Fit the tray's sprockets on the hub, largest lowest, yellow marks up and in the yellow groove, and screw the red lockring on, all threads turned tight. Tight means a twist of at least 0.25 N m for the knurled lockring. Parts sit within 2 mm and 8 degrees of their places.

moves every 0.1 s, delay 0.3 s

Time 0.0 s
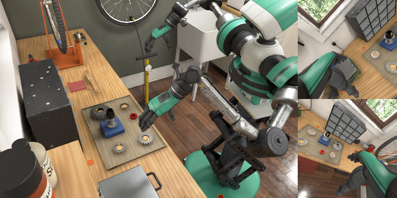C540 R511649524500600501404501474096t515488623i521606624m504606625r487607622l472604602e583606600 L507653401501600500597500526096t515512623i521394624m504394625r487393622l472396602e595651374

hold
B501500504
B502500514
B504501528
B506502541
B508502553
B509502563
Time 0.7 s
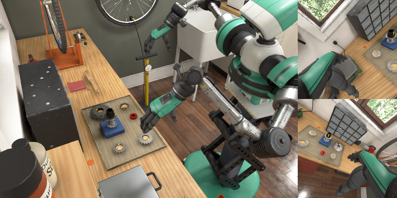C540 R509649520500600501404500471096t515488623i521606624m504606625r487607622l472604602e580606599 L509653397501600499596500529096t515512623i521394624m504394625r487393622l472396602e597651373

B510503570
B511503574
B512503575
B511503574
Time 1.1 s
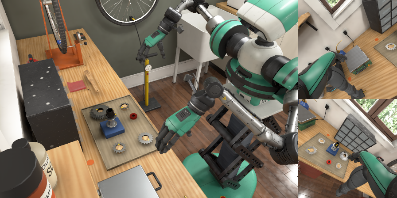C540 R502649498500600501411501455096t515488623i521606624m504606625r487607622l472604602e561606589 L522653376501600500590500544096t515512623i521394624m504394625r487393622l472396602e611651368

L500500500 B510503569
B509502562
B508502552
B506502539
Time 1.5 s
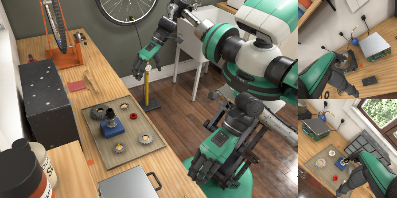C540 R499649463500600501424501435096t515488623i521606624m504606625r487607622l472604602e531606563 L548653350501600500576499565096t515512623i521394624m504394625r487393622l472396602e639651364

B504501525
B502500512
hold
hold
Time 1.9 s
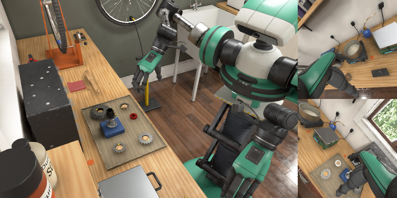C540 R500649447500600501432501427096t515488623i521606624m504606625r487607622l472604602e521606551 L562653340501600500568499573096t515512623i521394624m504394625r487393622l472396602e650651364

hold
hold
hold
hold
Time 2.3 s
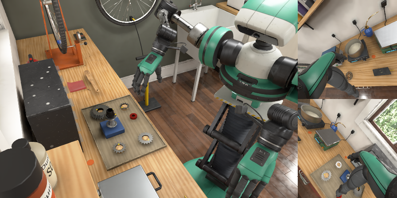C540 R500649445500600501433501426096t515488623i521606624m504606625r487607622l472604602e520606548 L563653340501600500567500574096t515512623i521394624m504394625r487393622l472396602e652651364

Ri501500500r500494501l500499500
Ri502500500m501500500r500467498l502482507
Rm502500500r502439474l505451500
Ri502500500m502500500r502445453l507438474
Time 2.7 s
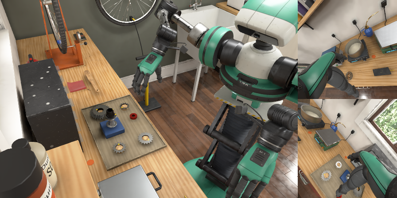C540 R500649445500600501433501426096t515488623i521606624m504606625r487607622l472604602e520606549 L563653339501600500567500574096t515512623i521394624m504394625r487393622l472396602e652651364

Rr504471452l505457454
Rr502495472l503486462
Rr500499489l501500481
Rr500500495l501501493
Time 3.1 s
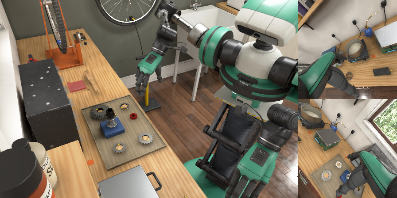C540 R500649445500600501433501426096t515488623i524605624m506606625r490542586l477543591e520606549 L563653339501600500567500574096t515512623i521394624m504394625r487393622l472396602e652651364

R498496502500499500500t500505501i500492501m500495500
R495489505499497501500t500510501i500486501m500489500
R488492510498495501500t500511501i500486500m500488500
R477509519498494501500t500513500i500489500m500488500
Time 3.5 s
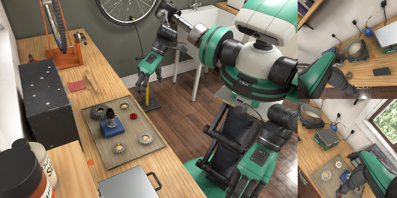C540 R500649445500600501433501426096t515488623i524605624m506606625r490540567l479539561e520606549 L563653339501600500567500574096t515512623i521394624m504394625r487393622l472396602e652651364

R470525524498494502500t500513500i500488500m500488500
R469532525498494502500t500512500i500494500m500488500e494601500
R469534525499493502500t500506500i500495500m500495500e505591494
R468535527499494502500t500504500m500495500e516570497
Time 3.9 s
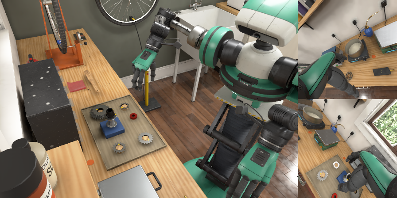C540 R493649451498600498439498421072t515503624i524587625m506591625r490540566l479539560e518618553 L564653339501600500567500574096t515512623i521394624m504394625r487393622l472396602e652651364

R467535528499494502500t500503500i500497500m500498500e520551500
R466536529499494502500t501513499i499493499m500493499r500500498l500500498e521539502
R466536529498493502500t500502500i500498500m500498500r500500499l500499500e519529502
R465536529498493502500t500498500i500502500m501500500r500500501
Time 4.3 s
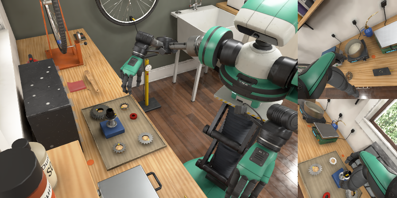C540 R480664461497600494447494415055t515512624i524581625m506582625r490540566l479539560e520656552 L563653339501600500567499574096t515512623i521394624m504394625r487393622l472396602e652651364

R465535528498494502500m500502500r500500501l500500501
R466535528498494502500
R467535528498493502500
R466535528498493502500
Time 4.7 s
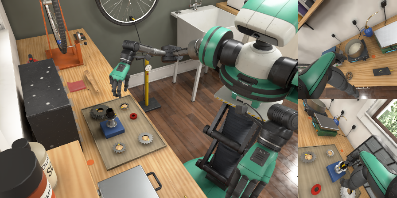C540 R465680473496599491456490411049t515515624i524579625m506579625r490540566l479538560e528670553 L563653339501600500567500574096t515512623i521394624m504394625r487393622l472396602e652651364

R466535527498493501500
R466534527498494501500
R467533527498494502500
R472529523498495502500
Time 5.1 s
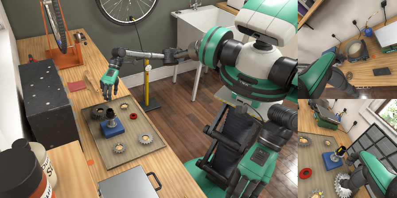C540 R451695485496599487466486407052t515513624i524580625m506580625r490540566l479539560e529674552 L563653339501600500567500574096t515512623i521394624m504394625r487393622l472396602e652651364

R478522518499496501500
R488512510500498501500
hold
hold
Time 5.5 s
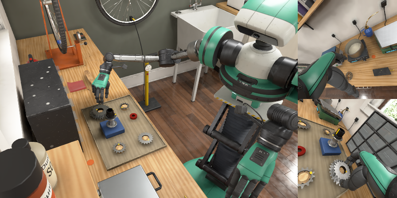C540 R438708495496598483474482405052t515513624i524580625m506580625r490540566l479539560e524672546 L563653339501600500567500574096t515512623i521394624m504394625r487393622l472396602e652651364

hold
hold
hold
hold
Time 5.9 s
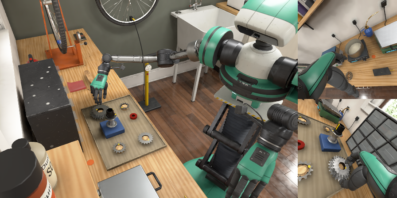C540 R436710496496598483476482405052t515513624i524580625m506580625r490540566l479539560e522671544 L563653339501600500567500574096t515512623i521394624m504394625r487393622l472396602e652651364

hold
R500508499
R500517498
R501523498
R500523499
R500519500500499500500
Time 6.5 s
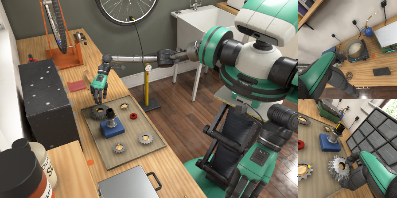C540 R436712496495598483476482405052t515513624i524580625m506580625r490540566l479539560e522672543 L563653339501600500567500574096t515512623i521394624m504394625r487393622l472396602e652651364

R501512500
R500506500500500500500
hold
Rm500501501
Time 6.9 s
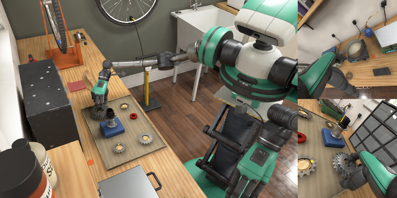C540 R436721495496598483476482404052t515513624i524580625m506580625r490540566l479539560e522674541 L563653339501600500567500574096t515512623i521394624m504394625r487393622l472396602e652651364

hold
Rt500504500i500497500m500498501
R500501500t500509500i500492500m500493501
R500500500t500512500i500488500m500489501
Rt500511500i500495500m500488500
Rt500502499i500499499m500498499
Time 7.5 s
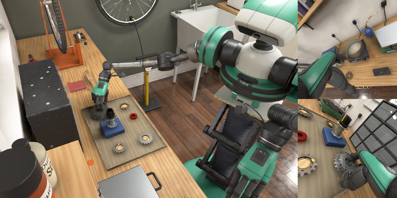C540 R436722495495598482476482405051t515514624i524580625m506580625r490540566l479539560e522675540 L563653339501600500567500574096t515512623i521394624m504394625r487393622l472396602e652651364

Rt501510498i499496499m500496498r500500498l500500498
Rt501517496i499492498m499492497r500500497l501500497
Rt502519496i499490498m499490497r500500497
Ri499489498m499489497r500500497l501501497
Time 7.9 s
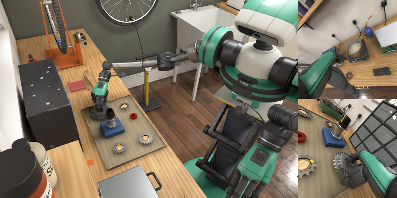C540 R436721495495598482476481405043t515518625i524575626m507577626r490540566l479539560e522675540 L563653339501600500567500574096t515512623i521394624m504394625r487393622l472396602e652651364

Rt501508498i500494499m500494499
Rt499494501i500501500m500501500r500500501l500500501
Rt499489502i500504501m500504501
Rt499490502i500505501m500505501
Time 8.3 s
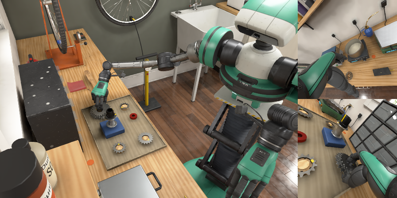C540 R436721495496598482476482405027t517531622i523571624m506574624r490540562l479539556e522675540 L563653339501600500567500574096t515512623i521394624m504394625r487393622l472396602e652651364

Rt499492501i500505501m500505501
Rt500495500i500504500m500504500
Rt500496500i500505500m500505500
Ri500505500m500504500
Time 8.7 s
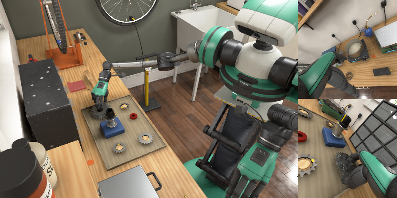C540 R436721495496598482476482405039t516522624i523574625m506577625r490540563l479539557e522675540 L563653340501600500567500574096t515512623i521394624m504394625r487393622l472396602e652651364

Ri501505500m500503500
hold
Ri500501500
Ri500498500
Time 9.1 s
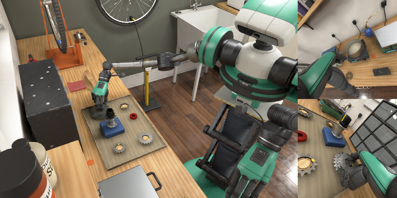C540 R436722495496598482476482405050t515516624i523579625m506582625r490540563l479539557e522675540 L563653339501600500567500574096t515512623i521394624m504394625r487393622l472396602e652651364

hold
Ri500498500m500501501
Rt500501500
R500499500m500500501
R500493500
R500487500
R500483500m500498499
R501483500t500498500m500497499r500500501l500500501
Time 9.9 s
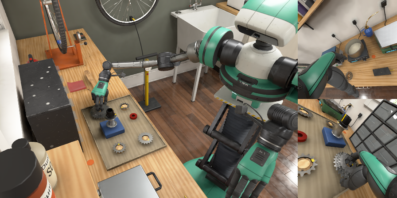C540 R436722495496598483476482405051t515516624i524580625m506583626r490540563l479539557e522675540 L563653339501600500567500574096t515512623i521394624m504394625r487393622l472396602e652651364

R501483500r500500502
R500484501l500500502
R500490500t500498500i500501500
Rr500500501
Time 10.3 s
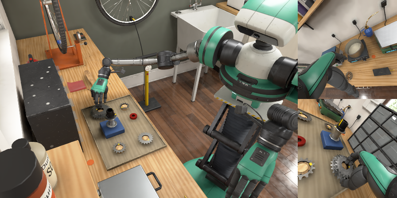C540 R436715495496598483476482405050t515516624i524580625m506581625r490540564l479539558e522673542 L563653339501600500567500574096t515512623i521394624m504394625r487393622l472396602e652651364

hold
hold
R500507502
R500516503
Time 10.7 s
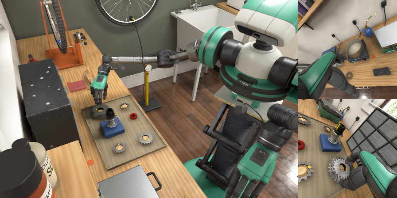C540 R436711495496598483476482405052t515514624i524580625m506580625r490540566l479539559e522672543 L563653339501600500567500574096t515512623i521394624m504394625r487393622l472396602e652651364

R500522503
R500522502
R500517501
R500511500
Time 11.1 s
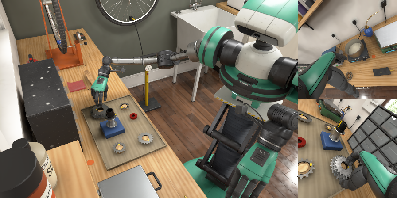C540 R436716496496598483476482405052t515513624i524580625m506580625r490540566l479539560e522673542 L563653339501600500567500574096t515512623i521394624m504394625r487393622l472396602e652651364

R500505500
Rm500500501
hold
hold
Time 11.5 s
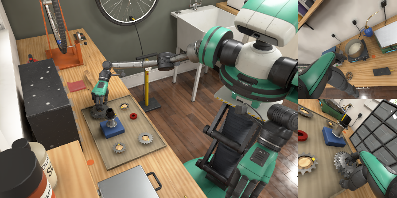C540 R436722496496598482476482405052t515513624i524580625m507580625r490540566l479539560e522675540 L563653339501600500567500574096t515512623i521394624m504394625r487393622l472396602e652651364

R500501500t500506500i500494500m500495500
R500499500t500511500i500489500m499500500
Rt500512500i500488500
Rt500507500i499500500m499500500
Rt500504499i499497499m500495499r500500499l500500499
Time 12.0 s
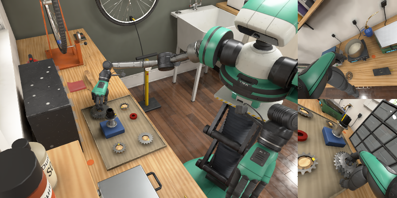C540 R436722496496598482476482405048t515516624i524577625m507580625r490540566l479539560e522675540 L563653339501600500567500574096t515512623i521394624m504394625r487393622l472396602e652651364

Rt501510498i499493499m500491499r500500497l501500497
Rt502515496i499489498m500489498
Rm500491498r500500497l501501497
Rt502518496i499488498m500490498r500500497l501500498
R500499501r500500497l500500498
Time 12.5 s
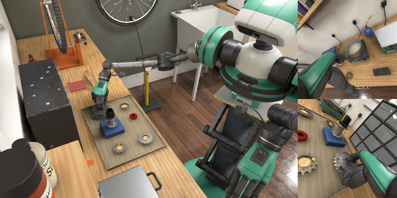C540 R436721496496598483476482405042t515521624i523576625m506579625r490540565l479539558e522675540 L563653339501600500567500574096t515512623i521394624m504394625r487393622l472396602e652651364

R500497501t501517496r500500497l500500498
Rr500500497l500500498
hold
Rr500501498l500501498
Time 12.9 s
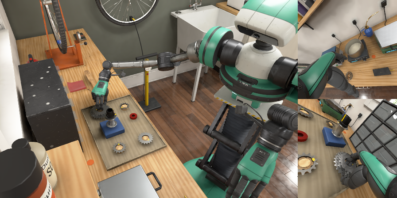C540 R436721496496598483476482404040t515521624i523575625m507577625r490540560l479540555e522675540 L563653339501600500567500574096t515512623i521394624m504394625r487393622l472396602e652651364

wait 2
R500487501500509500500r499501499l500501499
R500476501500519500500e517501524
R501464500500528500500t502513497m498489497r499501499e523500529
R503457498499534500500t501508498i500487497m498488497r500502499
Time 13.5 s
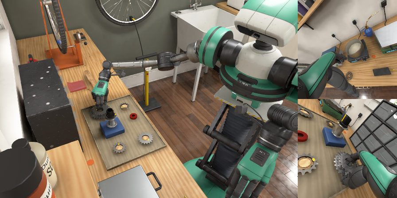C540 R436721496496598483476483404039t515522624i523575625m507577625r491541557l479541552e522675541 L563653339501600500567500574096t515512623i521394624m504394625r487393622l472396602e652651364

R506458493499537500500t500505499i500492498m499492498
R507461487499538500500t499504500i500493499m500497500
R507466480500538500500t499507499i500495500m500498501e502502500
R508472475500538499500t500508498m500497500
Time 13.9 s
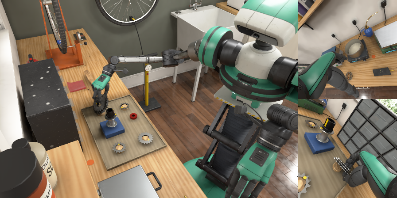C540 R436708496490599486442483420016t516536621i523565624m506567623r490542556l478542551e530675551 L563653340501600500567500574096t515512623i521394624m504394625r487393622l472396602e652651364

R510478471499538499500t501508498i499496500m500497500
R512482467500538499500t500487504i501507502m501503502r500498507l501498506
R513486465500537499500i501508502
R508491476500524500500
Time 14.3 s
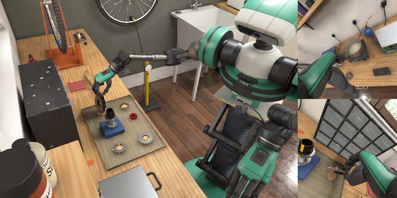C540 R439694489484599494409483463005t515541621i523558623m506562623r490543556l478542551e532675552 L563653339501600500567500574096t515512623i521394624m504394625r487393622l472396602e652651364

R503496491500509500500
R501500500r500500502l500500502
hold
Rr500500502l500500502
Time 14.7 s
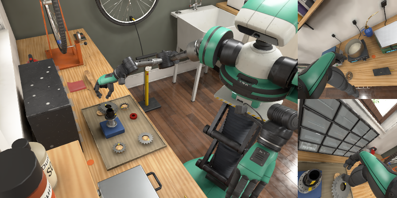C540 R444688476482598501402482510021t515529624i524565625m506565625r490541562l479540557e521673541 L563653339501600500567500574096t515512623i521394624m504394625r487393622l472396602e652651364

Rr500500502
hold
Rr500499501 B504499500
B512496500
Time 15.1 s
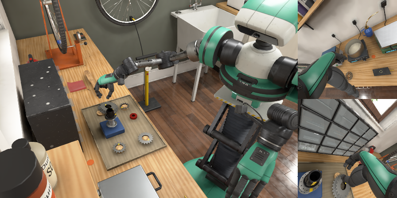C540 R444688476483599501402483511023t515528625i524565625m506565625r490541564l479539559e521673541 L563653340501600500567500574096t515512623i521394624m504394625r487393622l472396602e652651364

B520492500
B525491500
B523492499
B516494499
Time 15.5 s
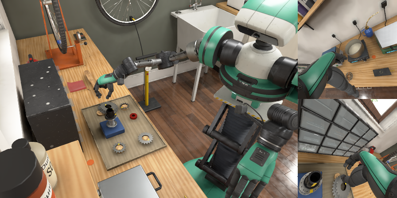C540 R443687476483598501402482511023t515528625i524565625m506565625r490540566l479539559e519673539 L562653339500600500567500574096t515512623i521394624m504394625r487393622l472396602e650651363

hold
hold
hold
hold
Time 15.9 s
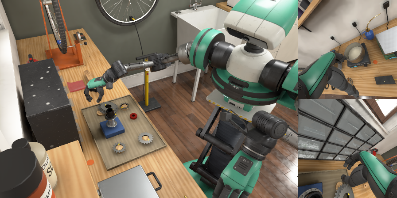C540 R432689470484599502402483511023t515528625i524565625m506565625r490540566l479539559e510673535 L551654333501600500568499574096t515512623i521394624m504394625r487393622l472396602e641651359

hold
hold
hold
hold
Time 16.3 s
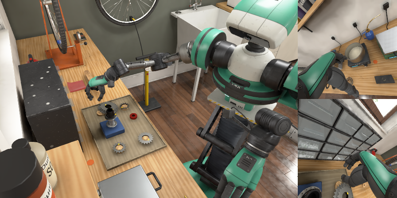C540 R434687471483598501402483511023t515528625i524565625m506565625r490540566l479539559e510673535 L553653334500600500568500574096t515512623i521394624m504394625r487393622l472396602e641651359

hold
hold
R499494500500508499500t500497500i500504500m500504500
R499489500499516499500t500491500i500510500m500510500
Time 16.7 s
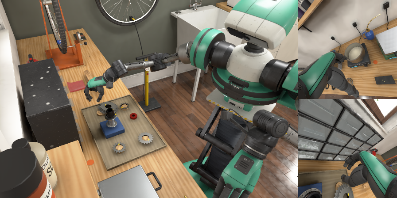C540 R433688471483599502402483511023t515528625i524565625m506565625r490540566l479539559e510673535 L552653334501600500568499574096t515512623i521394624m504394625r487393622l472396602e641651359

R501490502498525499500t500486500i500514500m500514500
R504496506498531498500
R505504510498532498500
R506513511497530499500e493495490
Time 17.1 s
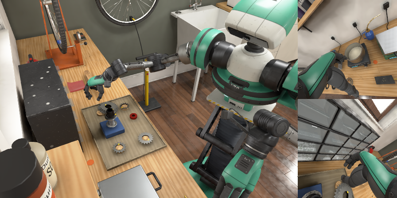C540 R433685471484599503404484522030t515524625i524569625m507569625r490540566l479539559e508673532 L552653334501600500567500574096t515512623i521394624m504394625r487393622l472396602e641651359

R506515509498525499500e484465513
R505513510499521499500e480448521
R505512513499520499500e484451514
R505512512498520499500e489463506
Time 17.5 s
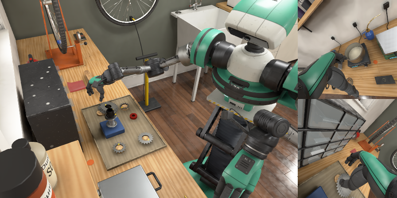C540 R435687474487599505423487562052t515514625i524580625m507580625r490540566l479539559e505673523 L552653334501600500568500574096t515512623i521394624m504394625r487393622l472396602e641651359

R505512511497522499500e491469500
R506515511497524499500e492473496
R506517513497527499500e493477493
R507520515498531500500e494483490
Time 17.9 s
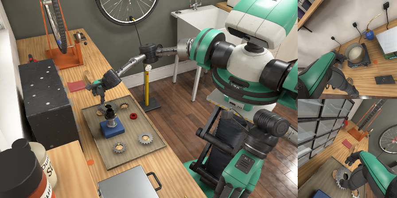C540 R437692479489599507445488583052t515513625i524580625m507580625r490540566l479539559e498654528 L552653334501600500567500574096t515512623i521394624m504394625r487393622l472396602e641651359

R507521514498534501500e494491486
R506523512498534501500e495498485
R505523509498532501500e496504485
R503519505498526501500e497506487
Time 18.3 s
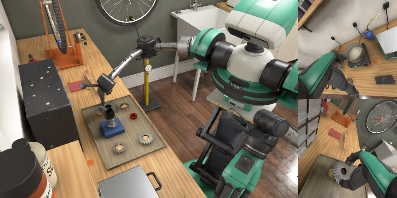C540 R440700485491599507483491598052t515513625i524580625m507580625r490540566l479539559e495644526 L552653334501600500568500574096t515512623i521394624m504394625r487393622l472396602e641651359

R501513502499518501500e498505489
R501507501500509500500
R501502500500503500500
hold
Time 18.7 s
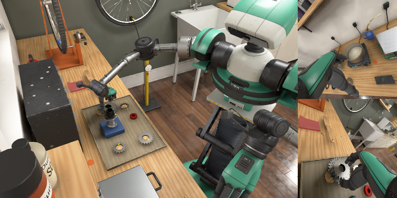C540 R441709488492599508529494596052t515513625i524580625m507580625r490540566l479539559e494645520 L552653334501600500568500574096t515512623i521394624m504394625r487393622l472396602e641651359

hold
R496508499498500501500
R493517497497500502500
R494520497
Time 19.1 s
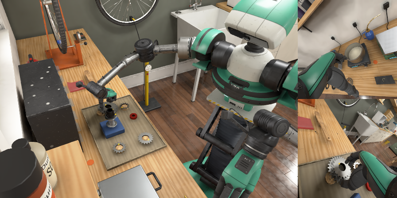C540 R442711489493599509537495593052t515513625i524580625m507580625r490540566l479539559e493646518 L552653334501600500568500574096t515512623i521394624m504394625r487393622l472396602e641651359

R496518498
R497514499500500501500
R498509499
R500504500
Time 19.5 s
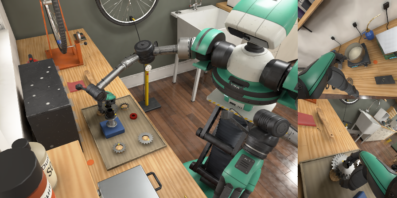C540 R440716488491599506537498593052t515513625i524580625m507580625r490540566l479539559e493648516 L552653334501600500568500574096t515512623i521394624m504394625r487393622l472396602e641651359

hold
hold
R499500500
hold
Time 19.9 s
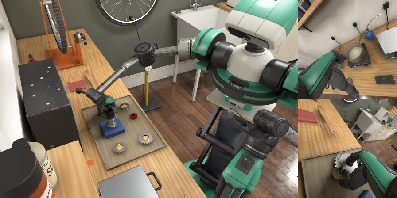C540 R439721487490599506537498593052t515513625i524580625m507580625r490540566l479539559e494649514 L552653334501600500568500574096t515512623i521394624m504394625r487393622l472396602e641651359

hold
R500500501499499500500t500505500i500497500m500498500
R500499501498499501500t500511500i500492500m500492500
Rt500514500i501500500m500488500
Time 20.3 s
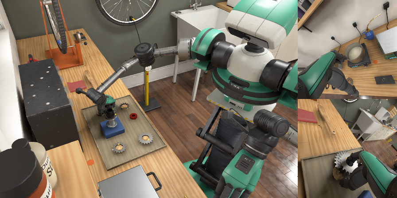C540 R439721487490599506537498593052t515513625i524580625m507580625r490540566l479539559e493650514 L552653334501600500568500574096t515512623i521394624m504394625r487393622l472396602e641651359

Rt500499500i500502500m500488500
Rt501506498i500496499m500501499r500500499
Rt501513497i499491499m499498498r500500497l500500498
Rt502521495i499489498m499496497
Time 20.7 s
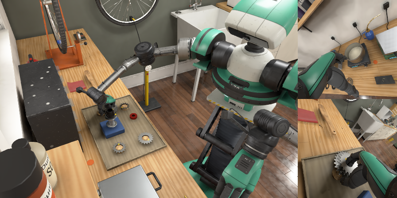C540 R439721487489599504536500593042t515519625i524578626m507573626r490540566l479539559e494649516 L552653334501600500568500574096t515512623i521394624m504394625r487393622l472396602e641651359

Rt501519496i499491499m500494498r500500497l501500497
Rt501519496i500490499m500492498r500500497
R500498501t501518496r500500497l501501498
R500496501r500500497l500500498
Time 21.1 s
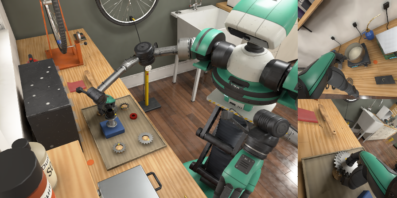C540 R439721487489599504536500593039t515521624i523576625m506574625r490540563l479539558e494649516 L552653334501600500568499574096t515512623i521394624m504394625r487393622l472396602e641651359

Rr500500497l500500498
Rt502516497i500492499m499492498l500500498
Rt501514497i500493499m499493498r500501498l500501498
Rt501516497i500492499m499492498r500501498l500501498
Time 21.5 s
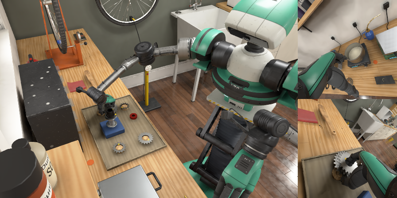C540 R439720487489599504536500593039t515521624i523575625m507574625r490540560l479540555e494649516 L552653334501600500568500574096t515512623i521394624m504394625r487393622l472396602e641651359

Rt502518496i500491498m499491497l500501498
Rr499501499
R500498500l500501499
R500493499501500498500r500502499
R499488499502499496500
R499488498504498495500
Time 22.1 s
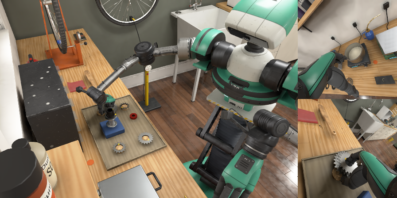C540 R439720487489599504536500593039t515521624i523575625m506574625r490541557l478541551e494649516 L552653334501600500568500574096t515512623i521394624m504394625r487393622l472396602e641651359

R498489499506498493500t501512498i500494499m500494498r499501499
R498491498506498492500t501514497i500493499m500493498
R499492499505498493500t502516497i500492499m500492498e498496482
Rt502518496i500491499m499491497
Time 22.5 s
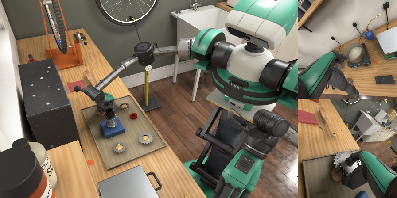C540 R438717487494600507535496594039t515521624i523575625m506574625r490543556l478542551e493648513 L552653334501600500568500574096t515512623i521394624m504394625r487393622l472396602e641651359

R500497500m499496499
Rt501511498i499492499m499492498
Rt500509498
Rt500508499
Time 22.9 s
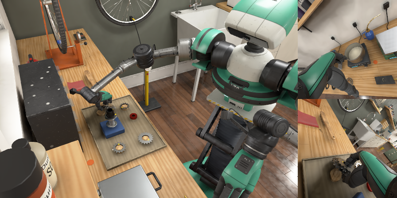C540 R438713487503599514532486594025t516531622i523571625m507570624r490543556l478542551e492647507 L552653334501600500568500574096t515512623i521394624m504394625r487393622l472396602e641651359

R501502500499500502500t500506499i500493498m500492498
R501504500498501503500t500504500i500494499m500494499
R501505501497501504500t500503499i501495499m500496499
R501505501497501504500t500503500m499497500
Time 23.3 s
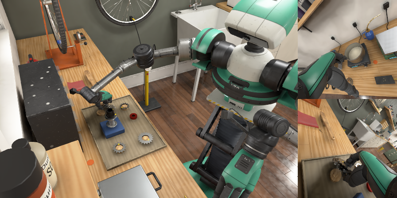C540 R438713487503599514532486594019t516534622i522569625m506568624r489543556l478542551e492647506 L552653334501600500568500574096t515512623i521394624m504394625r487393622l472396602e641651359

R502505501497502504500i500497500
R502505501497502503500
R502505501497501503500
R502505501497501504500t500501500m500499500
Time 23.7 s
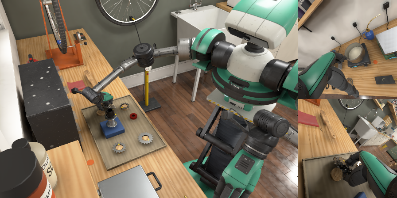C540 R438716487498599511533491594014t515535622i523565624m506564623r489543556l478542551e493648510 L552653334501600500567500574096t515512623i521394624m504394625r487393622l472396602e641651359

R502505502497502504500t500499501i501500501m500500501r500500501l500500501
R501505502497502503500t500498501i501501500m500502501r500499502l501499502
R501503502498501502500r500499503l501499503
Rt501499500i500501500m500503501r500499504l501498503
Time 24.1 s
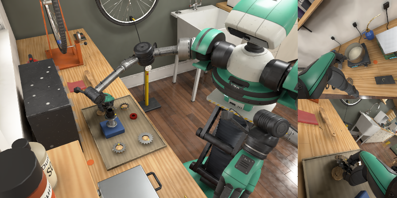C540 R439718487493599507535496594012t515536623i523563624m506562623r489543556l478542551e493648513 L552653334501600500567499574096t515512623i521394624m504394625r487393622l472396602e641651359

Rr500499504l501499503
Rt500499500i500501501r500499503
R500501500m500501500r500500501l500500501
Rt500501500i500499500m500499500r500501498l500500499
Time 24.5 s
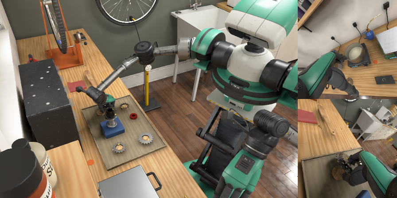C540 R439719487490599505537499593016t515532624i524564625m506563624r490542559l479541554e493648516 L552653334501600500568500574096t515512623i521394624m504394625r487393622l472396602e641651359

Rt500501500i500500499m500501500r500500498
R500499501t500499500i500501499r500500498
Ri500503500m500503500
Rt500498500i500504500m500504500
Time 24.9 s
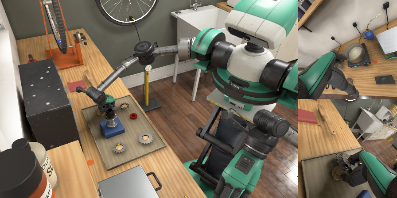C540 R439720487490599505537499593019t515530624i523565626m506563624r490542561l478540555e493648515 L552653334501600500568500574096t515512623i521394624m504394625r487393622l472396602e641651359

Rt500491500i500509500m500509500r500500502l500500501
Rt500484500i500515500m500516500r500499504l501499502
Rt500482499i500515500m500518500r500499505l501499504
Rt500486499i500511500m500513500r500499504
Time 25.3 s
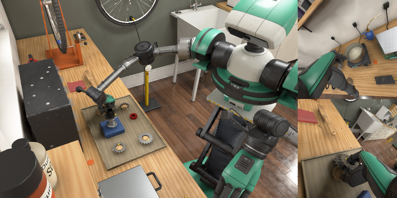C540 R439720487490599504537500593025t515528624i523568625m506567624r490541559l478540554e493648516 L552653334501600500568500574096t515512623i521394624m504394625r487393622l472396602e641651359

Rt500496500i500504500m500502500r500500502
Rt500503501i501500501m500496501r500500502l500500501
Rl500500501
Ri501498500
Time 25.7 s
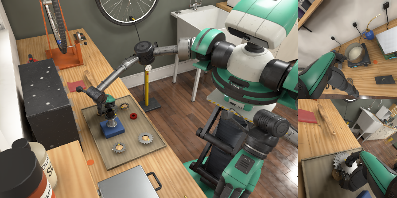C540 R439720487490599504537500593060t515510624i523584625m506585625r490540564l479539558e493648516 L552653334501600500568500574096t515512623i521394624m504394625r487393622l472396602e641651359

Ri500498500m500499500
Rt500501500i500498500
Ri500498500
hold
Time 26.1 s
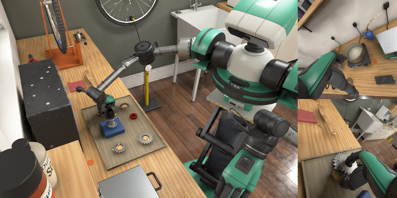C540 R439720487490599504537500593054t515513625i524582626m506581625r490540566l479539559e493648516 L552653334501600500568500574096t515512623i521394624m504394625r487393622l472396602e641651359

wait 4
R500500501
hold
hold
R500501499497498499500t500501500i500498500m500498500
R500502499494496498500t500507500i500493500m500493500
Rt500511500i500488500m500488500
R500500500498499499500t500511500i500495500m500488500
R500500499t500501499i500499499m500500499
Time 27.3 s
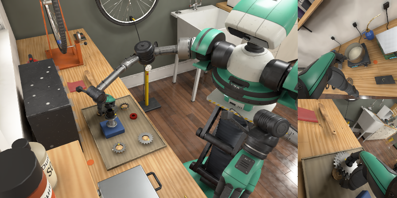C540 R439720487491600501535502594051t515514625i524580625m506580625r490540566l479539559e494648516 L552653334501600500568500574096t515512623i521394624m504394625r487393622l472396602e641651359

Rt501509498i500496499m500499498r500500498l500500499
Rt501515496i499492498m500495497r500500497l501500497
Rt501513497i499492499
Rt501514497i499491499m500493498r500500497l501501497
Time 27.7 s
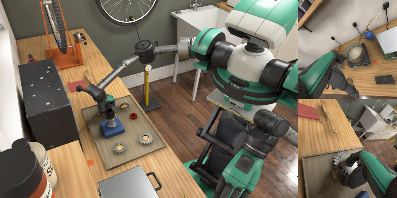C540 R439720487492600498534504594042t515518625i524576625m506573626r490540566l479539559e494648518 L552653334501600500568500574096t515512623i521394624m504394625r487393622l472396602e641651359

R500498500t501515497i500490499m499492498r500500497l501500497
R500496500l500500498
R500495500t501517497i500490499m499490498r500500497l500500498
R500494500t501514498i500492499m500492498l500500498
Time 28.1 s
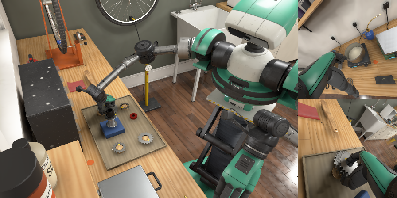C540 R439720487492600498534504594039t515521624i523575625m507574625r490540562l479539556e494648518 L552653334501600500568500574096t515512623i521394624m504394625r487393622l472396602e641651359

Rt500512498i500493499m500493498r500501497l500501498
Rt501514497
R501497501t501516496i500492498m499492497r500501498l500501499
Rt501518496i500491498m499491497r500501499l500501499
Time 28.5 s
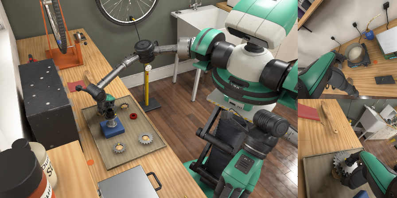C540 R439719487492600498533505594039t515520624i523574626m507573625r490540559l479539553e494647518 L552653334501600500568499574096t515512623i521394624m504394625r487393622l472396602e641651359

R500498500
R500499500501500500500r499501499l500501499
R500499499503500498500r499501499
R500499499505499497500
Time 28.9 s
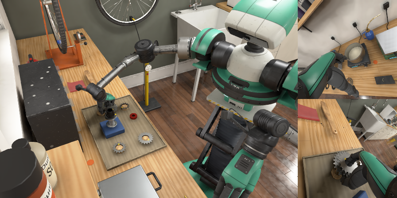C540 R439718487492600498534505594038t515520624i523574625m507573625r490541557l478541551e494647519 L552653334501600500568500574096t515512623i521394624m504394625r487393622l472396602e641651359

R500499499507499496500
R500498499508499496500
R500498499508499496500
R500499499506499496500
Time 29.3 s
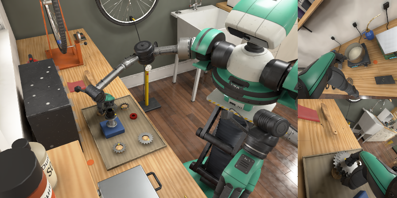C540 R439718487495600503533499594038t515520624i523574625m507573625r490542556l478542551e493648516 L552653334501600500568500574096t515512623i521394624m504394625r487393622l472396602e641651359

R500499500504499497500
hold
hold
hold
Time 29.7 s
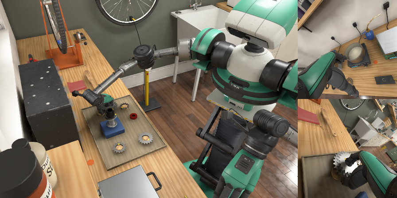C540 R439718487501599512531488594038t515520624i523574625m507573625r490542556l478542551e493649508 L552653334501600500568500574096t515512623i521394624m504394625r487393622l472396602e641651359

R500496500500496501500
R500494500500491500500
R501491500500486500500t503518496m499490497r500501500
R501489500501482500500
R502486500501479500500e501488521
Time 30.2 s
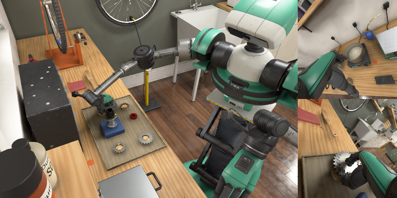C540 R439718487500599513529487595038t515520624i523574625m507573625r490542556l478542551e493649508 L552653334501600500568500574096t515512623i521394624m504394625r487393622l472396602e641651359

R502486499500476500500e502487523
R502486497500475500500e504489524
R503486495500475500500e505490523
R504486494500474501500
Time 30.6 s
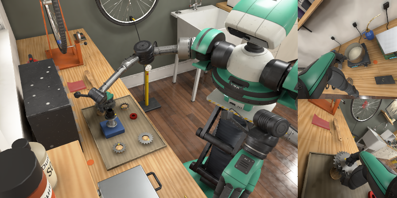C540 R439714487497599513504487599038t516520624i523574625m507573625r490543556l478542551e493646516 L552653334501600500568499574096t515512623i521394624m504394625r487393622l472396602e641651359

R503486494500474501500
R504486494501474500500
R504486494501474500500
R503486493500474501500
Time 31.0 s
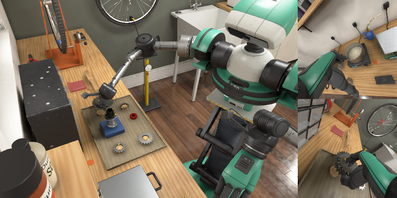C540 R440708485493599511467487593038t516520624i523574625m507573625r490543556l478542551e495641526 L552653334501600500568499574096t515512623i521394624m504394625r487393622l472396602e641651359

R503487494500474501500
R504487494500474500500t501518496
R504486494500474500500
R503486494500474501500
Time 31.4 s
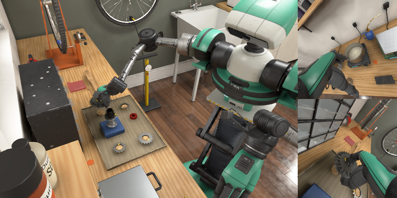C540 R441703482489599508434487574038t516520624i523574625m507573625r490543556l478542551e498639535 L552653334501600500568499574096t515512623i521394624m504394625r487393622l472396602e641651359

R503486494500475501500
R504486494499475501500
R503486494499474501500
R503487494500474501500
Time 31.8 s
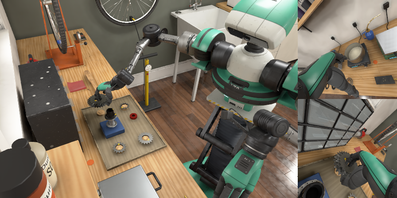C540 R442698479487599503410487542038t516520624i523574625m507573625r490543556l478542551e504637545 L552653334501600500568499574096t515512623i521394624m504394625r487393622l472396602e641651359

R503487494500474501500
R503486494500474500500
R503486494499474500500
R503486494499474500500e513500513
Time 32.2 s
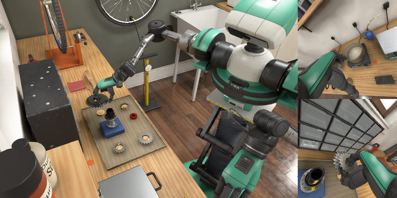C540 R443693476487599498401487506038t516520624i523574625m507573625r490543556l478542551e510634553 L552653334501600500568499574096t515512623i521394624m504394625r487393622l472396602e641651359

R503487495499474501500e510502508
R502486494499474501500
R502486494500474500500
R502486494500474500500
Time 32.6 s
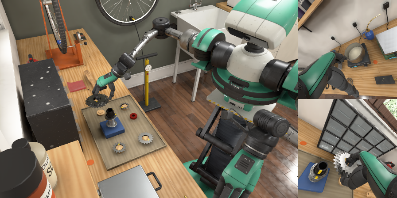C540 R445688473489599493406488468038t516520624i523574625m507573625r490543556l478542551e516633559 L552653334501600500568499574096t515512623i521394624m504394625r487393622l472396602e641651359

R503487494499474501500
R502487494499474501500t500518496
R502488495499474501500
R502490495500474500500
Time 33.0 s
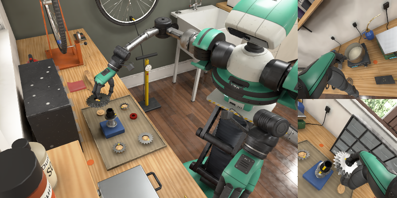C540 R446683471493599490425488434038t516520624i523574625m507573625r490543556l478542551e517633560 L552653334501600500568500574096t515512623i521394624m504394625r487393622l472396602e641651359

R502493495500474500500
R502495495499474501500
R501497495499473501500
R501499496499473500500
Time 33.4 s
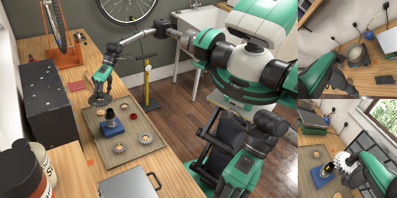C540 R447678468497599487456487411038t514520624i523574625m507573625r490543556l478542551e515633558 L552653334501600500568500574096t515512623i521394624m504394625r487393622l472396602e641651359

R501502497500474500500
R501505498500474501500
R501507498499474501500
R500509498499474500500
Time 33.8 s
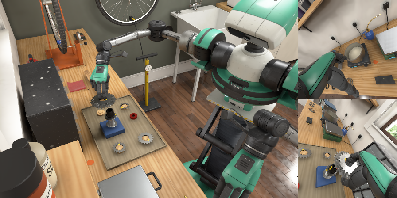C540 R448677466502599486493486401038t514520624i523574625m507573625r490543556l478542551e508634551 L552653334501600500567500574096t515512623i521394624m504394625r487393622l472396602e641651359

R500510499500475500500
R500510499500478500500t502517497
R500509500500481500500e489500476
R500507500500485500500e492499480
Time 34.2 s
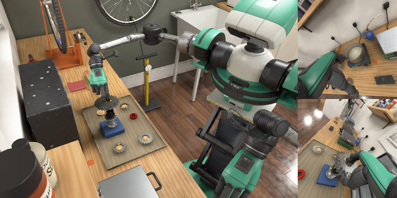C540 R448680465507599487531486406038t514520624i523574625m507573625r490543556l478542551e501635541 L552653334501600500568500574096t515512623i521394624m504394625r487393622l472396602e641651359

R500504500500489501500
R501503500500494500500
R501500500500498500500
hold
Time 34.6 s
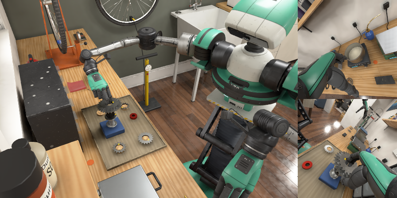C540 R448684465511599490557485419039t515520624i523574625m507573625r490543556l478542551e496635531 L552653334501600500568500574096t515512623i521394624m504394625r487393622l472396602e641651359

hold
hold
hold
hold
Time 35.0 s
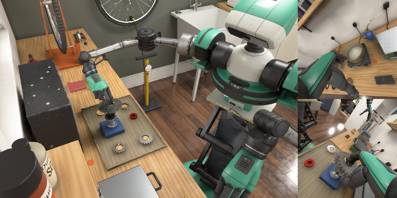C540 R448685465511599491561486422039t515520624i523574625m507573625r490543556l478542551e495636528 L552653334501600500568500574096t515512623i521394624m504394625r487393622l472396602e641651359

Rt503518496
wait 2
R500503502500500501500
R499508502500500502500
R499509500500500502500
R499507498
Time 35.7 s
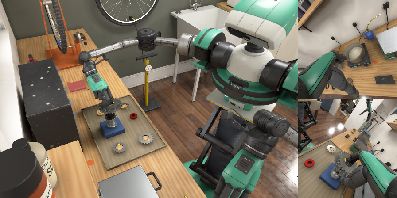C540 R448685465511599491561486422039t516520624i523574625m507573625r490543556l478542551e495636529 L552653334501600500568500574096t515512623i521394624m504394625r487393622l472396602e641651359

R500503498
hold
hold
hold
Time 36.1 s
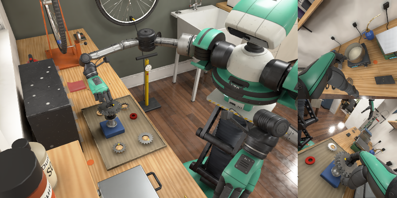C540 R447689465508599491562488422039t516520624i523574625m507573625r490543556l478542551e495637529 L552653334501600500568500574096t515512623i521394624m504394625r487393622l472396602e641651359

R500500498500499500500
R500502497500498500500
R501502496t500518497
R501502497
R500501498
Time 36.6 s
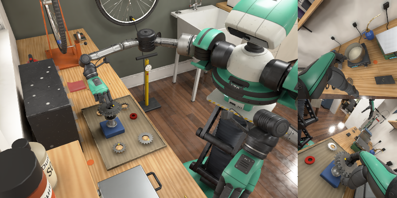C540 R447690465508599491562488423039t516520624i523574625m507573625r490543556l478542551e495637528 L552653334501600500568500574096t515512623i521394624m504394625r487393622l472396602e641651359

R500501499
hold
R500501499t502519496i500493499
hold
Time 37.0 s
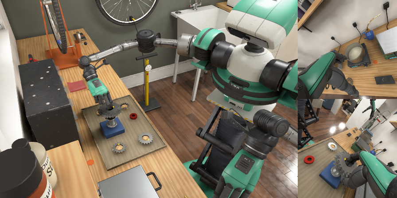C540 R447691464508599491563488423039t515520625i523573625m507572625r490543556l478542551e495637527 L552653334501600500568500574096t515512623i521394624m504394625r487393622l472396602e641651359

hold
R500498499
R500496500501500500500
R501496501501501500500
R501498501502502500500
R501500501
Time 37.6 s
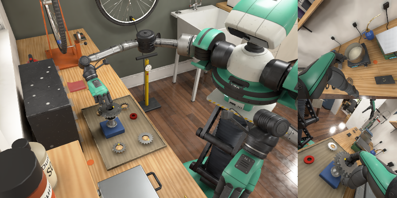C540 R447691464508599491563488423039t515519625i524573625m507572625r490543556l478542551e495637527 L552653334501600500568500574096t515512623i521394624m504394625r487393622l472396602e641651359

R501501499
R501502498
R500502498
hold
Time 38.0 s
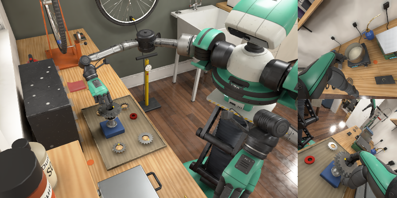C540 R447691464508599494562490422039t515520625i524573625m507572625r490543556l478542551e495637527 L552653334501600500567500574096t515512623i521394624m504394625r487393622l472396602e641651359

hold
R500499499
R500497499
R500497501500500499500
R500498502500499498500
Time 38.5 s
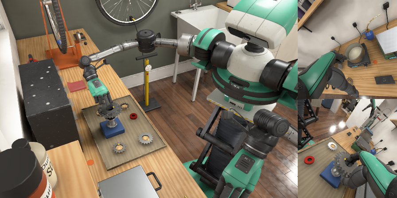C540 R447691464508599493562490422038t515519625i524573625m507572625r490543556l478542551e495637527 L552653334501600500568500574096t515512623i521394624m504394625r487393622l472396602e641651359

R500500501
R500502499
R501502498
Rt501517496i499490498m499491498
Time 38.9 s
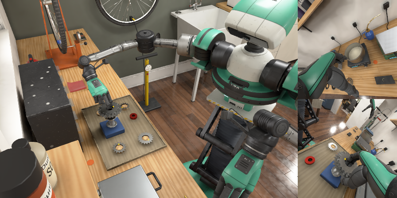C540 R447690464510599494562489423039t515520625i524573625m507572625r490543556l478542551e495637526 L552653334501600500567499574096t515512623i521394624m504394625r487393622l472396602e641651359

R499502500i499492499m500492499
Rt501509497
Rt501510497i500492499m499492498
Rt500512496m499491497
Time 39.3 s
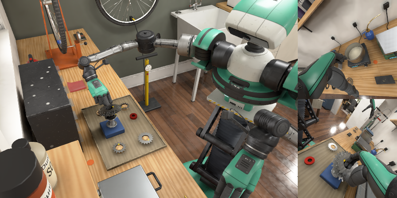C540 R448691463510599494563489423019t516534622i523568625m506567624r490543556l478542551e494637525 L553653334501600500568500574096t515512623i521394624m504394625r487393622l472396602e641651359

R499502501t500511497m499492498
R499499501t500509498i500495499m499493498
R499496500502500502500t500507498i500496499m499494498
R502493498512500508500t499504499i500497499m500495499
R505491496520501514500t499501500i500498500m500497499
R504496497516501512500t499491503i500501501m500501501r500497510l501498509
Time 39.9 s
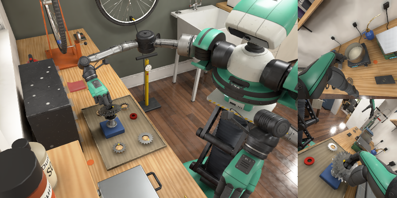C540 R448690463510599494563489423018t516533623i523566625m506566625r490543556l478542551e494637525 L552653334501600500567500574096t515512623i521394624m504394625r487393622l472396602e641651359

R501501498i500502501
R500502499t500494501
Rt500498500m500501500
hold
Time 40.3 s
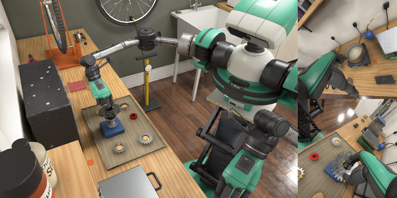C540 R448688463495599514562515423018t515532624i523565626m506564625r490541561l479540555e495634527 L552653334501600500568500574096t515512623i521394624m504394625r487393622l472396602e641651359

hold
R502493500500505500500t500494500i500506500m500506500
R503485499499513499500t500488500i500511500m500511500
R513489494498522499500t500484500i500515500m500516500
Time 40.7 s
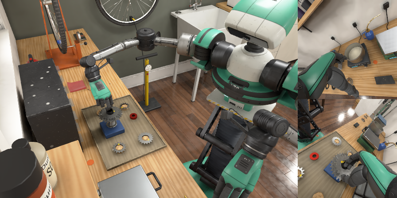C540 R448689462495599514562515423023t515528624i523566626m506566625r490540566l479540560e495635527 L552653334501600500568500574096t515512623i521394624m504394625r487393622l472396602e641651359

R527502488497529500500t500483500i500517500m500517500
R538512483496533500500t500482500i500517500m500517500
R543517481496534500500t500485500i500514500m500514500
R544520480496535500500
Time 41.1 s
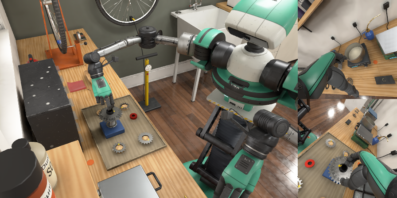C540 R452685460498599514542513410050t515515625i523579626m506579626r490540566l479540560e497634532 L552653334501600500568499574096t515512623i521394624m504394625r487393622l472396602e641651359

R545521479496535501500
R543521480496533501500
R541520481496531501500
R538520483497530501500
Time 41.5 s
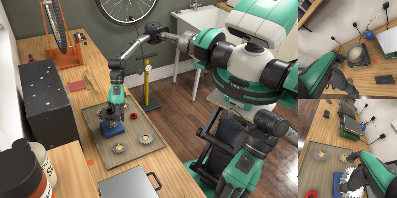C540 R470693452503600508492509401083t515498625i523595626m506596626r490540566l479540560e504635546 L552653334501600500568499574096t515512623i521394624m504394625r487393622l472396602e641651359

R536522484497530502500
R531523485498530503500
R520522489498526502500
R510518494498519502500
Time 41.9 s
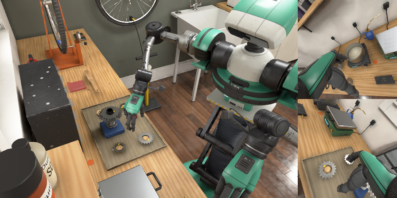C540 R487702445503600503449504414084t515497625i523596626m506596626r490540566l479540560e506636549 L552653334501600500568500574096t515512623i521394624m504394625r487393622l472396602e641651359

R504511498
hold
R499500501500501500500
hold
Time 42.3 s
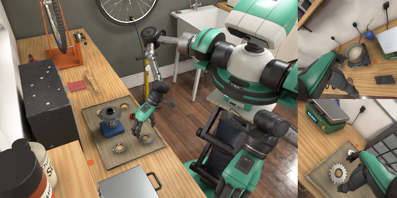C540 R495711441499600499424499435084t515497625i523596626m506596626r490540566l479540560e501640540 L552653334501600500568499574096t515512623i521394624m504394625r487393622l472396602e641651359

hold
R501510499e497499495
R502521498
R501526499500499501500
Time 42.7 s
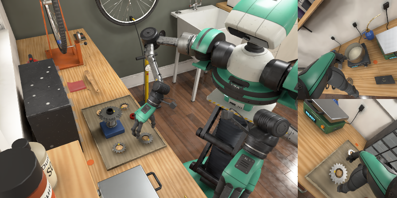C540 R495711441499600499423499436084t515497625i523596626m506596626r490540566l479540560e500640539 L552653334501600500568500574096t515512623i521394624m504394625r487393622l472396602e641651359

R501526500
R501519500499500501500
R500511500
R500505500
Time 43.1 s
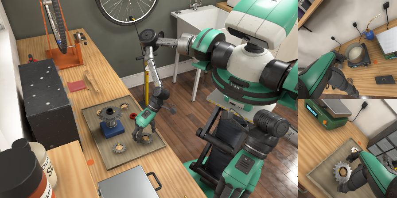C540 R496720440499600499424499435084t515497625i523596626m506596626r490540566l479540560e499641536 L552653334501600500567500574096t515512623i521394624m504394625r487393622l472396602e641651359

hold
hold
Rt501501500
hold
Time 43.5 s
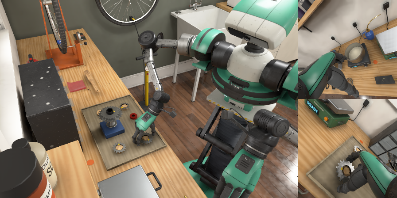C540 R496723440498600498424497436085t514496624i523596626m506596626r490540566l479540560e498643535 L552653334501600500568500574096t515512623i521394624m504394625r487393622l472396602e641651359

R500497501500500500500
R500492501501500499500
hold
R500496500
hold
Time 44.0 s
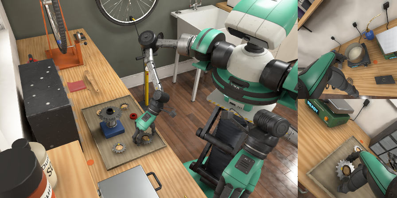C540 R496723440499600499424499435084t515497624i523596626m506596626r490540566l479540560e498643535 L552653334501600500568500574096t515512623i521394624m504394625r487393622l472396602e641651359

hold
R500500500
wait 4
R500500500
hold
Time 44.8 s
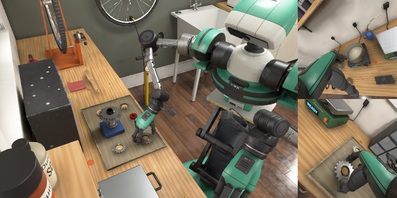C540 R495721440499600500424499435084t515497624i523596626m506596626r490540566l479540560e499642536 L552653334501600500568500574096t515512623i521394624m504394625r487393622l472396602e641651359

hold
R501500500t500505500i500497500m500496500
Ri500491500
Rt500505500m500495500
Rt500505500i500498499m500495500
Rt500501500i500504500m500495500
Rt500504501i500499500m500499500
Rt500508500i500496500m500498499r500500498l500500498
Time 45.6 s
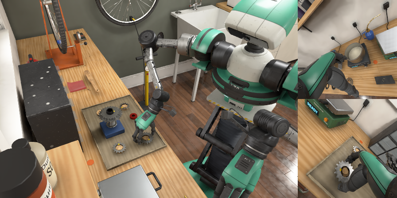C540 R496721440499600500424499435074t515502624i523589626m506592626r490540566l479540560e499642535 L552653334501600500568500574096t515512623i521394624m504394625r487393622l472396602e641651359

Rt500511500i500494500m500497499r500500497
Rl501500497
Rt500510500i500494500m500494500r500500497
Rr500500497l501501498
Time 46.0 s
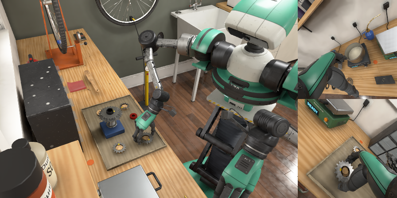C540 R496721440499600500424499435071t515504625i524590625m506590625r490540565l479540559e499642535 L552653334501600500568500574096t515512623i521394624m504394625r487393622l472396602e641651359

Rl500500498
Rt501511500r500500497l500500498
R500499500
R500498500r500501497l500501498
hold
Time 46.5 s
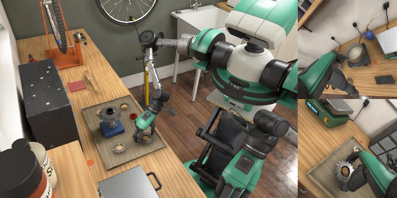C540 R496722440499600500424499435071t515504624i524589625m506589625r490540561l479540555e499642535 L552653334501600500568500574096t515512623i521394624m504394625r487393622l472396602e641651359

hold
R500499500r500501498l500501498
hold
hold
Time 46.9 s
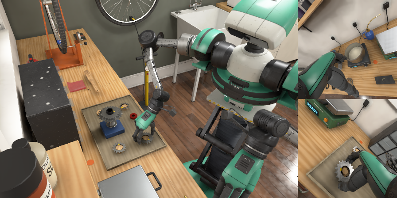C540 R496721440499600500424499435071t515504624i524590625m506589625r490541558l478541553e499642535 L552653334501600500568500574096t515512623i521394624m504394625r487393622l472396602e641651359

Ri499494500r500502499
hold
R500495500500498500500
R500485500500494500500
R498473502500488500500
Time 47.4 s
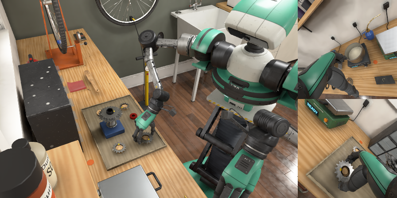C540 R496721440499600500424499435071t515504624i524589625m506589625r490542556l478542551e499642535 L552653334501600500568500574096t515512623i521394624m504394625r487393622l472396602e641651359

R494461504500482500500
R485456508500477500500
R473458513500474500500
R463462517500473500500
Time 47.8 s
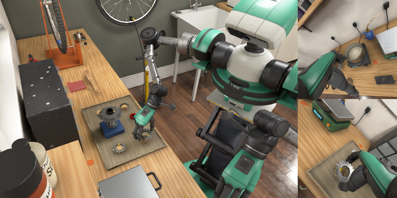C540 R495713441499600500432499426071t515504624i523589625m506589625r490543556l478542551e500640539 L552653334501600500568499574096t515512623i521394624m504394625r487393622l472396602e641651359

R456467519500473500500
R451471521499473500500
R450473522499473500500
R452475521500473500500
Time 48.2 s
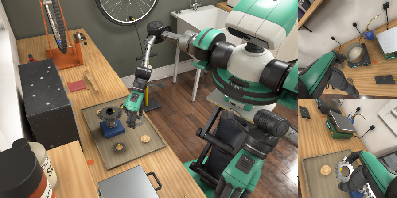C540 R483696446499600500465500407071t515504624i523589625m506589625r490543556l478542551e508636551 L552653334501600500568500574096t515512623i521394624m504394625r487393622l472396602e641651359

R456480520500473500500
R464489516499476501500
R478502510499481501500
R490508505500488500500
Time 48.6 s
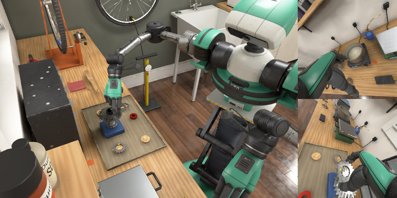C540 R462685455500600500503500400071t515504624i523589625m506589625r490543556l478542551e507635549 L552653334501600500568500574096t515512623i521394624m504394625r487393622l472396602e641651359

R497506502501494500500
hold
hold
hold
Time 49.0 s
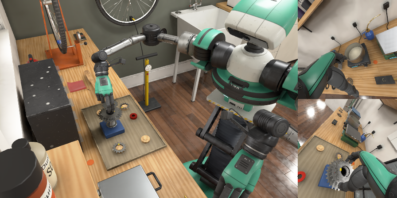C540 R453686459501600499527499404071t515504624i523589625m506589625r490543556l478542551e502635542 L552653334501600500568500574096t515512623i521394624m504394625r487393622l472396602e641651359

R501504499500502501500
R501509497500503501500
R500510496
R500507496500501500500
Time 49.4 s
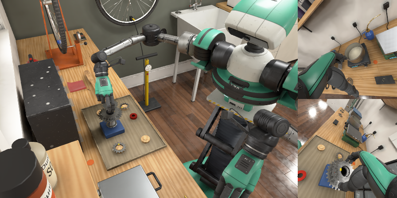C540 R453686459500600499528499404071t515504624i523589625m506589625r490543556l478542551e501635541 L552653334501600500568500574096t515512623i521394624m504394625r487393622l472396602e641651359

R500503498
R500501500
hold
hold
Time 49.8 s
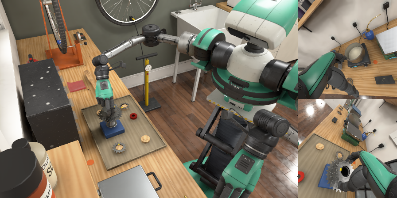C540 R453690458500600500525500403071t515504624i523589625m506589625r490543556l478542551e501636541 L552653334501600500568500574096t515512623i521394624m504394625r487393622l472396602e641651359

R499501499500500499500
R499502498
R499503498501500499500
R499503499
R499503499
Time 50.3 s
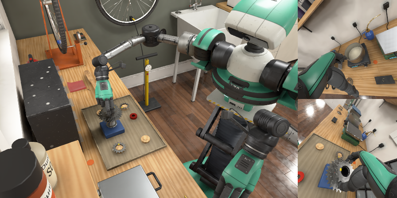C540 R453691457500600499525499403071t515504624i523589625m506589625r490543556l478542551e501636541 L552653334501600500568500574096t515512623i521394624m504394625r487393622l472396602e641651359

R500504500
R500505501
R500505501e500497501
hold
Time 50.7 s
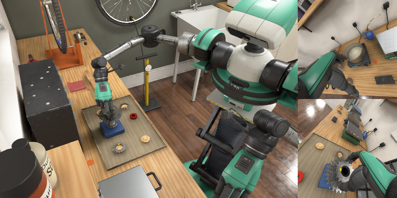C540 R453692457501600500525500403071t515504624i523589625m506589625r490543556l478542551e500636539 L552653334501600500568500574096t515512623i521394624m504394625r487393622l472396602e641651359

hold
hold
hold
Rt500505500i500497500m500497500
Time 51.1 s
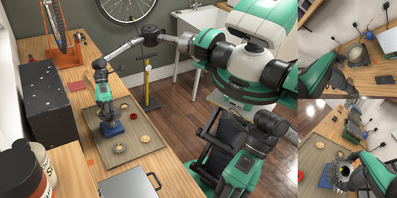C540 R453694457501600500525500403070t515504624i523589625m506589625r490543556l478542551e500635539 L552653334501600500568500574096t515512623i521394624m504394625r487393622l472396602e641651359

Rt500499500i500499500m500499500
Ri500501500m500501500
Rt500499500i500502500m500502500
Rt500498500i500503500m500503500
Rt500497500i500503500m500503500
R500500500t500495500i500505500m500505500r500498504l501498502
Rr500499504l501497503
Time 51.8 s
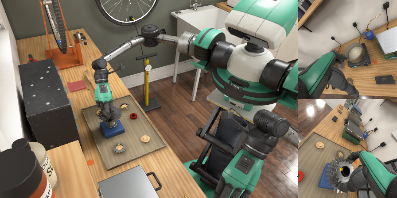C540 R453694457501600500525500403074t515502624i523591625m506591625r490543556l478542551e500635539 L552653334501600500568500574096t515512623i521394624m504394625r487393622l472396602e641651359

Rr500498507l500498505
hold
Rr500500503l500500503
Rr500500502
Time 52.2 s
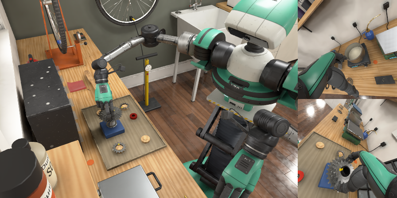C540 R453694457501600500525500403084t515498624i524596625m506596625r490542559l479540553e500635539 L552653334501600500568500574096t515512623i521394624m504394625r487393622l472396602e641651359

Rr500500502l501500502
hold
Rr500500502l500500502
R501493499500503500500t500506500i500494500m500495500
R502482498500507500500l500500501
R506478487499513500500m500495500
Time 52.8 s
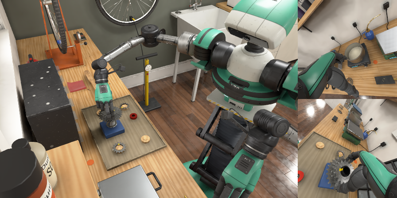C540 R453694457501600500525500403085t515497624i524597625m507596625r490541565l479539558e500635539 L552653334501600500568500574096t515512623i521394624m504394625r487393622l472396602e641651359

R514482470499518500500t500508501i500496501m500496500r500500499l501500499
R520490457500521500500t500501500i500499500m500499500r500499500l501500500
R522498451500521500500
R520510453500522500500l500500501
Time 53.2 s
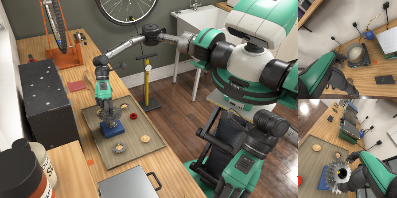C540 R454687453501600500511500401073t515503624i523591625m506591625r490541566l479539559e501635541 L552653334501600500568500574096t515512623i521394624m504394625r487393622l472396602e641651359

R518524459500525500500i500501500
R514537469499525500500
R509546481499524500500e493506483
R505547492500520500500e495506487
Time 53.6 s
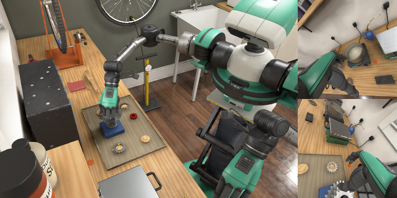C540 R462687436500600500483500401071t515504624i523590625m506590625r490540566l479539559e499635536 L552653334501600500567500574096t515512623i521394624m504394625r487393622l472396602e641651359

R501538498500515501500e497506492
R500526501500509501500
R500512501
hold
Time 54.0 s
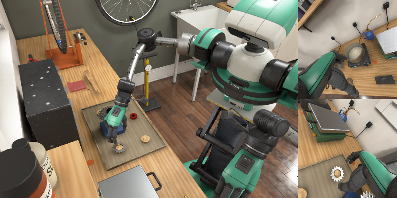C540 R466705426500600500451500413072t515504624i524591625m506590625r490540566l479539560e496637529 L552653334501600500568500574096t515512623i521394624m504394625r487393622l472396602e641651359

R500500501500501500500
hold
R500500500
hold
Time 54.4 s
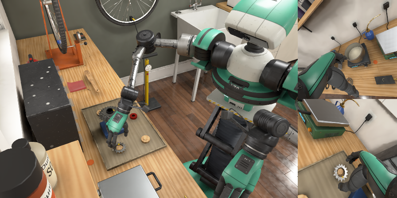C540 R466711426499600499444499417072t515504624i524590625m506590625r490540566l479539560e495639528 L552653334501600500568500574096t515512623i521394624m504394625r487393622l472396602e641651359

R499505499
R497515498
R497523498499500500500
R498526499499500501500
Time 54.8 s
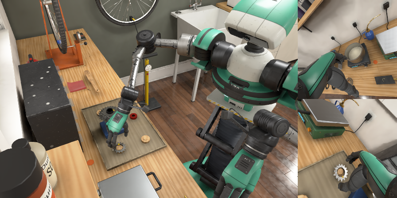C540 R466712426499600499444499417072t515504624i524590625m506590625r490540566l479539560e495639527 L552653334501600500568500574096t515512623i521394624m504394625r487393622l472396602e641651359

R499522500499500501500
R500515500499500501500
R500507500
hold
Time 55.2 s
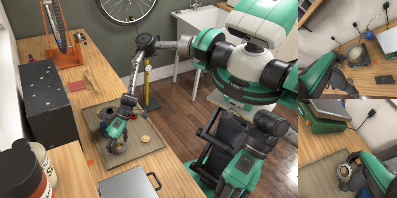C540 R466721426499600499444498417072t515504624i524590625m506590625r490540566l479539560e494641525 L552653334501600500568500574096t515512623i521394624m504394625r487393622l472396602e641651359

hold
R500503501
hold
R500500501
R500495501501500499500
R500493500t500500501
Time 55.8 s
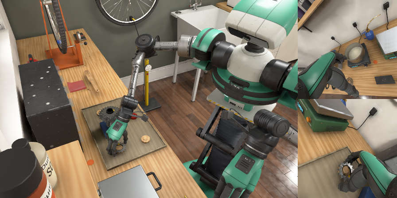C540 R465723425499600498444498417073t515503624i524590625m506590625r490540566l479539560e494643524 L552653334501600500568500574096t515512623i521394624m504394625r487393622l472396602e641651359

R500494499
hold
Rt500500499
Rt500500499
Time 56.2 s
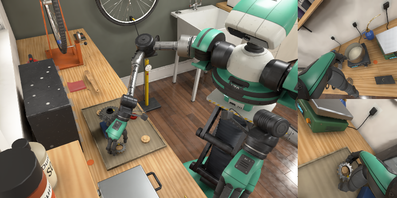C540 R465722426500600499444499417072t515503625i524590625m506590625r490540566l479539560e494642524 L552653334501600500568499574096t515512623i521394624m504394625r487393622l472396602e641651359

Rt500502499i500495500m500495500
Rt500505500
Rt500506500i500495500m500495500
Rt500506500i500495500m500495500
Rt500503500i500498500m500499500
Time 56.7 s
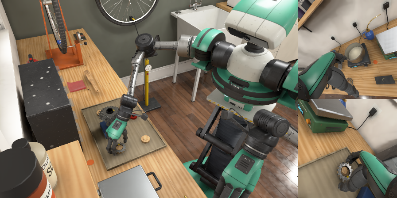C540 R465722425499600499444499417068t515505624i523588625m506588625r490540566l479539560e494642524 L552653334501600500568500574096t515512623i521394624m504394625r487393622l472396602e641651359

Rt500507500i500497500m500497499r500501498l500500498
Rt500511500i500496500m500496499r500500497
Rr500500497l501500497
Rt501511500i500494500m500494500r500500497
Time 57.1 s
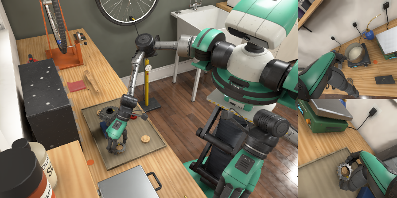C540 R465722425499600499444499417061t515509624i524584625m506584625r490540566l479539560e494642524 L552653334501600500568500574096t515512623i521394624m504394625r487393622l472396602e641651359

Rr500500497l501501497
Rr500500497
Rt501510499i499494500r500500497l500500498
Rr500500497l500500498
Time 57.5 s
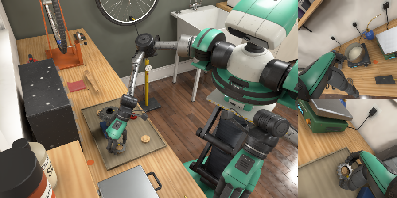C540 R465722426499600499444499417058t515511625i524584625m506584625r490540563l479539557e494642524 L552653334501600500568500574096t515512623i521394624m504394625r487393622l472396602e641651359

hold
R500498501r499501498l500501498
hold
R500498500
Rr500501499l500501499
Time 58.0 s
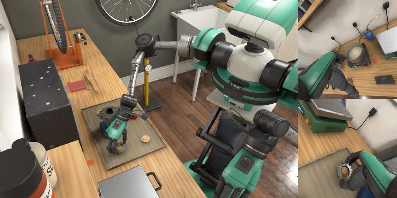C540 R465722425499600499444499417058t515510624i524584626m506583625r491540559l479540553e494642524 L552653334501600500568500574096t515512623i521394624m504394625r487393622l472396602e641651359

hold
hold
R500491500500505500500r500501499
R500481501500510500500
R500469501500516500500
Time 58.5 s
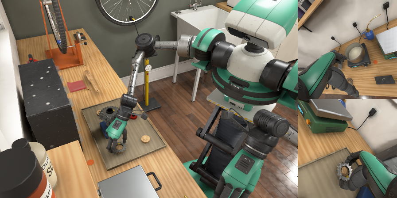C540 R465721426499600499444499417058t515510624i524583626m506583625r490541557l478541551e494642524 L552653334501600500568500574096t515512623i521394624m504394625r487393622l472396602e641651359

R500461502501522500500e499489500
R498454507501528500500e499486500
R495451515500532500500
R491454525500534499500
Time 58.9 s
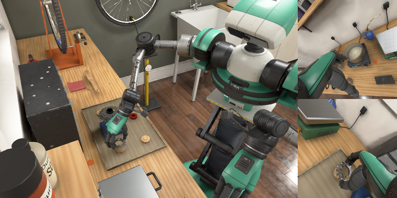C540 R465712426499600499430499429058t515510624i524583626m506583625r490542556l478541551e495640526 L552653334501600500568500574096t515512623i521394624m504394625r487393622l472396602e641651359

R488461534501534499500
R485469542501533499500
R483477546501532500500
R484485543501530499500
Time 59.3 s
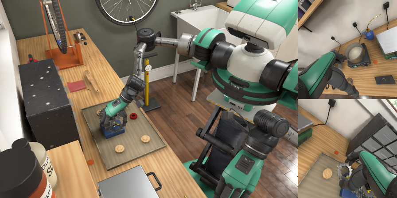C540 R462692434499600499405499469058t515510624i524583626m506583625r490542556l478541551e495635527 L552653334501600500568500574096t515512623i521394624m504394625r487393622l472396602e641651359

R486493537501528499500
R491503523501522500500
R496511511501515500500
R499510503501508499500
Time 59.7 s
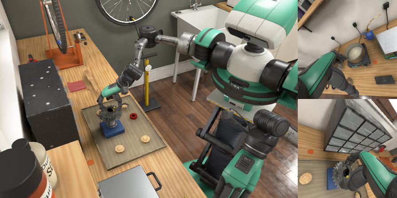C540 R455683452499600499401499514058t515510624i524583626m506583625r490542556l478541551e497634533 L552653334501600500568500574096t515512623i521394624m504394625r487393622l472396602e641651359

Rt502511499r500501499
R500500500501500500500
hold
R500500500
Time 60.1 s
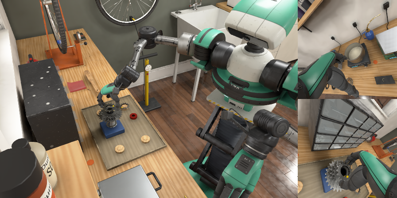C540 R453686456499600500405499532058t515510624i524583626m506583625r490542556l478541551e497634532 L552653334501600500568499574096t515512623i521394624m504394625r487393622l472396602e641651359

R500505500501501501500
R501510501501502502500
R501508501
hold
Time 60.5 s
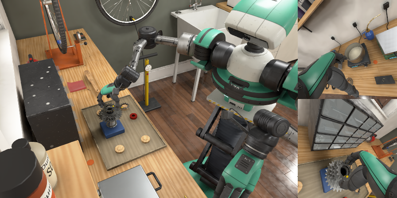C540 R453686456499600501405499532058t516510624i524584626m506583625r490543556l478541551e497634532 L552653334501600500568500574096t515512623i521394624m504394625r487393622l472396602e641651359

R500499500
hold
Rt500510499
R500502501501499501500
R499504503502499501500
R499504503502500501500
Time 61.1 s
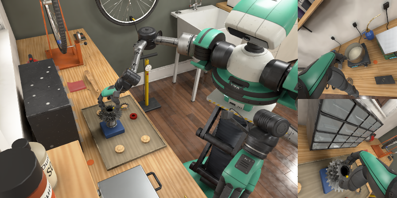C540 R453689457497600502406497534058t516510624i524584626m506583625r490543556l478541551e496635531 L552653334501600500568500574096t515512623i521394624m504394625r487393622l472396602e641651359

R499504503
R500504501
R500504500
R500503500
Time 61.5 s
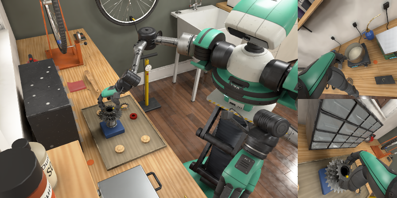C540 R453690457496600504406495533058t516510624i524584626m506583625r490543556l478541551e496635531 L552653334501600500568500574096t515512623i521394624m504394625r487393622l472396602e641651359

hold
hold
Rt499508500i499496500m500497500
Rt500503500i500499500m500499500
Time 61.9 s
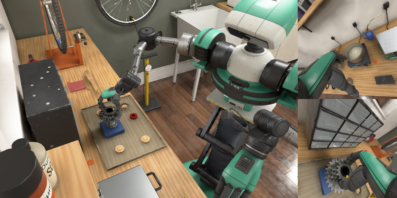C540 R453692457496600504406495533058t516510624i524583626m506583626r490543556l478541551e496636531 L552653334501600500568500574096t515512623i521394624m504394625r487393622l472396602e641651359

Rt500499500i500501500m500501500
Rt500499500i500501500m500501500
Rt500498500i500502500m500502500
Rt500498500i500503500m500503500
Rt500494500i500506500m500506500r500499501l500499501
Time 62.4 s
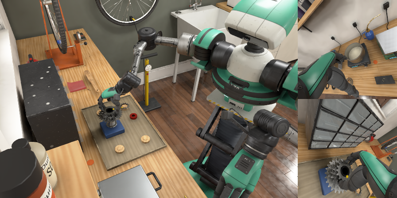C540 R453692458496600504406495533060t516509624i524584626m506584626r490543556l478541551e496636531 L552653334501600500568500574096t515512623i521394624m504394625r487393622l472396602e641651359

Rt500493500i500504500r500499502l500499504
Rt499494500r500499505l500499503
Rt499499500r500499504l501499506
Rr500499507
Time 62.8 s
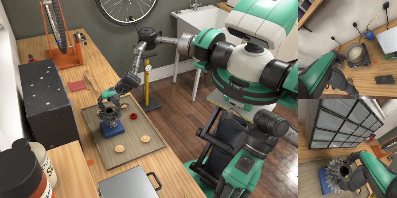C540 R453692458496600504406495533067t516506624i524588626m506587626r490543556l478541551e496636531 L552653334501600500568500574096t515512623i521394624m504394625r487393622l472396602e641651359

Rt500502500l501499504
Rr500499504l500500502
Rl500500501
hold
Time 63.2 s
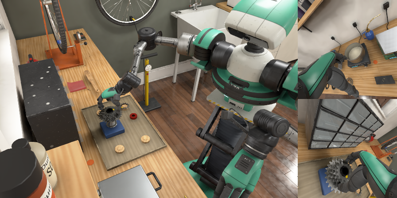C540 R453692458496600504406495533074t515502624i524590626m506590626r490541562l479539557e496636531 L552653334501600500568500574096t515512623i521394624m504394625r487393622l472396602e641651359

R501498501t500504501i500498500m500497500
R501490503500501500500t500505501i500499500m500498500e501494503
R503484508499503499500t501516500i499494500m500493499r500501498l500500498
R507494523499505499500t500501500i500498500m500498500r499500500l501500500
R512510538499506499500t500509499i500494500m500493499r500500499l500500499
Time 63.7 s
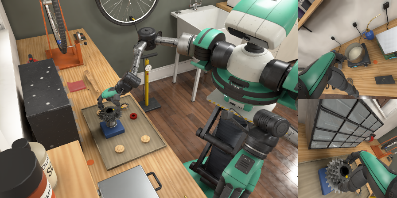C540 R453692458496600504406495533071t515504624i524590626m506590626r490540566l479539559e496636531 L552653334501600500568500574096t515512623i521394624m504394625r487393622l472396602e641651359

R514519545499506499500t499494500i500501500m500502500r500500502l500500501
R514520546499506499500m500502500r500500501
R514521545500505500500
R514522544500506499500
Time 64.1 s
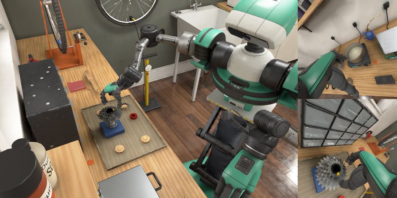C540 R456690467497600503408496539058t515512625i524585626m506584625r490540565l479539559e500635539 L552653334501600500568499574096t515512623i521394624m504394625r487393622l472396602e641651359

R513524543499506499500
R512526540499506499500e525500525
R508525528499505500500
R504522514499504500500
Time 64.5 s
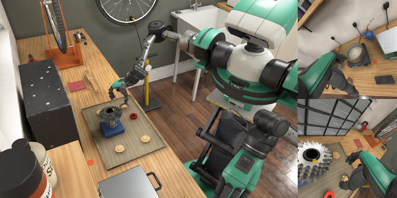C540 R462700486498600502412497547064t515508625i523586626m506586625r490540566l479539559e511635554 L552653334501600500568500574096t515512623i521394624m504394625r487393622l472396602e641651359

R502514506
hold
hold
R500499500
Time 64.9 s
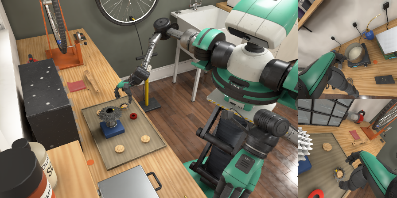C540 R465710499499600500415499553064t515508625i523586626m506586625r490540566l479539559e518635561 L552653334501600500567500574096t515512623i521394624m504394625r487393622l472396602e641651359

R500501500
R499509498
R499518497501500500500
R499523497
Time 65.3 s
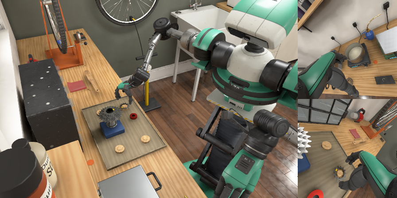C540 R465711499499600500416499554064t515508625i523586626m506586625r490540566l479539559e518635561 L552653334501600500568500574096t515512623i521394624m504394625r487393622l472396602e641651359

R500523499501500501500
R500517500
R501510501500500501500
R501504500
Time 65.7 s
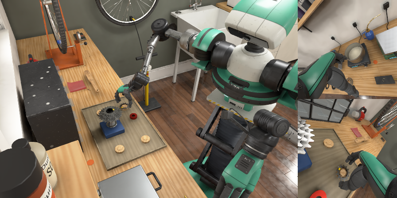C540 R465718498499600501416498554064t515508625i523586626m506586625r490540566l479539559e514636558 L552653334501600500568500574096t515512623i521394624m504394625r487393622l472396602e641651359

hold
Rt501499499
hold
R500501500
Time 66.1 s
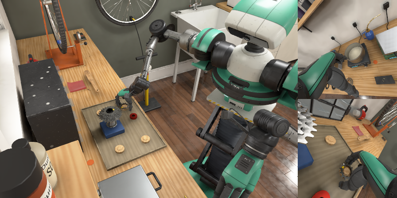C540 R465723498497600501416497554064t514508625i523586626m506586625r490540566l479539559e513636556 L552653334501600500568500574096t515512623i521394624m504394625r487393622l472396602e641651359

R500496500500500499500
R500492500
R499493500499500499500
R500497500
R500499500500500500500
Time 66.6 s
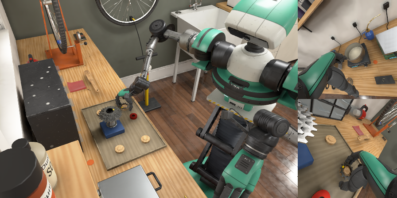C540 R465723498498600501416498554064t515507624i523586626m506586625r490540566l479539559e513636556 L552653334501600500568500574096t515512623i521394624m504394625r487393622l472396602e641651359

hold
hold
hold
hold
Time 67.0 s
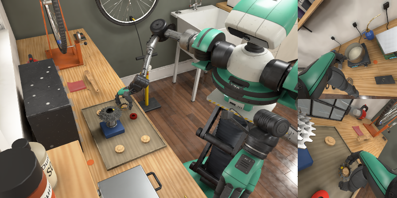C540 R465721498499600501416499554064t515507624i523586626m506586625r490540566l479539559e514636557 L552653334501600500568500574096t515512623i521394624m504394625r487393622l472396602e641651359

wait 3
R500500500
hold
hold
Rt500507501i500496500m500495500
hold
Ri500496500m500495500
Rt500504500i500496500m500495500
Rt500498500i500496500m500499500
Rt500500499i500500499
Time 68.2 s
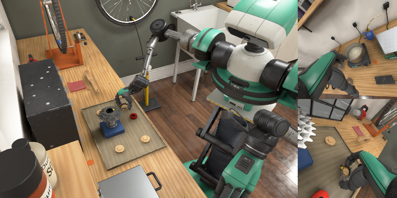C540 R465721498499600501416499554056t515512625i523583626m506582625r490540566l479539559e514636557 L552653334501600500568500574096t515512623i521394624m504394625r487393622l472396602e641651359

Rt500505499i500499499m500498499r500500499l500500499
Rt500510499i500497500m500495499r500500497l501500497
hold
Rt500510499i500495500m500493499r500500497l501501497
Ri500494499r500500497l501500498
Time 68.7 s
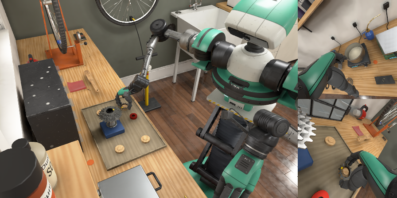C540 R465721498499600501416499554054t516513624i523581625m506581625r490540566l478539559e514636557 L552653334501600500568500574096t515512623i521394624m504394625r487393622l472396602e641651359

Rl500500498
Rr500500497l500500498
Rt501511499i499496500l500500498
R500498500r500501497l500501498
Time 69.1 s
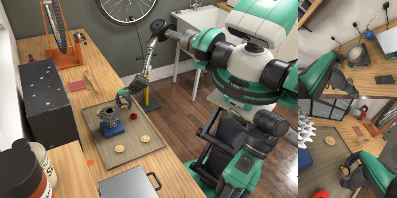C540 R465721498499600501416499554051t515514624i524579625m506580625r490540562l479540556e514636557 L552653334501600500568500574096t515512623i521394624m504394625r487393622l472396602e641651359

hold
hold
Rr500501499l500501499
hold
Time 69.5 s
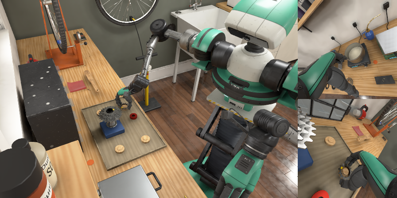C540 R465721498499600501416499554051t515514624i524579625m506579625r490540559l479540553e514636557 L552653334501600500568500574096t515512623i521394624m504394625r487393622l472396602e641651359

hold
R501493501500494500500r499501499l500501499
R501485500500486500500
R500477500500477500500e525496520
R499471497500470501500e532494524
R498468491500465501500e530493520
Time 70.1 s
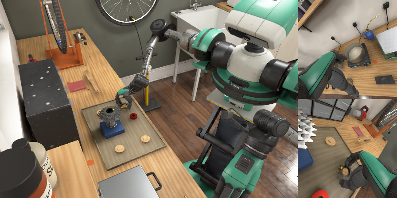C540 R465720498499600501414499551051t515514624i524579625m506579625r490542557l478542551e515635558 L552653334501600500568499574096t515512623i521394624m504394625r487393622l472396602e641651359

R496469484500462500500e523494514
R493471477500460500500e513496507
R491473473500460501500e504497502
R490474472499460500500e497498499
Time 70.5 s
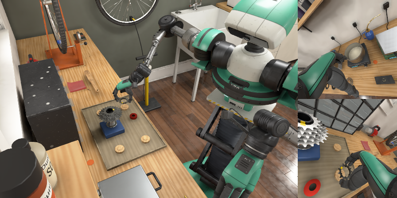C540 R465708496499600501401499512051t515514624i524579625m506579625r490542556l478542551e526633567 L552653334501600500568500574096t515512623i521394624m504394625r487393622l472396602e641651359

R491473471499460500500e489499493
R491472471499460501500e483501489
R491474471499460500500
R490473470499460500500
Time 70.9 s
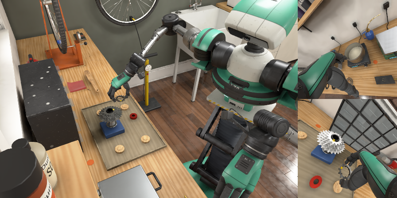C540 R462697486499600501411500454051t515514624i524579625m506579625r490542556l478542551e528632568 L552653334501600500568499574096t515512623i521394624m504394625r487393622l472396602e641651359

R491475470499460500500
R492477472500460500500
R492481475500460500500
R493489478499460501500
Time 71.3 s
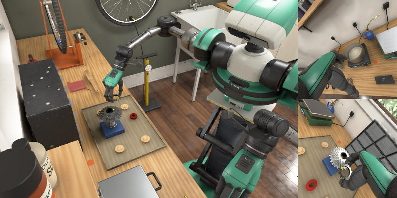C540 R458686473499600500452499413051t515514624i524579625m506579625r490542556l478542551e519633562 L552653334501600500567500574096t515512623i521394624m504394625r487393622l472396602e641651359

R494497481499460501500
R496508487500463500500
R498516492500467500500
R499518497500474501500
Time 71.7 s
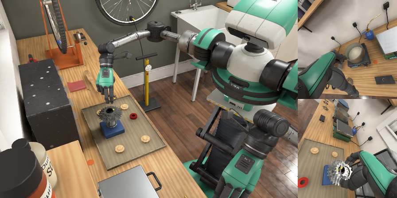C540 R454678462500600499509499400051t515514624i524579625m506579625r490542556l478542551e506634548 L552653334501600500568500574096t515512623i521394624m504394625r487393622l472396602e641651359

R500516499500482501500e492499483
R500509500500490500500e496497490
Re499500496
hold
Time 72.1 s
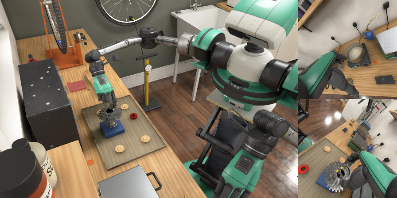C540 R453683458501600499555499416051t515514624i524579625m506579625r490542556l478542551e497636533 L552653334501600500568500574096t515512623i521394624m504394625r487393622l472396602e641651359

hold
R500505501501501500500
R500509501501501499500
R500509500
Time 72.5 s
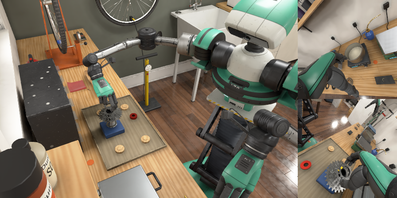C540 R453686458501600499562498421051t515514624i524579625m506579625r490542556l478542551e496636531 L552653334501600500568500574096t515512623i521394624m504394625r487393622l472396602e641651359

R500507498
hold
R500501499
hold
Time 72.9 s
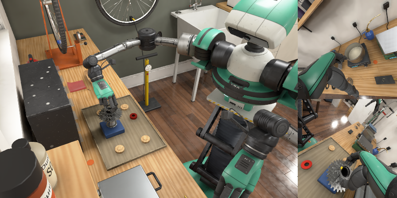C540 R453689458502600500561499421051t515514624i524579625m506579625r490542556l478542551e496636530 L552653334501600500568499574096t515512623i521394624m504394625r487393622l472396602e641651359

hold
R500501499499500499500
R500502498
R500503497
R500503497
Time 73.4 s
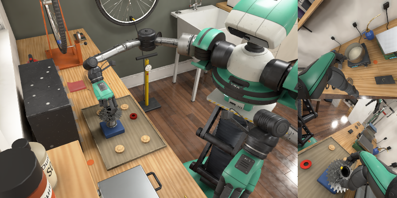C540 R453690458502600500561499421051t515514624i524579625m506579625r490542556l478542551e496637530 L552653334501600500568500574096t515512623i521394624m504394625r487393622l472396602e641651359

R500502499
R500502500
hold
hold
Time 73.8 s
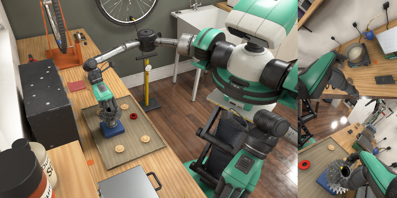C540 R453691457503600499561497421051t516514624i524579625m506579625r490542556l478542551e496637529 L552653334501600500568500574096t515512623i521394624m504394625r487393622l472396602e641651359

hold
Rt500505500i500497500m500497500
Rt499500500i500499500m500499500
Rt500499500i500501500m500501500
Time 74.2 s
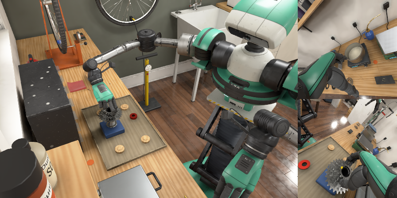C540 R453691457503600499561497421051t516514624i524579625m506579625r490542556l478542551e496637529 L552653334501600500568500574096t515512623i521394624m504394625r487393622l472396602e641651359

Rt500498500i500502500m500502500
Rt500498500i500503500m500502500
Rt500497500i500503500m500503500
Rt500494500i500505500m500505500r500500503l501498502
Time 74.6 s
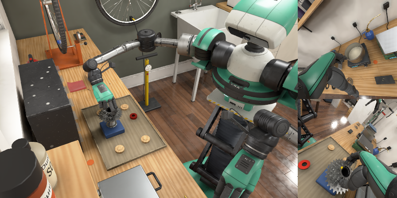C540 R453691457503600499561497421053t515513624i524580625m506580625r490542556l478542551e496637529 L552653334501600500568500574096t515512623i521394624m504394625r487393622l472396602e641651359

Rt500493500m500504500r500499504l500499502
Rr501497505l500499504
Rt500499500r500499505l500499503
Rt500501500r500500504l501497504
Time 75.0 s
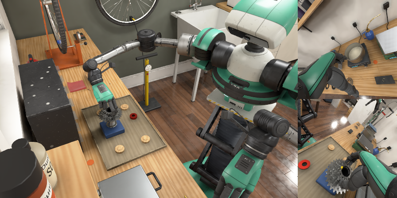C540 R453692457503600499561497421060t515510624i524584625m506584625r490542557l478542551e496637529 L552653334501600500568500574096t515512623i521394624m504394625r487393622l472396602e641651359

Rt500502500r500501503l501498503
Rr500500502l501500504
Rr500500502l501500502
Rl500500501
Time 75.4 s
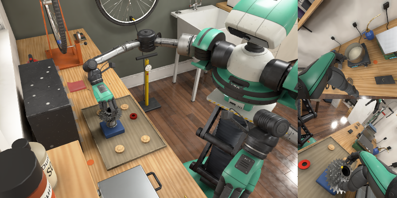C540 R453692457503600499561497421066t515506624i524586625m506586625r490540563l478540556e496637529 L552653334501600500568500574096t515512623i521394624m504394625r487393622l472396602e641651359

R500499501500502500500
R500499501500508501500
R500499501500512501500
R500499502501513501500
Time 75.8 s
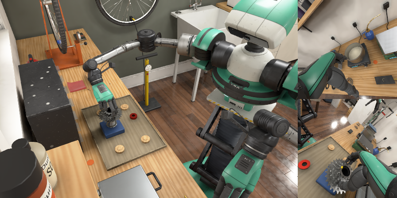C540 R453692457503600499561497421065t515507624i524586625m506586625r490540566l479539559e496637529 L552653334501600500568500574096t515512623i521394624m504394625r487393622l472396602e641651359

R500498502501514501500
R499498502501514501500
R499499502500510501500
R499500503500505501500
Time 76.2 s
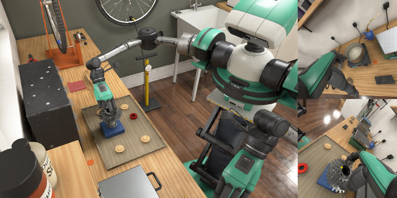C540 R453691457501600500547499411065t515507624i524586625m506586625r490540566l479539559e497637533 L552653334501600500568500574096t515512623i521394624m504394625r487393622l472396602e641651359

R499500504
R499500504
R499500503
hold
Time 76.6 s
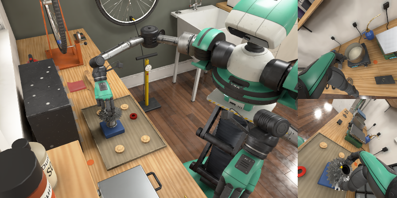C540 R452691458500600500535500406065t515507624i524587625m506587625r490540566l479539559e499636538 L552653334501600500568500574096t515512623i521394624m504394625r487393622l472396602e641651359

Ri499498500
Rm500498500
hold
hold
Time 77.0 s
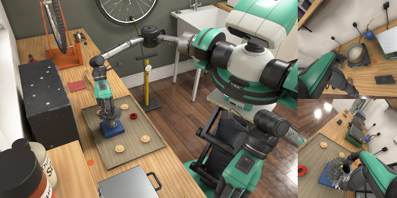C540 R452691459500600500535500406066t515507624i524587625m506587625r490540566l479539559e500636538 L552653334501600500568500574096t515512623i521394624m504394625r487393622l472396602e641651359

Ri500498500
hold
R500497501
R500494501
R500493500
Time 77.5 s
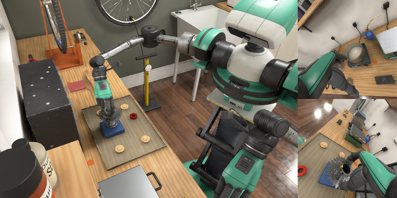C540 R452691459500600500535500406065t515507624i523587625m506586625r490540566l479539559e500636538 L552653334501600500568500574096t515512623i521394624m504394625r487393622l472396602e641651359

R500493500i500501500
Rm500501500
R500498500
hold
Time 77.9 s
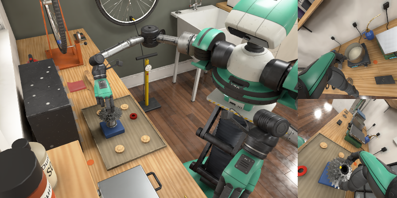C540 R452689459500600500535500406064t515507624i523585625m506586625r490540566l479539559e500636539 L552653334501600500568500574096t515512623i521394624m504394625r487393622l472396602e641651359

hold
R506490504500497500500t500505500i500495500m500495500
R513483509500494500500
R527493519500493500500t500505500i500495500m500495500
R540509527500492500500t500505500i500495500m500495500
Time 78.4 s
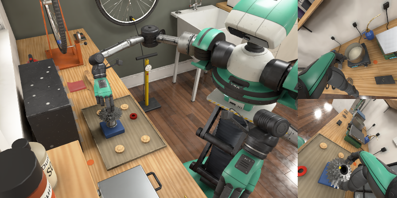C540 R452688460500600500536500407064t515507624i523586625m506586625r490540566l479539559e500636539 L552653334501600500568500574096t515512623i521394624m504394625r487393622l472396602e641651359

R545520532500491500500t500501500i500499500m500499500
R544526531500491499500t500510499i500495500m500495499r500500499e525498530
R536537525500490499500t500501500i500499500m500498500r500500501e519501522
R527545518500490499500t500507499i500496499m500495499r500500499
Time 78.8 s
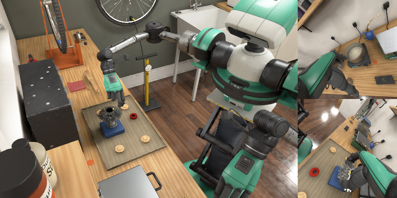C540 R465687468499600500546500411051t515514624i523579625m506580625r490540566l479539559e505634548 L552653334501600500568499574096t515512623i521394624m504394625r487393622l472396602e641651359

R515543509500492499500t500497500i500501500m500501500r500500501
R506536504501495499500
R500520501501497500500
R500507500
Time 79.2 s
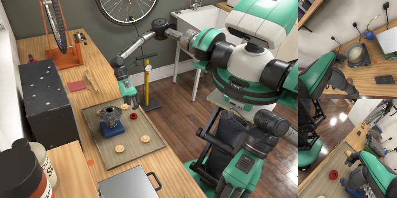C540 R479703478500600500558500418042t515519624i523576625m506576625r490540566l479539559e514634557 L552653334501600500568500574096t515512623i521394624m504394625r487393622l472396602e641651359

hold
hold
R499507501
R498516503
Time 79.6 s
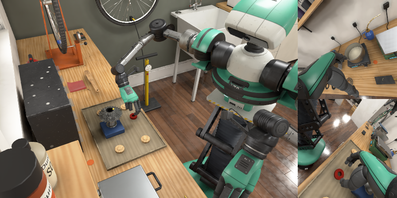C540 R479711479500600501561500421047t515516624i523578625m506578625r490540566l479539559e512635555 L552653334501600500568500574096t515512623i521394624m504394625r487393622l472396602e641651359

R498521503
R498522502
R499517501
R500511500
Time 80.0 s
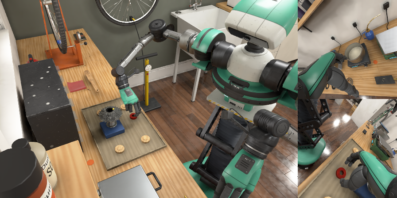C540 R479715480500600501561500421047t515516624i523578625m506578625r490540566l479539559e511635555 L552653334501600500568500574096t515512623i521394624m504394625r487393622l472396602e641651359

R501506500
hold
hold
hold
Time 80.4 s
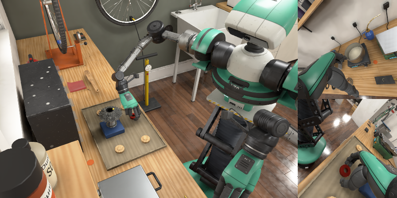C540 R479722480500600501561500421047t515516624i523578625m506578625r490540566l479539559e509636553 L552653334501600500568500574096t515512623i521394624m504394625r487393622l472396602e641651359

Rt500505500i500494500m500495500
R500499500t500511500i500489500m500489500
Rt500511500i500489500m500489500
Rt500503500i500499500m500499500r500500499
Rt500507499i500499499m500500499r500500497l500501498
Rt501509498i499498499l501501497
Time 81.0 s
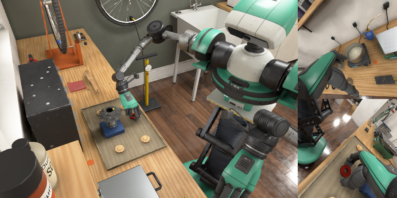C540 R479722480500600501561500421038t515520624i523572626m506573625r490540566l479539559e509636552 L552653334501600500568500574096t515512623i521394624m504394625r487393622l472396602e641651359

Rm500497499r500500497
Rt501509499i499493499m500494499r500500497l501501498
Rr500500497l500500498
Rr500500497l500500498
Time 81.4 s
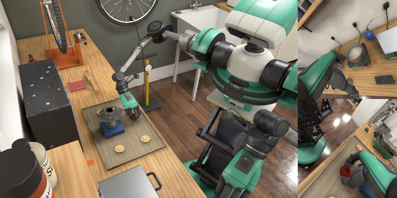C540 R479722480500600501561500421035t515522624i524572625m506572625r490540564l479539557e509636553 L552653334501600500568500574096t515512623i521394624m504394625r487393622l472396602e641651359

Rt501510498i500495499r500500497l500500498
R500495500500499500500
R500487500500498500500r500501497l500501498
R500475500500496500500
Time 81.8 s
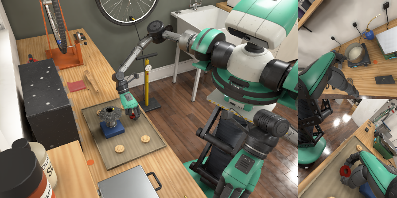C540 R479722480500600501561500421034t515522625i523571626m506571625r490540561l479540555e509636553 L552653334501600500568500574096t515512623i521394624m504394625r487393622l472396602e641651359

R500463500500494500500
R497455497500492500500r500501499l500501499
R492450493500490500500
R485450487500489500500
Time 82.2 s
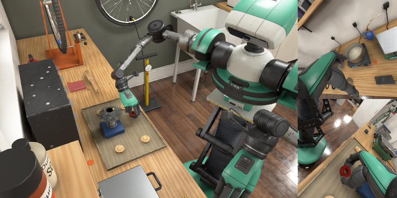C540 R478716480500600500564500423034t515522624i524571626m506571625r490541557l478541552e510635554 L552653334501600500568499574096t515512623i521394624m504394625r487393622l472396602e641651359

R477455481500488499500r499501499
R470462474500489499500
R465469469500489500500e469500452
R464477469501490500500e472497447
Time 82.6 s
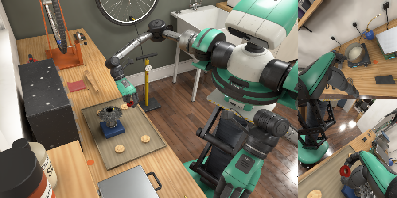C540 R474694476499600500575500434034t516522624i524571626m506571625r490542557l478542551e506635549 L552653334501600500568500574096t515512623i521394624m504394625r487393622l472396602e641651359

R465483470501490501500e477496445
R473494476500491501500e484498453
R484506486500493501500
R492510494500496501500
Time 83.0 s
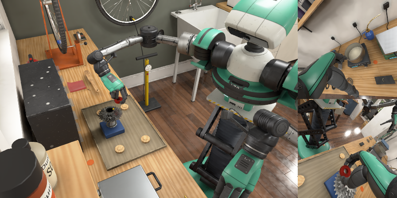C540 R461682465501600500583499445034t516522624i524571626m506571625r490542556l478542551e497635533 L552653334501600500568500574096t515512623i521394624m504394625r487393622l472396602e641651359

R497507499
hold
hold
hold
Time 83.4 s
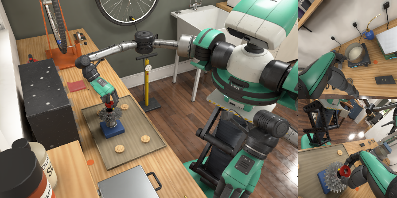C540 R453683458500600500589500454034t516522624i524571626m506571625r490542556l478542551e493635518 L552653334501600500568500574096t515512623i521394624m504394625r487393622l472396602e641651359

R500504499
R500508499
R500509499
R500507500
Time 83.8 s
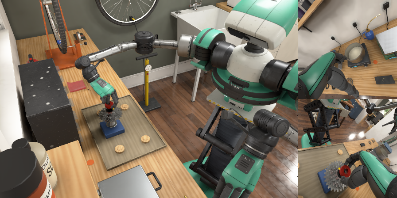C540 R453683458500600500589500454034t516522624i524571626m506571625r490542556l478542551e493635518 L552653334501600500568500574096t515512623i521394624m504394625r487393622l472396602e641651359

R501504500
hold
hold
hold
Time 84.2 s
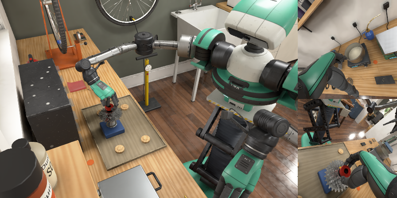C540 R453687457500600500589500454034t516522624i524571626m506571625r490542556l478542551e492636518 L552653334501600500568500574096t515512623i521394624m504394625r487393622l472396602e641651359

hold
R500500500
R500502500
R500503500
R500503500
R500503500
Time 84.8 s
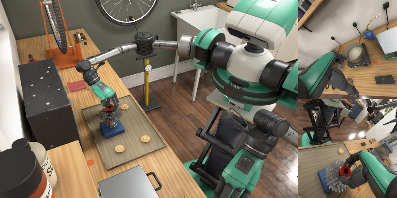C540 R453687457500600500589500454034t516522624i524571626m506571625r490542556l478542551e492636518 L552653334501600500568500574096t515512623i521394624m504394625r487393622l472396602e641651359

hold
hold
hold
R500499500500516499500
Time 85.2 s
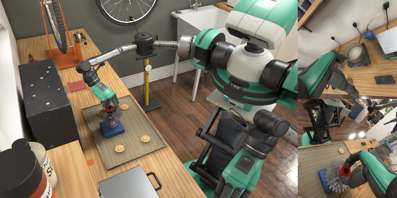C540 R453689457500600500589500454034t515522624i524571626m506571625r490542556l478542551e492637518 L552653334501600500568500574096t515512623i521394624m504394625r487393622l472396602e641651359

R500499500500533499500
R500499500500540500500
R500498500500541500500
R499498499499541499500
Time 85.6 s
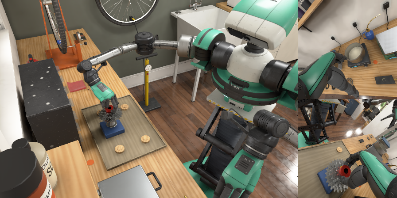C540 R453689457500600500580500440034t515522624i524571626m506571625r490542556l478542551e493637520 L552653334501600500568499574096t515512623i521394624m504394625r487393622l472396602e641651359

R499498499499541500500
R499498499499542500500
R499498499499539500500
R499498499499524500500
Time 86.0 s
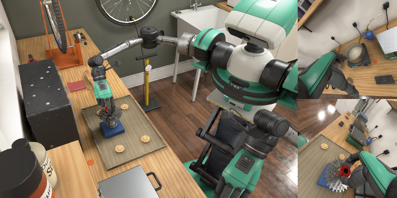C540 R453689457500600501532501405034t516522624i524571626m507571625r490542556l478542551e498636536 L552653334501600500568500574096t515512623i521394624m504394625r487393622l472396602e641651359

hold
hold
hold
R500499500500519500500
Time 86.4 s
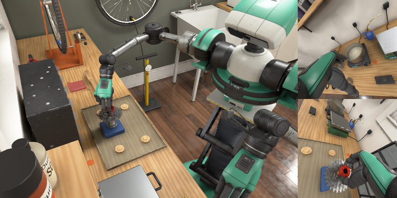C540 R452689457500600500489500401034t516522624i524571625m507570625r490542556l478542551e504635546 L552653334501600500568500574096t515512623i521394624m504394625r487393622l472396602e641651359

R500499500500537499500
R501499501500544499500
R500500501500545499500
R500500500500546500500t502511498i499496499m500497499r500501500
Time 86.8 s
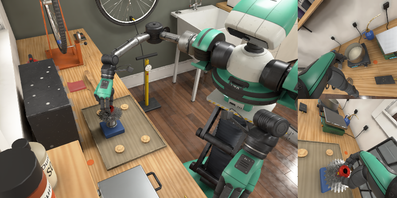C540 R452689457500600500470500405034t516521624i524570625m506570625r490542556l478542551e506635548 L552653334501600500568500574096t515512623i521394624m504394625r487393622l472396602e641651359

R499499501501549500500
R499500501501552499500
R499500501501555499500e478503470
R499500502501554500500
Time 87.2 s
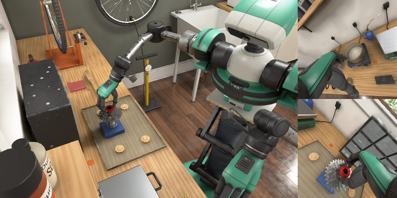C540 R453689457500600500418500443034t515522624i524570625m507570625r490543556l478542551e507634550 L552653334501600500567500574096t515512623i521394624m504394625r487393622l472396602e641651359

R499499502501536500500
R499500502501515500500
hold
hold
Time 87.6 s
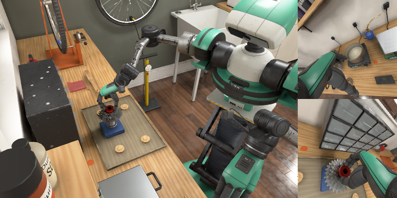C540 R453689457500600499401500515034t515521625i524570625m507570625r490543556l478542551e500636539 L552653334501600500567500574096t515512623i521394624m504394625r487393622l472396602e641651359

R498500501501523498500e490499478
R499500501501547498500
R499500500501556499500
R500501500501556498500e487499453
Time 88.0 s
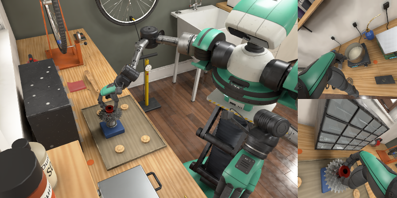C540 R453689458499600499403500524034t516521625i524570625m507570625r490543556l478542551e499636536 L552653334501600500568500574096t515512623i521394624m504394625r487393622l472396602e641651359

R501501500501552497500t504512498e490483455
R501501501502548498500t505513498e494474460
R501500501502549498500e498473463
R502500501501553498500e500480466
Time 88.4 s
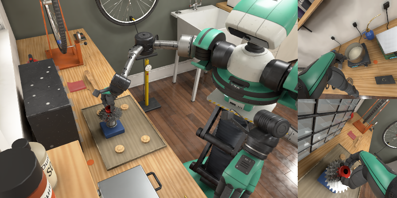C540 R453689457499600499449501586034t514521624i524570625m506570625r490543556l478542551e493637519 L552653334501600500567500574096t515512623i521394624m504394625r487393622l472396602e641651359

R501500501500544499500e501487476
R501500502500522499500
hold
hold
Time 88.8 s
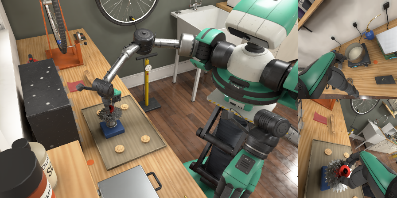C540 R453688457499600500519500598034t516522624i524571625m506570625r490543556l478542551e492627504 L552653334501600500567500574096t515512623i521394624m504394625r487393622l472396602e641651359

hold
R500500502501498499500t501506499i499498500m500498500
R499500502501492499500t500501500i500501500m500501500e500493499
R498500502500473499500t500499500
R498500501500455499500t500499500i500502500m500502500e502489520
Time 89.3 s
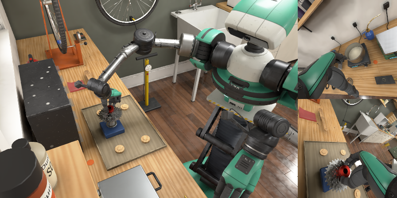C540 R453688457499600499529501596034t516522625i524571625m506570625r490543556l478542551e492625501 L552653334501600500567500574096t515512623i521394624m504394625r487393622l472396602e641651359

R500500501500447500500t500498500i500503500m500502500
R501499501500445500500t500498500i500503500m500503500
R501499500500445501500t499495500i500505500m500505500r500498503l501498502
R500500499500445501500t498496499r500497504l500499503
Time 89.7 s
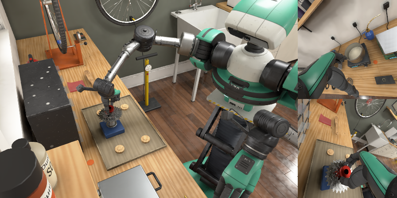C540 R452689457500600500493500600038t517520625i524572625m506572625r490543556l478542551e492622505 L552653334501600500568499574096t515512623i521394624m504394625r487393622l472396602e641651359

R501500499500445501500t498498499r500498507l501498506
R501499499500445501500t499500500
R500499500500446501500r500500504l500500503
R500499501500446501500r500500502l500500502
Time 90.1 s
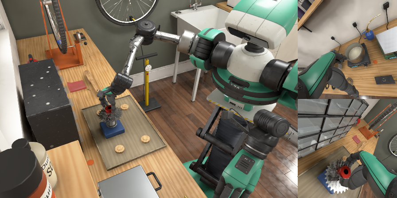C540 R452689457500600500422500563047t516515625i524577625m506577625r490541559l478540553e494623522 L552653334501600500568499574096t515512623i521394624m504394625r487393622l472396602e641651359

R500499501499446501500r500500502l500500502
R500499501499447500500
R500500501499451500500
R499500501499453500500
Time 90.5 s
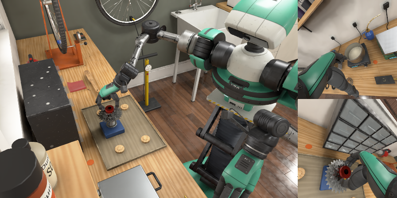C540 R452689457500600501401500487048t515515625i524578625m506578625r490540564l478540558e502631542 L552653334501600500568499574096t515512623i521394624m504394625r487393622l472396602e641651359

R499500501499454500500
R499499501499455500500
R500499501499455500500
R500499500499453499500
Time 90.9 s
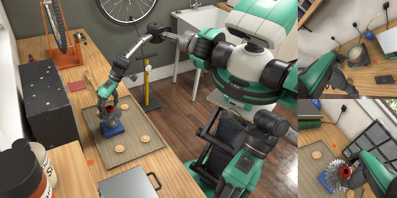C540 R453689457500600502436501423047t515515625i524578625m506578625r490540566l478539559e507636550 L552653334501600500568500574096t515512623i521394624m504394625r487393622l472396602e641651359

R500499500499451499500
R500499499499448499500e477484460
R500500499500446499500
R500499499500445500500e478488444
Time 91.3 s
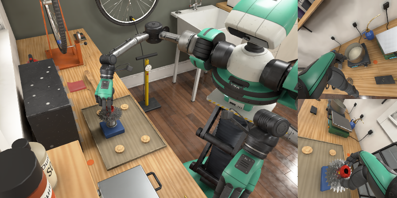C540 R453689457499600501499501400047t515515625i524578625m506578625r490540566l478539559e504633545 L552653334501600500568500574096t515512623i521394624m504394625r487393622l472396602e641651359

R501500500500447500500
R501498499500465499500
R501499499
hold
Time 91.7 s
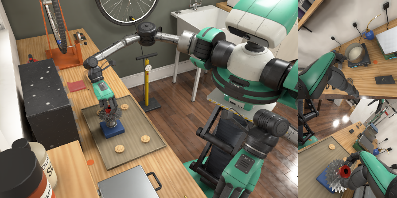C540 R453689457499600500570501429047t515515625i524578625m506578625r490540566l478539559e495628526 L552653334501600500567500574096t515512623i521394624m504394625r487393622l472396602e641651359

hold
hold
Rt500503500i500498500m500498500
Rt500508500i500492500m500492500
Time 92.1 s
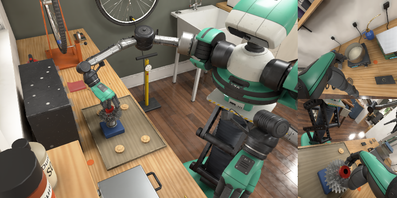C540 R453689457500600500589500454047t515515625i524578625m506578625r490540566l478539559e493628516 L552653334501600500568499574096t515512623i521394624m504394625r487393622l472396602e641651359

Rt500512500i500488500m500488500
Rt500504499i500499500m500498499
Rt501507498i500500499m500500499r500500498l501500498
Rt501512497i499498499m500498498r500500497
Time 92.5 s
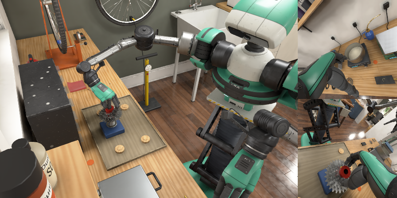C540 R453689457500600500589500454042t515518625i524575625m506575625r490540566l478539559e493628516 L552653334501600500568500574096t515512623i521394624m504394625r487393622l472396602e641651359

R501499500500502500500l501500497
R501499500500520500500t501513498i499495500m500494499r500500497
R501499500501542500500i500495499r500500497l500500498e511500543 Le500500499
R501498501500553500500l500500498
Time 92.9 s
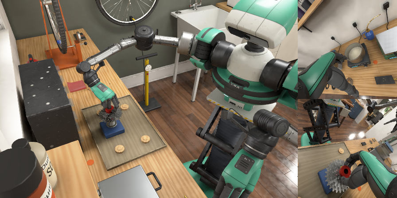C540 R453689457500600500589500453035t515522624i524571625m506571625r490540564l479539558e492628516 L552653334501600500568500574096t515512623i521394624m504394625r487393622l472396602e641651359

R501499501499556500500i499494499r500500497l500501498
R500499501499555499500t503512497i499495499l501501498
R500499500499553499500t504512498r500501497l500501498
R500499500499550500500
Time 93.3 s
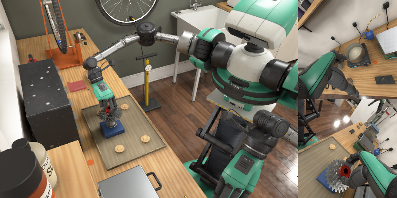C540 R453689457500600501556501417033t513523624i524571625m507571625r490540561l479540555e496628531 L552653334501600500567499574096t515512623i521394624m504394625r487393622l472396602e641651359

R500499500499547500500
R499499500500545500500i499494499r500501499l500501498
R499499499500545500500
R499499499500545500500
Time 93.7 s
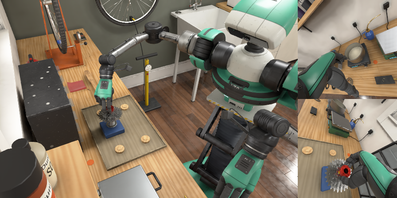C540 R453689457500600501482501402033t514523624i524571625m507571625r490541558l478541553e505635547 L552653334501600500567500574096t515512623i521394624m504394625r487393622l472396602e641651359

R499499500500547500500r500501499
R499500500500551500500
R499500500501554500500
R498500500501555500500e476481460 Le500499500
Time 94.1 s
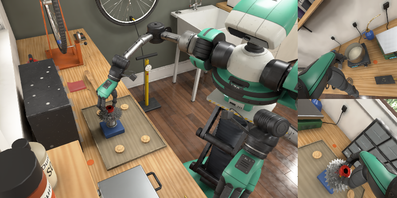C540 R453689457501600501425501434033t515523625i524571625m507571625r490542557l478542551e507636550 L552653334501600500568500574096t515512623i521394624m504394625r487393622l472396602e641651359

R498500500501556500500
R498500501501557500500
R498500501502557499500e483486447
R498500502502557499500
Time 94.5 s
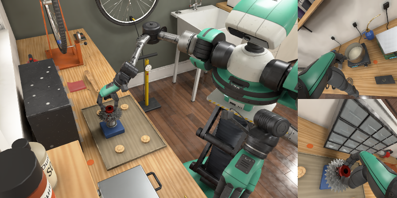C540 R453689457501600499400501505033t515522625i523571625m507570625r490542556l478542551e500631539 L552653334501600500567500574096t515512623i521394624m504394625r487393622l472396602e641651359

R498500502501556499500e490495454
R499500502501556499500
R499500502501557499500e497501463
R499501502501557499500e499498465
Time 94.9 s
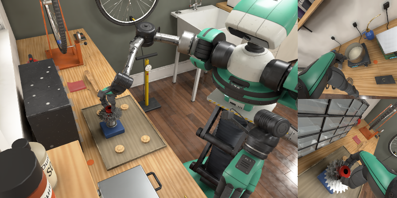C540 R452689457500600500436500577034t514521625i523570625m506569625r490542556l478542551e493625519 L553653334501600500567500574096t515512623i521394624m504394625r487393622l472396602e641651359

R499500502501542499500
R499499501501520500500
R499500502500505500500
hold
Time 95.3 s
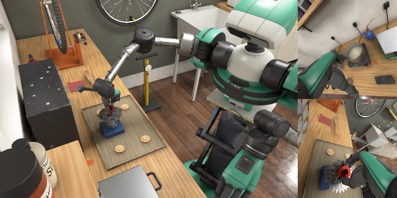C540 R452689458500600500513500599033t514521625i523569625m506569625r490542556l478542551e492625503 L552653334501600500567500574096t515512623i521394624m504394625r487393622l472396602e641651359

R500500501
hold
hold
hold
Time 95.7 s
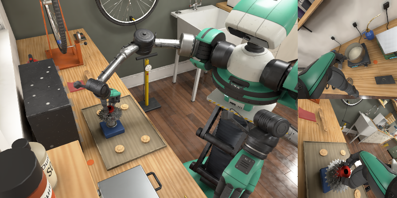C540 R452689457500600500530500596034t513521625i523570625m506570625r490542556l478542551e492625500 L552653334501600500567500574096t515512623i521394624m504394625r487393622l472396602e641650359

Rt504514497i500496499m499496499r499501500
R500500500
hold
R500500501
hold
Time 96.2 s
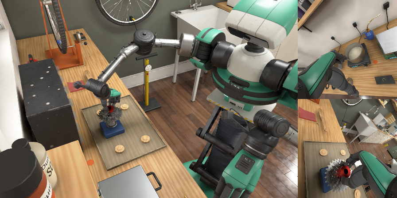C540 R453689457500600500530500596033t514522625i524570625m506570625r490543556l478542551e492625500 L552653334501600500568500574096t515512623i521394624m504394625r487393622l472396602e641650359

R500500501500499500500t502509498i500497499m500497499
R499500502500497500500t500502500i500499500m500499500
R498500503500489500500t500499500i500501500m500501500e500492504
R498500503500470500500t500499500i500502500m500502500
R499500502500453500500t500499500i500503500m500503500e502489524
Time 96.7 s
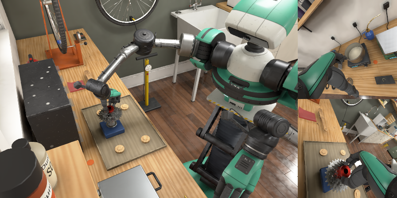C540 R453689457500600500529500596033t515522624i524571625m506570625r490543556l478542551e492625500 L552653334501600500568500574096t515512623i521394624m504394625r487393622l472396602e641650359

R500500500500446501500t500499500i500503500m500503500
R501500500499445501500t499496499i500505500m500506500r500499502l500499501
R501499500499445501500r500498505l501498505
R501499499500445501500m501503500r500499504l500499504
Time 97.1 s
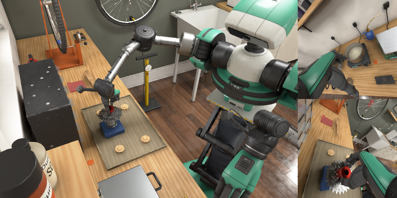C540 R452689458500600500489500599039t515518625i524573625m505572625r490543556l478542551e492622505 L552653334501600500568499574096t515512623i521394624m504394625r487393622l472396602e641651358

R501499498500445501500t500500501r501497504l501498504
R501499498500444500500t500501500r501498504l501499504
R500499499499444501500l501499504
R500499500499445501500r500500502
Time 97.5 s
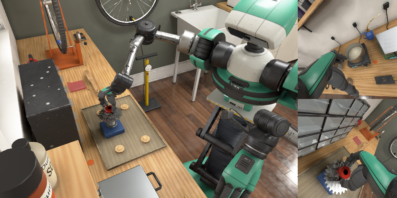C540 R452689458500600500420500560048t515514624i524577625m506577625r490541560l478540554e495623523 L552653334501600500568500574096t515512623i521394624m504394625r487393622l472396602e641651358

R500498500499447501500r499500502
R500498500499448501500l500500501
R500498500498450501500r500501501
R500499501498453500500
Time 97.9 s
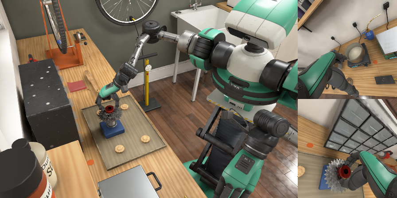C540 R452689457501600501401501483047t515515624i524578625m506577625r491539564l479539559e502632543 L552653334501600500568500574096t515512623i521394624m504394625r487393622l472396602e641651358

R499499501498455500500
R499499500499456500500
R500498500499455500500
R500498500499452500500
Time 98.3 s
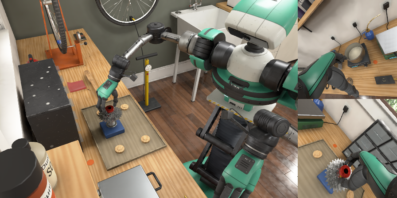C540 R453689457500600502439501421047t515515624i524578625m506577625r490540566l479539560e508636550 L552653334501600500568500574096t515512623i521394624m504394625r487393622l472396602e641651358

R500499499499449500500e478484467
R500499499499447500500
R500498499499445500500
R500500500500445499500e479489444
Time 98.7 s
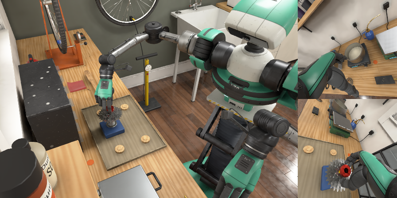C540 R453689458500600501502502400047t515515624i524578625m506577625r490540566l479539560e503633545 L552653334501600500568500574096t515512623i521394624m504394625r487393622l472396602e641651358

R500499499500450499500
R500498499500469500500
hold
hold
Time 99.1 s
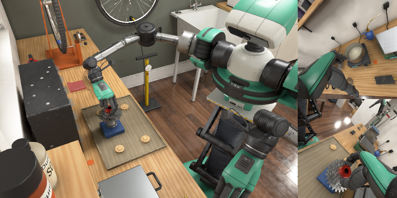C540 R453689458500600500573500432047t515515624i524578625m506577625r490540566l479539560e494628525 L552653334501600500567500574096t515512623i521394624m504394625r487393622l472396602e641650359

hold
hold
hold
R500500499
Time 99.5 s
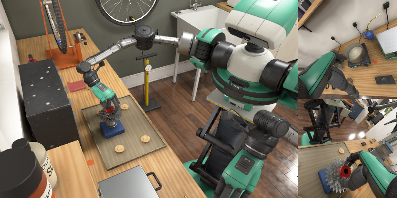C540 R453689458500600500589500454047t515515624i524578625m506577625r490540566l479539560e493627516 L552653334501600500567500574096t515512623i521394624m504394625r487393622l472396602e641650359

hold
R500500500
hold
hold
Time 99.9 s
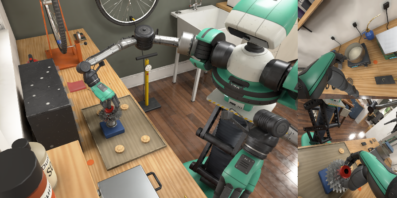C540 R453689458500600500589500454047t515515624i524578625m506577625r490540566l479539560e493627516 L552653334501600500567500574096t515512623i521394624m504394625r487393622l472396602e641651359

hold
Rt500506500i500495500m500494500
Rt500512500i500489500m500488500
Ri500489500
Rt500501500i500501500m500500499
Rt501505498i499501499m500499498r500500498l500501498
Rt501507498m500498498r500500497l501500497
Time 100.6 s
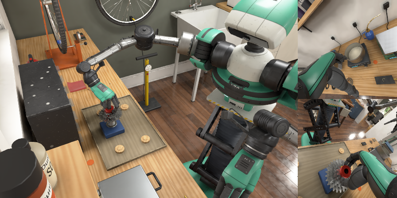C540 R453689458500600500589500454037t515521624i524573625m507572625r490540566l479539560e493627516 L552653334501600500568500574096t515512623i521394624m504394625r487393622l472396602e641651359

R500500500500514500500t501504499m500498499l501500497
R500499500501536500500t500504500i500497500m500496499r500500497l501500497
R501498500500551500500t500506499m499495499r500500497
R501498500499556500500t500507499i500496500m499494499l500500498
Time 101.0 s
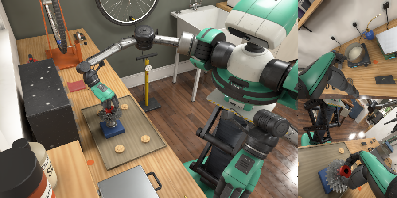C540 R453689458500600500589500454035t515522624i523572625m507572625r490540564l479539558e493627516 L552653334501600500568500574096t515512623i521394624m504394625r487393622l472396602e641651359

R500498500499555499500t501509499r500500497l500500498
R500499500499553499500t502510498i499495499m500493498l500500498
R499499500499550500500t502511498r499501497l500501498
R499499500499547501500t502511498i499493499m500491498
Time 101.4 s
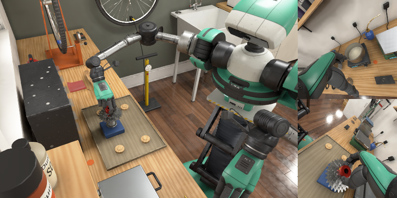C540 R453689458500600501542502409034t514523624i524571625m506572625r491540561l479539555e498630535 L552653334501600500568500574096t515512623i521394624m504394625r487393622l472396602e641651359

R499499500500545500500l500501499
R499499499500545500500t500512498r500501499l500501499
R498499499500545500500
R498499500500547500500
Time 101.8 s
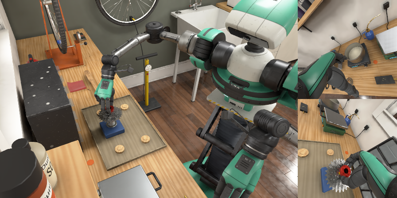C540 R453689457500600501470501405033t515523624i524571625m507572625r490541557l479540552e506635549 L552653334501600500567499574096t515512623i521394624m504394625r487393622l472396602e641651359

R498500501500550500500t501513497i499495499m499494498r500501499l500501499
R498500501500553500500
R498500501500555500500e478483464 Le501500500
R498500501501556500500
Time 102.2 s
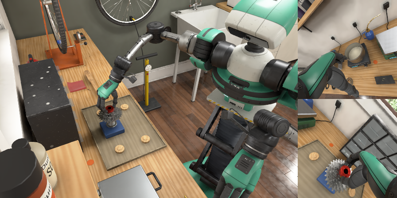C540 R453689457501600501417501444033t515522624i524570625m507570625r490541557l478541552e507635549 L552653334501600500567500574096t515512623i521394624m504394625r487393622l472396602e641651359

R498500502501556499500
R499501501501556499500e483485450
R499500502501556499500
R499500502501557499500e491493452
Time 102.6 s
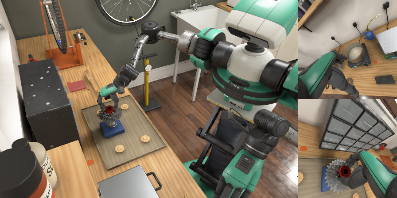C540 R452689457500600499402500520033t515521624i523569625m506570625r490542556l478542551e498629535 L552653334501600500567500574096t515512623i521394624m504394625r487393622l472396602e641650359

R499500502501557498500
R500500502501556498500e496501461
R500501502500556498500i500498499m501496499r500501500e498500465
R500500501500548499500e501497474
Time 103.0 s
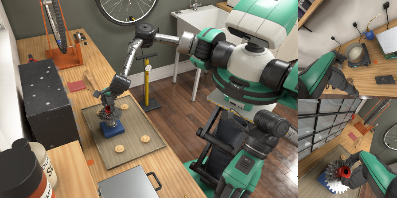C540 R452689457499600500448500585033t514521624i523568625m506569625r490542556l478542551e493625515 L552653334501600500567500574096t515512623i521394624m504394625r487393622l472396602e641650359

R500499501500527499500
hold
hold
hold
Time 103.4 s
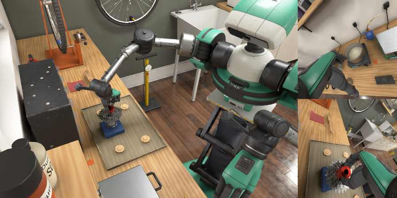C540 R452689458499600501523499597034t513521624i524569625m506570625r490543556l478542551e492625501 L552653334501600500567500574096t515512623i521394624m504394625r487393622l472396602e641651358

R500500501500500500500t504515497i499497499
hold
hold
hold
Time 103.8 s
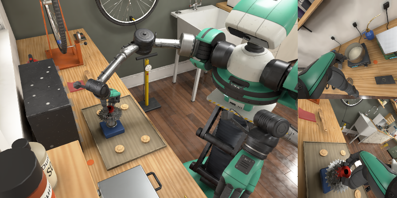C540 R452689458500600501530499595034t513522624i524569625m507570625r490543556l478542551e492625499 L552653334501600500567499574096t515512623i521394624m504394625r487393622l472396602e641650359

R500500501499497499500t503510498i500497500m499496499
R499500502499491499500t501503500i500499500m500499500
R499500502499474500500t500499500i500501500m500501500
R499501502499456500500t499499500i500502500m501502500
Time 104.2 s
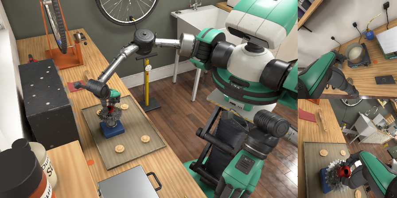C540 R452689457499600501529499596034t514522624i523569625m507570625r490543556l478542551e492625499 L552653334501600500567499574096t515512623i521394624m504394625r487393622l472396602e641650359

R500501501499446500500t499499500i500503500m500503500e502492530
R501500500500444500500t498499500i500503500m500503500
R501500500500444500500t499497499i500505500m500507500r500499502l500499501
R501500500500445500500t500497499m500505500r500498504l500498504
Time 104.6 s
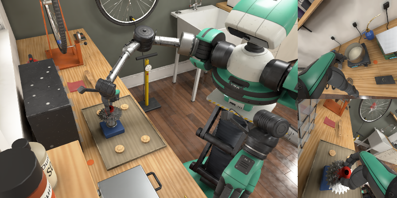C540 R452689458499600500484500599038t514518625i523571625m507572625r490543556l478542551e492623505 L552653334501600500568499574096t515512623i521394624m504394625r487393622l472396602e641650359

R501500499500444500500t501498500i500504501r500499503l501497504
R501500499500444500500t501500500r500499506l501499505
R501500499499444500500i500501500
R501499499499444500500r500499505l500500503
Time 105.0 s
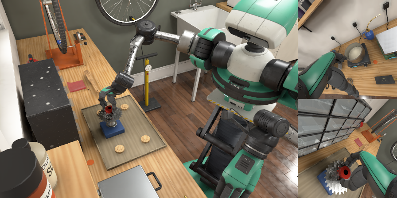C540 R452689458500600501412499547048t514515624i523576625m507578625r490541559l478540554e496625527 L552653334501600500568499574096t515512623i521394624m504394625r487393622l472396602e641650359

R501499500499445501500r500500502
R501500501499447501500r500500502l500500502
R500499501499450500500
R500499500499452500500
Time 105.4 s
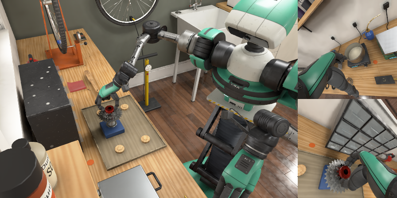C540 R452689457500600501402501478048t514515624i523577625m507578625r490540564l478539558e502631542 L552653334501600500568500574096t515512623i521394624m504394625r487393622l472396602e641650359

R500499500498453501500
R500499500498455500500
R499499500499455500500
R499499500499453500500
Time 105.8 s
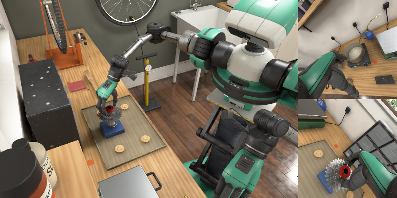C540 R453689457500600502442502418048t514515624i523577625m507578625r490541566l478540559e507636550 L552653334501600500567500574096t515512623i521394624m504394625r487393622l472396602e642650359

R500499500498451500500
R500498499498449500500
R499499499499446500500e476488452
R499499499500445500500
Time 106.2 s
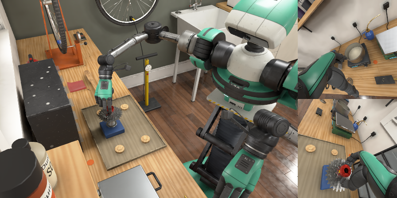C540 R453690458500600502507502400048t514515624i523577625m507578625r490541566l478540559e504633545 L552653334501600500568500574096t515512623i521394624m504394625r487393622l472396602e642650359

R499499499500446500500e483493443
R500500499500463499500
R500499499500485499500
R500499500500497500500
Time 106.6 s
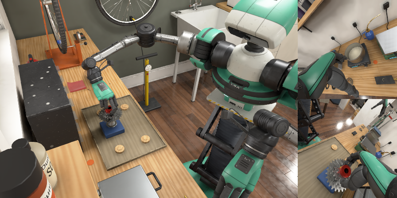C540 R453689458499600501576501434048t514515624i523577625m507578625r490541566l478540559e495629527 L552653334501600500567500574096t515512623i521394624m504394625r487393622l472396602e641650359

R501499501
hold
Rt501502500i500499500m500498500
Rt501507500i500493500m500493500
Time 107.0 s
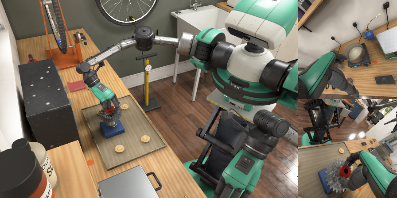C540 R453689458500600500589500454048t514515624i523577625m507578625r490541566l478540559e492628516 L552653334501600500567500574096t515512623i521394624m504394625r487393622l472396602e641651358

Rt500512500i500489500m500488500
Rt500504500i500496500m500496500
Rt500503500r500500499
Rt501508498i499498499m500498498r500500497l501500498
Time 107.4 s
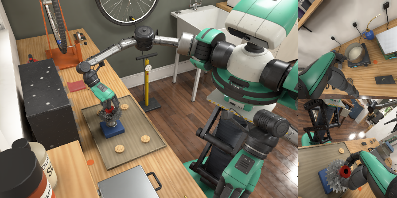C540 R453689458500600500589500454039t515519624i523573625m507574625r490541566l478540559e492628516 L552653334501600500567500574096t515512623i521394624m504394625r487393622l472396602e641651358

R500500500500501500500t501512498i499496499m500495498
R500500500500518500500r500500497l501500497
R500499500500540500500t501512498i500493499m499493499r500500497
R501499501500553500500l500500498e517503556
R501499501499556500500r500500497l500500498
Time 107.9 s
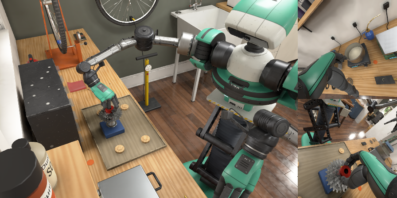C540 R453689458500600500588500453034t515522624i523571625m507572625r490541563l479540558e492628516 L552653334501600500568500574096t515512623i521394624m504394625r487393622l472396602e641651358

R501499501499555500500m500494498l500501498
R500500501499553499500t503511498r500500497l500501498
R500500500499550500500
R500499500499547500500r499501498l500501498
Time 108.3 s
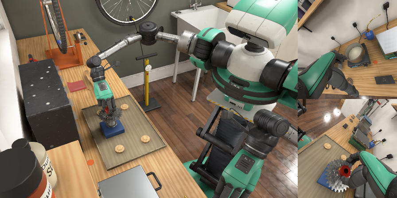C540 R453689458500600501529501404033t514523624i524571625m506571626r491540560l479540555e501631541 L552653334501600500568500574096t515512623i521394624m504394625r487393622l472396602e642650359

R499499500499545500500
R499499500500544500500
R499499500500545500500r500501499l500501499
R499500500500547500500
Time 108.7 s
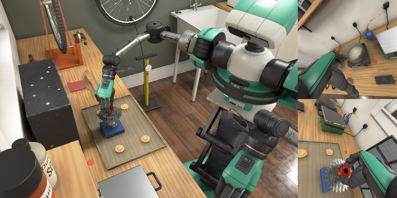C540 R453689457500600501466501406033t515523624i524571625m506571625r490541558l479541553e507635549 L552653334501600500567499574096t515512623i521394624m504394625r487393622l472396602e642650359

R499500500500550500500
R499500500500553500500
R498500500500555499500e476482461 Le500501500
R498500500501556499500
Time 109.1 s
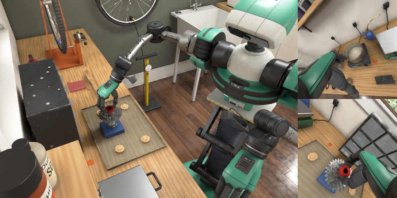C540 R453689457500600500415501447033t516523624i524571625m506570625r490542556l478542551e507635549 L552653334501600500567500574096t515512623i521394624m504394625r487393622l472396602e642650359

R498500502502557499500
R499501502501557499500t502514497m500497499r500501499
R499501502501557499500e488491450
R499500502501556499500
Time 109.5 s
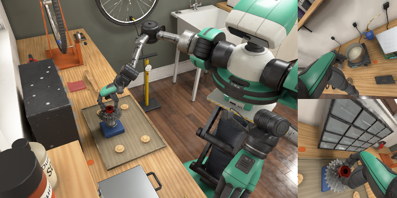C540 R452689458500600499403500523033t515521624i524570625m506569625r490542556l478542551e498629535 L553653334501600500567500574096t515512623i521394624m504394625r487393622l472396602e641650359

R499500502501556498500
R499501502501557498500e496500460
R499501502501557498500e499496463
R499500502500544499500e500494474
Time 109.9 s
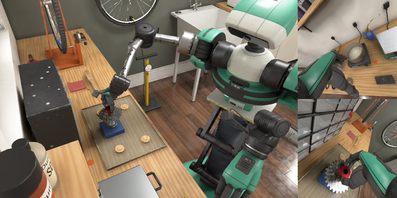C540 R452689458499600499451500587034t514521624i524569625m506569625r490543556l478542551e493625515 L553653334501600500567500574096t515512623i521394624m504394625r487393622l472396602e641651359

R499500502500522499500
Rt506514497i499496499
hold
hold
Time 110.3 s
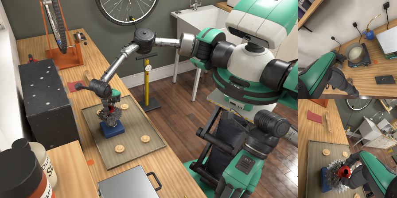C540 R452689458499600501525500597033t513521624i524569625m506569625r490543555l478542551e492624501 L552653334501600500567500574096t515512623i521394624m504394625r487393622l472396602e641650359

R500500501500500500500
hold
hold
hold
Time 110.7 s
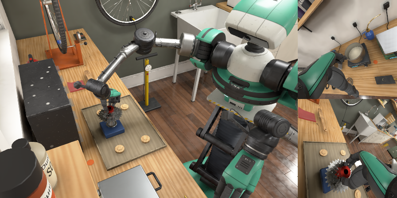C540 R452689458499600501530500595034t514521624i523569625m506569625r490543555l478542551e492624500 L553653334501600500567500574096t515512623i521394624m504394625r487393622l472396602e641651359

R499500502499497499500t502509499i499497500m500498500
R498500503499491499500t500501500i500499500m500499500
R498500503499474499500t500499500i500501500m500501500
R499501502499456500500t500499500i500502500m500502500
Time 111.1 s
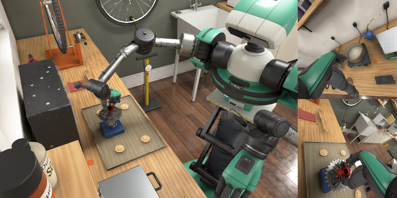C540 R452689458499600501530499595034t515521624i523570625m506569625r490543555l478542551e492624500 L552653334501600500568500574096t515512623i521394624m504394625r487393622l472396602e641651359

R500500501500447500500t500499500i500503500m500502500e503491531
R501500500500445500500t499499500i500503500m500503500
R501500500500444500500t499497499i500505500m500506500r500498502l500499502
R501500499500444500500i500505500r500499504
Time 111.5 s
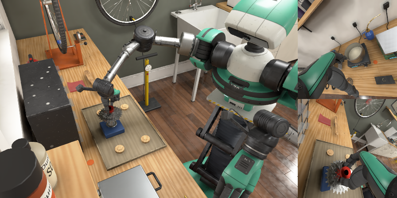C540 R452689458499600500494500600038t515518625i523570625m506570625r490543555l478542551e492623505 L552653334501600500568499574096t515512623i521394624m504394625r487393622l472396602e641651359

R501500499500444501500m500504500r500498507l501498505
R501500499499445501500t500501500l500499503
R501499500499445500500l501498505
R501499500500444500500r500500502
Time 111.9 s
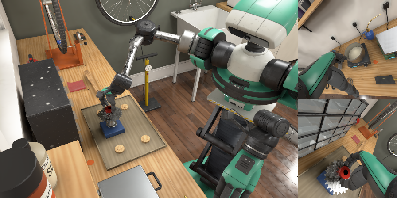C540 R452689458500600500423500564046t515515624i523576625m506576625r490541558l478541552e494623522 L552653334501600500568499574096t515512623i521394624m504394625r487393622l472396602e641650359

R501499500499445501500r500500502
R500499500499447501500r500500502l500500502
R500499500499450501500r500500502l500500501
R500499500499452501500
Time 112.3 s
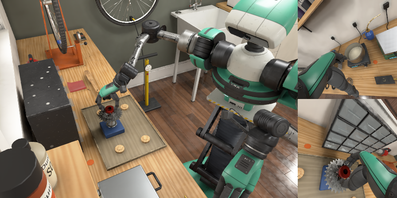C540 R452689458501600501401501488047t515516624i523577625m506578625r490540563l479539558e502631542 L552653334501600500568500574096t515512623i521394624m504394625r487393622l472396602e641650359

R500500501498454500500
R499499501498455500500
R500499500499455500500
R500499500499452500500
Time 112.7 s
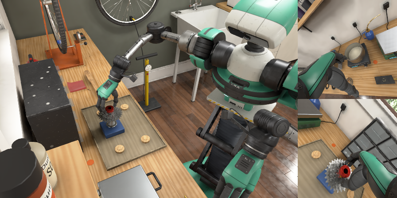C540 R453689457500600502435501424047t515516624i523577625m506578625r490540566l479539559e508636550 L552653334501600500567500574096t515512623i521394624m504394625r487393622l472396602e641650359

R500499500499449500500
R499499499499447500500
R499499499499446500500e476486451
R500499499499445500500
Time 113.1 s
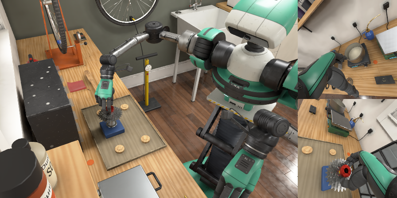C540 R453690458500600501498501400047t515516624i523577625m506578625r490540566l479539559e504633545 L552653334501600500568500574096t515512623i521394624m504394625r487393622l472396602e641650359

R500498499500447500500
R501500499500465499500
R501499499500486499500
hold
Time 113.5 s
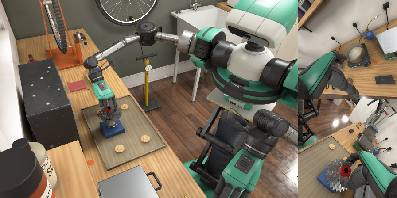C540 R453689458499600500570501429047t515516624i523577625m506578625r490540566l479539559e495628527 L552653334501600500568500574096t515512623i521394624m504394625r487393622l472396602e642650359

hold
hold
hold
Rt500505500i500495500m500496500
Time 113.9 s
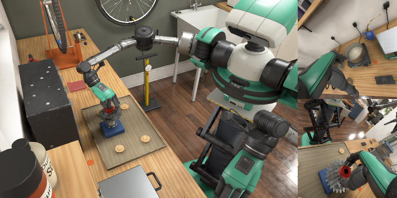C540 R453689458500600500589500454047t515516624i523577625m506578625r490540566l479539559e493628517 L552653334501600500567500574096t515512623i521394624m504394625r487393622l472396602e642650359

Rt500510500i500490500m500490500
Rt500511500i500489500m500489500
Rt500503500i500499500m500499500
Rt501507499i500499499m500499499r500500498l500501498
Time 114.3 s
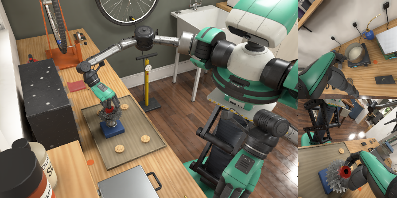C540 R453689458500600500589500454045t515517624i523576625m506577625r490540566l479539559e493628517 L552653334501600500567500574096t515512623i521394624m504394625r487393622l472396602e642650359

Rt501512498i499497499m500497498r500500497l501500497
R500500500500511500500l501501497
R500500499501532500500t501513497i499493499m500493498r500500497l501501498e507497533
R500499499500549500500m500492498r500500497l500500498
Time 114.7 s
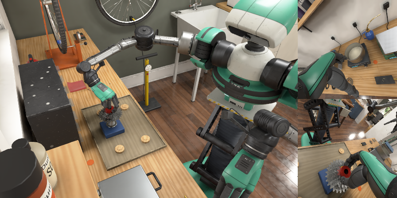C540 R453689458500600500589500454035t515522624i524571625m506572625r490540565l479539559e493628517 L552653334501600500568500574096t515512623i521394624m504394625r487393622l472396602e642650359

R500499500499555500500l500500498
R499499500499555500500r500500497l500500498
R499500500500553499500
R499500500500551499500r500501497l500501498
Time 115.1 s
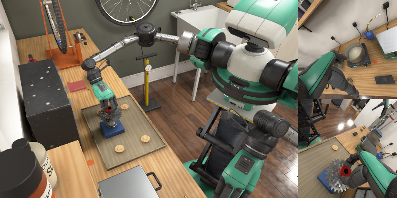C540 R453689458500600501563501422033t515523624i523570625m506572625r490540561l479540556e496628528 L552654334501600500568499574096t515512623i521394624m504394625r487393622l472396602e641651359

R499500500499548500500
R498500500499546500500
R498500500500545500500r499501499l500501498
R498500500500545500500
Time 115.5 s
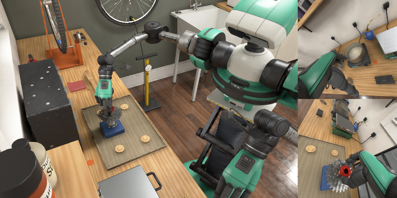C540 R453689457500600502489502401033t516523624i523570625m506572625r490540558l479540553e504634546 L553653334501600500567500574096t515512623i521394624m504394625r487393622l472396602e641651359

R497500500500546500500
R497500500500549500500t500513497m500494498r500502499
R498500501500553500500
R498501501500555499500e477481464 Le499500500
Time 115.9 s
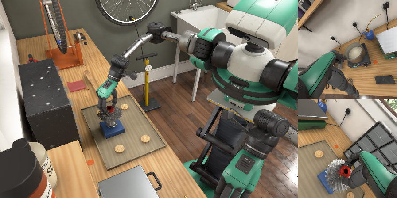C540 R453689457500600500430500429033t516523624i523570625m506571625r490541557l478542551e508636551 L552653334501600500567500574096t515512623i521394624m504394625r487393622l472396602e641651359

R498501501501556499500
R498500503502557499500
R499501502502552499500
R499500502501532499500
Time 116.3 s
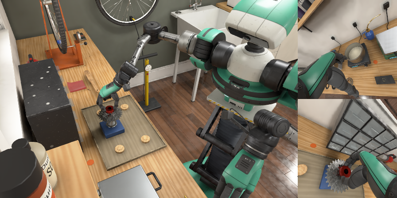C540 R453689457500600499400500496033t515522624i523569625m507571625r490543556l478542551e501631541 L552653334501600500567500574096t515512623i521394624m504394625r487393622l472396602e641651359

hold
Ri500496499m499495499
hold
R500500501500500500500
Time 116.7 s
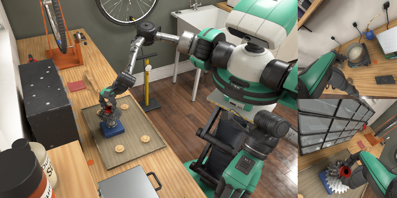C540 R452689457499600500420500560033t514522624i523568625m507570624r490543556l478542551e494626524 L552653333501600500567499574096t515512623i521394624m504394625r487393622l472396602e641651359

hold
hold
hold
R500500501500500500500
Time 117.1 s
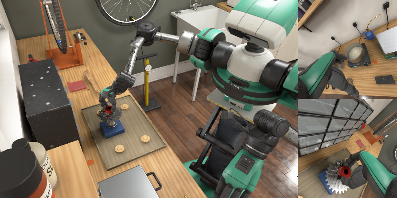C540 R452689457499600499421499561033t515522624i524568625m506570625r490543556l478542551e494626524 L552653334501600500567500574096t515512623i521394624m504394625r487393622l472396602e641651359

hold
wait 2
R500500501501497499500m500496499
R499501502501491499500t501506499i500498500m500498500
R499501502501474499500t500499500i500501500m500501500
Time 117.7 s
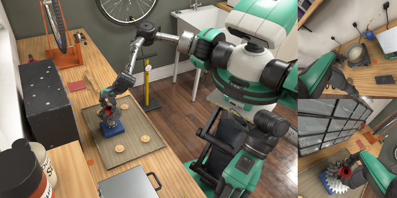C540 R452689457498600499421499561033t515522624i524568625m506570625r490543556l478542551e494626524 L552653334501600500568500574096t515512623i521394624m504394625r487393622l472396602e641651359

R500501501500456499500t499499500
R500500501500447500500t498499500i500502500m500502500
R500500501500446501500t498499500i500502500m500503500
R501499501499446501500t499497500i500504500m500504500
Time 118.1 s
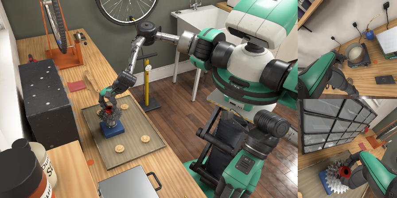C540 R452689457499600500411499546034t516520624i524569625m506570625r490543556l478542551e496627528 L552653334501600500568499574096t515512623i521394624m504394625r487393622l472396602e641651359

R501499500499446500500t500496500i500507500m500505500r500498503l500498504
R500499500499449501500t500497500l500499503
R500499500499452501500t500499500r500498506l501498506
R500499500499454501500r500500504l501499503
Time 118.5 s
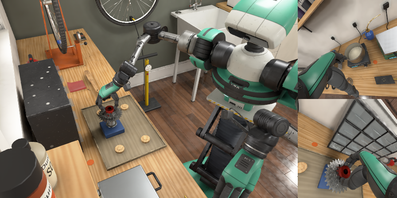C540 R452690457500600501404501471040t515518624i524572625m506574625r490543556l478542551e504634545 L552653334501600500568500574096t515512623i521394624m504394625r487393622l472396602e641651359

R500499500499455500500r500500503l500500502
R500499500499454500500r500500502l500500502
R500499500499452500500r500500502l501499502
R500498499498455500500r500500502l501499503e483488475 Le499500500
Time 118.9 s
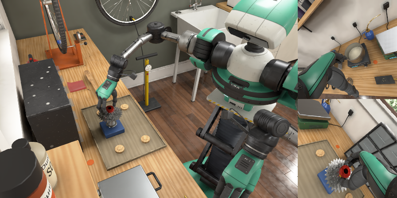C540 R453690457500600502447501415047t515515624i524577625m506577625r490541562l479539556e507636550 L552653334501600500568500574096t515512623i521394624m504394625r487393622l472396602e641651359

R500498498498471500500r500500502
R499497499499489500500m501501500
Rr500499501
hold
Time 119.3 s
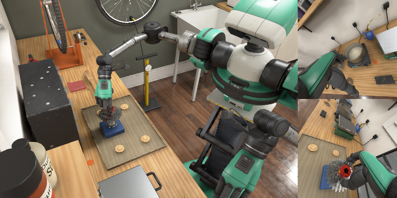C540 R453690458500600501512501401047t515515624i524578625m506577625r490541564l479539559e502633543 L552653334501600500567500574096t515512623i521394624m504394625r487393622l472396602e641651359

hold
hold
Rt500506500i500494500m500495500
Rt500512500i500489500m500489500
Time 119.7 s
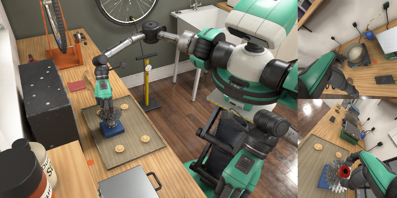C540 R453689457500600500521500402048t515515624i524578625m507578625r490540566l479539560e501631541 L552653334501600500568500574096t515512623i521394624m504394625r487393622l472396602e641651359

Rt500512500i500488500m500488500
Rt500502500i500499500m500498500
Rt502512497i499496498m499498498r500500499l500501499
Rt503526492i498489497m499492496r500500497l500500497
Rt503526492i498488497m499491496l501500497
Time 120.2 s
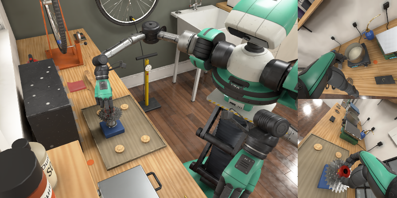C540 R453689457500600500521500402034t514521625i524570626m507570626r490540566l479539560e501631540 L552653334501600500568500574096t515512623i521394624m504394625r487393622l472396602e641651359

Ri498486497m500489497r500500497l501500497
Rr500500497l501501497
hold
Rt503525493r500500497l500500498
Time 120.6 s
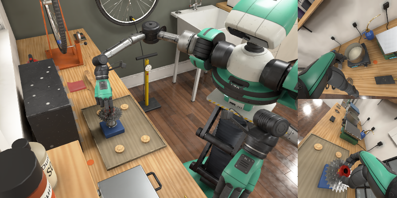C540 R453689458500600500521500402032t514524624i524571625m506570624r490540563l479539557e501631541 L552653334501600500568500574096t515512623i521394624m504394625r487393622l472396602e641651359

Rl500500498
Rr500501497l500500498
R501500500500504500500
R501500500500512500500
R500500500500518500500r499501499l500501499
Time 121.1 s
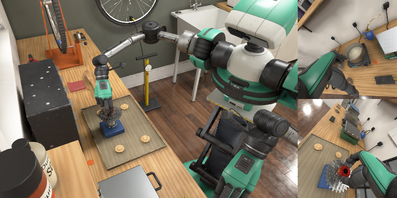C540 R453689457500600500521500402032t514523624i524570625m506570625r490540559l479540554e501631541 L552653334501600500568500574096t515512623i521394624m504394625r487393622l472396602e641651359

R500500500500520500500t504529491i498485496m499488496
R500500500500520500500t504525492i498487496m499490496r500501499
R500500500500520500500r500501499l500501499
R500500500500520500500
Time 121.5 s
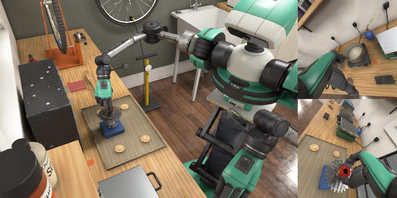C540 R453689457500600500506500400032t514523624i524570625m506570625r490541557l479540552e503633544 L552653334501600500568500574096t515512623i521394624m504394625r487393622l472396602e641651359

R499499500500519500500
R499499500500519500500
R499500499500520500500
R500499499500516500500
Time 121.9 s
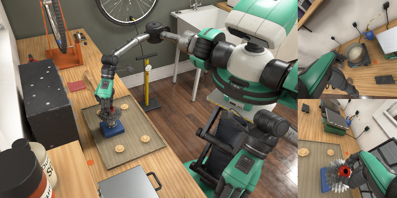C540 R453689457500600500477500403032t514523624i523570625m506569624r490542556l478541551e506635548 L552653334501600500567500574096t515512623i521394624m504394625r487393622l472396602e641651359

Rt503527492i499486497m500490497r500501500
R499499500500502500500t503526493i499487497
Rt503527492i499486497
Rt504531490i498484496m500488496
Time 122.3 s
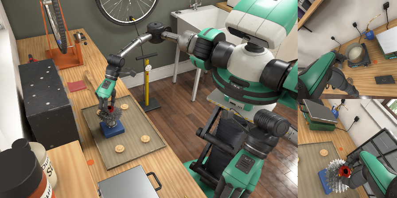C540 R453689457500600500452500412032t514523624i523570625m506569624r490542556l478542551e508636550 L552653334501600500568500574096t515512623i521394624m504394625r487393622l472396602e641651359

R500500500500504500500t504536487i497482495m500486495
R500500500500512500500i497482494
R500500500500518500500
R499500500500519500500t504528491i498486496m500489496r500501499
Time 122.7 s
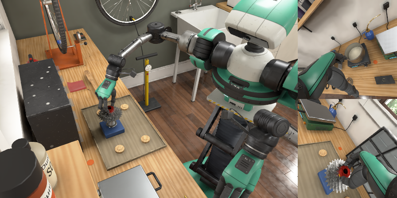C540 R452689457500600500450500414032t514523624i524569625m506569625r490543556l478542551e508636551 L552653334501600500568500574096t515512623i521394624m504394625r487393622l472396602e641651359

R499500500500519499500t504525493i498487497m500491497
R499500500500520499500t505527492m500490497
R499500500500520500500t505526493
R499500500500520500500t505529491i498485496m499489496
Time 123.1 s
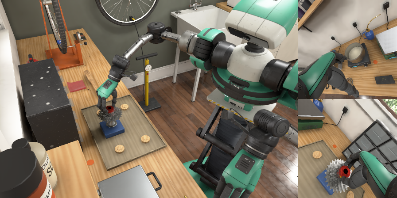C540 R452689457500600500430500429032t513523624i524569625m507569625r490543556l478542551e508636551 L552653334501600500567500574096t515512623i521394624m504394625r487393622l472396602e641651359

R500501500501520500500t505533489i498484495m499487495
R499501500501520500500t505536487i498482495m499486495
R499500500500515499500
R499500500500508499500
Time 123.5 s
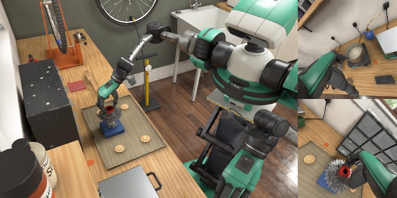C540 R452689457500600500412499452032t514522624i524569625m506569625r490544555l478542551e507635549 L552653334501600500568500574096t515512623i521394624m504394625r487393622l472396602e641651359

Rt507536487
hold
hold
R500501500500508500500
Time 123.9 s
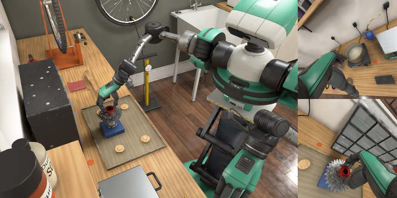C540 R452689457500600500405500469031t513522624i525568625m506569625r490544555l478542551e505634546 L552653334501600500568500574096t515512623i521394624m504394625r487393622l472396602e641651359

R500501500500516500500
R500501500501519499500
R500501500501520499500e491490485 Le500500500
R500501501500520499500t510536486i497483494
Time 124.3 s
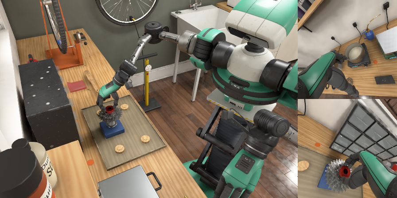C540 R452689457499600499403499476031t513523624i525568626m506569625r490544555l478542551e504634546 L552653334501600500567500574096t515512623i521394624m504394625r487393622l472396602e641651359

R499501501500520499500
R500501502501520499500t516536487m499484494
R500501501501520500500
R499500500500515500500
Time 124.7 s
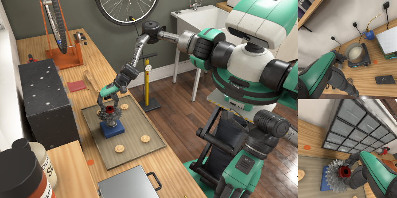C540 R452689457500600499400500504030t507523623i525567625m507570625r490544555l478542551e501631540 L552653334501600500567500574096t515512623i521394624m504394625r487393622l472396602e641651359

R499500500500510499500t519535487i495481494
R499500500500508499500
R500500501501508500500t518536486i495482494
R500500502500508500500
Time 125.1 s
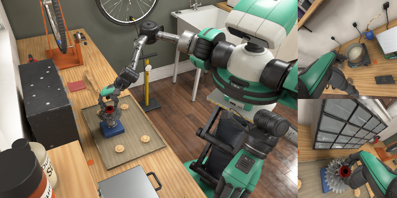C540 R452689457499600500404499527029t506524623i526568625m506569625r490544555l478542551e498629534 L552653334501600500568500574096t515512623i521394624m504394625r487393622l472396602e641651359

R500501502500508499500
hold
R499500500
hold
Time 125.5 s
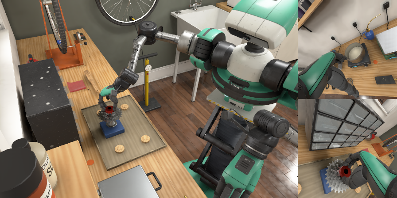C540 R452689457499600500407500537031t512523624i525568625m506569625r490544555l478542551e497628531 L552653334501600500567500574096t515512623i521394624m504394625r487393622l472396602e641651359

hold
Rt509519495i498490497m499492497
Rt501500500i500499500m500499500
Rt500499500i500501500m500501500
Rt501499500i500502500m500502500
Rt501499500i500503500m500503500
Rt501499500i500503500m500503500
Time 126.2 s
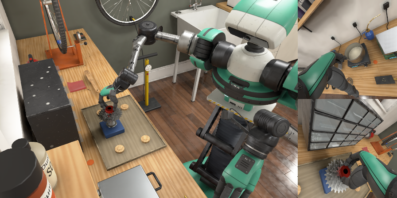C540 R452689458500600500408500539033t512522624i525569625m506569625r490544555l478542551e496628530 L552653334501600500568500574096t515512623i521394624m504394625r487393622l472396602e641651359

Rt502493500i500508500m500508500r500498504l500499503
Rt504487499i499513500m500513500r500499504
Rt503490500i499510500r500496505l501498506
Rt501495500m500505500r500498505l500499504
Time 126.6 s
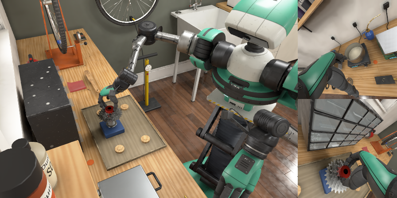C540 R452689458500600500408500540039t512519624i525573625m506573625r490544556l478542551e496628530 L552653334501600500568500574096t515512623i521394624m504394625r487393622l472396602e641651359

Rr500500504l500500503
Rt500501500r500501503l500500502
Rr500500502
Rr500500502l501500501
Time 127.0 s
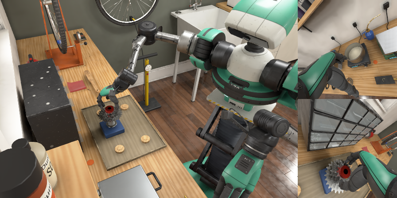C540 R452689458500600500408500540061t515508624i524584625m506584625r490540562l478539557e496628530 L552653334501600500568500574096t515512623i521394624m504394625r487393622l472396602e641651359

Rr500500502l501500501
Rr500500501
Rl500499501
R500493500t500495500i500506500m500506500
R500480500t500490500i500510500m500510500
R503466501500498500500i500509500
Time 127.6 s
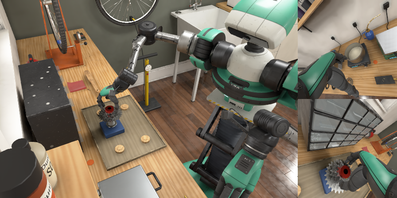C540 R452689458500600500408500540060t515509624i524584625m506584625r490541566l479539559e496628530 L552653334501600500568500574096t515512623i521394624m504394625r487393622l472396602e641651359

R509457501500494500500e505493509
R517459501500487501500e507496514
R527468502500480501500e511502522
R533477503500475500500
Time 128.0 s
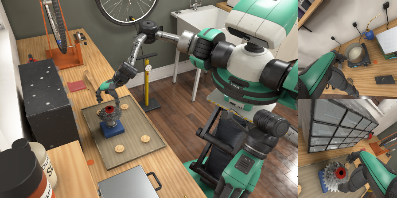C540 R453679458500600500408500538079t515500624i524593625m506593625r490541566l479539560e497627531 L552653334501600500568499574096t515512623i521394624m504394625r487393622l472396602e641651359

R535483504501473500500
R532486503501475500500
R527488502500478500500
R519491501500485499500
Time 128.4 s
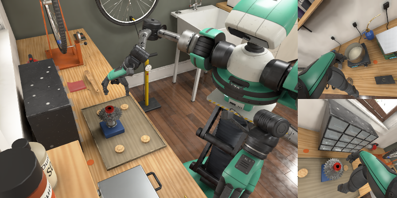C540 R465666459499600500400499508080t515499624i524594625m506594625r490541566l479539560e501627540 L552653334501600500568499574096t515512623i521394624m504394625r487393622l472396602e641651359

R509496500500493499500
hold
hold
hold
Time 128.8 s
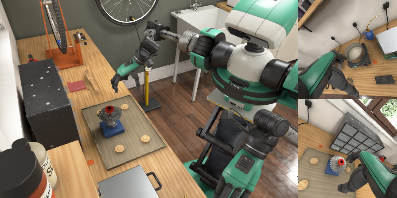C540 R475662460499600500402499481080t515499624i524594625m506594625r490541566l479539560e506632548 L552653334501600500568500574096t515512623i521394624m504394625r487393622l472396602e641651359

hold
hold
hold
hold
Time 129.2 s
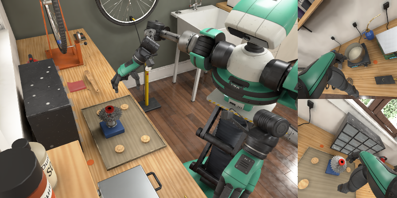C540 R475662459500600500402500480080t515499624i524594625m506594625r490541566l479539560e506632548 L552653334501600500568500574096t515512623i521394624m504394625r487393622l472396602e641651359

hold
hold
hold
hold
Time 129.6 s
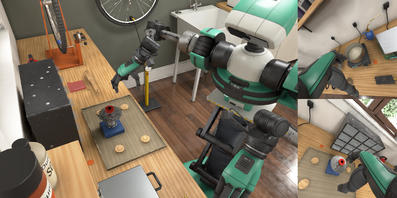C540 R475662459500600500402500480080t515499624i524594625m506594625r490541566l479539560e506632548 L552653334501600500568500574096t515512623i521394624m504394625r487393622l472396602e641651359

hold
hold
hold
hold
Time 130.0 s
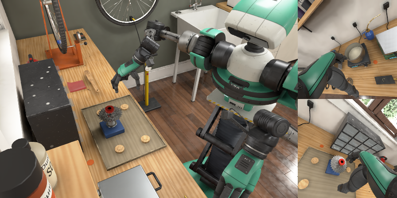C540 R475662459500600500402500480080t515499624i524594625m506594625r490541566l479539560e506632548 L552653334501600500568500574096t515512623i521394624m504394625r487393622l472396602e641651359

done
